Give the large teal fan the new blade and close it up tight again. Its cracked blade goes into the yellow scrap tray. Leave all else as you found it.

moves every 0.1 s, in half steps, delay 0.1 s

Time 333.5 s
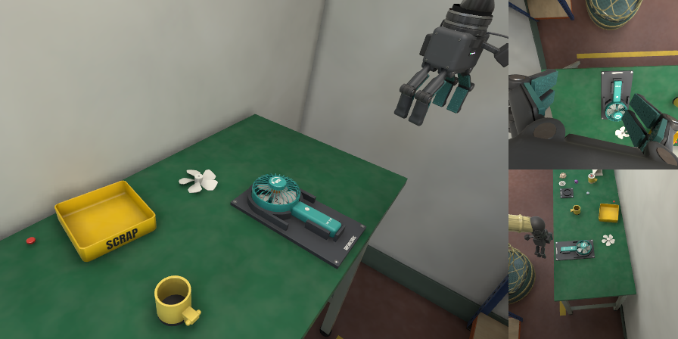C534 R587557393500600500417500444112e683447342

hold
B502500505
B507500518
R497500500 B514500535
R494502500 B520501550
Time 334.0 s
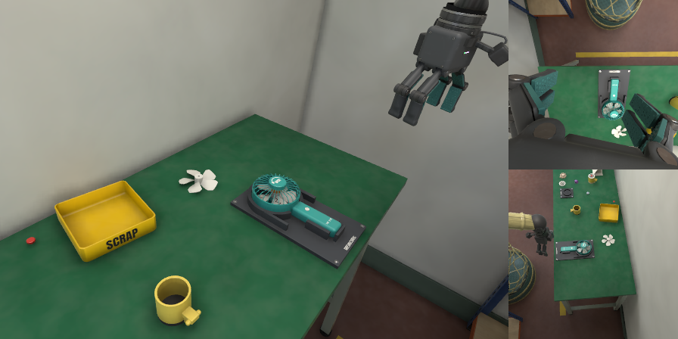C534 R579556391500600500420500439112e676447345

R494502500 B524501560
B526501563
R499500498 B525502564
B523501559
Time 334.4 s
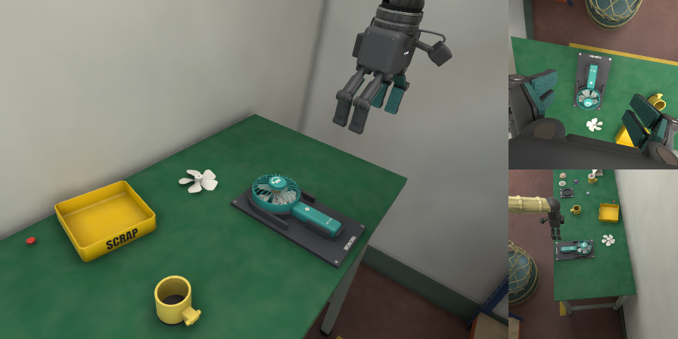C534 R544557377500600500435500424112e653447353

B519501545
B513501531
R505496502 B506500514
R505496502
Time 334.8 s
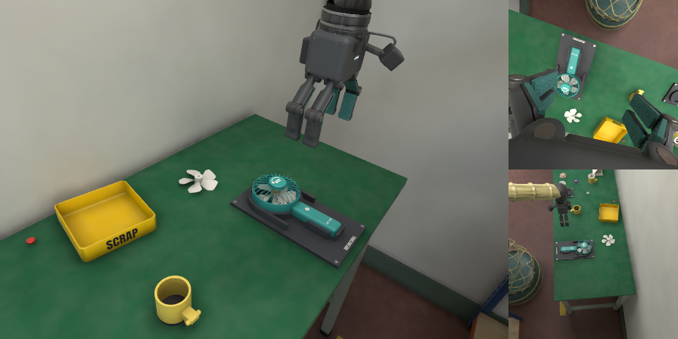C534 R533557370500600500441500419112e640447355

hold
hold
hold
hold
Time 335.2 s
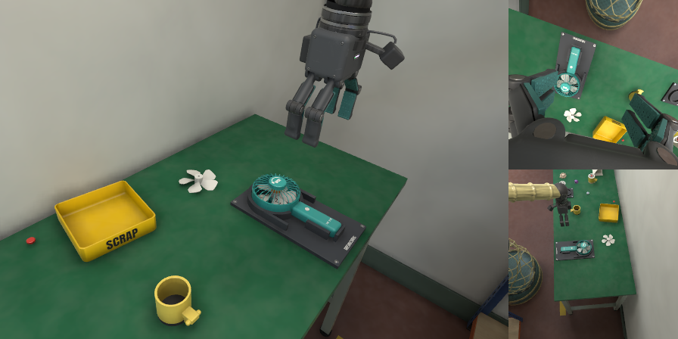C534 R533557371500600500441500419112e640447355

hold
R497518517500522500495
R492538535500546500486
R487554548500564500500
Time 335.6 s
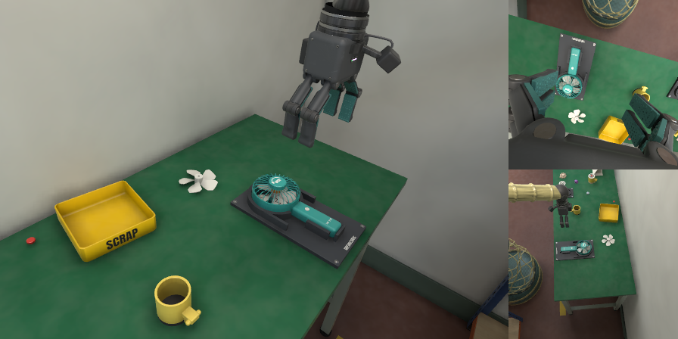C534 R532562376500600500424500435098e637448353

R487562557500576500489
R489566561500580500500
R488568563503582501491
R488568563503582501500
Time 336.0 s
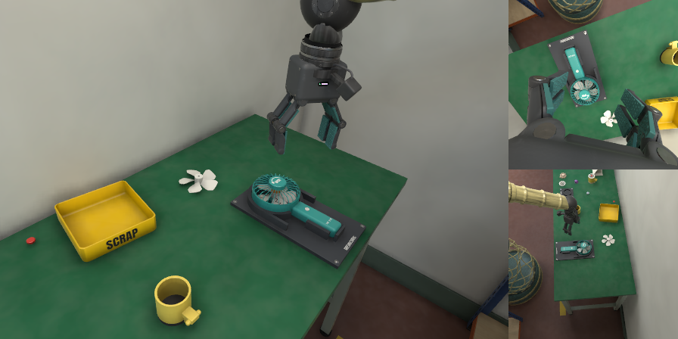C534 R530575388500600499401500484082e622453347

R489568561502582499494
R490570558500582500500e432540501
R489572552501580502500e446538521
R492562539503566501500e454532515
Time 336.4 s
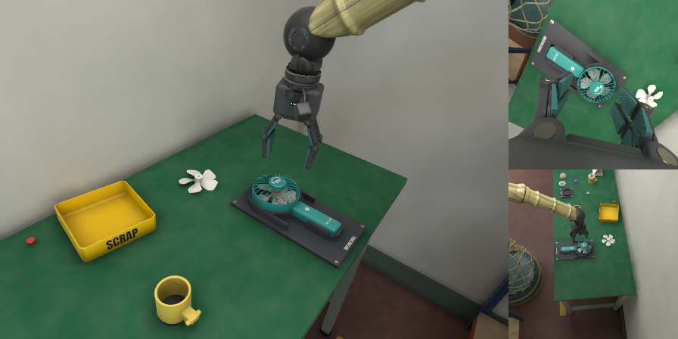C534 R527591401500600499411501546076e607461347

R496548524503548501500e468524513
R497528508501526502500e488512517
R501514502e500502518
Re503500512
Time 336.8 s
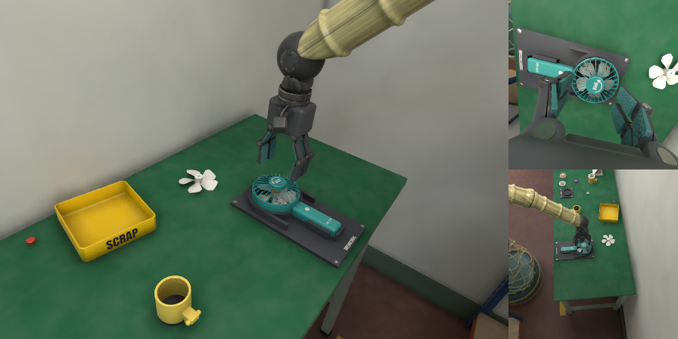C534 R527598404500600500424500565076e603465351

R501502497
hold
hold
hold
R499516503500500500486
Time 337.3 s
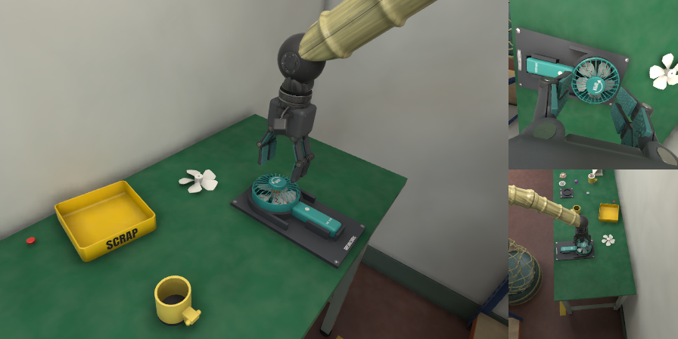C534 R527598404499600500424500564076e603465351

R495534504500500500478
R495540504
R497536504
R500526500
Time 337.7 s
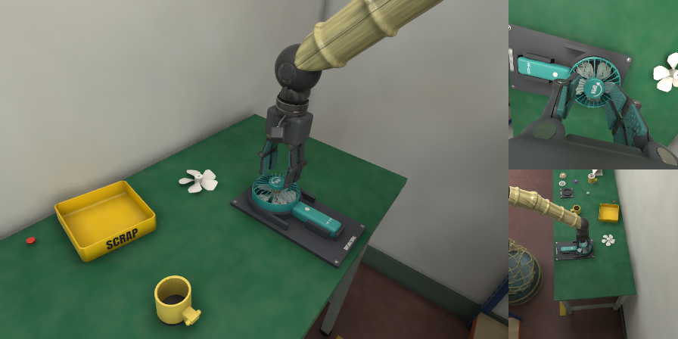C534 R526605405500600500424500564054e599468354

R500518500
R499512498
hold
hold
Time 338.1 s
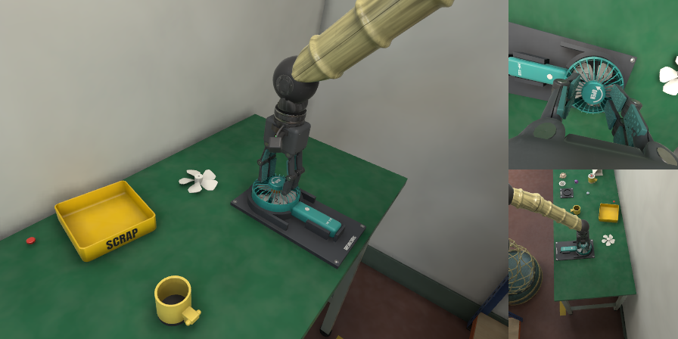C534 R526609405500600500424500564054e598469354

R502498499500500500460
R500498500500500500460
R500500500500500500460
R502500499499500498490
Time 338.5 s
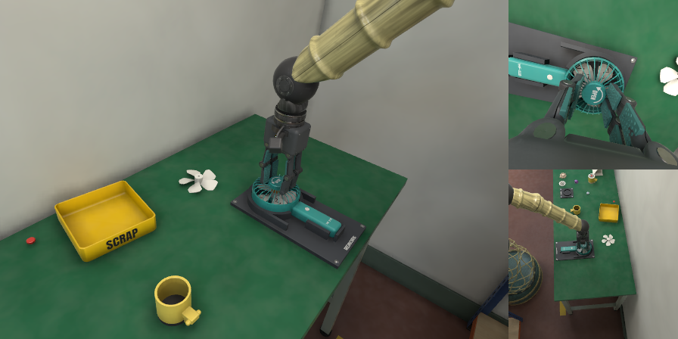C534 R526609405499600500424500564037e598469354

R500500500500500500490
R500500500502500499490
hold
R500500500500500500500
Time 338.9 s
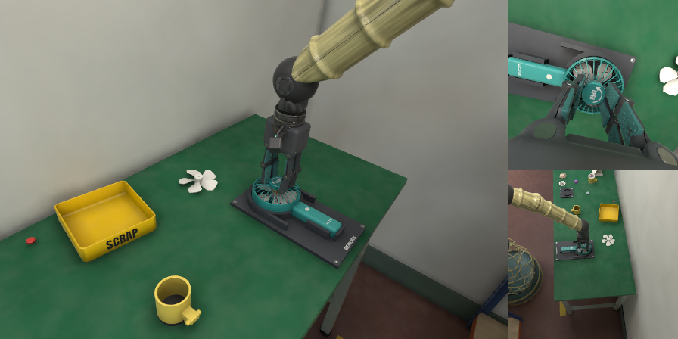C534 R526609405500600500423500564037e598469354

hold
hold
hold
hold
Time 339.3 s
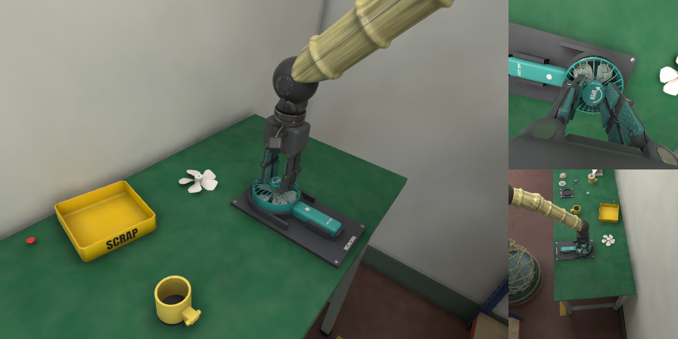C534 R526609405500600500424500564037e598469354

R500500500500454500500e518494538
R501500497500410500500
R503500501500394500500
R502500499499392498500e542502584
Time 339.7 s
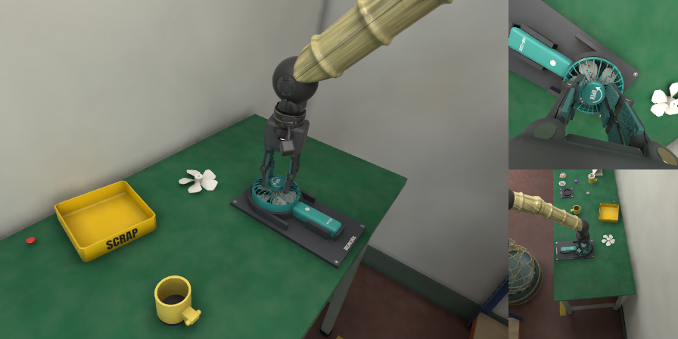C534 R526609405500600500401500516037e603468365

R500500500499394498500
R502502499499394498500
R502502499499394498500
R501502497499394498500e537522584
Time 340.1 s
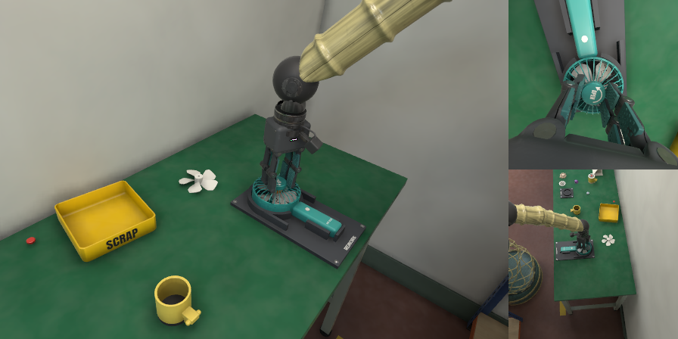C534 R526608405500600500421500438037e612470383

R501502497499396498500
R502502499499396498500
R502502499499394498500
R502502499499394498500e532542578
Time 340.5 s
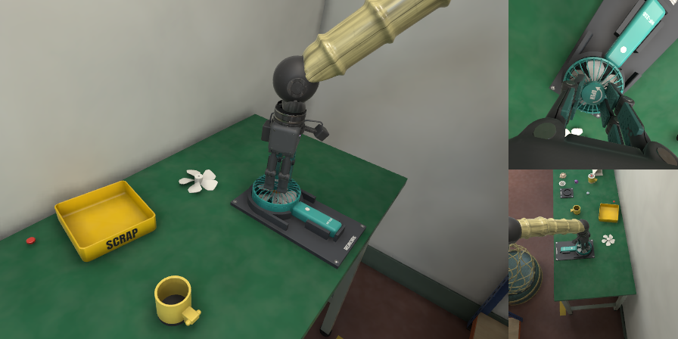C534 R526608405500600500491500400037e620476400

R501504497499394498500
R501504497499394498500
R501504497499394498500
R501504497500394500500e524548561
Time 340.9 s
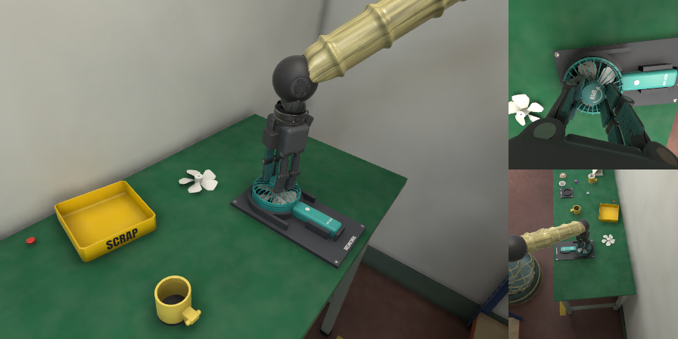C534 R526608405500600500574500433037e626486414

R502504499500394500500
R502504499499396498500
R501504497499396498500e516548548
R501504497497394499500
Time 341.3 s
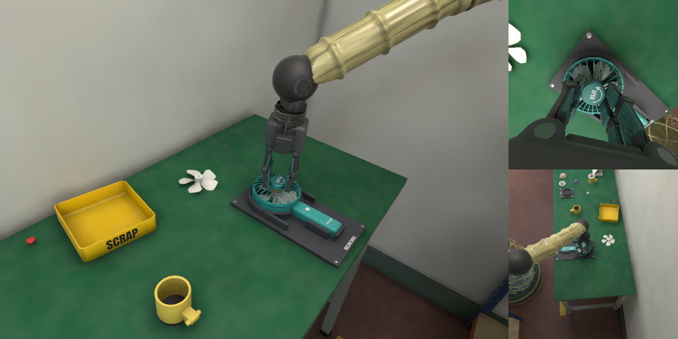C534 R526608405500600501600500507037e631496426

R501504497497394499500
R501504497499394498500e510546535
R501504497499394498500
R501506497499400498500
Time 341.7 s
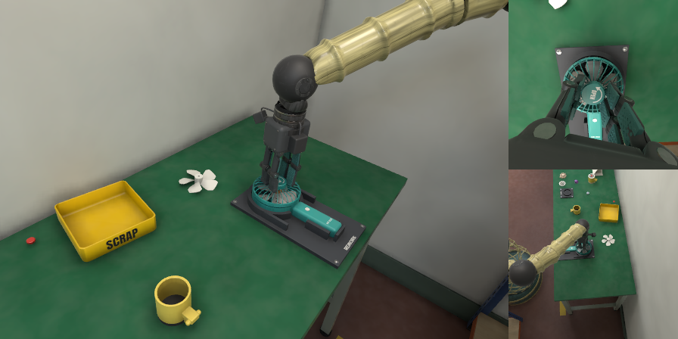C534 R526608405500600500571500571037e634505433

R501506497499434498500
R501504497499470498500
R501502497499488498500
R501496497e502506504
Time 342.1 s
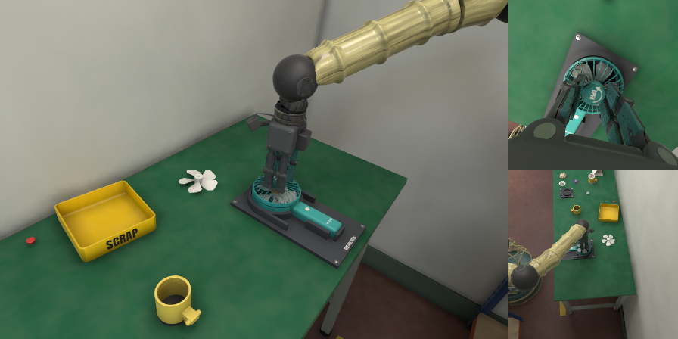C534 R526608405500600500544500590037e634508435

R501490497
R501484497
R499486498
R499490498
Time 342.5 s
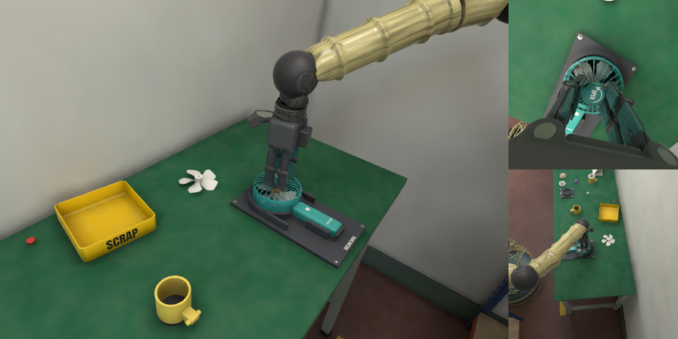C534 R526605405500600500544500590037e635508435

hold
hold
R500498500
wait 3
R509482509500518500500
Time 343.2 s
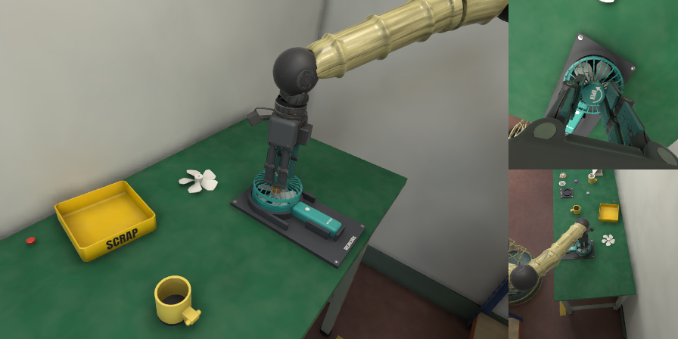C534 R526604405500600500544500590037e635507435

R519466522500540500500
R532474540501564502500e542476500
R543494553500586500500e547478502
R548504559499596498500e547476500
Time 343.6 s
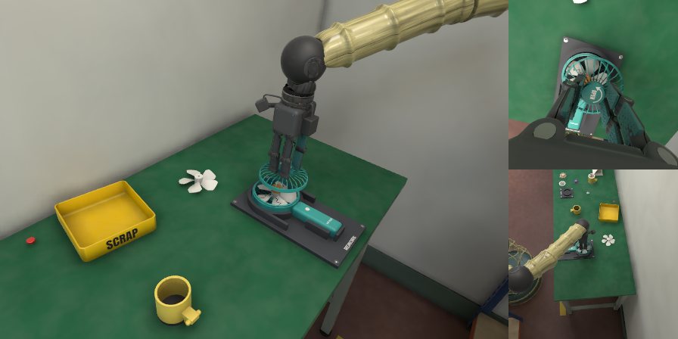C534 R531600412499600500574501567037e644502435

R548502559501596497500e545474497
R547500557502596499500e544474495
R548502559502598499500e540472492
R546508556502598499500e532474489
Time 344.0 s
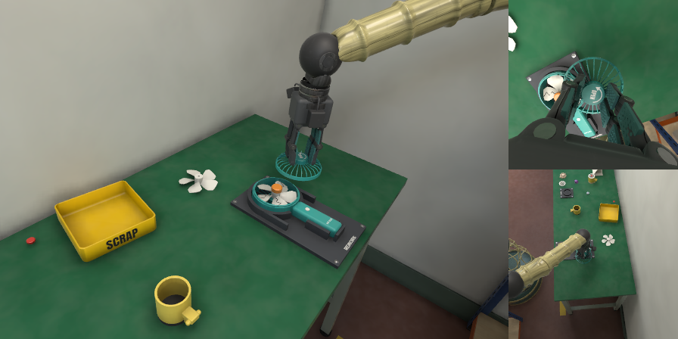C534 R542601425500600500600500499037e654497434

R540516547501596497500e520476486
R526532532502596499500e499476483
R516548519502596499500
R506560508502590499500
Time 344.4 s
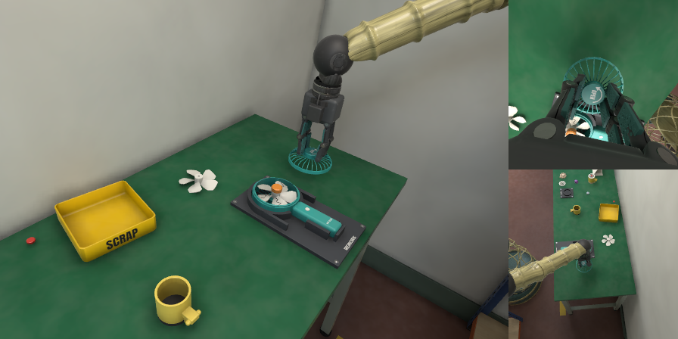C534 R550606434500600500572500431037e654492431

R501562502500578500500
R500546500500548500500e469500490
R502526499500518500500e487506500
R502512499e496504500
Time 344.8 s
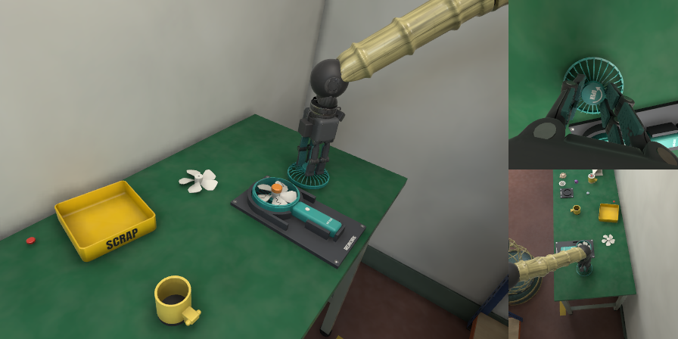C534 R550618435500600500533500406037e647491428

Re498502501
hold
hold
R500504500
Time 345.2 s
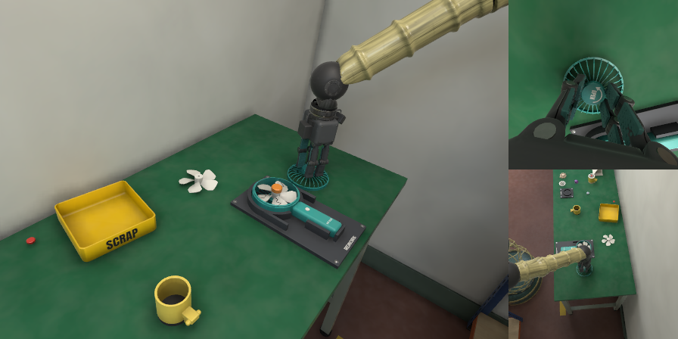C534 R550618435500600500532500405037e647491428

R500502500500500500517
hold
R500500500
hold
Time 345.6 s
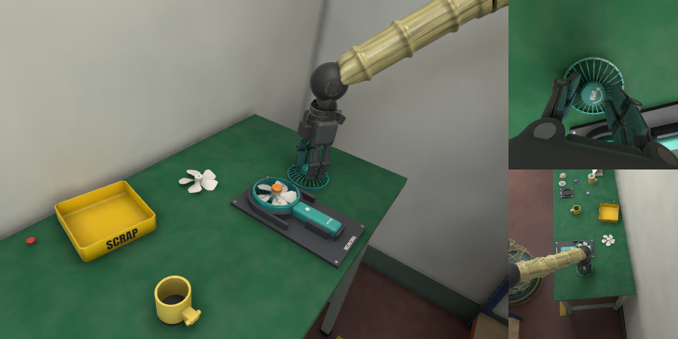C534 R550618435500600500532500405054e647491428

R499496498502502499500
R498482496502518499500
R497464495500538500500
R494456492500566500500e494460463
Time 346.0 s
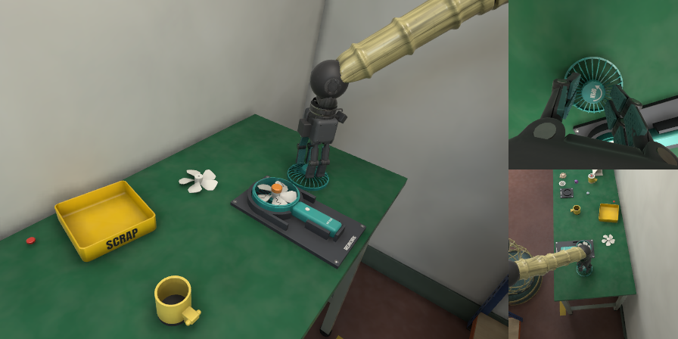C534 R550615434500600500518500402054e647487425

R491460491500588500500e481452449
R490466489500596500500e471448438
R488468484500598500500e463448431
R486474480500598500500e454454426
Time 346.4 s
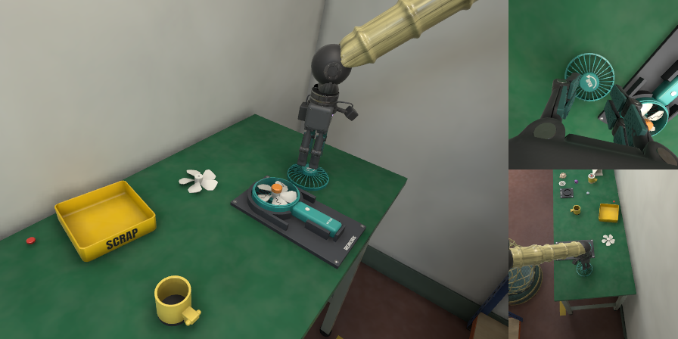C534 R548607432500600500449500414054e641476412

R481482478500598500497e449460425
R478490473500598500500e441468422
R475494470500598500500e438472419
R477498469500598500500e434478416
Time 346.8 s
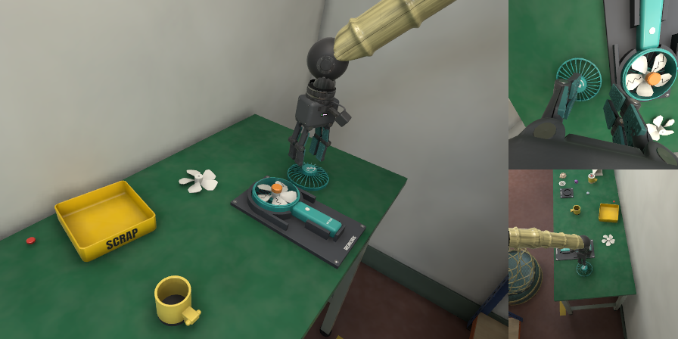C534 R543604425500600500402500482051e628468394

R475500470500598500500e435484413
R474500468500598500500e437490413
R473498466500596500497e439494412
R476498467500596500500e440498411
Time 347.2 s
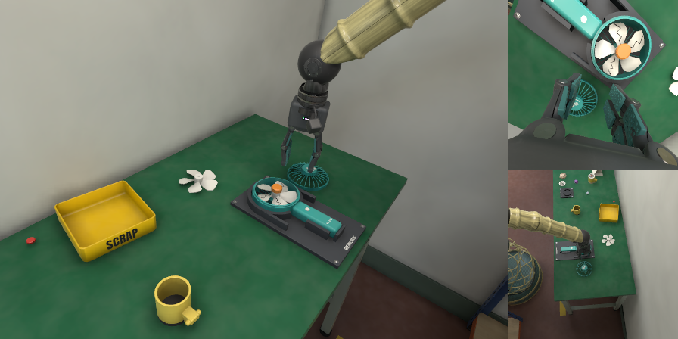C534 R538604419500600500411500546051e614465375

R476498467500598500496e440502411
R474498468500598500500e442508410
R474500468500596500500e444514409
R477500469500592500500e456514426
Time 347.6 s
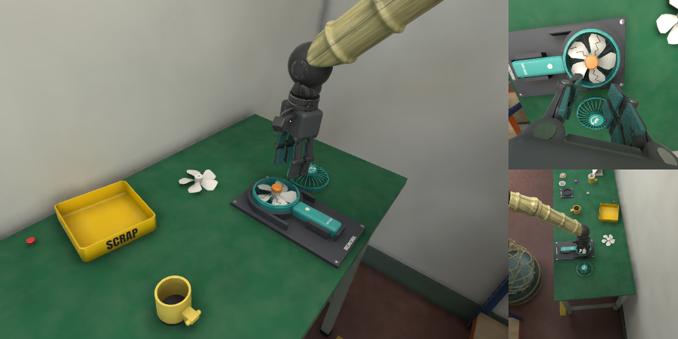C534 R532604412500600500467500595047e601467355

R478500473500588500497e480506463
R479500474500584500500e493502486
R479500474500584500500e500500500
R483502477500564500500e504498509
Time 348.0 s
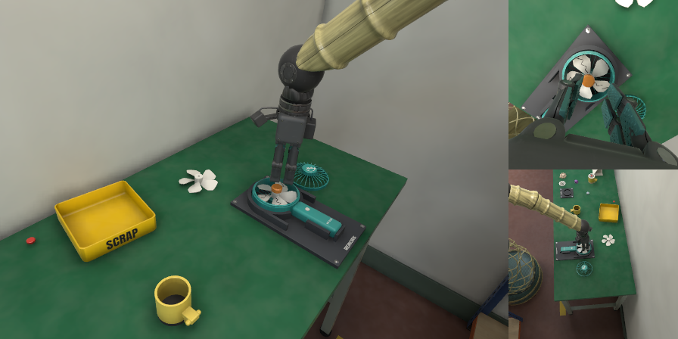C534 R527604406500600500533500595044e598468349

R492506488500530500500e502500510
R499506498
hold
R500500500
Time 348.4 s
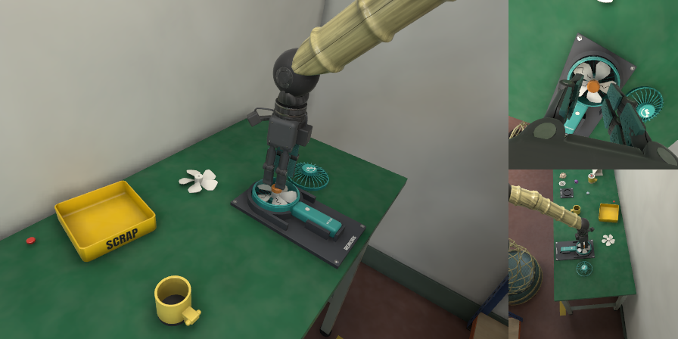C534 R526605405500600500545500589044e598468351

hold
hold
R502520499500500500492
R502536499
R500538500
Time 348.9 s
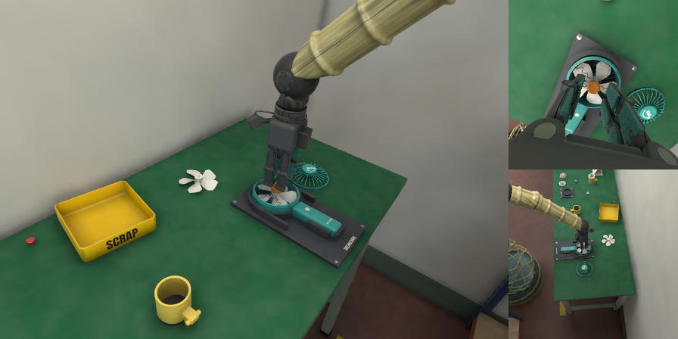C534 R526609405500600500545500589036e596470352

R500526500
R502512499
hold
hold
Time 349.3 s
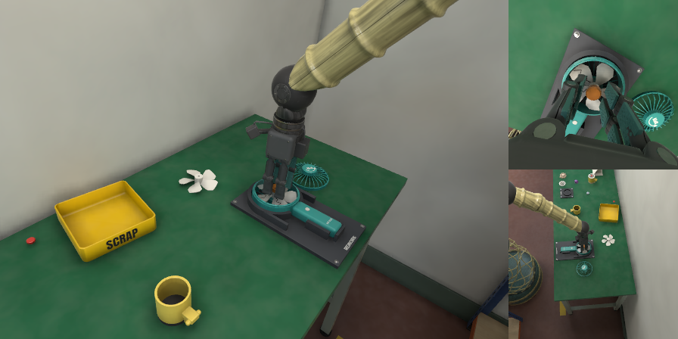C534 R526613405500600500545500589036e594472353

R500500500500500500464
hold
hold
hold
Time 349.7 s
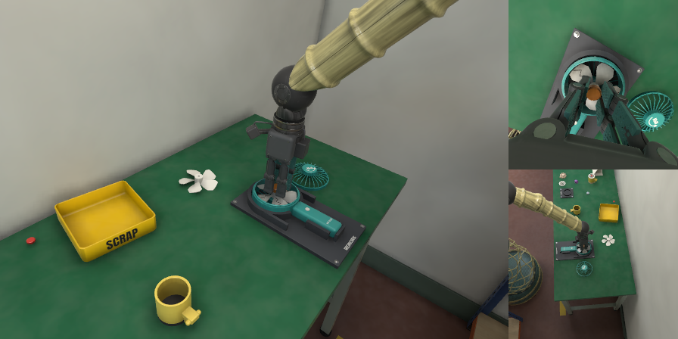C534 R526613405500600500545500589022e594472353

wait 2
R500500500500454500500
R500500500500408500500e537490569
R500500500500392500500
R502500499498392501500
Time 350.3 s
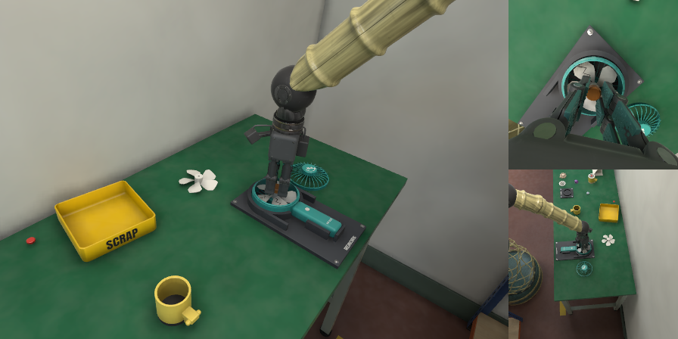C534 R526613405500600500502500600022e600470364

R499500498498394501500e543502586
R501500497499392498500
R502500499499392498500e540514585
R501502497497394499500
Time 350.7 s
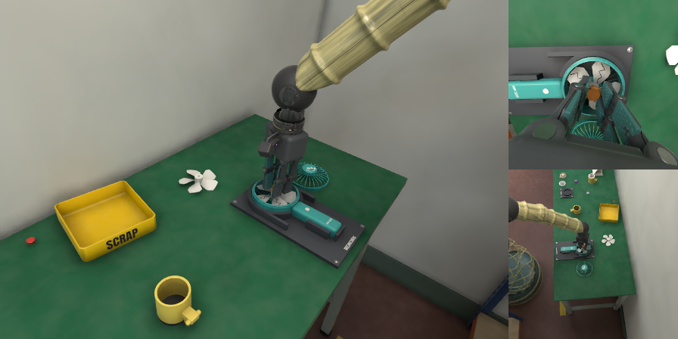C534 R526613405500600501420499560022e609472381

R501502497497394499500
R502502499499392498500e536528582
R501502497499392498500
R501502497497392499500
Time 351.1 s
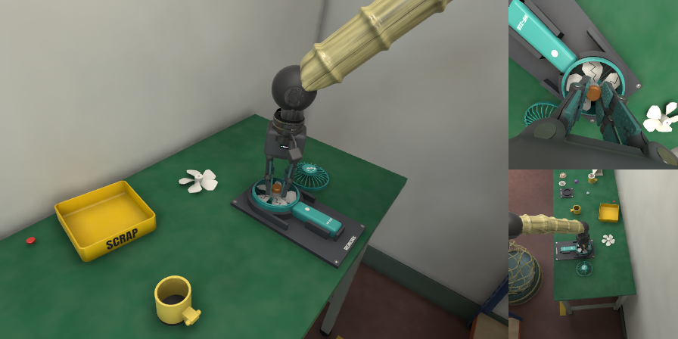C534 R526613405499600501400500492022e617477398

R503502496497392499500e532542578
R503504496499394498500
R504504498499394498500e527548567
R503504496499392498500
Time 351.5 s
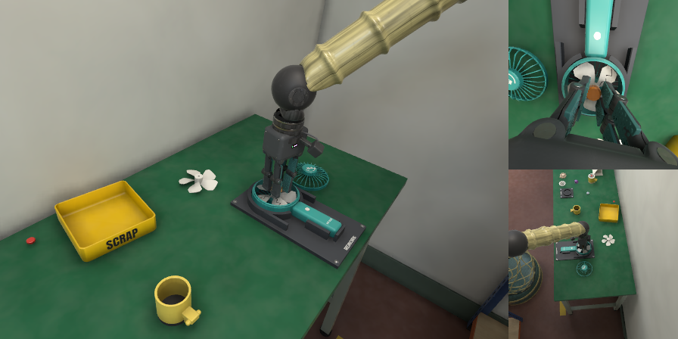C534 R526612405499600500438500422022e624486413

R503504496499392498500e524550560
R501504497499392498500
R501504497499392498500e517550550
R501504497499392498500
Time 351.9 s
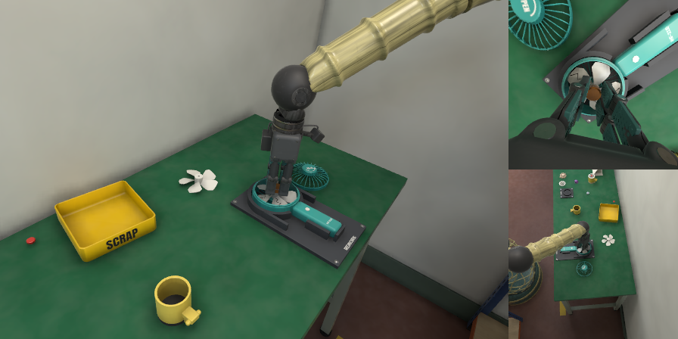C534 R526612405500600500516500401022e629496425

R501504497499394498500e514548540
R501504497500394500500
R501504497498392501500
R501504497497392499500e508544532
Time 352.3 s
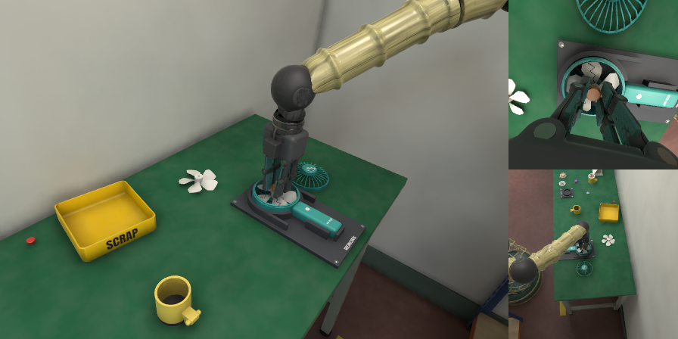C534 R526612405500600500589500454022e632505433

R501506497499394498500
R499506498500396500500e507540525
R499506498500398500500
R499506498497398499500e506538522
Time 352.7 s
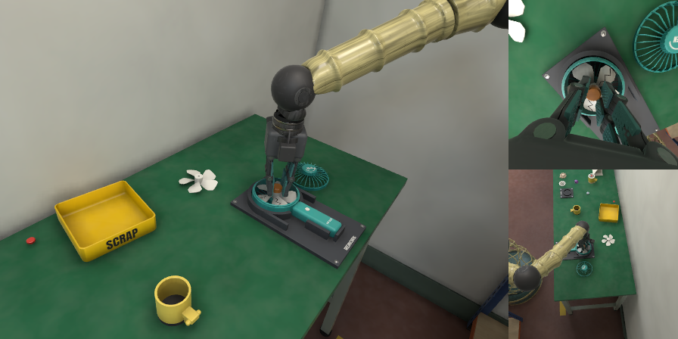C534 R526612405500600501595500532022e633513438

R499506498497398499500
R499506498500398500500e504536518
R501506497500396500500
R501506497498396501500e502532514
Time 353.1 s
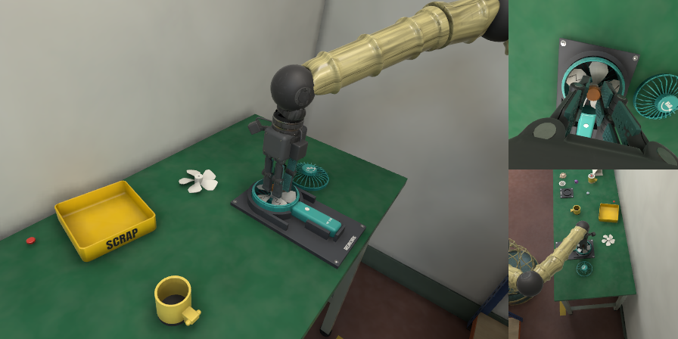C534 R526612405500600501553500585022e635520442

R501506497499422498500
R501506497499458498513
R501506497499484498500
hold
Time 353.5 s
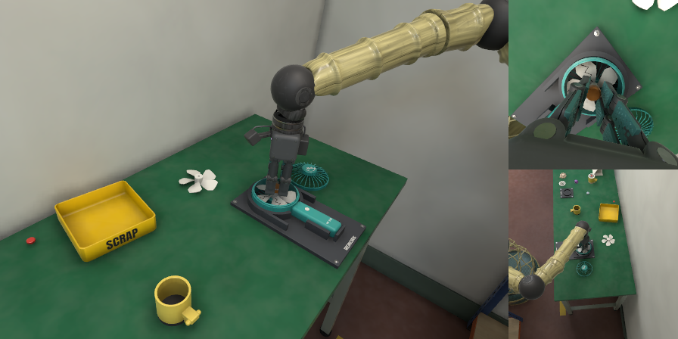C534 R526613405500600500506500600034e635523443

R499500498498500501500
hold
R500500500500500500500
R500500500
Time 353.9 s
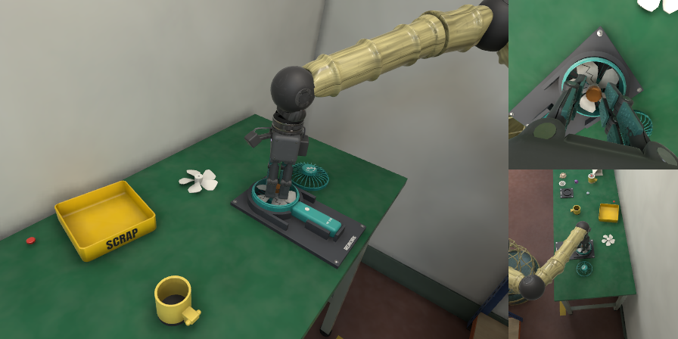C534 R526613405500600500506500600035e635524443

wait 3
R499500498
hold
R498500496
hold
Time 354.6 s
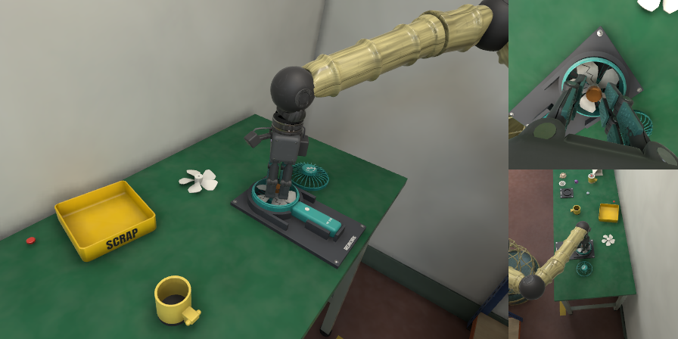C534 R526613405500600500506500600035e635523443

hold
R500498500500508500500
R500498500500544500500e498494496
R500498500500582500500
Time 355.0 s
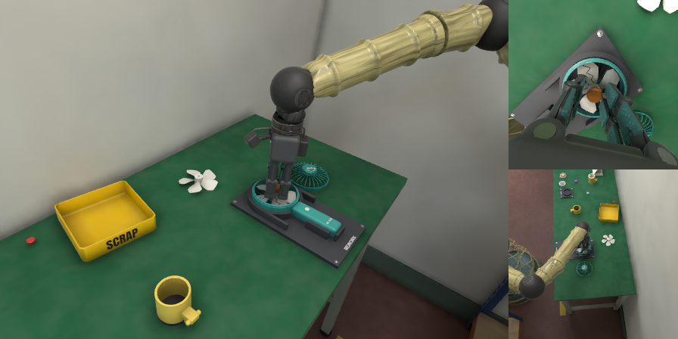C534 R526613405500600500521500598035e635523443

R499500498500598500500e497476488
R499498498502602499500
R500498500502604499500e495470485
R502498499500604500500
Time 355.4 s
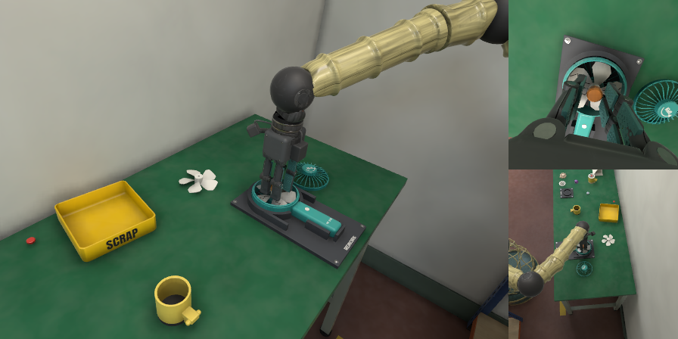C534 R525613405500600500583500555035e633516439

R502500499500602500500e494470483
R500498500500602500500
R498498501500604500500e492466477
R500498500500606500500
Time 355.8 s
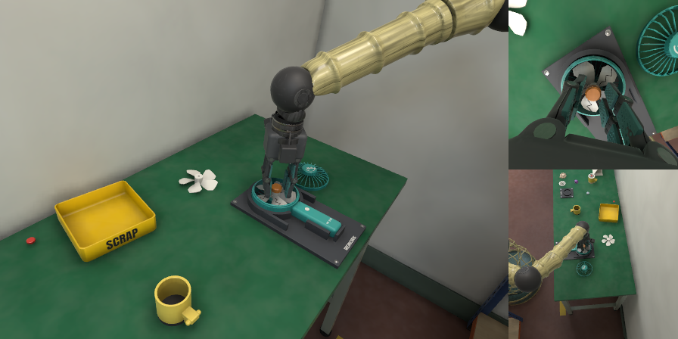C534 R526613405500600500599500489035e632509435

R500498500502606499500e489462472
R502498499502608499500
R501498497500608500500e486460467
R500496500500608500500
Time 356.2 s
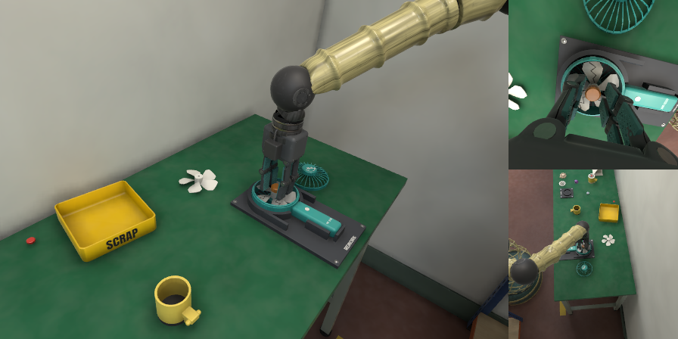C534 R526613405500600500560500420035e630500428

R500498500500608500500e484458461
R499498498500608500500
R500500500500608500500e480456452
R500500500500606500500
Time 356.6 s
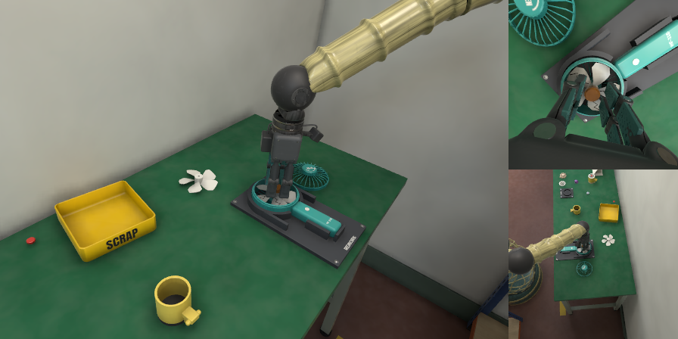C534 R526613405500600500481500402035e626490418

R500498500500606500500e475456443
R500498500502608499500
R500498500502608499500e471460434
R499498498500608500500
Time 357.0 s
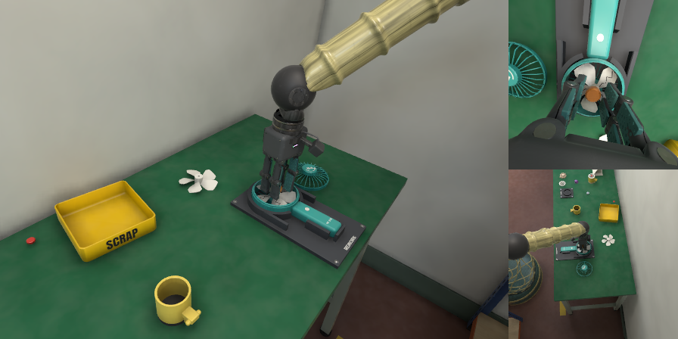C534 R526613405500600500415500448035e620481405

R502500499500608500500
R500498500500606500500e466468428
R499498498500606500500
R500500500500606500500e465478426
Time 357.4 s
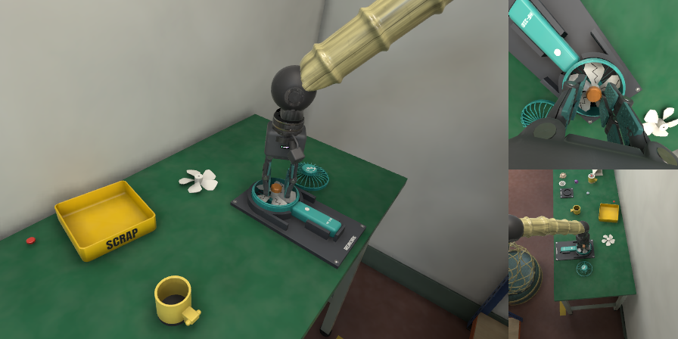C534 R526612404500600500404500527035e612473388

R500500500500608500500
R500498500502608499500e463486422
R501498497502606499500
R502500499500606500500
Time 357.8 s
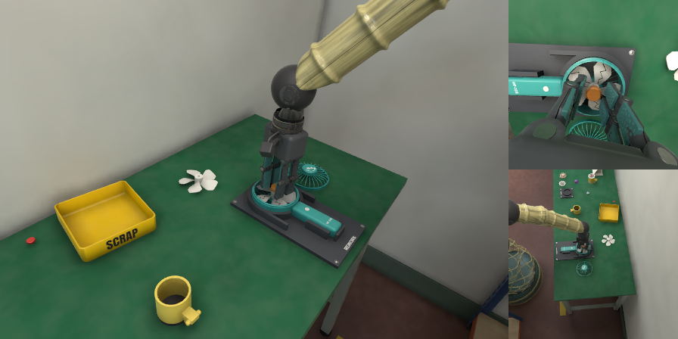C534 R526613404500600500465500594035e604470371

R500500500500606500500e463500422
R500498500500606500500
R500498500500582500500
R500500500502544499500e483502468
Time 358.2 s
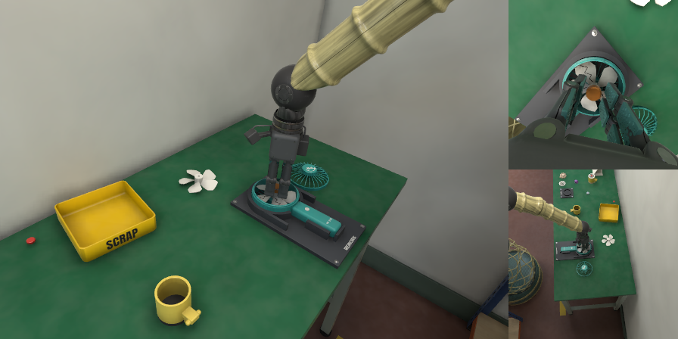C534 R526612405500600499533501594035e596471355

R500500500502516499500
hold
hold
R501500497500500500465
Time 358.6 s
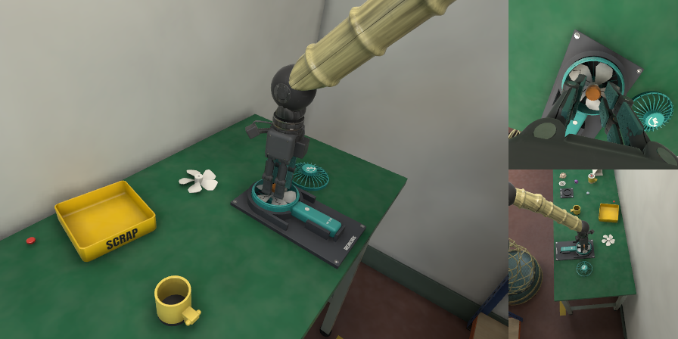C534 R526612405500600500545500589035e595471354

hold
R500500500
hold
hold
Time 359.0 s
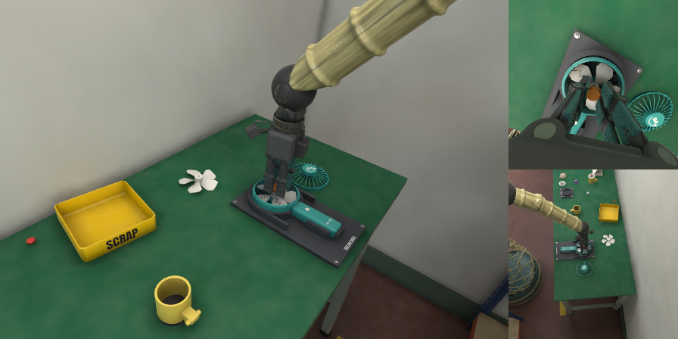C534 R526613405500600500545500589022e595471354

hold
R500500500500454500500
R500500500500406500500
R500500500498392501500e544496583
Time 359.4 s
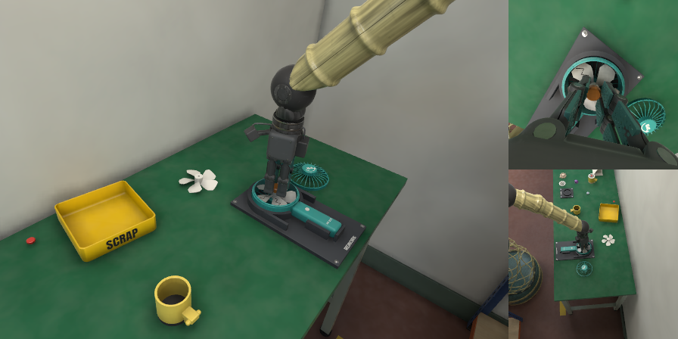C534 R526612405500600501512499599022e598470360

R500502500498392501500
R500500500498392501500e541504587
R499500498500392500500e540508585
R499500498500392500500
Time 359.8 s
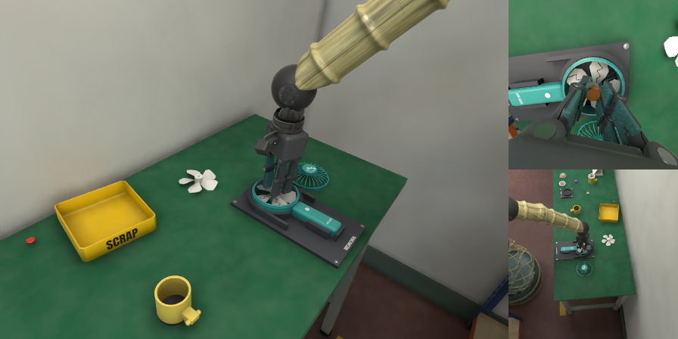C534 R526612405500600501434500576022e607471378

R501502497497394499500e540522585
R501502497497394499500
R501502497497392499500e537530584
R501502497497392499500
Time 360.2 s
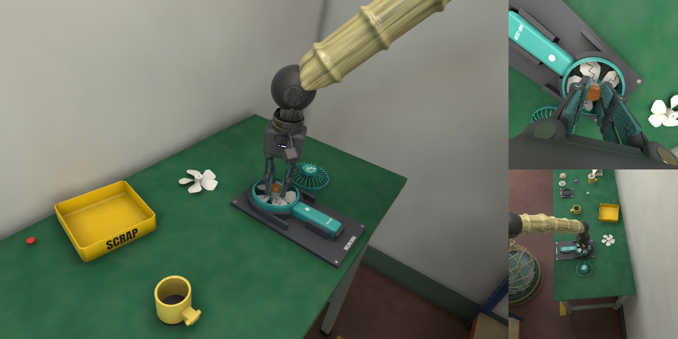C534 R526612405500600501400500503022e616476395

R501502497497392499500e536540580
R501502497497392499500
R501502497497394499500e530546572
R501500497499394498500
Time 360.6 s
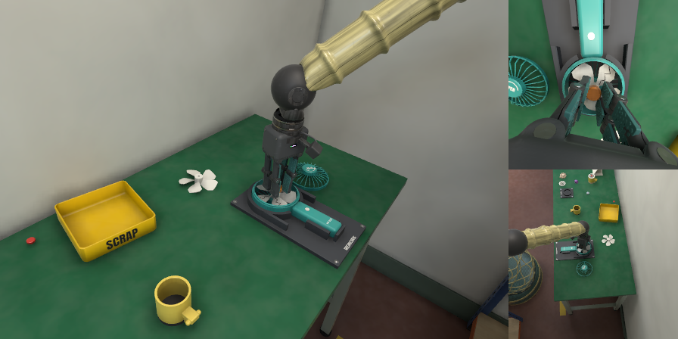C534 R526612405500600501430500428022e623484411

R501500497499392498500e525550563
R501502497497392499500
R501502497497392499500
R501500497500392500500e518548547
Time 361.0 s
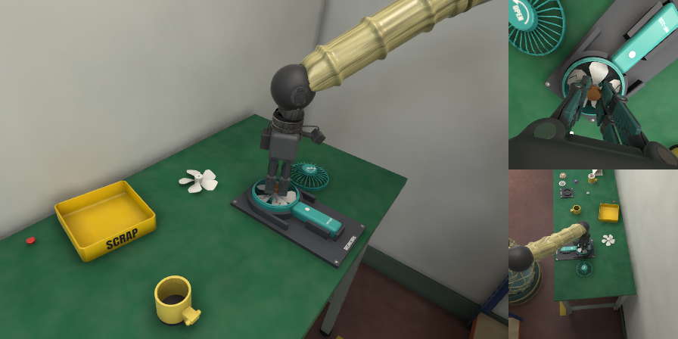C534 R526612405500600500516500401022e628494423

R500500496500392500500
R501500497497394499500e515548542
R501500497497394499500
R501500497499392498500e511544532
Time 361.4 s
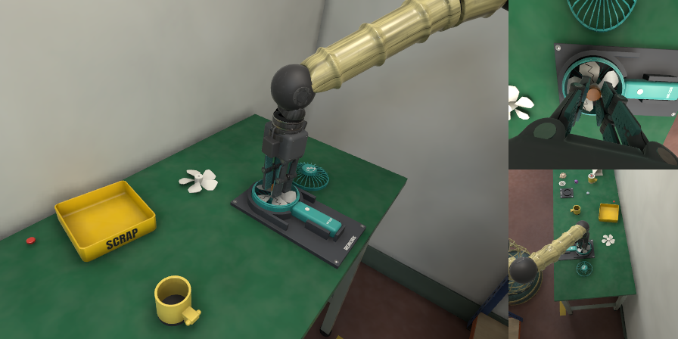C534 R526612405500600500577500436022e631504432

R501500497499392498500
R499500498497394499500e508540527
R499500498498396501500
R499500498500398500500e508536521
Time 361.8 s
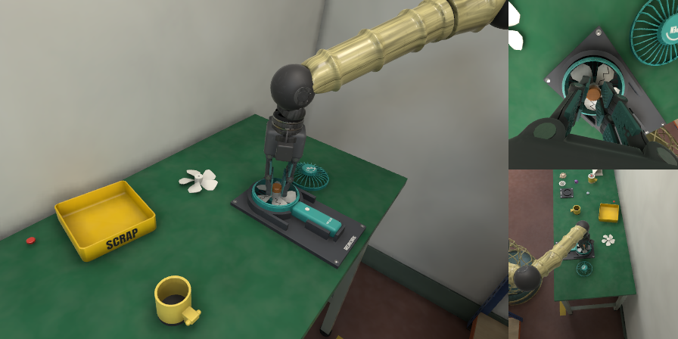C534 R526612405500600500597500522022e633512437

R501500497500398500500
R499500498497398499500e507534519
R499500498497396499500
R499500498500396500500e505530515
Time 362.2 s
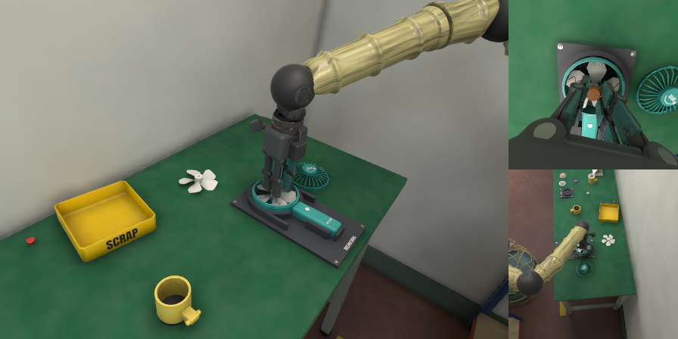C534 R526612405500600500561500579022e634519441

R499500498500398500500
R499500498498422501500
R499500498498458501513
R499500498500484500500e500510504
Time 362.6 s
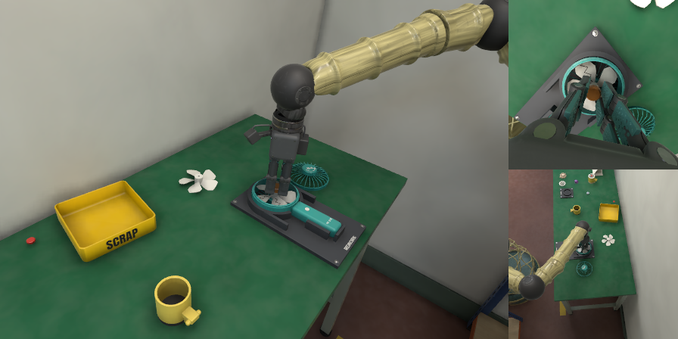C534 R526612405500600500507500600028e635523443

hold
hold
hold
R499498498
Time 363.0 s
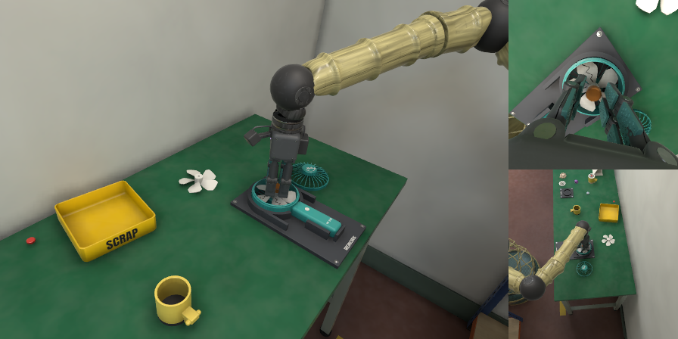C534 R526612405500600500507500600035e635524444

hold
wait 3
R500500500500542500500
R500500500500586500500e498478490
R501498497500602500500
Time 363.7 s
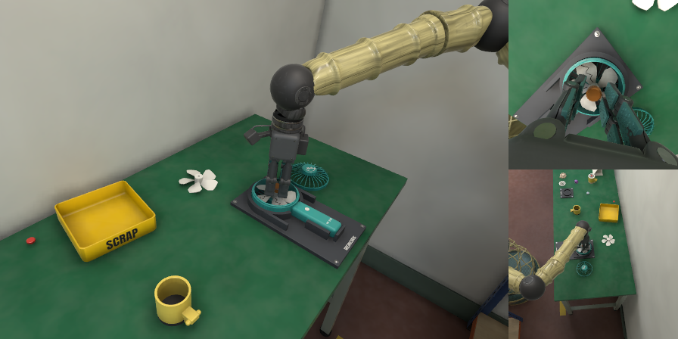C534 R526612405500600500538500593035e635522442

R501500497500604500500e496472486
R500500500502604499500
R500500500500602500500e495472485
R500498500500602500500
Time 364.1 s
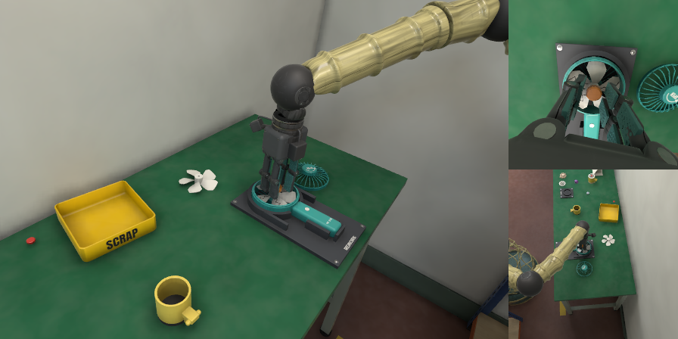C534 R526612405500600500593500538035e634515439

R502500499500602500500e493470481
R500498500502602499500
R500498500500602500500e492466477
R499498498500604500500
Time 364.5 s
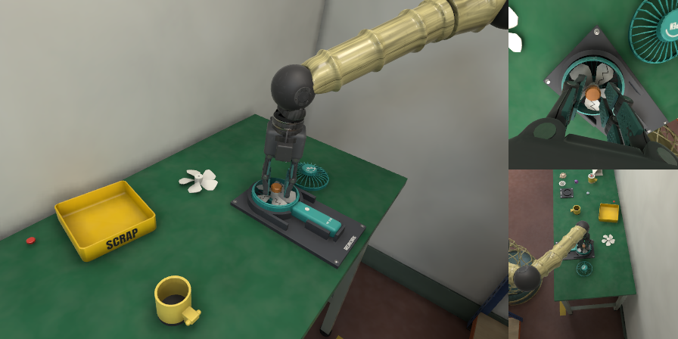C534 R526612405500600500592500461035e632508434

R502500499500606500500e489464472
R500498500502608499500
R500500500500608500500e486460465
R499498498500606500500
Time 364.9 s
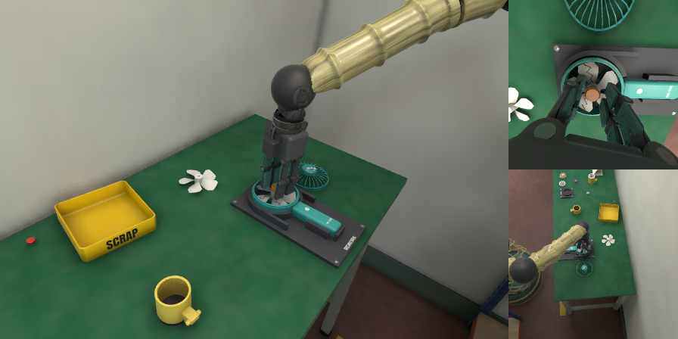C534 R526612405500600500544500410035e629499427

R502500499500608500500e483458459
R500498500500608500500
R500498500500608500500e479456450
R500498500502608499500
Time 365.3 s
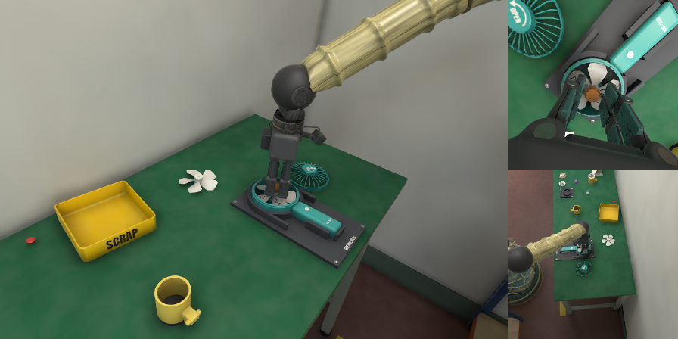C534 R526612405500600500454500411035e625489417

R501500497500606500500e475458441
R499498498500606500500
R500500500500608500500e470462437
R500500500500608500500
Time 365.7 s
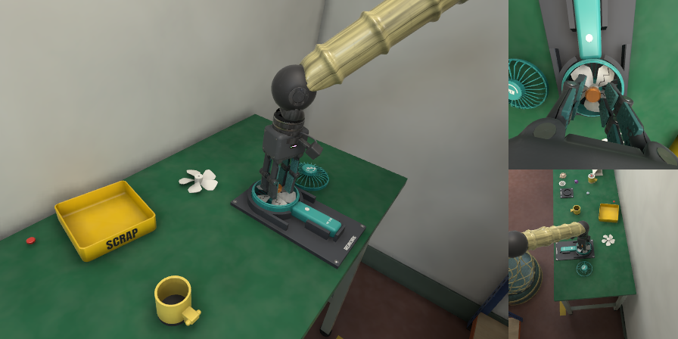C534 R526612405500600500403500474035e619479403

R500498500500606500500e469466429
R500498500500606500500
R500498500502608499500e464474424
R501500497502608499500
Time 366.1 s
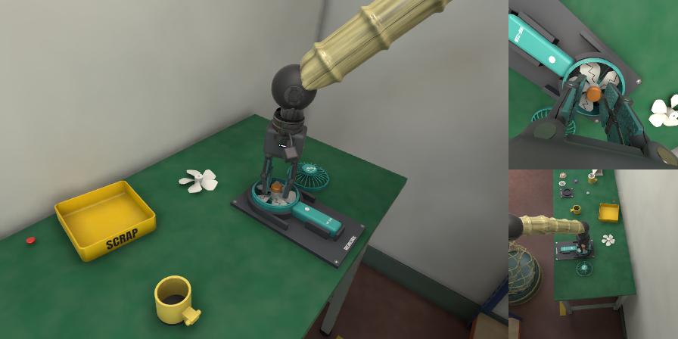C534 R526612405500600500416500554035e612473387

R500500500500606500500
R500498500500606500500e463490422
R500498500500608500500
R500500500500608500500e463498420
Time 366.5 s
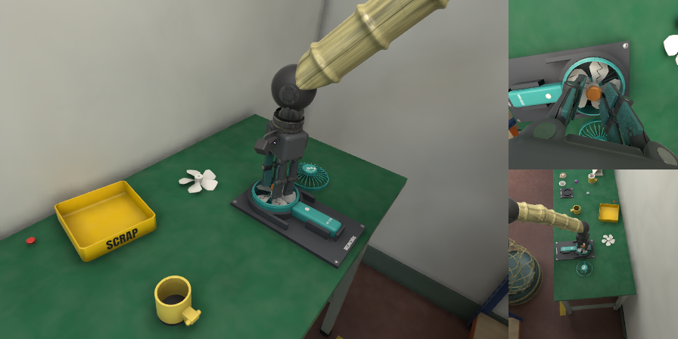C534 R526612405500600500483500599035e603470369

R501498497500606500500
R501500497502584499500e470504437
R500500500502546499500
R500500500500518500500
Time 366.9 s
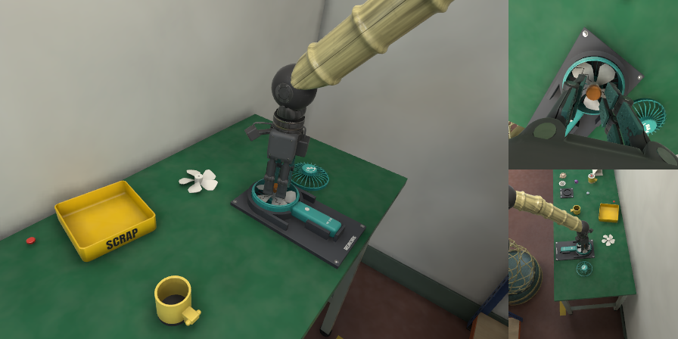C534 R526612404500600500543500590035e597471357

hold
hold
R500500500500500500465
hold
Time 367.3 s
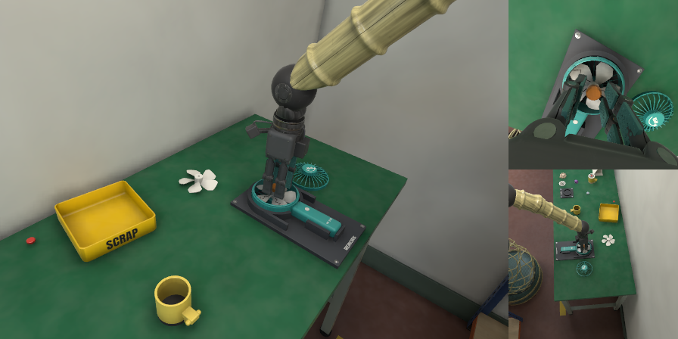C534 R526612404500600500545500589031e597471356

hold
hold
hold
hold
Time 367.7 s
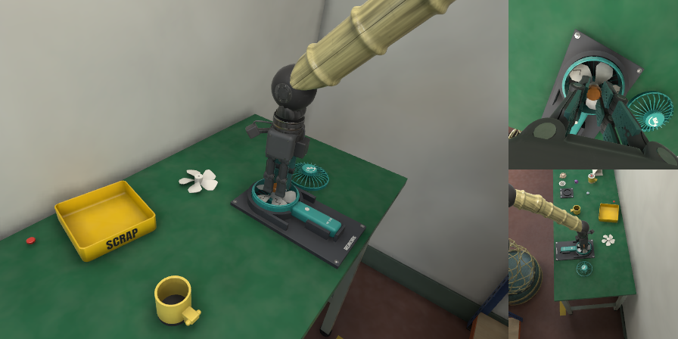C534 R526612405500600500545500589022e597471356

R500500500500454500500
R500500500500408500500
R500500500500392500500e540496581
R499500498500392500500
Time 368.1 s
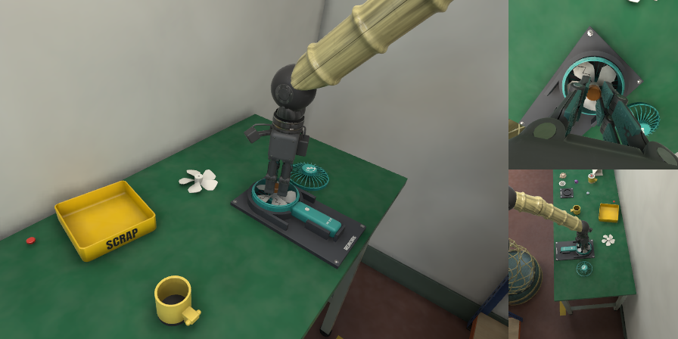C534 R526612405500600501491499600022e602470367

R499500498498392501500
R499500498497392499500e541512587
R501500497497392499500
R501500497497394499500e541522587
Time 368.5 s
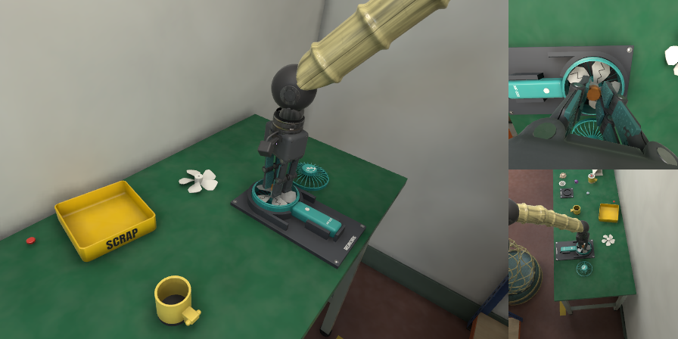C534 R526612405500600501427500568021e611472384

R501500497497394499500
R501502497497392499500e536532582
R501502497497392499500
R501500497497392499500e534540577
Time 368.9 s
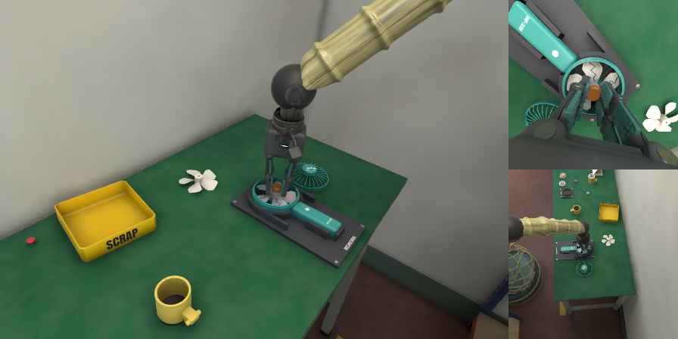C534 R526612405500600500400500492021e618478401

R501500497499392498500e533544575
R501500497499394498500
R501502497497394499500e526548565
R501502497498392501500
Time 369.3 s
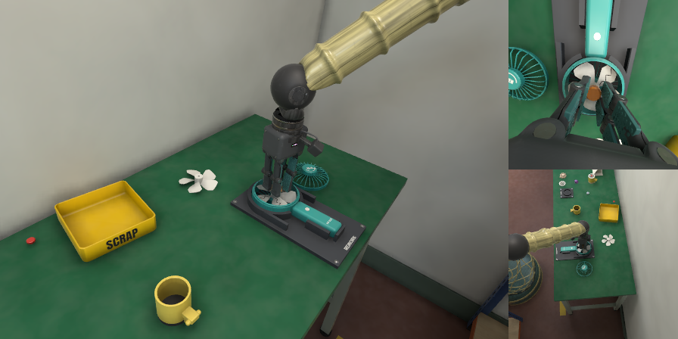C534 R526612405500600500438500422021e625488416

R501500497500392500500e524548555
R501500497499392498500
R501500497499392498500
R501500497498394501500e517546541
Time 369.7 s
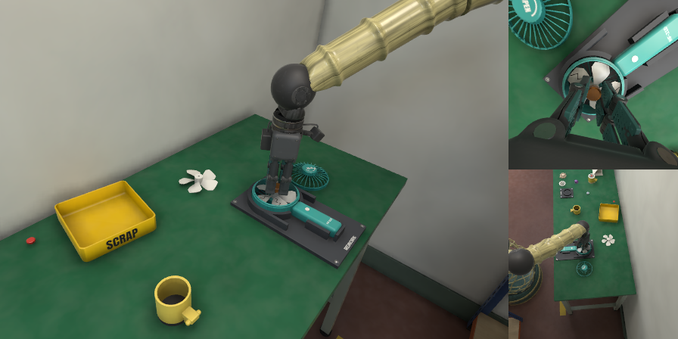C534 R526612405500600500527500404021e629498426

R501500497498394501500
R502500499499392498500e513546536
R501500497499394498500
R501500497498396501500e509542529
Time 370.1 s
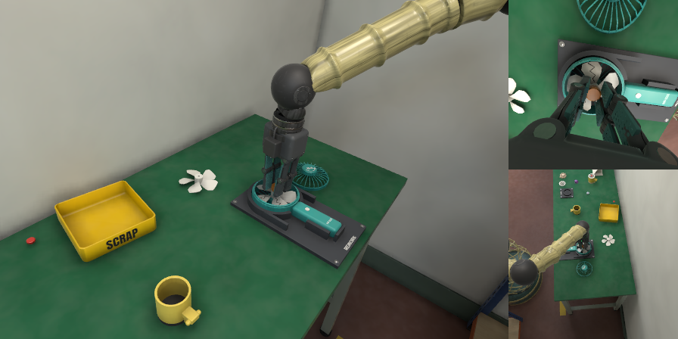C534 R526612405500600500583500445021e632507434

R500500500498398501500
R500500500499398498500e506536522
R499500498500398500500
R499500498500398500500e507534519
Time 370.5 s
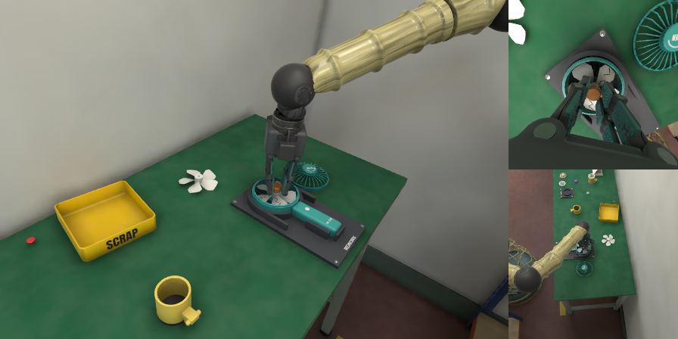C534 R526612405500600500595500530021e634515439

R499500498500396500500
R500500500500396500500e505530515
R502500499500398500500
R500500500500398500500e504528514
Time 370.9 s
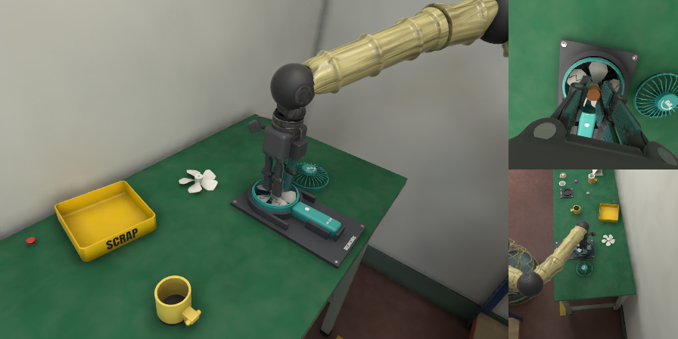C534 R526612405500600500554500584021e635521442

R499500498500418500500
R499500498500454500500
R499496498500482500500
R500494500
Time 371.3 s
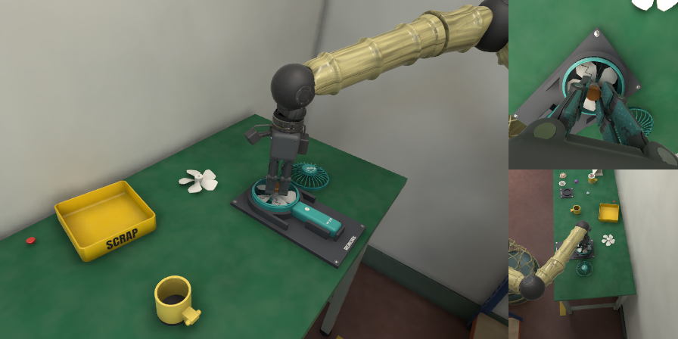C534 R526611405500600500507500600021e635524443

R500490500
R499484498
R499482498
R500488500
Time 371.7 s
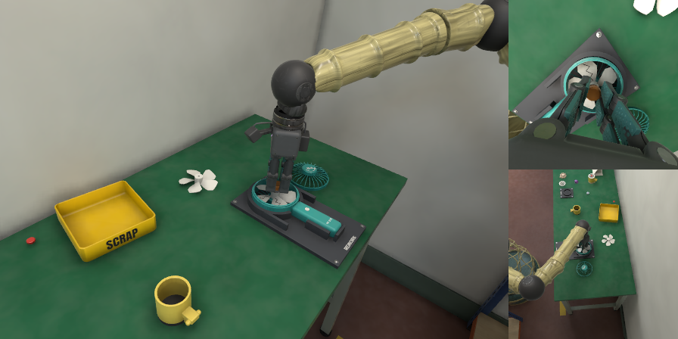C534 R526609405500600500507500600021e636523443

R500494500
R500496500
hold
hold
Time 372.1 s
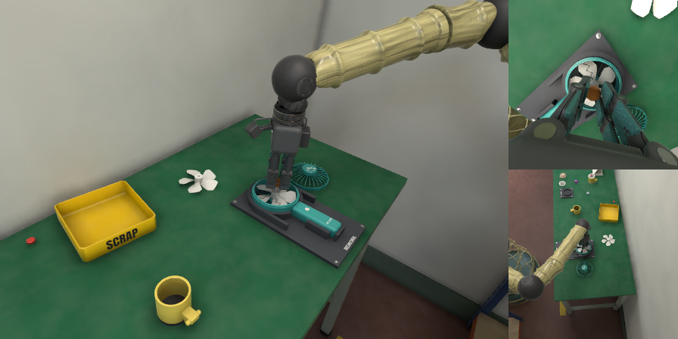C534 R526607405500600500507500600021e636522443

hold
R487494482500510500500e484500494
R471486461500522500500e463492482
R454490440500534500500e441484468
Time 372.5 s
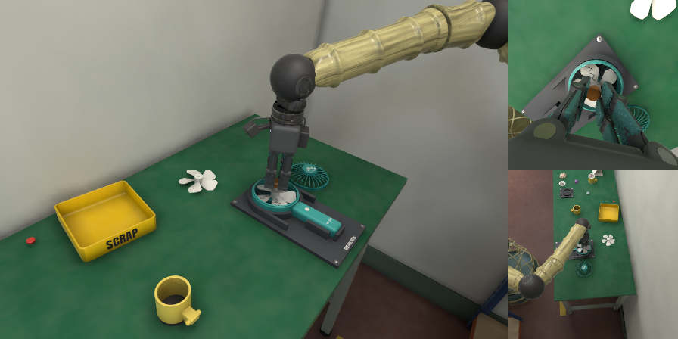C534 R523606401500600500515500599021e632521441

R444498427500542500500e428482459
R439504422500546500500e422482452
R440508424500548500500e426486451
R453530438501550502500
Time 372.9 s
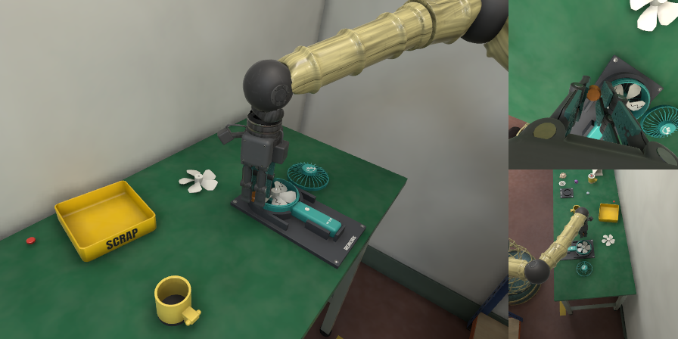C534 R510607385501600500548500588021e615518431

R469554457501550502500
R483566479499542503500
R496564495499532503500e481520498
R500546500500518500500e488522503
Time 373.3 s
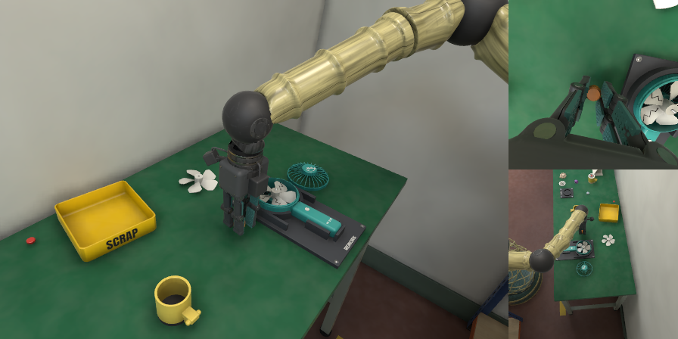C534 R505621379500600500574500567021e607520426

R502530499500506500500
R500514500
hold
hold
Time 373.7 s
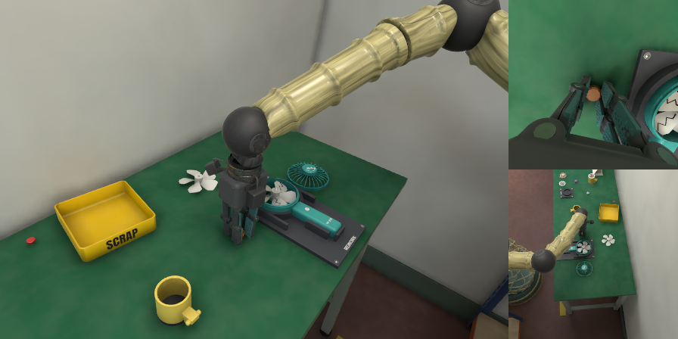C534 R505623379500600500575500566021e606522427

R500502500500500500514
hold
hold
R500502500
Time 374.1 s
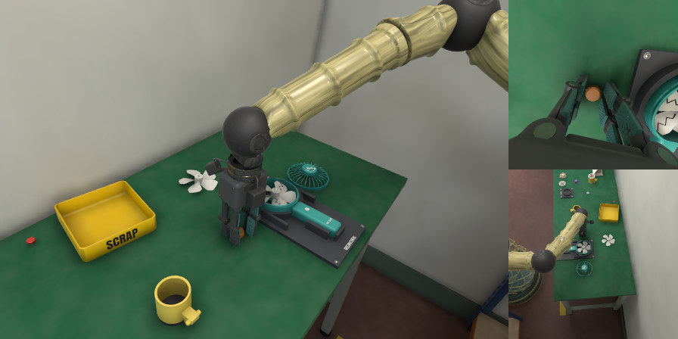C534 R505623379500600500575500566035e606522427

R501488502
R504464505
R510436511
R519420522e541468512
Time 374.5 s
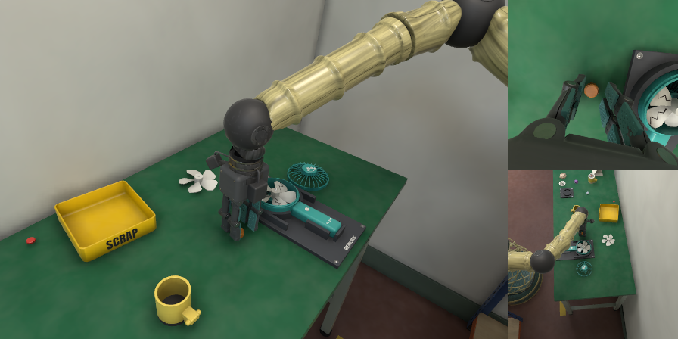C534 R507614381500600500575500566035e609518427

R533430542500500500503e555476523
R547458562e566486533
R556480573499500498504e574496540
R560492576e574504540
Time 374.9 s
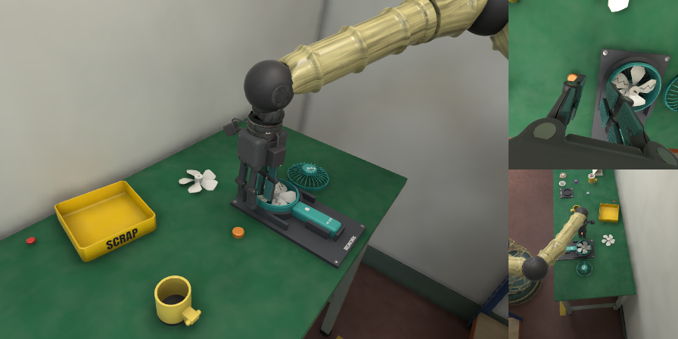C534 R518605395500600500575500566038e624514434

R555498569e567506535
R543498555
R527500534
R510504513
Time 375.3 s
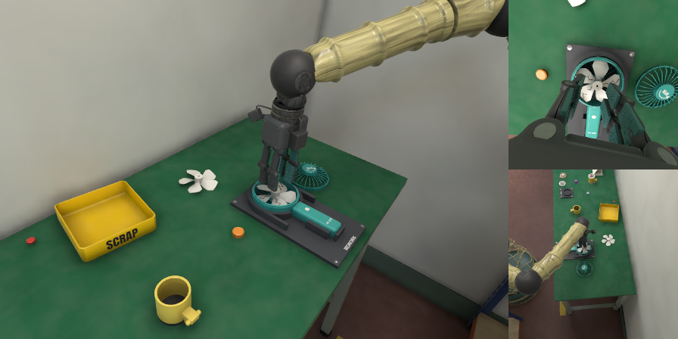C534 R526605405500600500575500566039e636515440

R501506502
R499504498
hold
hold
hold
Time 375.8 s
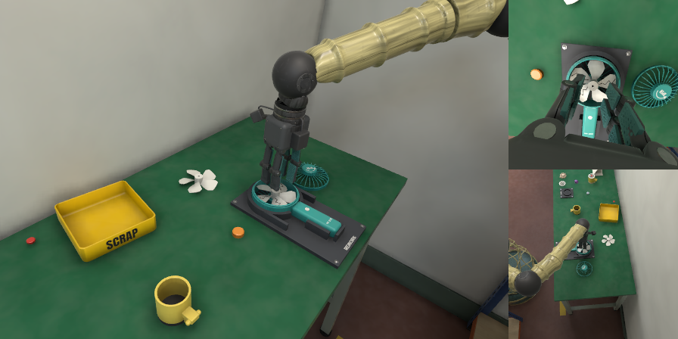C534 R526606405500600500575500566040e636515440

R499522498500500500492
R499542498
R500542500
R500528500e496516506
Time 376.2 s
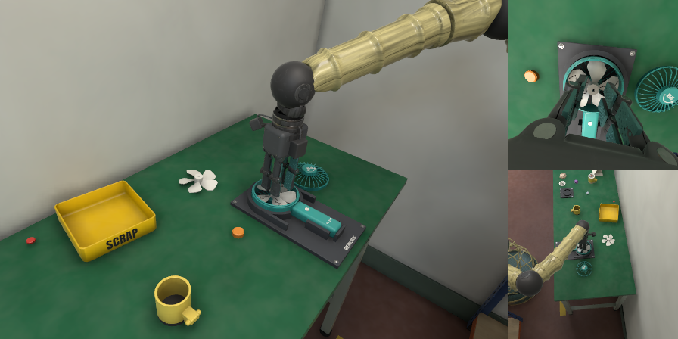C534 R526613405500600500575500566032e634517440

R501512497
hold
hold
R502500499500500500469
hold
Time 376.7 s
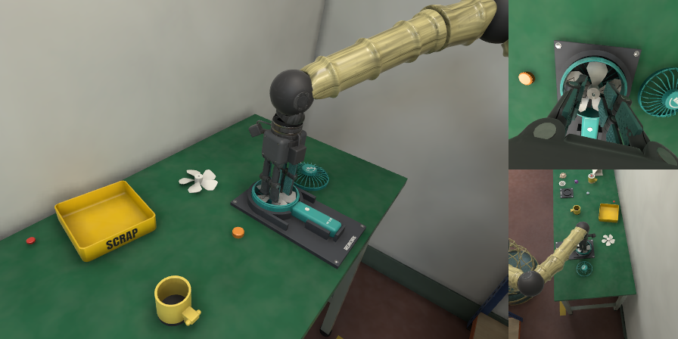C534 R526614405500600500575500566031e634519441

hold
R499498498
hold
hold
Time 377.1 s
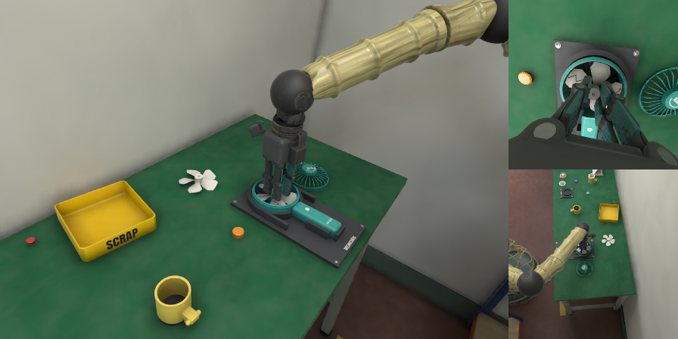C534 R526614405500600500575500566017e634519441

hold
R500476500
R497452499
R481442493
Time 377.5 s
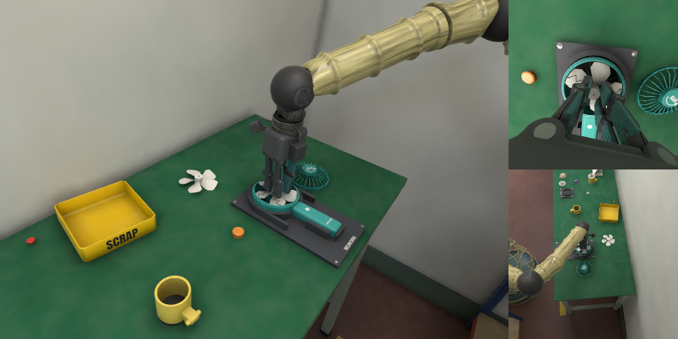C534 R525608405500600500575500566017e635516440

R461448487e474486481
R431470480e443498474
R408492473e417506464
R399500468e407512457
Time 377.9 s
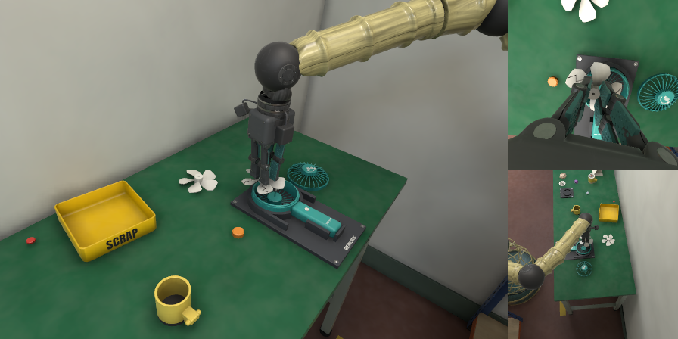C534 R509602400501600499575500566017e623515434

R397500469
R400500470
R400500470
R397500469e414526443
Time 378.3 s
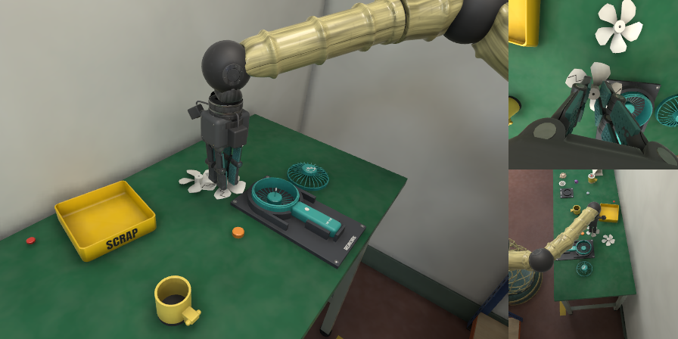C534 R490602394501600499575500566017e603519423

R397500469e417532442
R400502470e417534437
R400502470e420534429
R398500471e420538420
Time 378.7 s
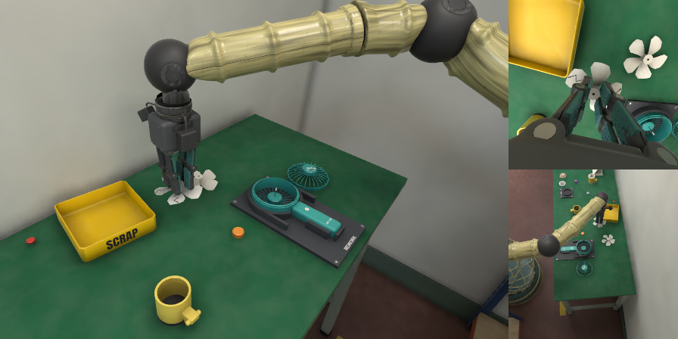C534 R464602387501600499575500566017e583526408

R397500469e416548411
R402500471
R408502473504500503500
R423510477
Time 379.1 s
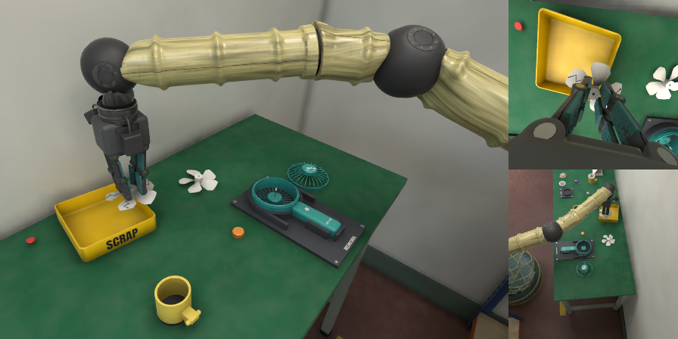C534 R446602381501600499575500566017e565538386

R443522483
R468522493
R488512499
R499504503
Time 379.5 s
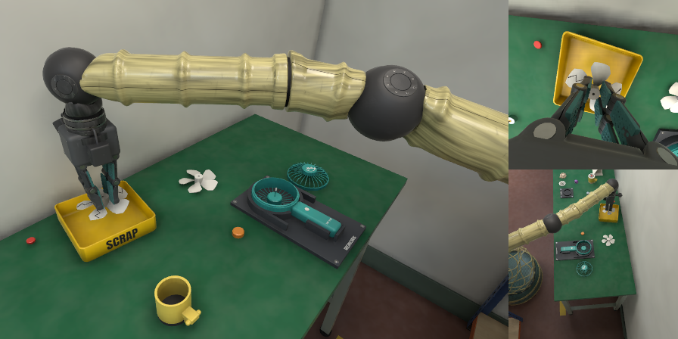C534 R438606379500600500575500566017e557547374

R501502502
hold
hold
hold
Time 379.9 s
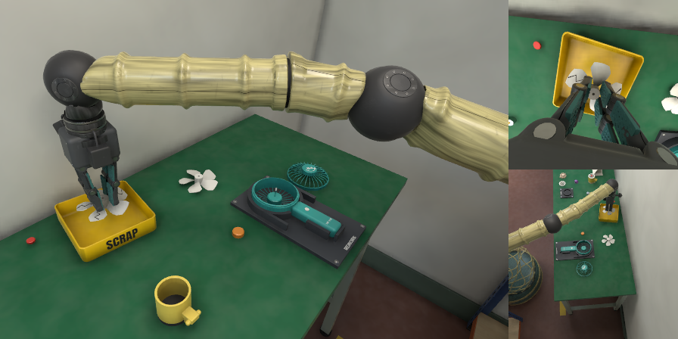C534 R437606379500600500575500566017e557547374

hold
hold
R501498502
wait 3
R500522500
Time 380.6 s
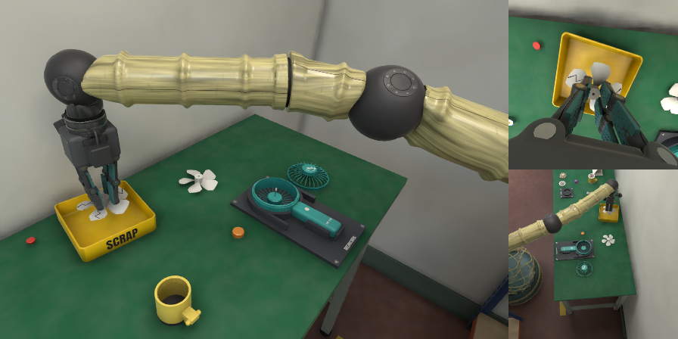C534 R438606379500600500575500566017e558547374

R499546503
R499556503
R498550501
R500534500
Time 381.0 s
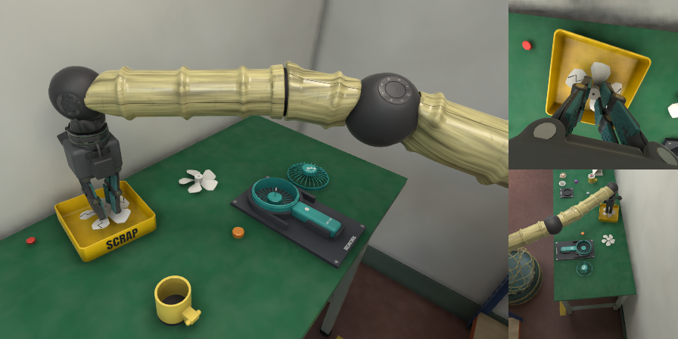C534 R437616380500600500575500566017e557552375

R500520500
R500510500
hold
R500500500
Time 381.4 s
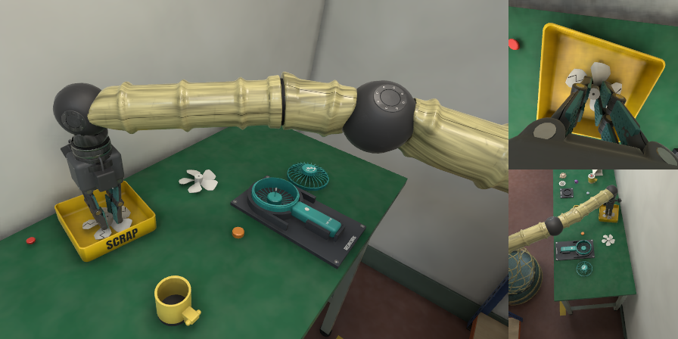C534 R437620380500600500575500566017e557553375

hold
hold
R500502500
R500504500
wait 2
R500502500
R500502500500500500515
hold
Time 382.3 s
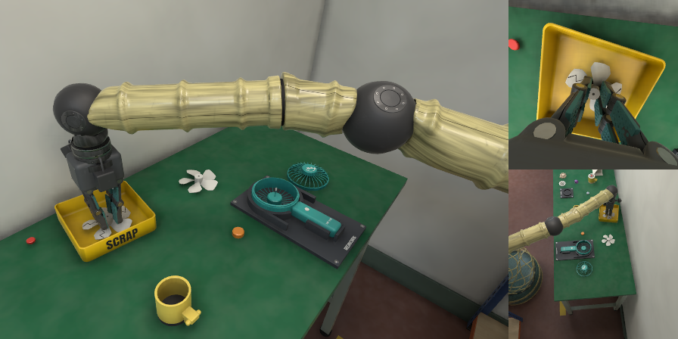C534 R437620380500600500575500566030e557553375

R500500500
hold
R500496500
R502478499
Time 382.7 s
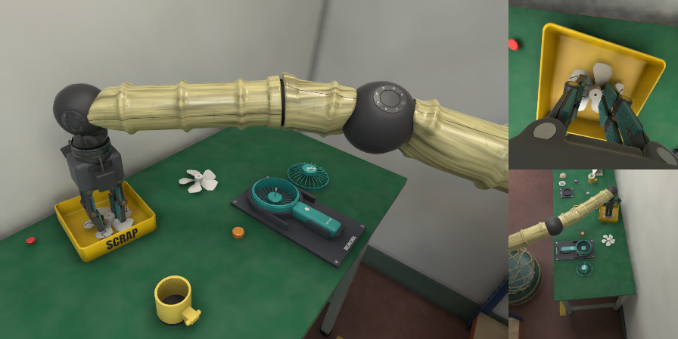C534 R437619380500600500575500566032e557553375

R504456503e509482509
R519448517500500500503
R538456538500500500507
R557472560
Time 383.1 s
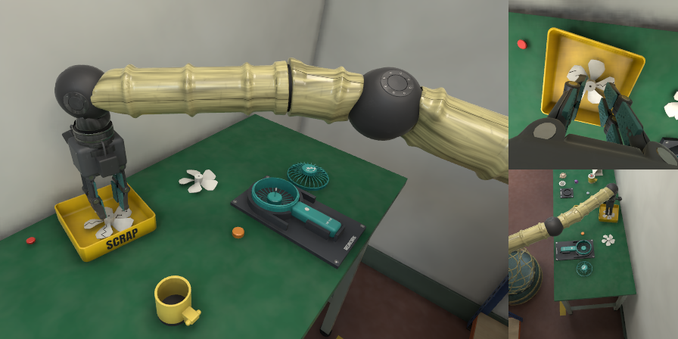C534 R441610384500600501575500566039e561545383

R571490571498500501506
R575500575e570464602
R579500578499500498505e570474593
R579498578e570476584
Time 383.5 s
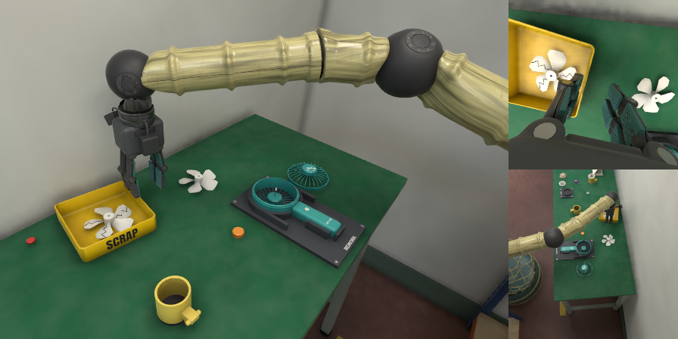C534 R460609402499600501575500566050e577536405

R578500576497500499505
R575504575
R572510572499500498500
R554526554e546506547
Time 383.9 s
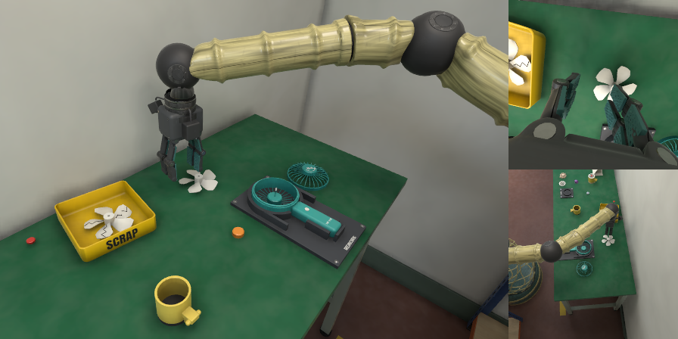C534 R474610416499600500575501566055e593531420

R533538533
R516532515
R504516505
hold
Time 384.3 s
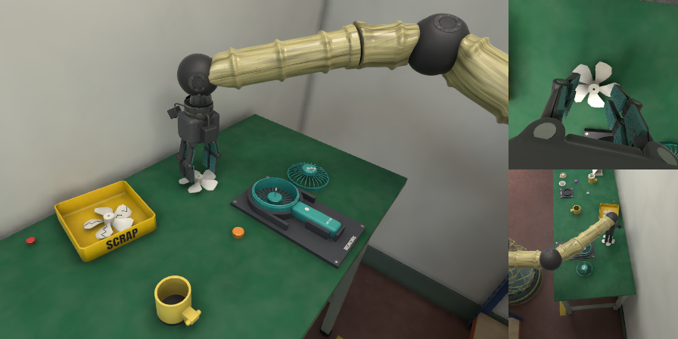C534 R479616421500600500575500566055e596534424

R499502498
hold
hold
hold
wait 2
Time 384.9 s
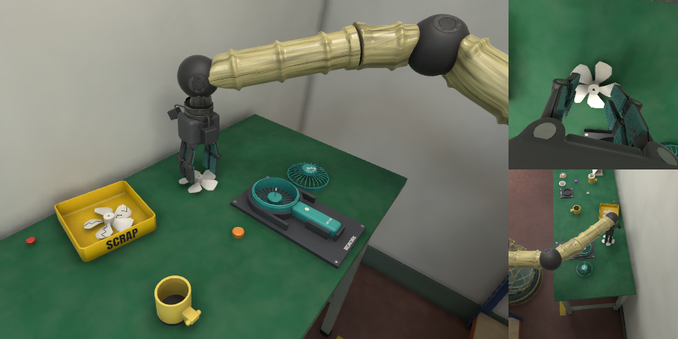C534 R479617421500600500575500566055e596534424

R499498498
hold
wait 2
R500508500500500500478
R500516500500500500475
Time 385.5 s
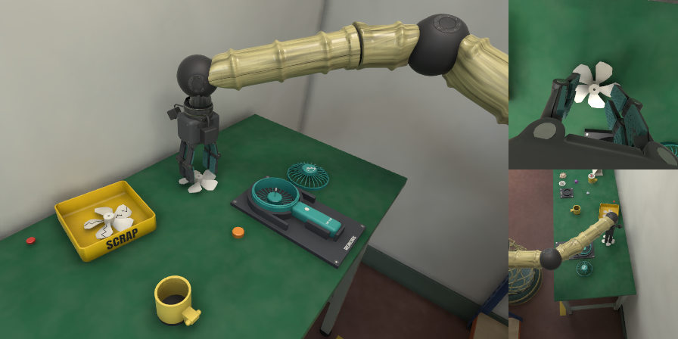C534 R479617421500600500575500566055e596535424

R500518500
R500514500
R502508499
hold
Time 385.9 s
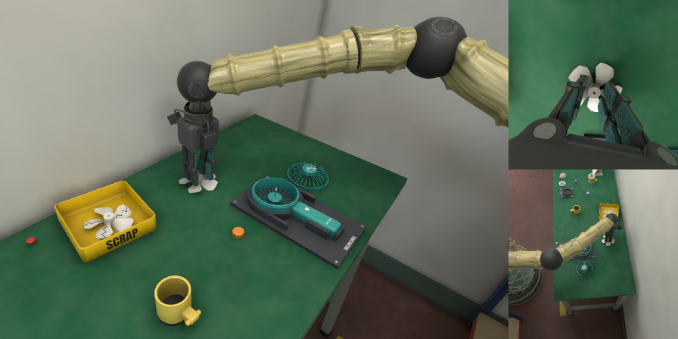C534 R479620421500600500575500566030e595536424

hold
R500498500500500500470
hold
hold
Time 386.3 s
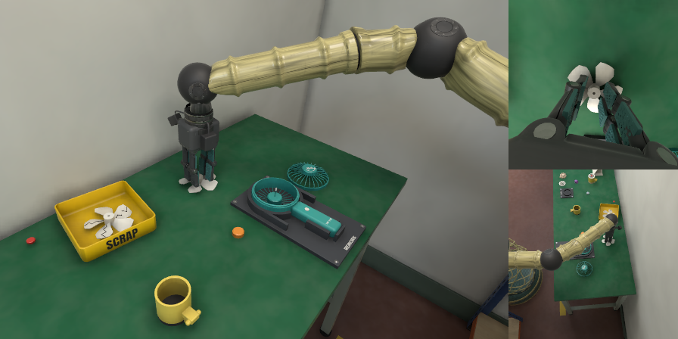C534 R479620421500600500575500566018e596536424

hold
hold
hold
R504476498
R509448496e512476503
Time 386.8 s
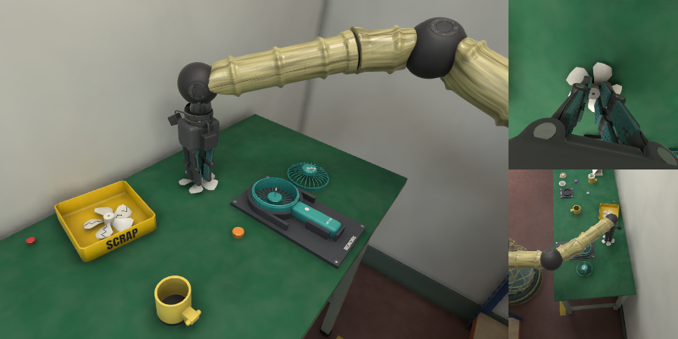C534 R479619421500600500575500566017e596535424

R520426491e525462506
R532424487e536454510
R552438484e551452520
R573460477e565458529
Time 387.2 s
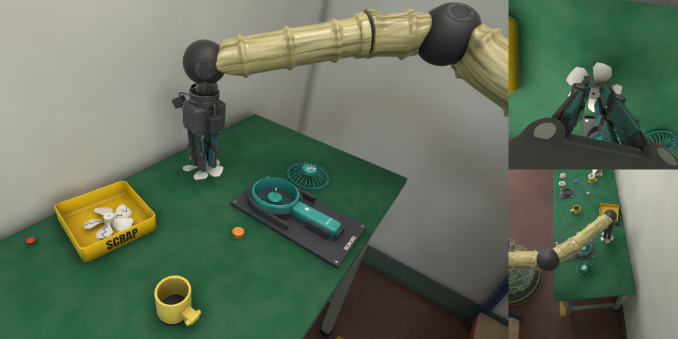C534 R486604418499600500575500566017e604525427

R587482473e571464533
R589494469e573472532
R589500469e569476529
R588500470e568480528
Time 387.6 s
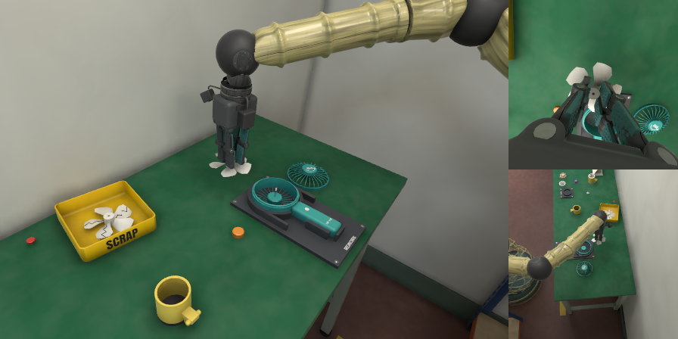C534 R503601413499600501575500566017e621518434

R590500471e569482525
R586502471e566486522
R567512477
R544520486
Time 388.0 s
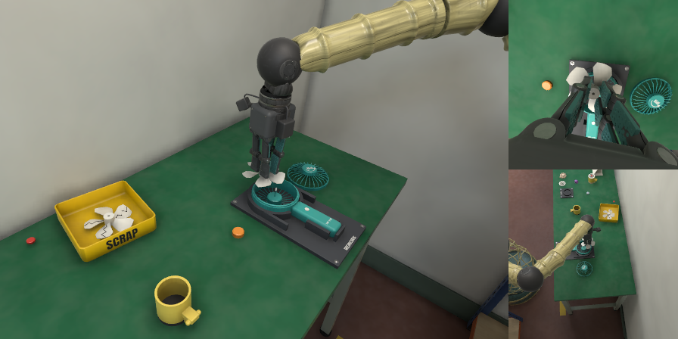C534 R523602406499600501575501566017e635514439

R521520492
R505512497
hold
R499502498
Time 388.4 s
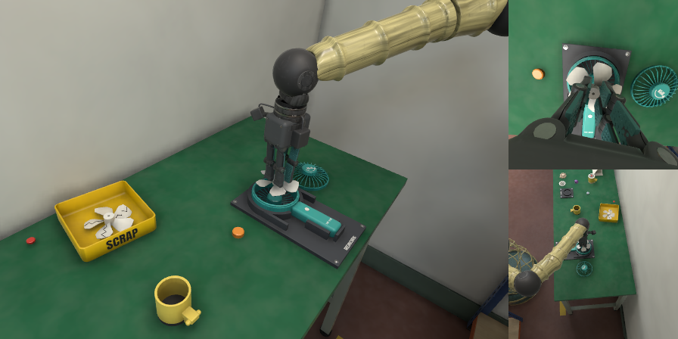C534 R526605405500600500575500566017e636515440

hold
hold
R500500500
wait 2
R500508500
R500516500
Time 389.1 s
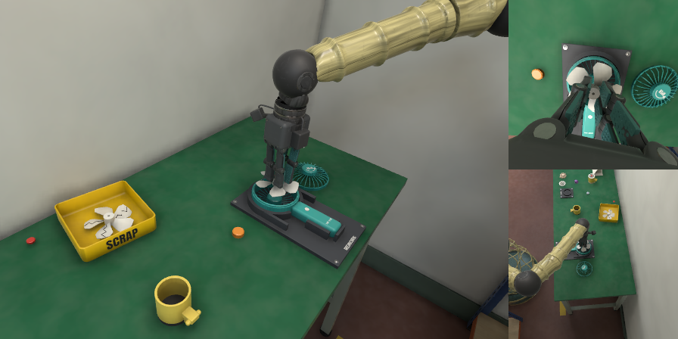C534 R526606405500600500575500566017e636515440

R500518500
R500514500
hold
hold
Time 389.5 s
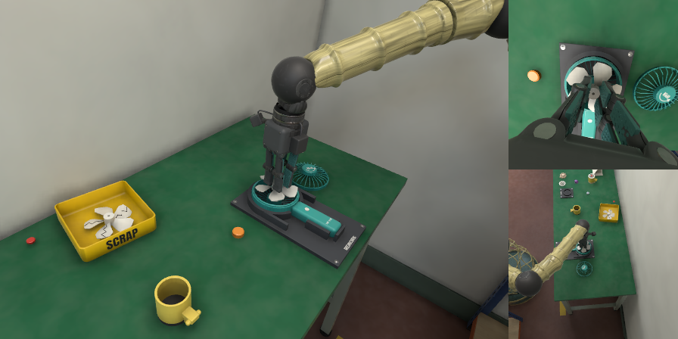C534 R526609405500600500575500566017e635516440

hold
R499508498
R499518498
R500522500e495514504
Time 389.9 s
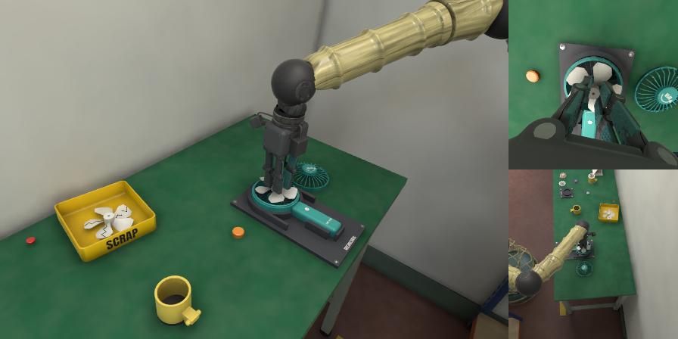C534 R526611405500600500575500566017e634517440

R500518500e496516506
R500516500
R499512498
R499506498
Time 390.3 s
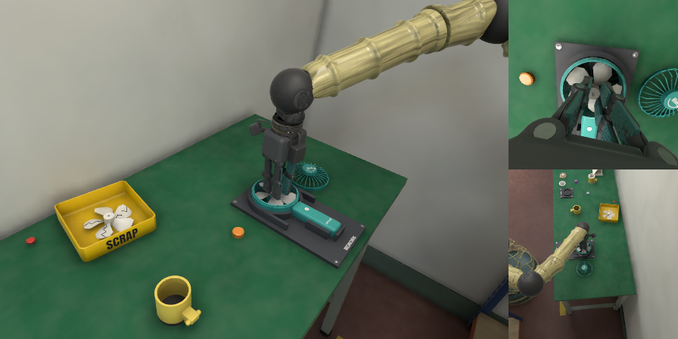C534 R526614405500600500575500566017e634519441

hold
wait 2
R502502499500500500515
hold
hold
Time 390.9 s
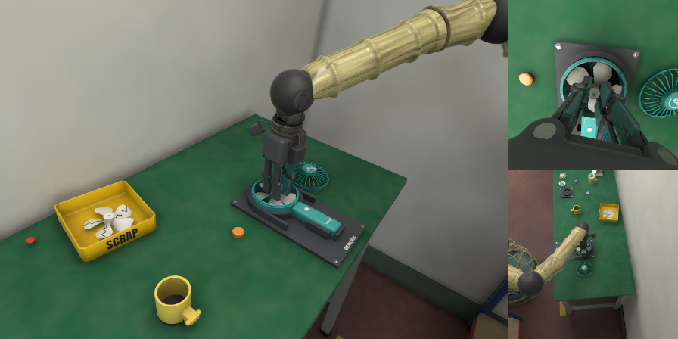C534 R526615405500600500575500566031e634519441

hold
R499496498
R499476498
R494456492500500500505
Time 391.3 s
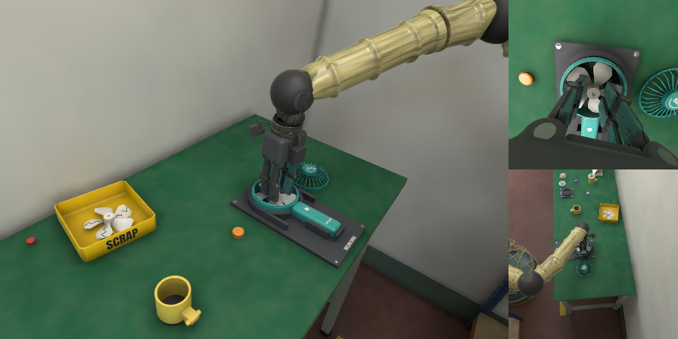C534 R526613405500600500575500566032e634518441

R476454467
R453466442500500500511e451484470
R441484426e429492462
R438500421500500500505e423496459
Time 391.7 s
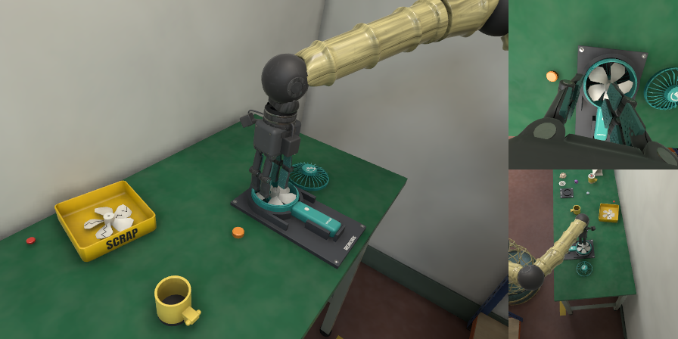C534 R517605394500600500575500566043e625514434

R443522425500500500500e421506460
R451544433e428518465
R465556454e448524478
R483552477e467524491
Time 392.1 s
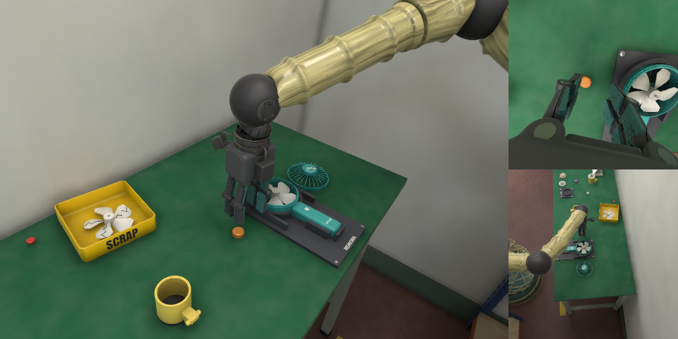C534 R506615380501600500575500566048e609517427

R494534492e486516498
R496516497e496508500
R499506498
hold
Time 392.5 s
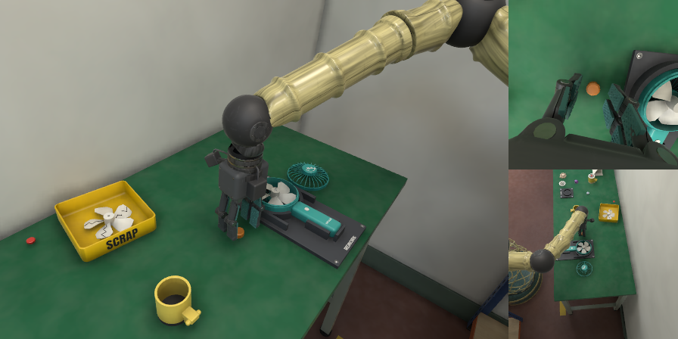C534 R505618379500600500575500566048e607520426

R503502501
hold
hold
R500498500
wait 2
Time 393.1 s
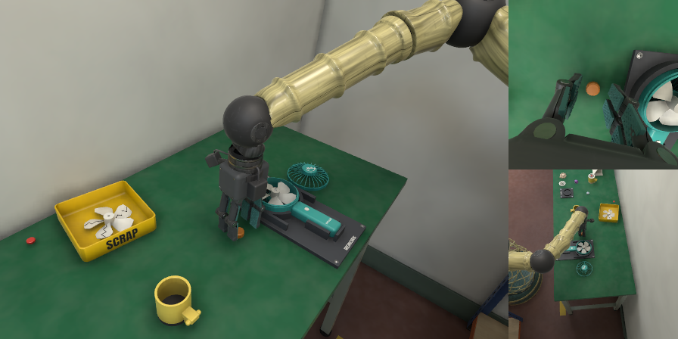C534 R505618379500600500575500566048e607520427

R499512498500500500488
R501522497
R501524497
R499518498
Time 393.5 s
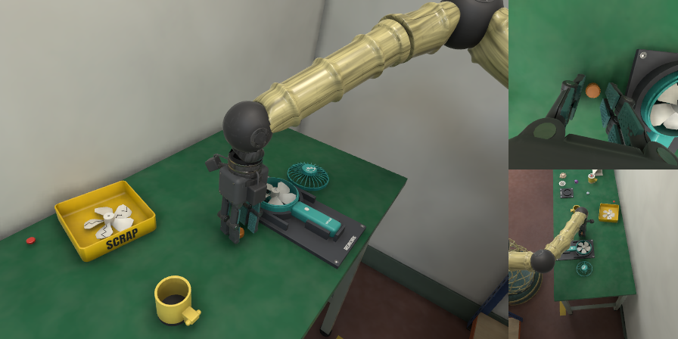C534 R505623379500600500575500566036e606521427

hold
hold
R500500500500500500464
hold
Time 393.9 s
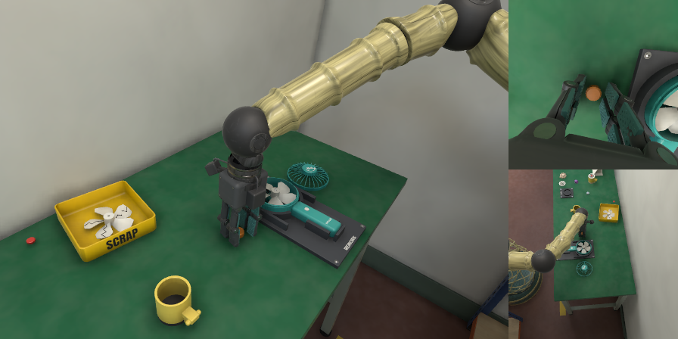C534 R505623379500600500575500566021e606521427

hold
hold
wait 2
R504474503500490500500
R506446508500478500500e522484509
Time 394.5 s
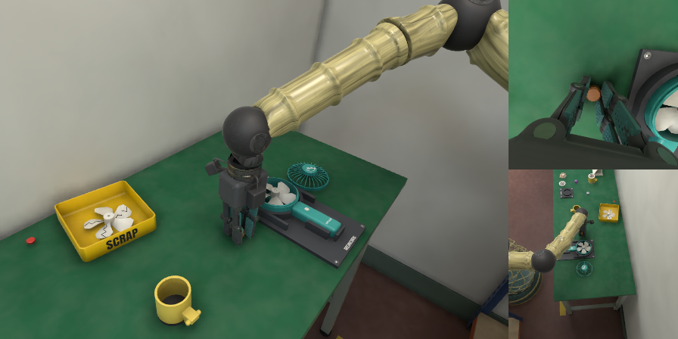C534 R505622379500600500573500568021e607520427

R516424519500462500500e537484518
R527424534500446500500e550488527
R541446554500438500500e564498538
R554472567499438498500e572510546
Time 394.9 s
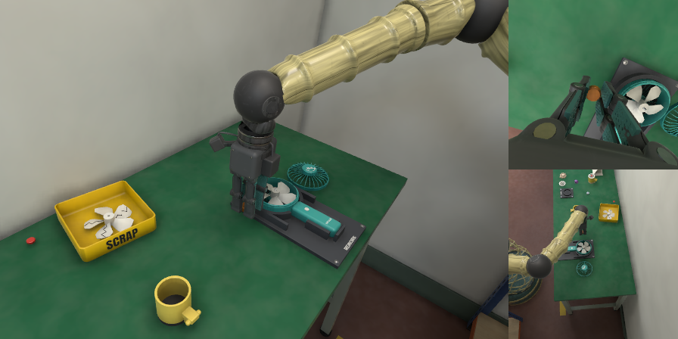C534 R511606387499600500542500591021e618518433

R560492576499440498500e576520548
R557500575500444500500e574522545
R546506560500454500500e559524536
R534510544502464499500e540520523
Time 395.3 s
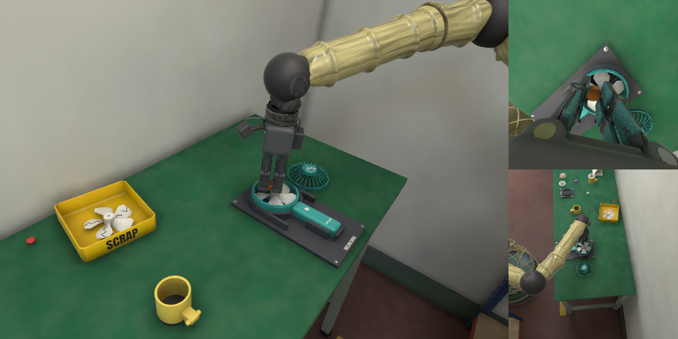C534 R524606403499600499499501600021e634523443

R517512523501480497500
R504508505
R499504498
hold
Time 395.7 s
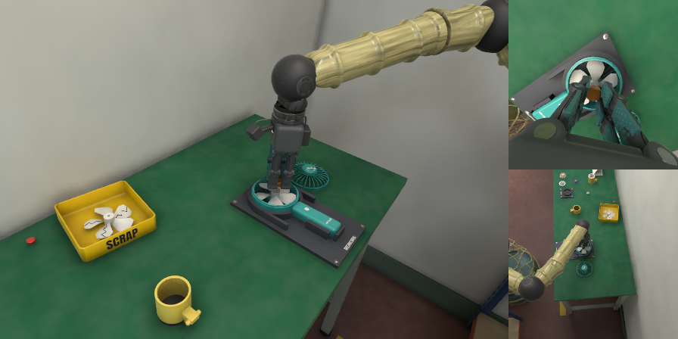C534 R526608405500600500493500600021e636524444

hold
hold
hold
R498510501
R498520501
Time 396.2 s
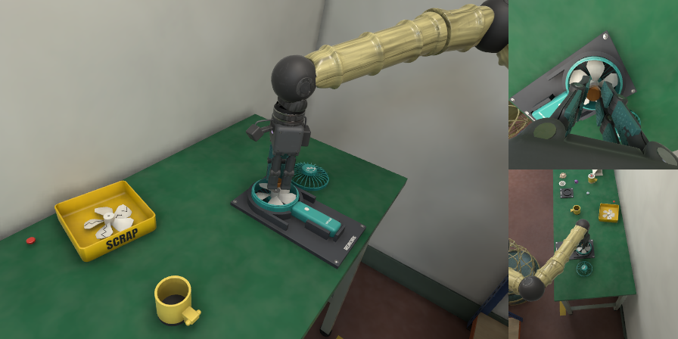C534 R526608405500600500493500600021e636525444

R498522501
R500516500
R500508500
R500504500
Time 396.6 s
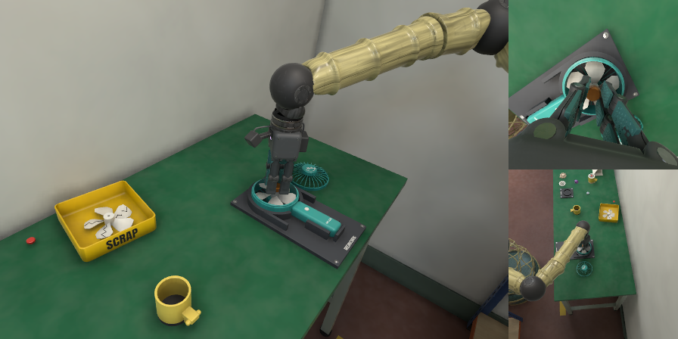C534 R526612405500600500493500600021e635526444

hold
hold
R500504500500544500500e499496498
R500506500500586500500
R500506500502602499500e496478491
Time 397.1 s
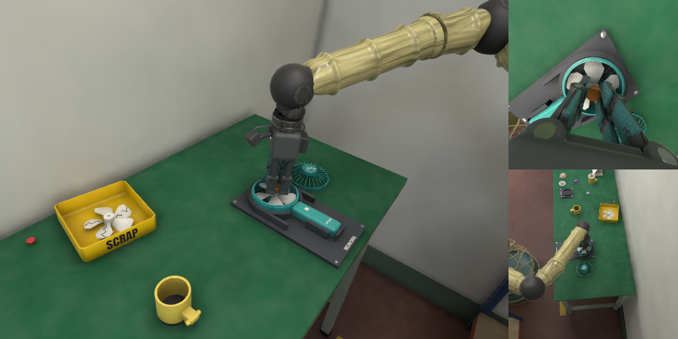C534 R526612405500600500525500597021e635524443

R500506500502604499500
R500506500500604500500e493474486
R500506500500604500500
R500506500502604499500e492472484
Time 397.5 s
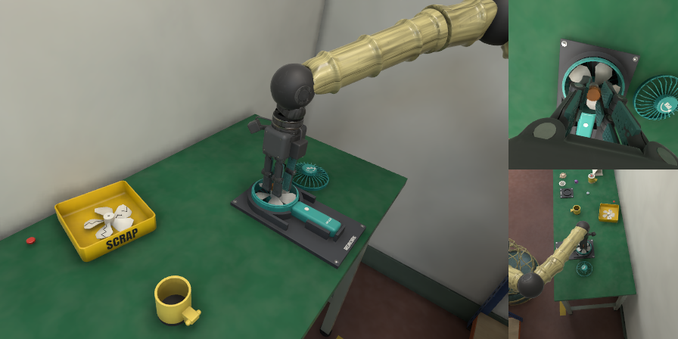C534 R526612405499600500586501550021e634518440

R500506500502604499500
R500506500500604500500e491470482
R500506500499604498500
R502506499499604498500e490468478
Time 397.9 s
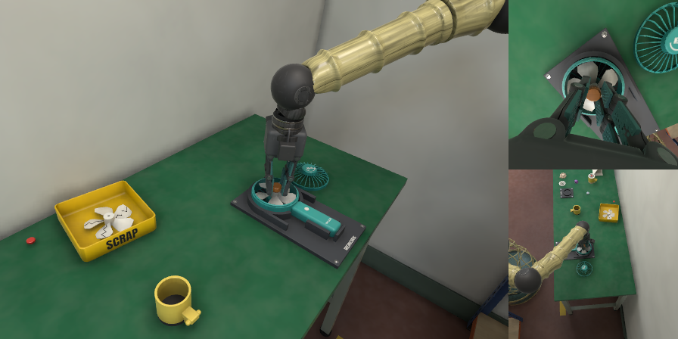C534 R525612405499600500599501484021e633510436

R502506499502606499500
R502506499501608497500e486464471
R502506499499610498500
R501506497500610500500e485460467
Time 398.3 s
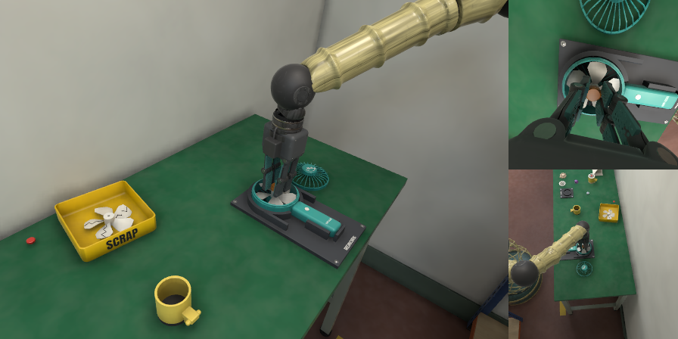C534 R526612405500600500547500412021e631502430

R501506497500608500500
R502506499499608498500e480458458
R502506499501610497500e479460455
R502506499502610499500
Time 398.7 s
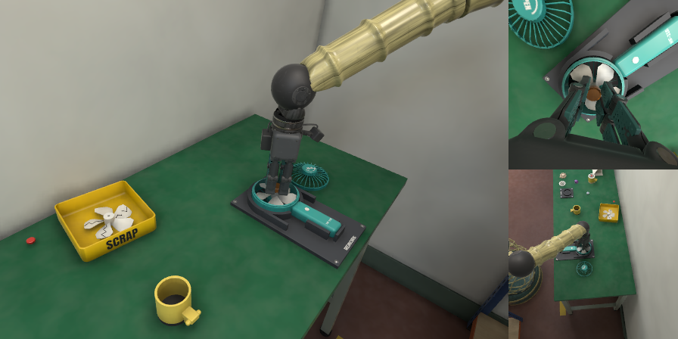C534 R526612405500600500466500406021e627493421

R502506499500608500500
R499506498500608500500e471458443
R500506500500608500500
R500506500500608500500e467462434
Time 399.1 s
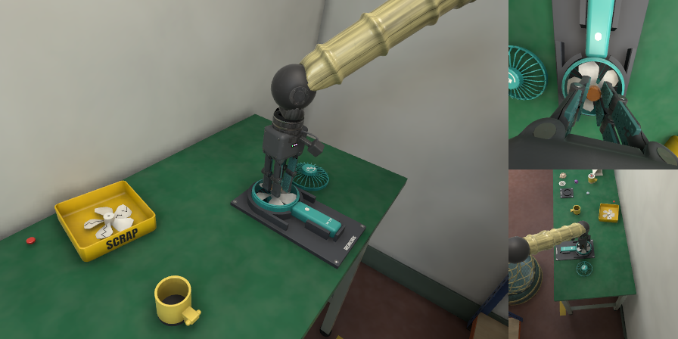C534 R526612405500600500412499452021e622483409

R502506499501610497500
R502506499500610500500e463466427
R500506500502608499500
R500506500501608497500e459476422
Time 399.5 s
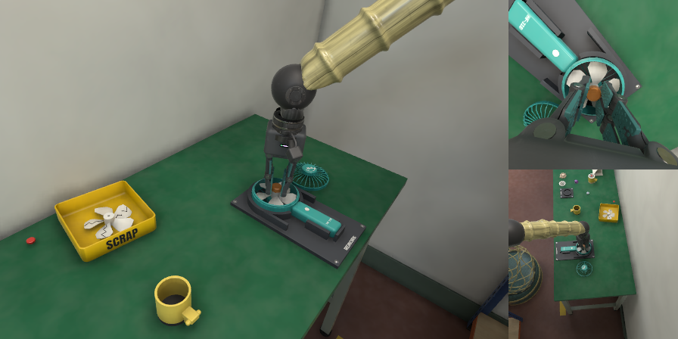C534 R526612405499600500405500532021e614475393

R500506500502608499500
R500506500502608499500e458484420
R500506500502608499500
R500506500500608500500
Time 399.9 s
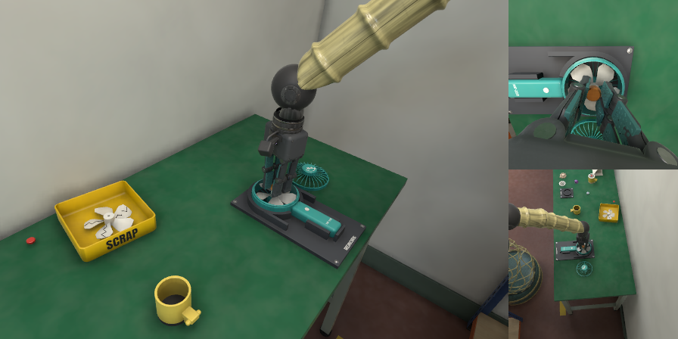C534 R526612405500600500469500595021e606471376

R502506499500608500500e456498417
R502506499502586499500
R500506500502548499500
R500506500501520497514
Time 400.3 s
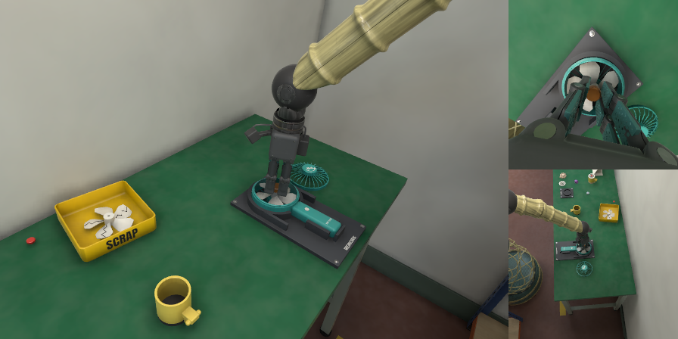C534 R526613405499600500528500596021e600470362

hold
hold
hold
hold
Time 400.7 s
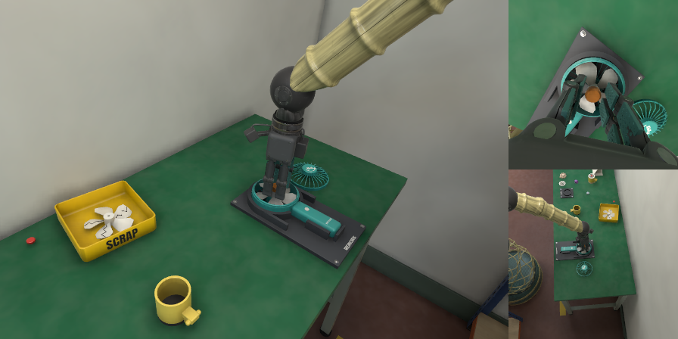C534 R526614405500600500533500595035e598471361

hold
hold
R501498497500454500500
R501498497500408500500
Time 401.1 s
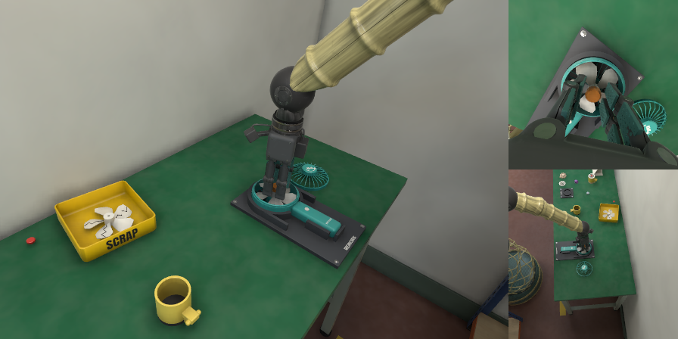C534 R526613404500600500509500600035e600471363

R501500502498394501500
R501500502498392501500e541506582
R499498498500392500500e542510584
R499498498500394500500
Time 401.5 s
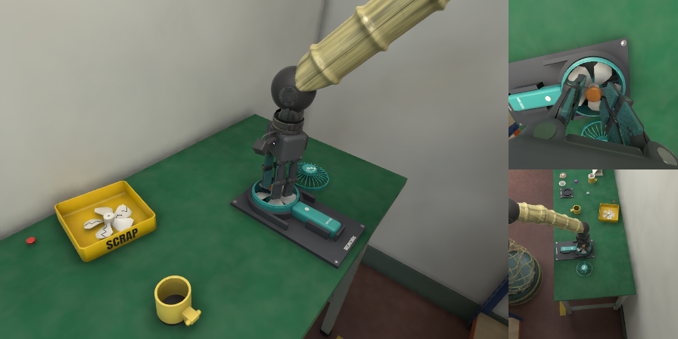C534 R526613405500600500432500574035e608472381

R500500500500394500500
R500500500500392500500e537526580
R499498498499392498500
R500498500499394498500e534534577
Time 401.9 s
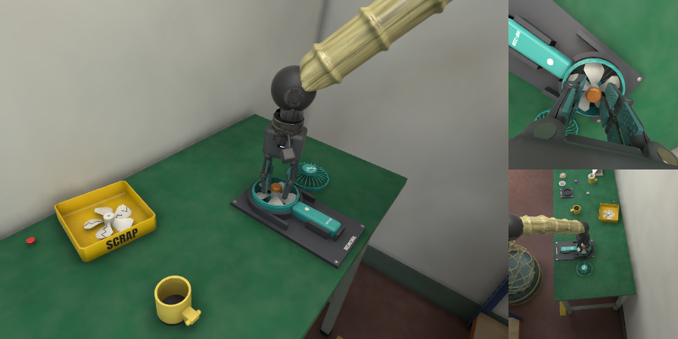C534 R526613405500600500400500510035e616477397

R500500500498394501500
R502500499498394501500e533542571
R502500499500394500500
R499500498500392500500e524544561
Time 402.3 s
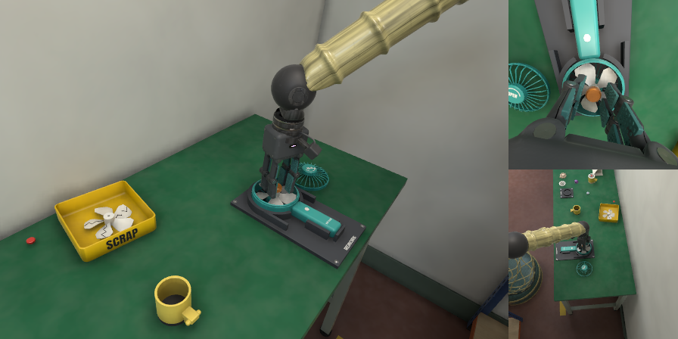C534 R526612405500600500425500434035e623485412

R499498498500392500500
R500500500500392500500e523548553
R499500498500392500500
R499500498500394500500e517548545
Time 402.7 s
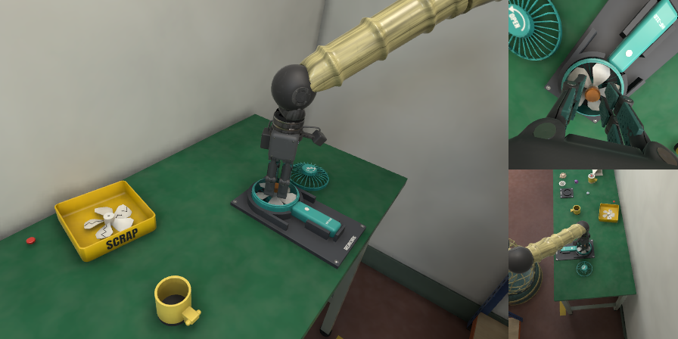C534 R526612405500600500509500400035e628495424

R499500498499394498500
R500500500499392498500e513546538
R500500500498392501500
R502500499498394501500e513542532
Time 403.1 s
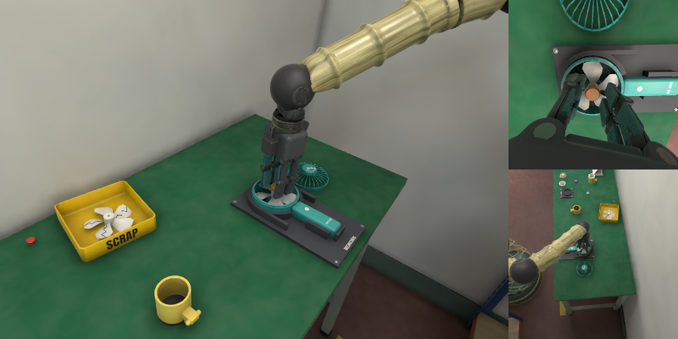C534 R526612405500600500579500439035e632505433

R500500500500396500500
R499500498500396500500e507536523
R499502498500396500500
R500500500498398501500e508534521
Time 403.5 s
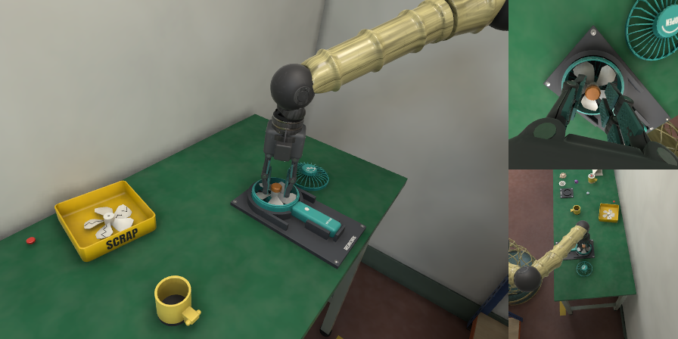C534 R526612405500600500600500505035e633513438

R500500500500398500500
R499500498500398500500e506532517
R499500498500398500500
R500500500498398501500e507530514
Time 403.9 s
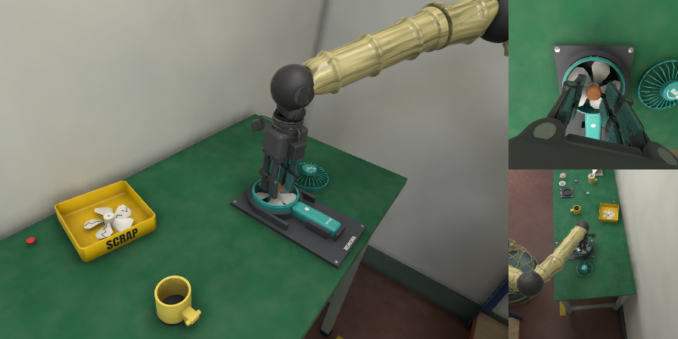C534 R526612405500600500567500574035e634520442

R500498500498398501500
R500500500500398500500e504528514
R499500498500418500500
R500500500500454500500
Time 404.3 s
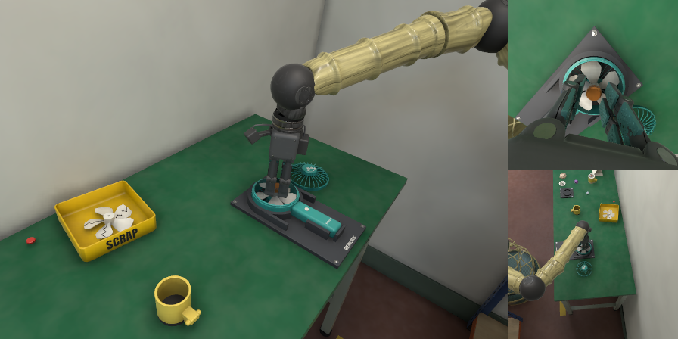C534 R526612405500600500498500600035e635526444

R500500500500482500465
R500500500500494500500
hold
hold
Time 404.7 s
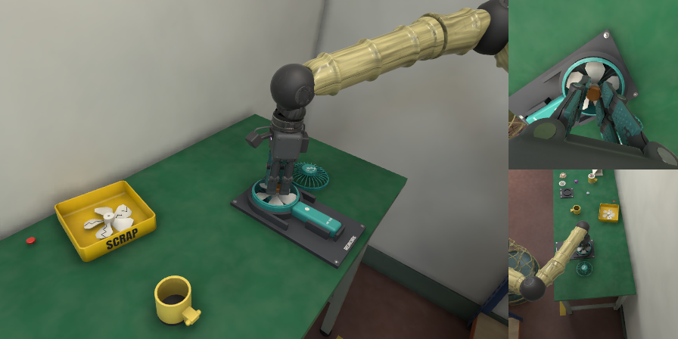C534 R526612405500600500492500600022e635526444

hold
hold
R501500497500544500500e498494496
R501500497500588500500
R499500498500602500500e497476488
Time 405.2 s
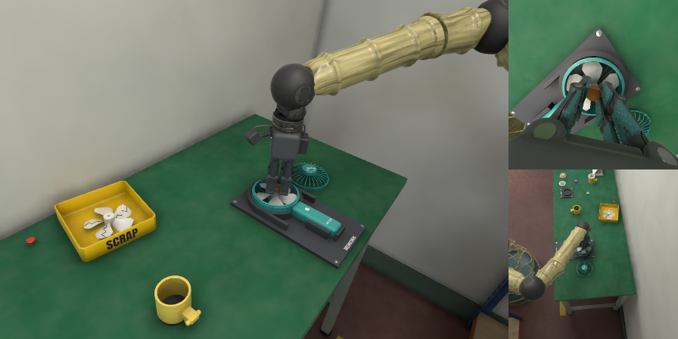C534 R526612405500600500535500594022e635524443

R499500498502602499500
R500500500502602499500e494474487
R500500500502602499500
R500500500500604500500e492470484
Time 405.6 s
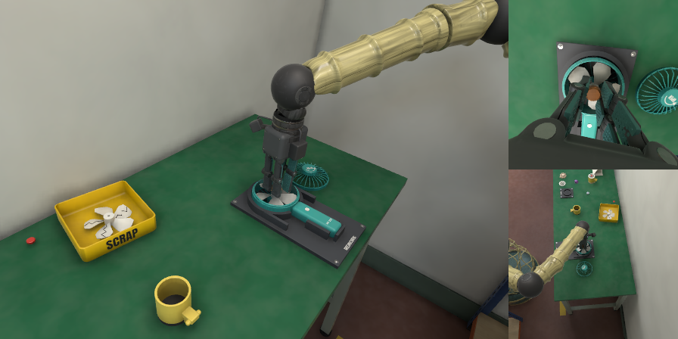C534 R526612405500600500586500550022e635518441

R499500498500604500500
R499500498501602497500e491470482
R502500499501602497500
R502502499500604500500e492466477
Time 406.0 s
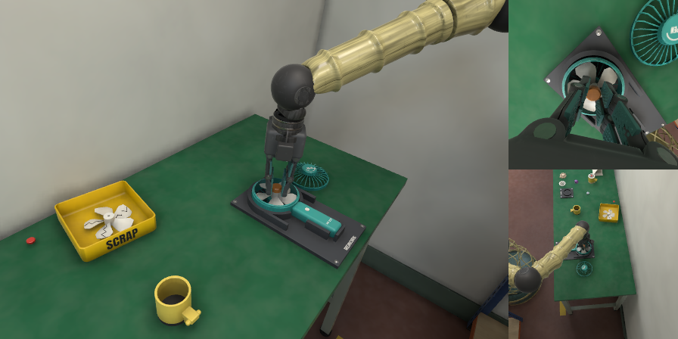C534 R526612405500600500593500464022e633510436

R499502498500606500500
R499502498499608498500e489464472
R502502499499608498500
R502502499500608500500e486460467
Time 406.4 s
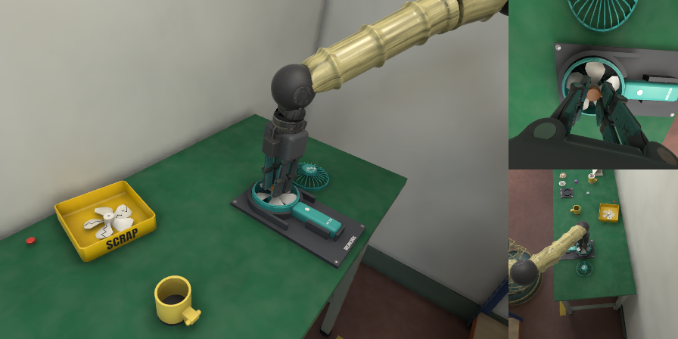C534 R526612405500600500537500407021e631502430

R502502499500608500500
R502502499499608498500e481458460
R501502497499608498500e480460458
R501500497499608498500
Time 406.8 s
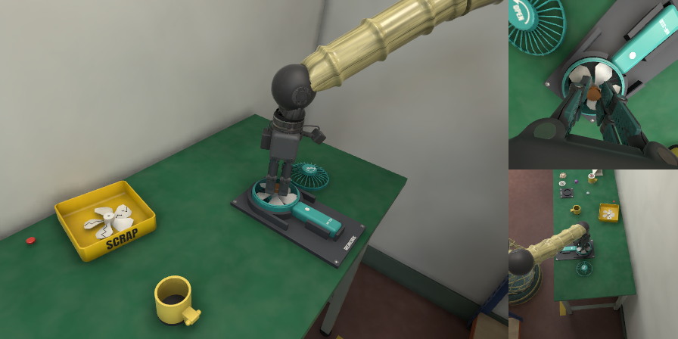C534 R526612405500600500456500410021e627492421

R501500497500606500500e477456447
R501500497502606499500
R502500499500608500500e471458438
R501500497500608500500
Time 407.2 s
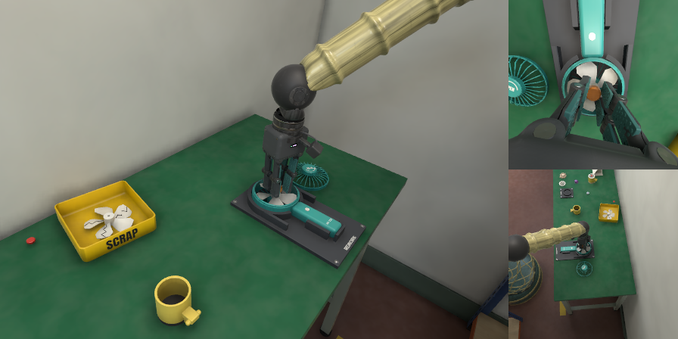C534 R526612405499600500408499462021e622482409

R501500497499608498500e468464431
R501500497499608498500e468468431
R501500497502608499500
R501500497502606499500e464474424
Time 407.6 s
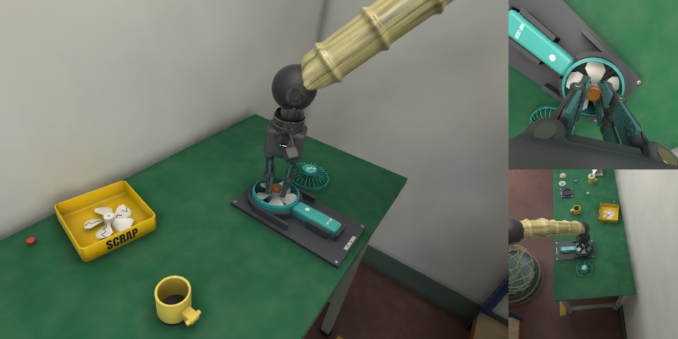C534 R526612405500600500414500551021e614474392

R501500497500606500500
R502500499500608500500
R501500497500608500500e460486419
R498500496500608500500
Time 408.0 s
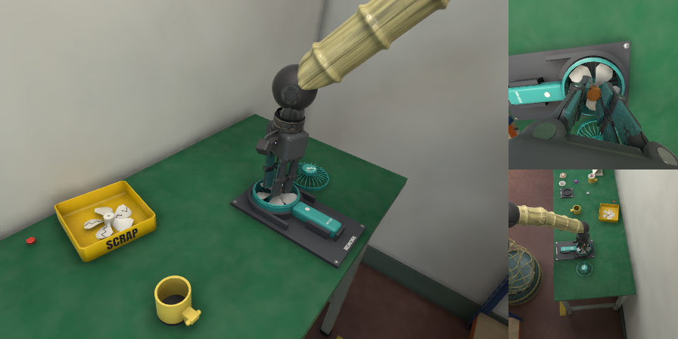C534 R526612405499600500480500598021e607471376

R502500499499608498500e460496419
R502500499500586500500
R499500498500546500500
R500500500500516500513e486502476
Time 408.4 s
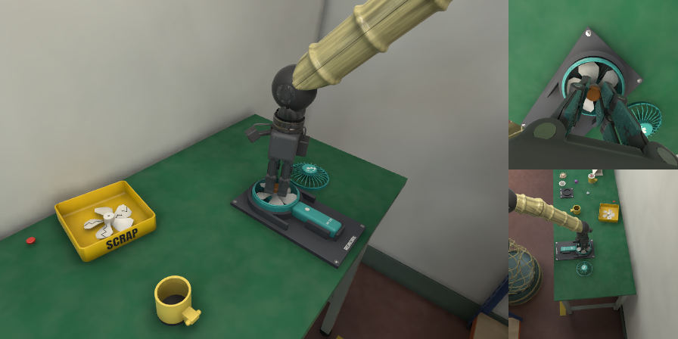C534 R526613405500600500531500595021e600470362

R502500499500504500500
hold
hold
hold
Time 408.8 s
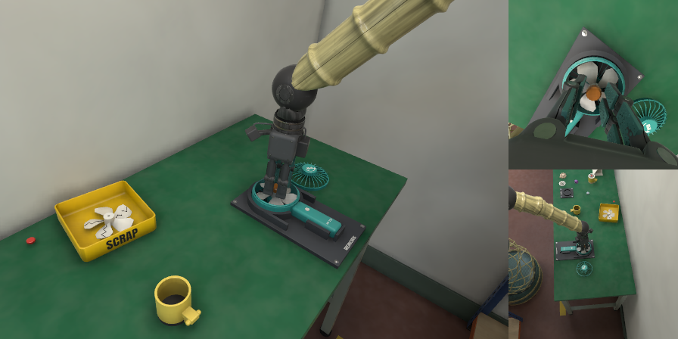C534 R526613405500600500532500595035e599470360

hold
R500500500500456500500
R500500500500410500500e531500567
R501500502500396500500
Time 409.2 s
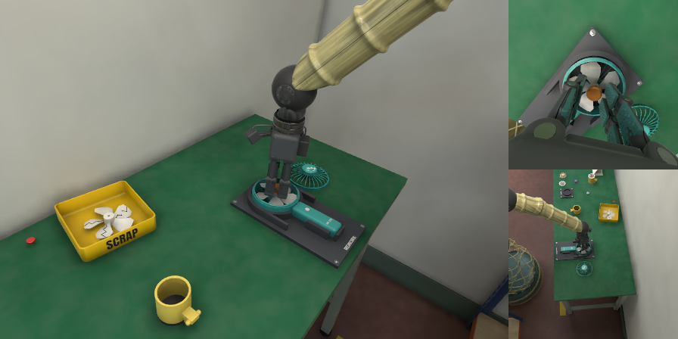C534 R526613405500600500489500599035e602470367

R500500500500396500500e537506580
R499498498500396500500
R500498500500396500500e537516580
R500500500500394500500
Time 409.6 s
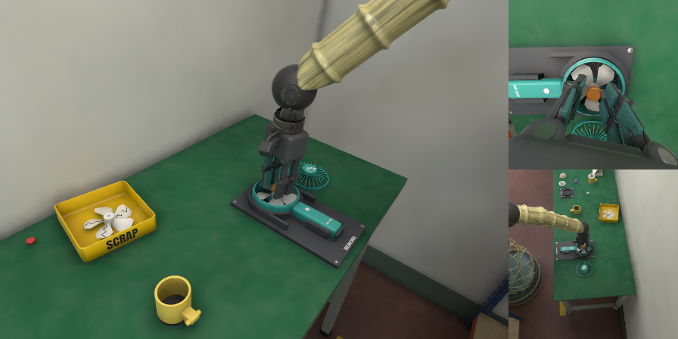C534 R526612405500600500421500561035e611472384

R500502500500394500500e535526579
R499500498499396498500
R500500500499396498500e533534575
R500500500500396500500
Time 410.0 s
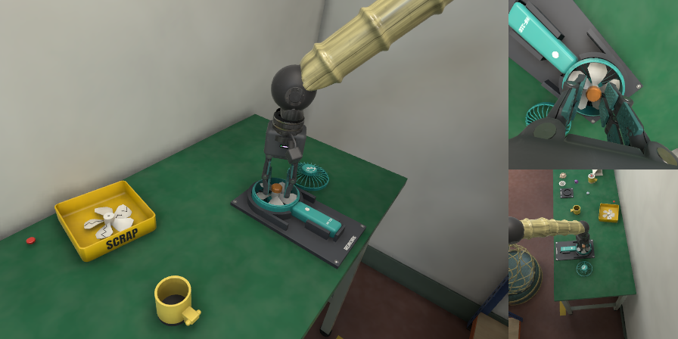C534 R526612405500600500401500484035e618478401

R500500500498396501500e531540571
R499500498498396501500
R500502500500396500500e527546562
R499500498500396500500
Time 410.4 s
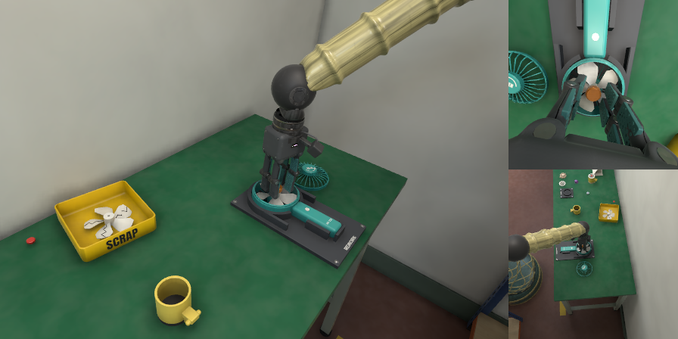C534 R526612405500600500443500418035e625487415

R499500498500396500500e521546554
R499500498500394500500
R500502500500394500500e517546545
R500500500500396500500
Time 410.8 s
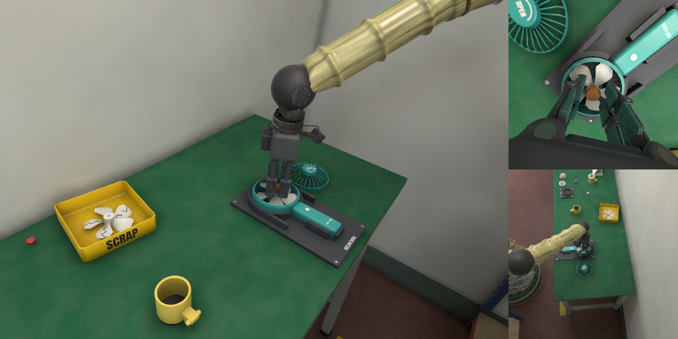C534 R526612405500600500511500401035e629497426

R500500500500396500500e515544537
R499500498500394500500
R499500498499394498500e510542531
R499498498499396498500
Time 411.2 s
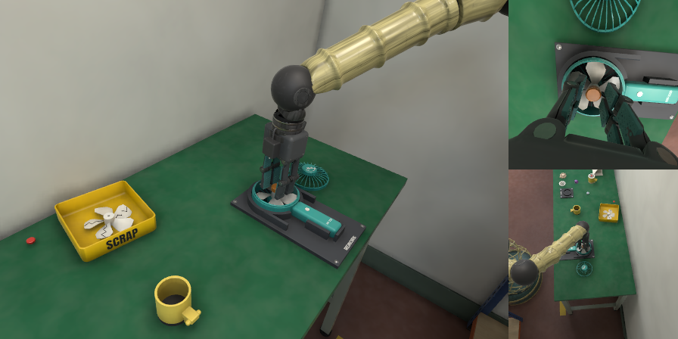C534 R526612405500600500585500447035e632507433

R500500500498396501500e510538526
R499500498498396501500
R502502499500394500500e508536523
R499500498500394500500
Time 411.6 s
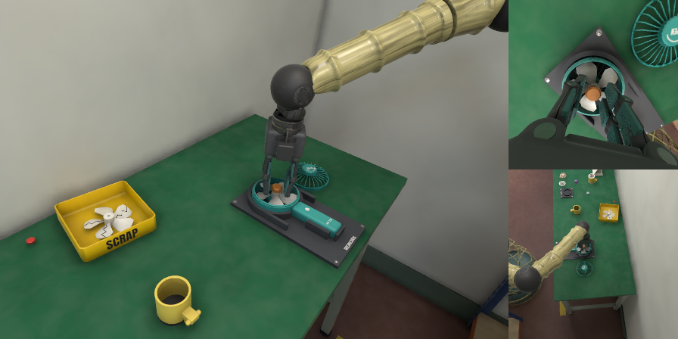C534 R526612405500600500599500515035e634514439

R500500500498396501500e507534519
R500500500500398500500
R500500500500398500500e505530515
R499500498500400500500
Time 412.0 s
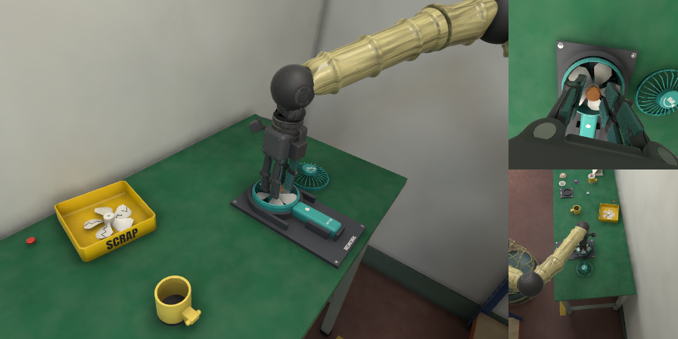C534 R526612405500600500550500586035e635521442

R500500500498402501500e506528513
R499500498498430501500
R500500500500466500500
R499498498500488500500
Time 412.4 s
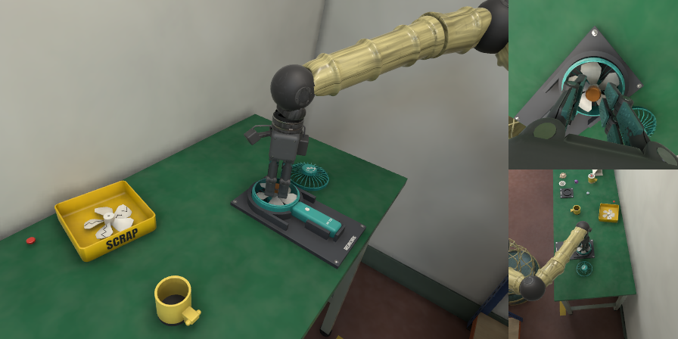C534 R526612405500600500510500599035e635525444

R499498498500496500500
R500500500
R500500500500502500465
hold
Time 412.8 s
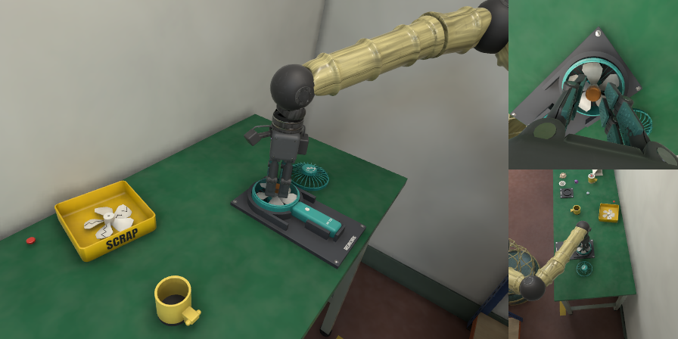C534 R526612405500600500509500600025e635525444

hold
hold
hold
hold
R500500500500542500500e499494498
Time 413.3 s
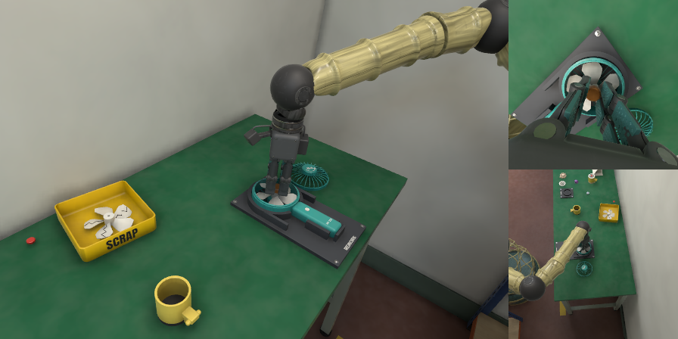C534 R526612405500600500509500600021e635525444

R502500499502584499500
R501500497502598499500e497476488
R499500498500600500500
R499500498500602500500e496472486
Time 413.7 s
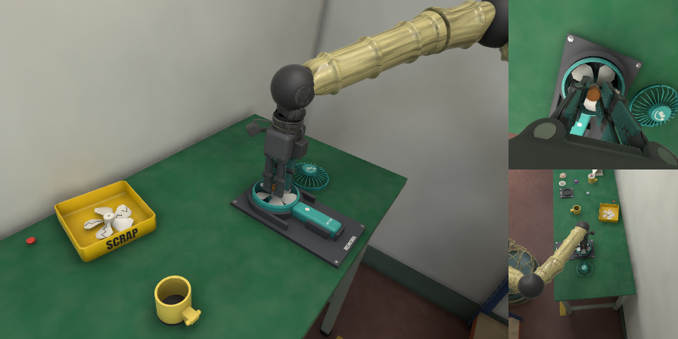C534 R526612405500600499571501570021e635520442

R502500499502604499500
R502500499502606499500e494470483
R502500499501606497500
R499500498499604498500e490466478
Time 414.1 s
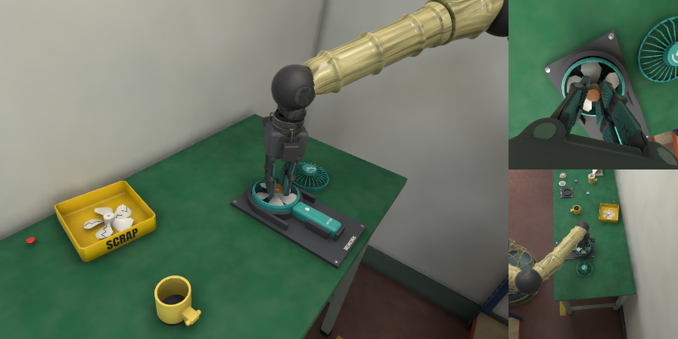C534 R526612405500600500599500487021e634513438

R499500498502604499500e490466478
R501500497502606499500
R502500499500606500500e489460472
R502500499500606500500
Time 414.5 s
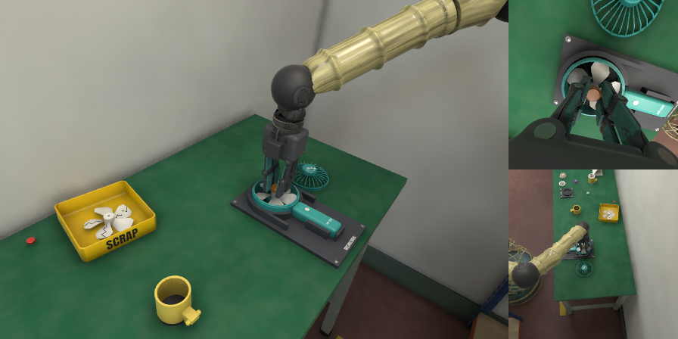C534 R526612405500600500567500426021e632505432

R499500498500606500500e486462467
R499500498499604498500
R499500498499604498500e482460462
R502500499502606499500
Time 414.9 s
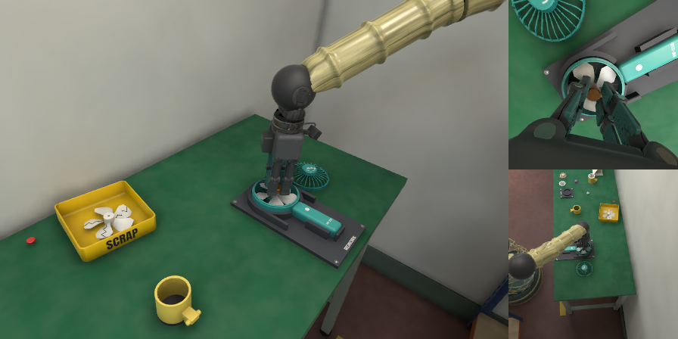C534 R526612405500600500493500400021e628496425

R502500499502606499500e481456454
R499500498500604500500
R502500499500604500500
R502500499500606500500e475458441
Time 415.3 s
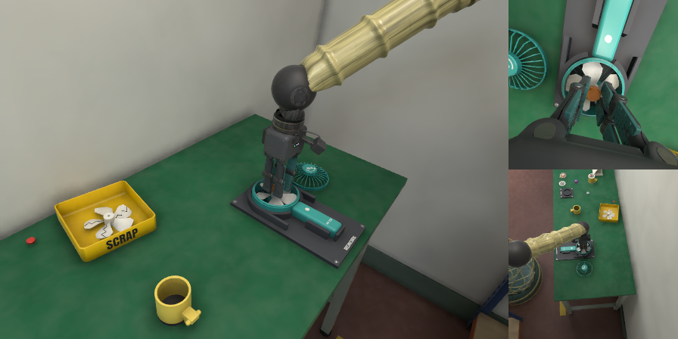C534 R526612405499600500423499436021e624486413

R500500500499606498500
R502500499499604498500e469464435
R501500497502604499500e469466433
R501500497502604499500
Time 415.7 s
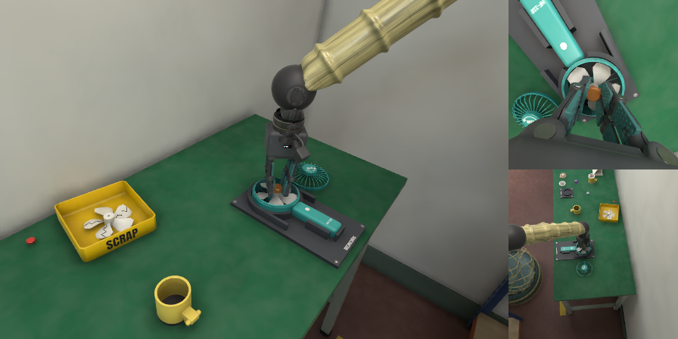C534 R526613405500600500402500522021e618478399

R502500499500606500500
R502500499500606500500e464476424
R501500497500604500500
R501500497500604500500e462484425
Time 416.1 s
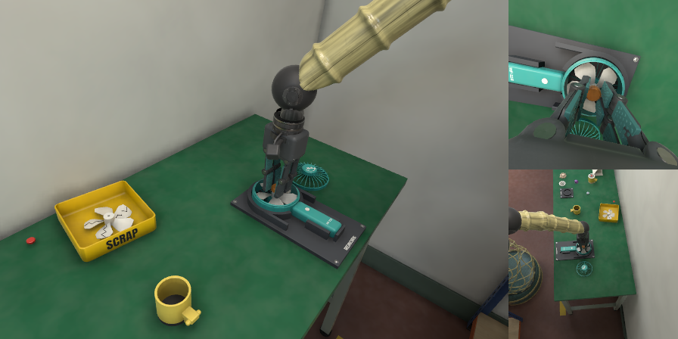C534 R526613405499600500449500586021e610472382

R501500497499606498500
R501500497499606498500e461494421
R501498497502604499500
R501498497502576499500
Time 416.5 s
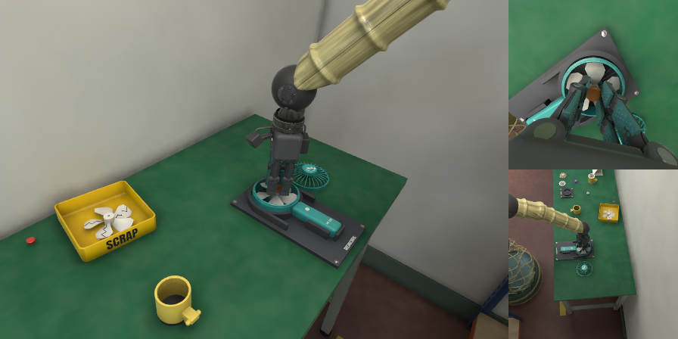C534 R526613405500600500522500597022e601470365

R501500497500538500500
R501502497500514500500
hold
R501500497
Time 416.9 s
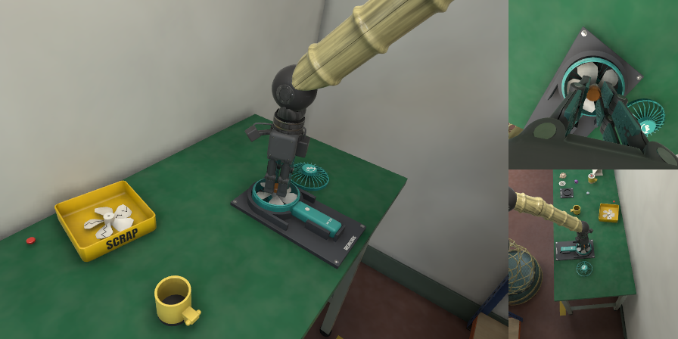C534 R526613405500600500532500595021e599470361

hold
R501500497500502500514
hold
hold
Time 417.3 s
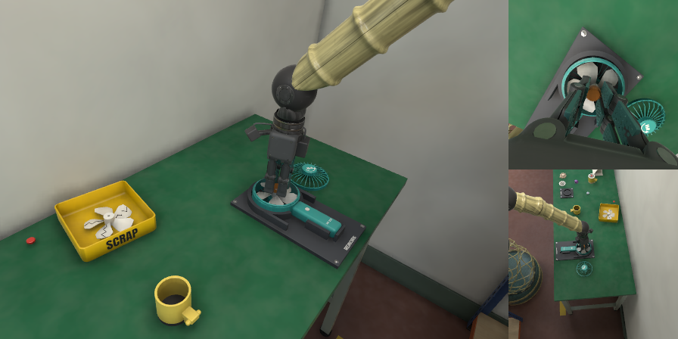C534 R526613405500600500533500595036e599470361

hold
R500498500
R501484502499486498500e500494487
R502464504500468500500e511486486
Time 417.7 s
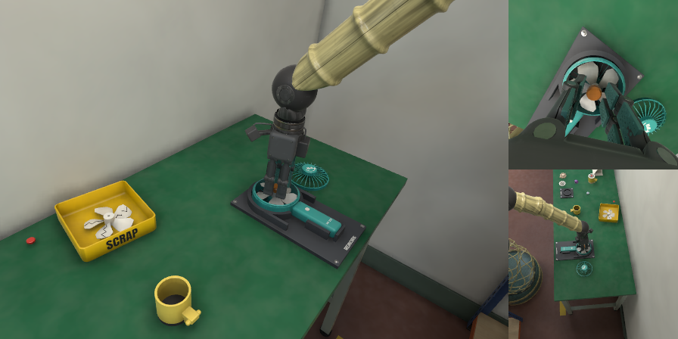C534 R526610405500600500525500597036e599470360

R505460506500442500500
R512468512500418500507
R517482523499408498500
R522492527499406498510e557500593
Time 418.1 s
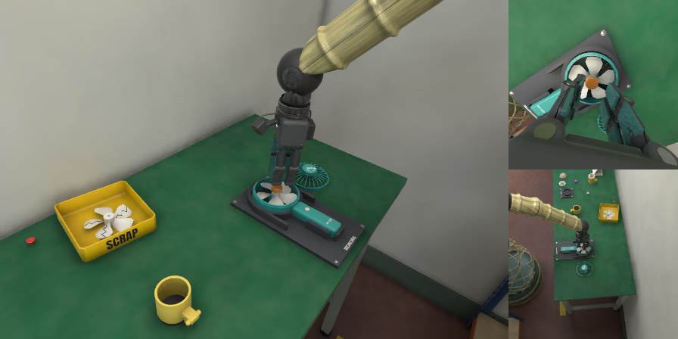C534 R529604409500600500464500593046e608466368

R523498529498404501500
R526500532498404501505
R526500532500406500500e556516586
R525500530500406500505e557520588
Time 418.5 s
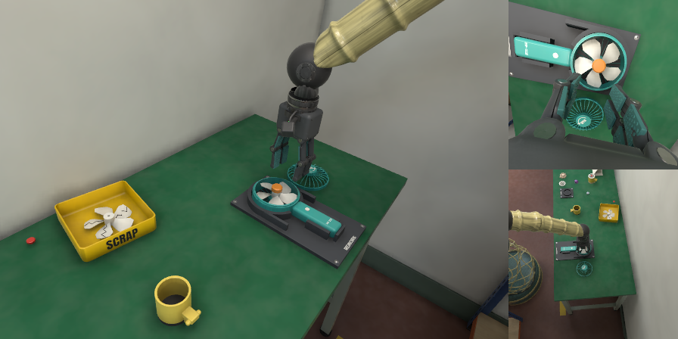C534 R535604415500600500411500545056e621468389

R526500532500406500500e558524585
R526500532500406500506e559530583
R525500530499406498500e558536581
R525500530500406500505e558538577
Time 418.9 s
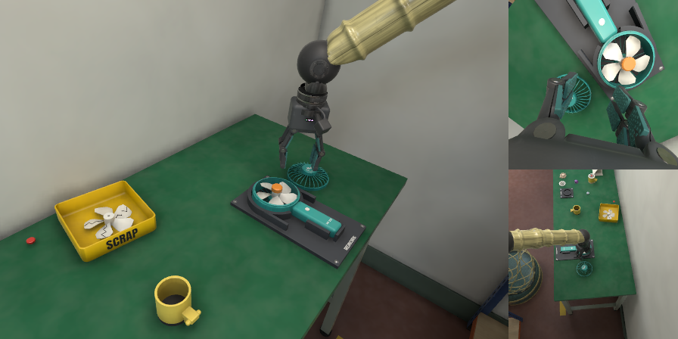C534 R540604422500600500402500483064e635475408

R524502533500406500500e557540570
R525502530500404500504e554544568
R524504528500404500500e552546564
R521508526500406500500e548548559
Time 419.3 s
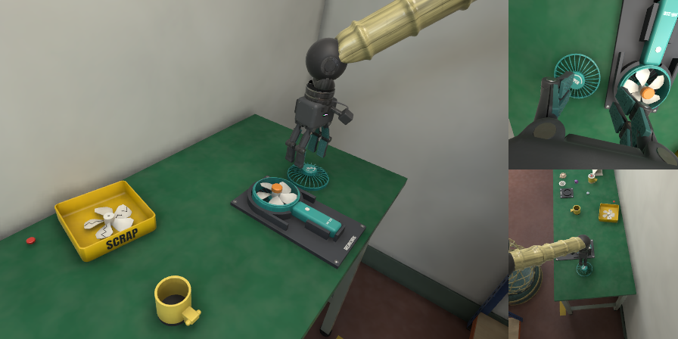C534 R545604429500600500439500421072e648484423

R519514522500406500500e539552555
R516520521500406500500e534552548
R515526517500408500500e528550545
R510528513500412500503e521548539
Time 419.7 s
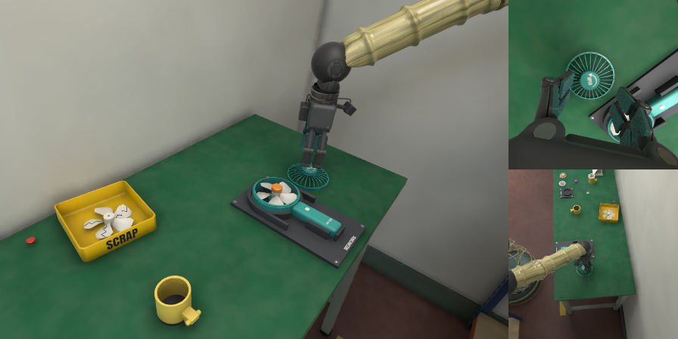C534 R549609434500600500506500400072e656496434

R505522506500442500500e512534525
R503514501500478500500
hold
R499500498
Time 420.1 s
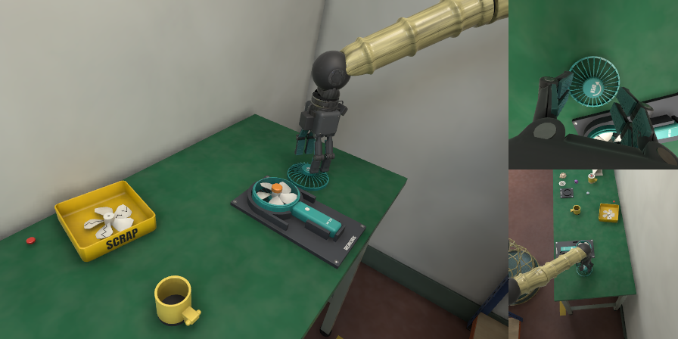C534 R550612435500600500533500406076e657500438

hold
hold
hold
R500514500500500500479
R500528500
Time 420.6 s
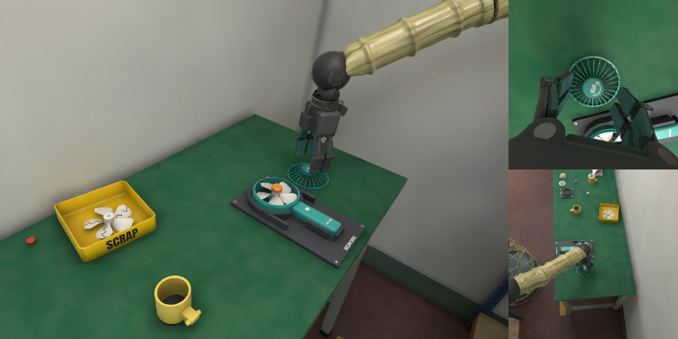C534 R550614435500600500532500405069e656501438

R498528501
R500520500
hold
R499502498
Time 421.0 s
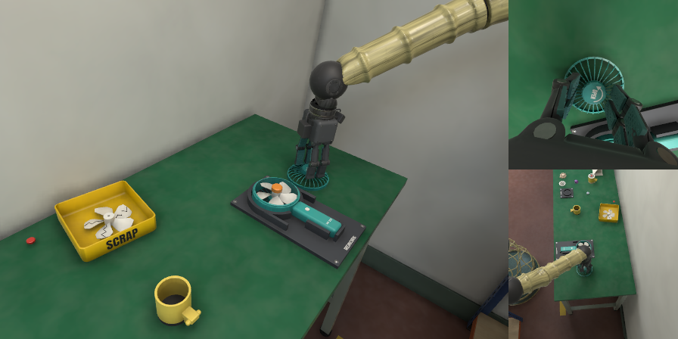C534 R550618435500600499532500405055e655502438

hold
R500500500502500499460
R500500500502500499460
R499498498500500500460
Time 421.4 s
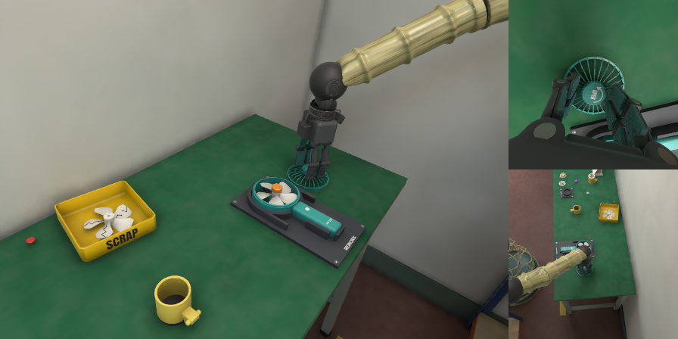C534 R550618435500600500533500405042e654502438

R500500500500500500460
R500502500500500500490
R500500500500500500490
R500500500500500500490
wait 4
R498476496500486500500
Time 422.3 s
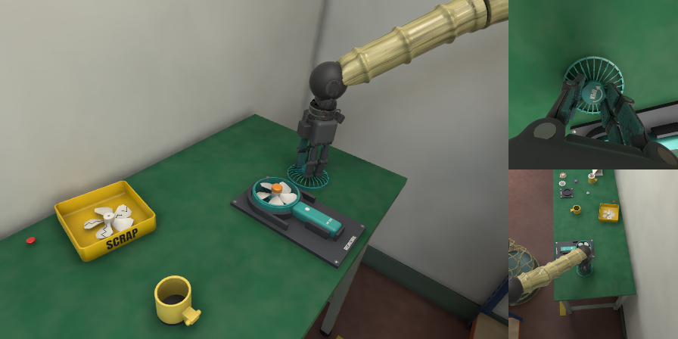C534 R550618435500600500533500405037e654502438

R494452492500466500500e520498504
R491436485500442500500e523504507
R486436480500420500500
R476446473500412500500
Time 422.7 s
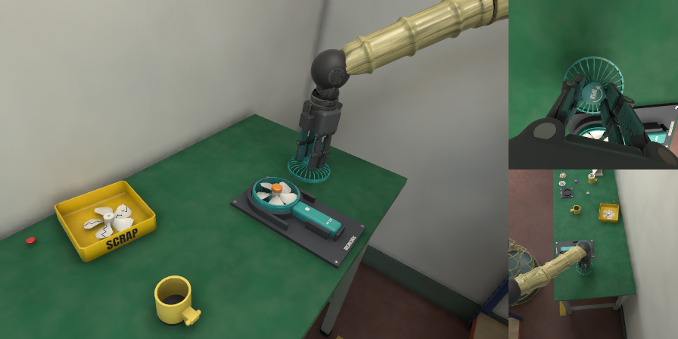C534 R548606432500600500569500427037e658502439

R470460465500410500500e487512506
R464478455499410498500e474518506
R457490447497410499500e461520503
R453496442498410501500e454520502
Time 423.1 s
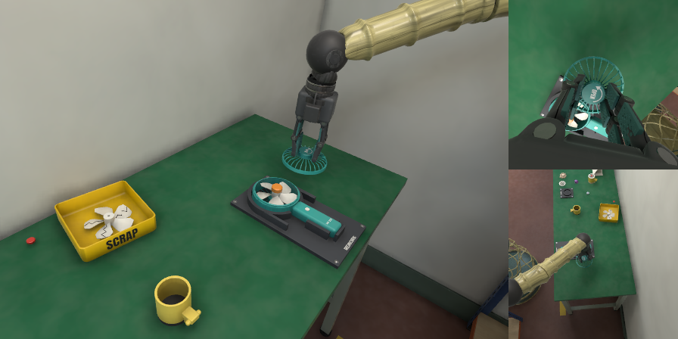C534 R541600425500600500598500479037e653505439

R454498440501410502500e453518500
R454502440501412502500e450520497
R455502442498414501500e449522495
R462504452498422501500e456522496
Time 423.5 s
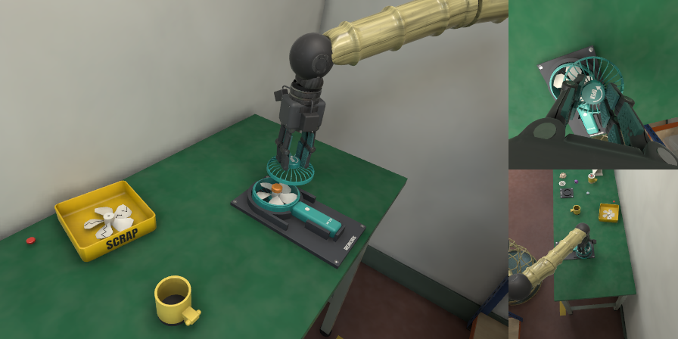C534 R530600410500600500585500553037e641509439

R471508463498436501500e464520499
R483510479500464500500e478514501
R495508494500488500500e494506501
R500506500
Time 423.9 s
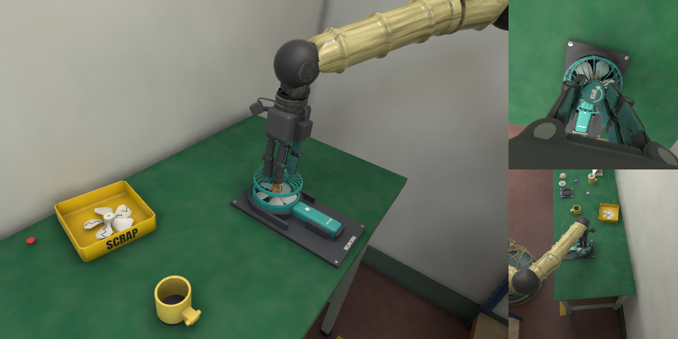C534 R526602405500600500564500577037e636512438

R500502500
hold
hold
hold
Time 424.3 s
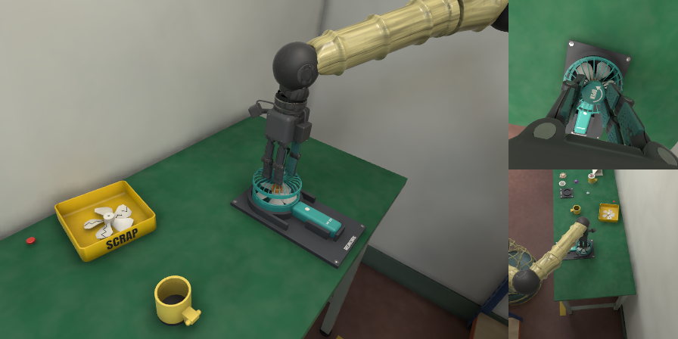C534 R526602405500600500564500577037e636512438

R502516499
R502532499
R500530500
R500518500
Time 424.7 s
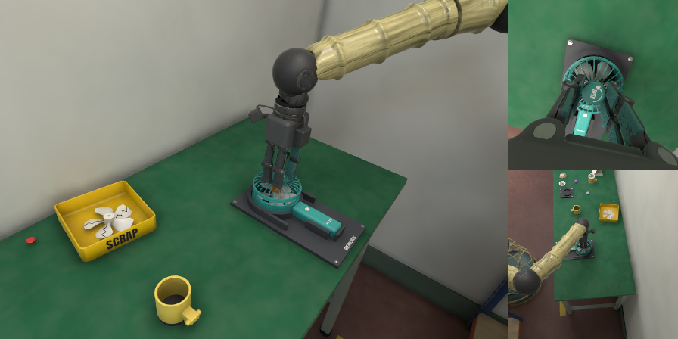C534 R526607405500600500564500577037e635514439

R501508497
R501504497500500500500
hold
R500504500
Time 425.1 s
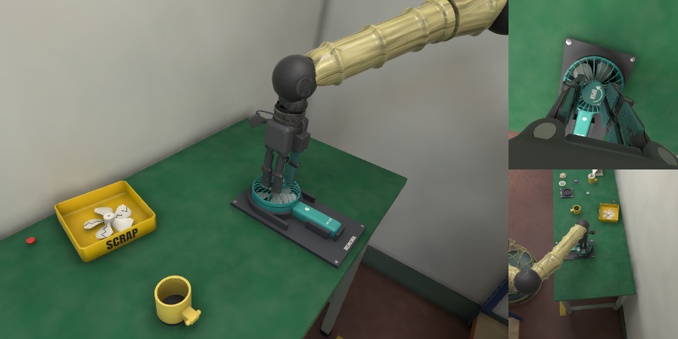C534 R526608405500600500564500576037e635514439

R500504500500508500500
R500506500500546500500e498494496
R500506500500586500500
R500506500500604500500e493468481
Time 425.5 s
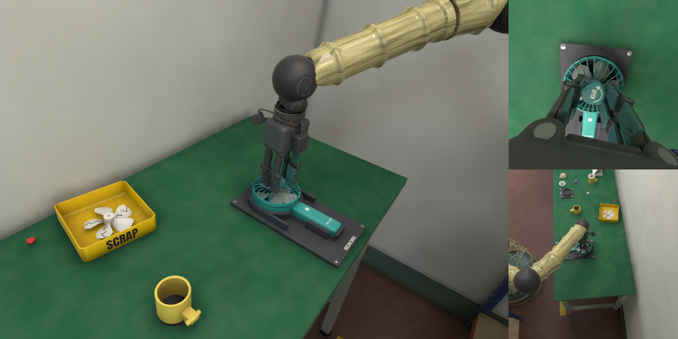C534 R526608405500600500591500542037e634511437

R500506500500606500500
R502506499500606500500e493464475
R502506499502608499500
R502506499502608499500e488462470
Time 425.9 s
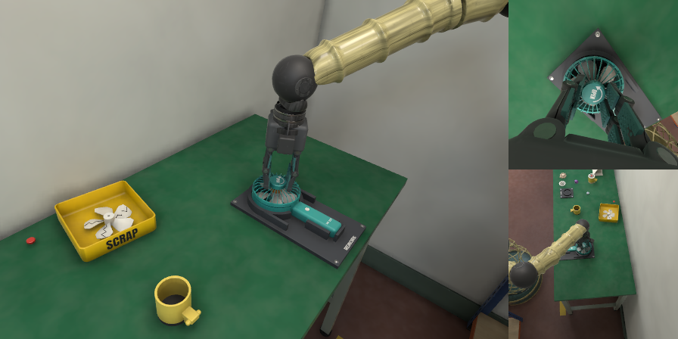C534 R526608405500600500596500472037e633503431

R502506499502608499500
R502506499500608500500
R502506499500608500500e484460461
R502506499499606498500
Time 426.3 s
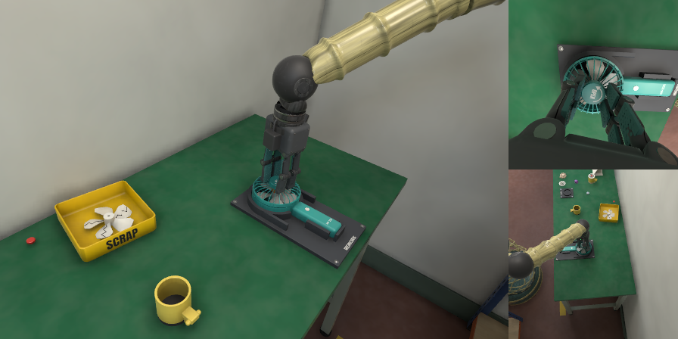C534 R526608405499600500536500407037e630494424

R504506498499606498500
R504506498501608497500e476456445
R504506498501608497500
R504506498499608498500
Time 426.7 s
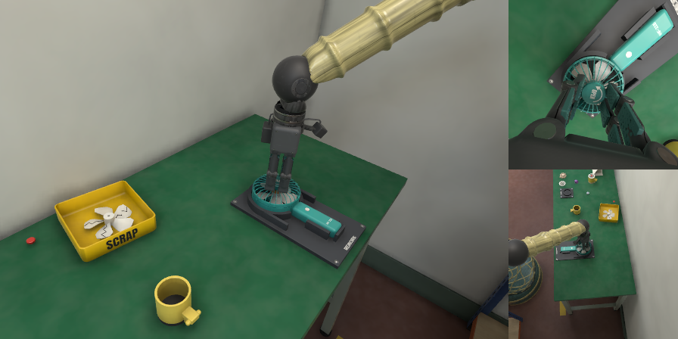C534 R526608405499600500457500410037e625484412

R504506498499608498500e470460437
R504506498499608498500
R504506498499606498500e468466431
R503506496500606500500
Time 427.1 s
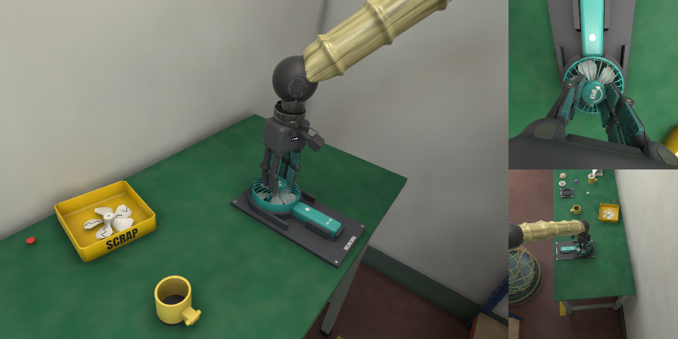C534 R526608405500600500408499460037e619475397

R503504496502608499500e464472424
R503504496502608499500
R504504498500608500500
R504504498500608500500
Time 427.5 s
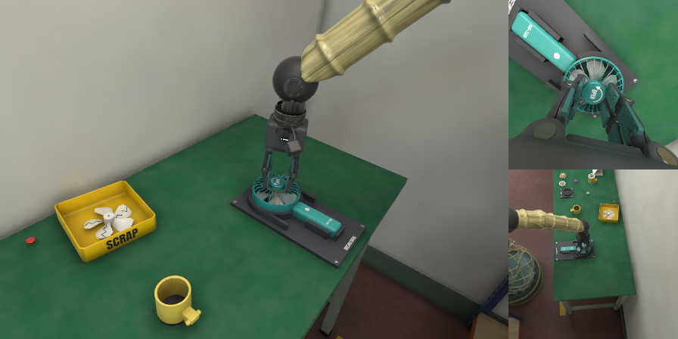C534 R526609405499600500413500549037e611470381

R501504497500600500500e460492424
R501504497499568498500
R501504497500534500500
R501504497500516500500
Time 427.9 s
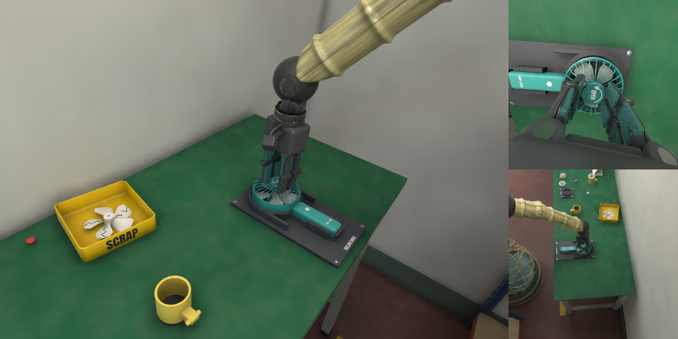C534 R526609405500600500439500579038e606469370

hold
hold
R501504497500506500517
hold
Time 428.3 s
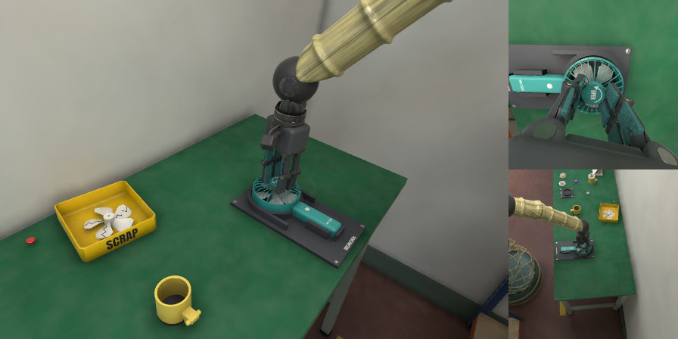C534 R526609405500600500440500580042e605469369

hold
hold
R502488499500500500506
R502464499
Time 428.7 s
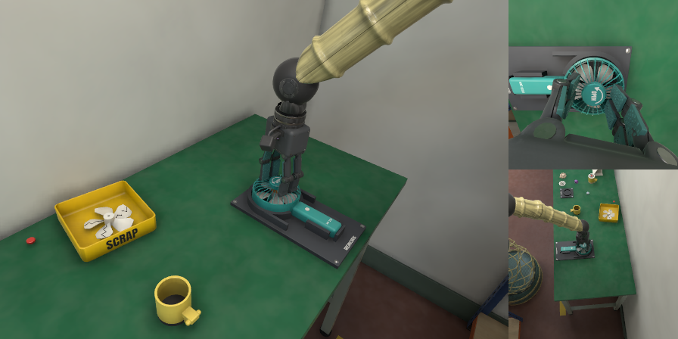C534 R526607405500600500441500581061e605468368

R506438495500500500510e534472488
R515422489e546462481
R523416483500500500509e553458473
R530416475e558458468
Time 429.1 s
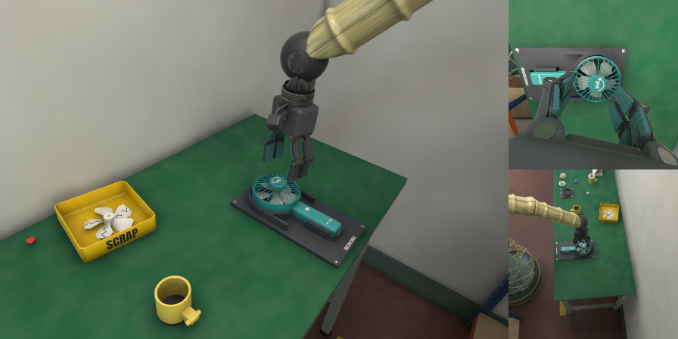C534 R530590402499600500441500581078e615460364

R534418473499500498508e560460467
R535422475e560462467
R530432479500500500505e551470472
R522448485e539478479
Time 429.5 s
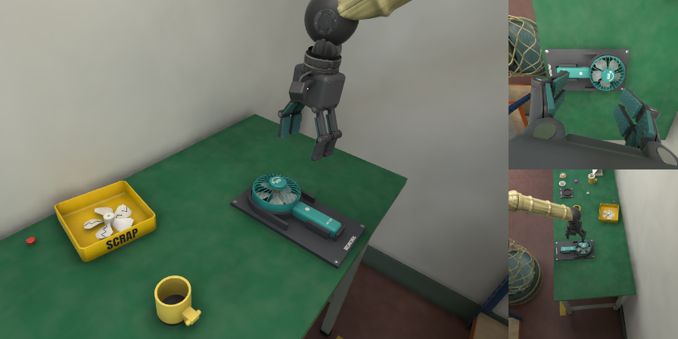C534 R537576397499600500441499581090e628452356

R513470490
R505490496
hold
hold
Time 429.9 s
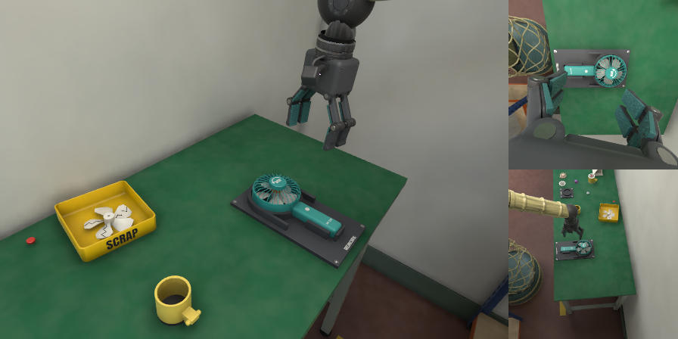C534 R538572396499600500441499581090e631450355

hold
hold
hold
hold
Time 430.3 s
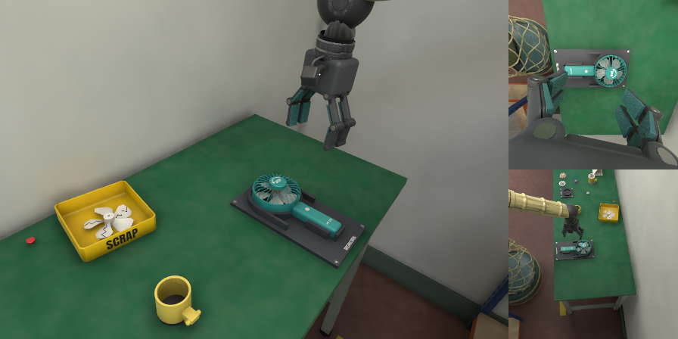C534 R538572396500600500441500581090e631450355

hold
hold
hold
hold
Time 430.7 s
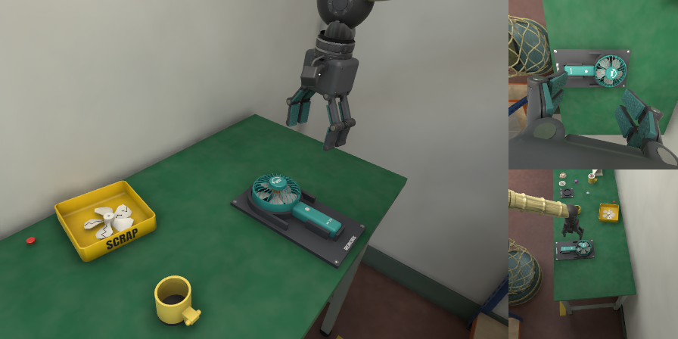C534 R538572396500600500441500581090e631450355

done
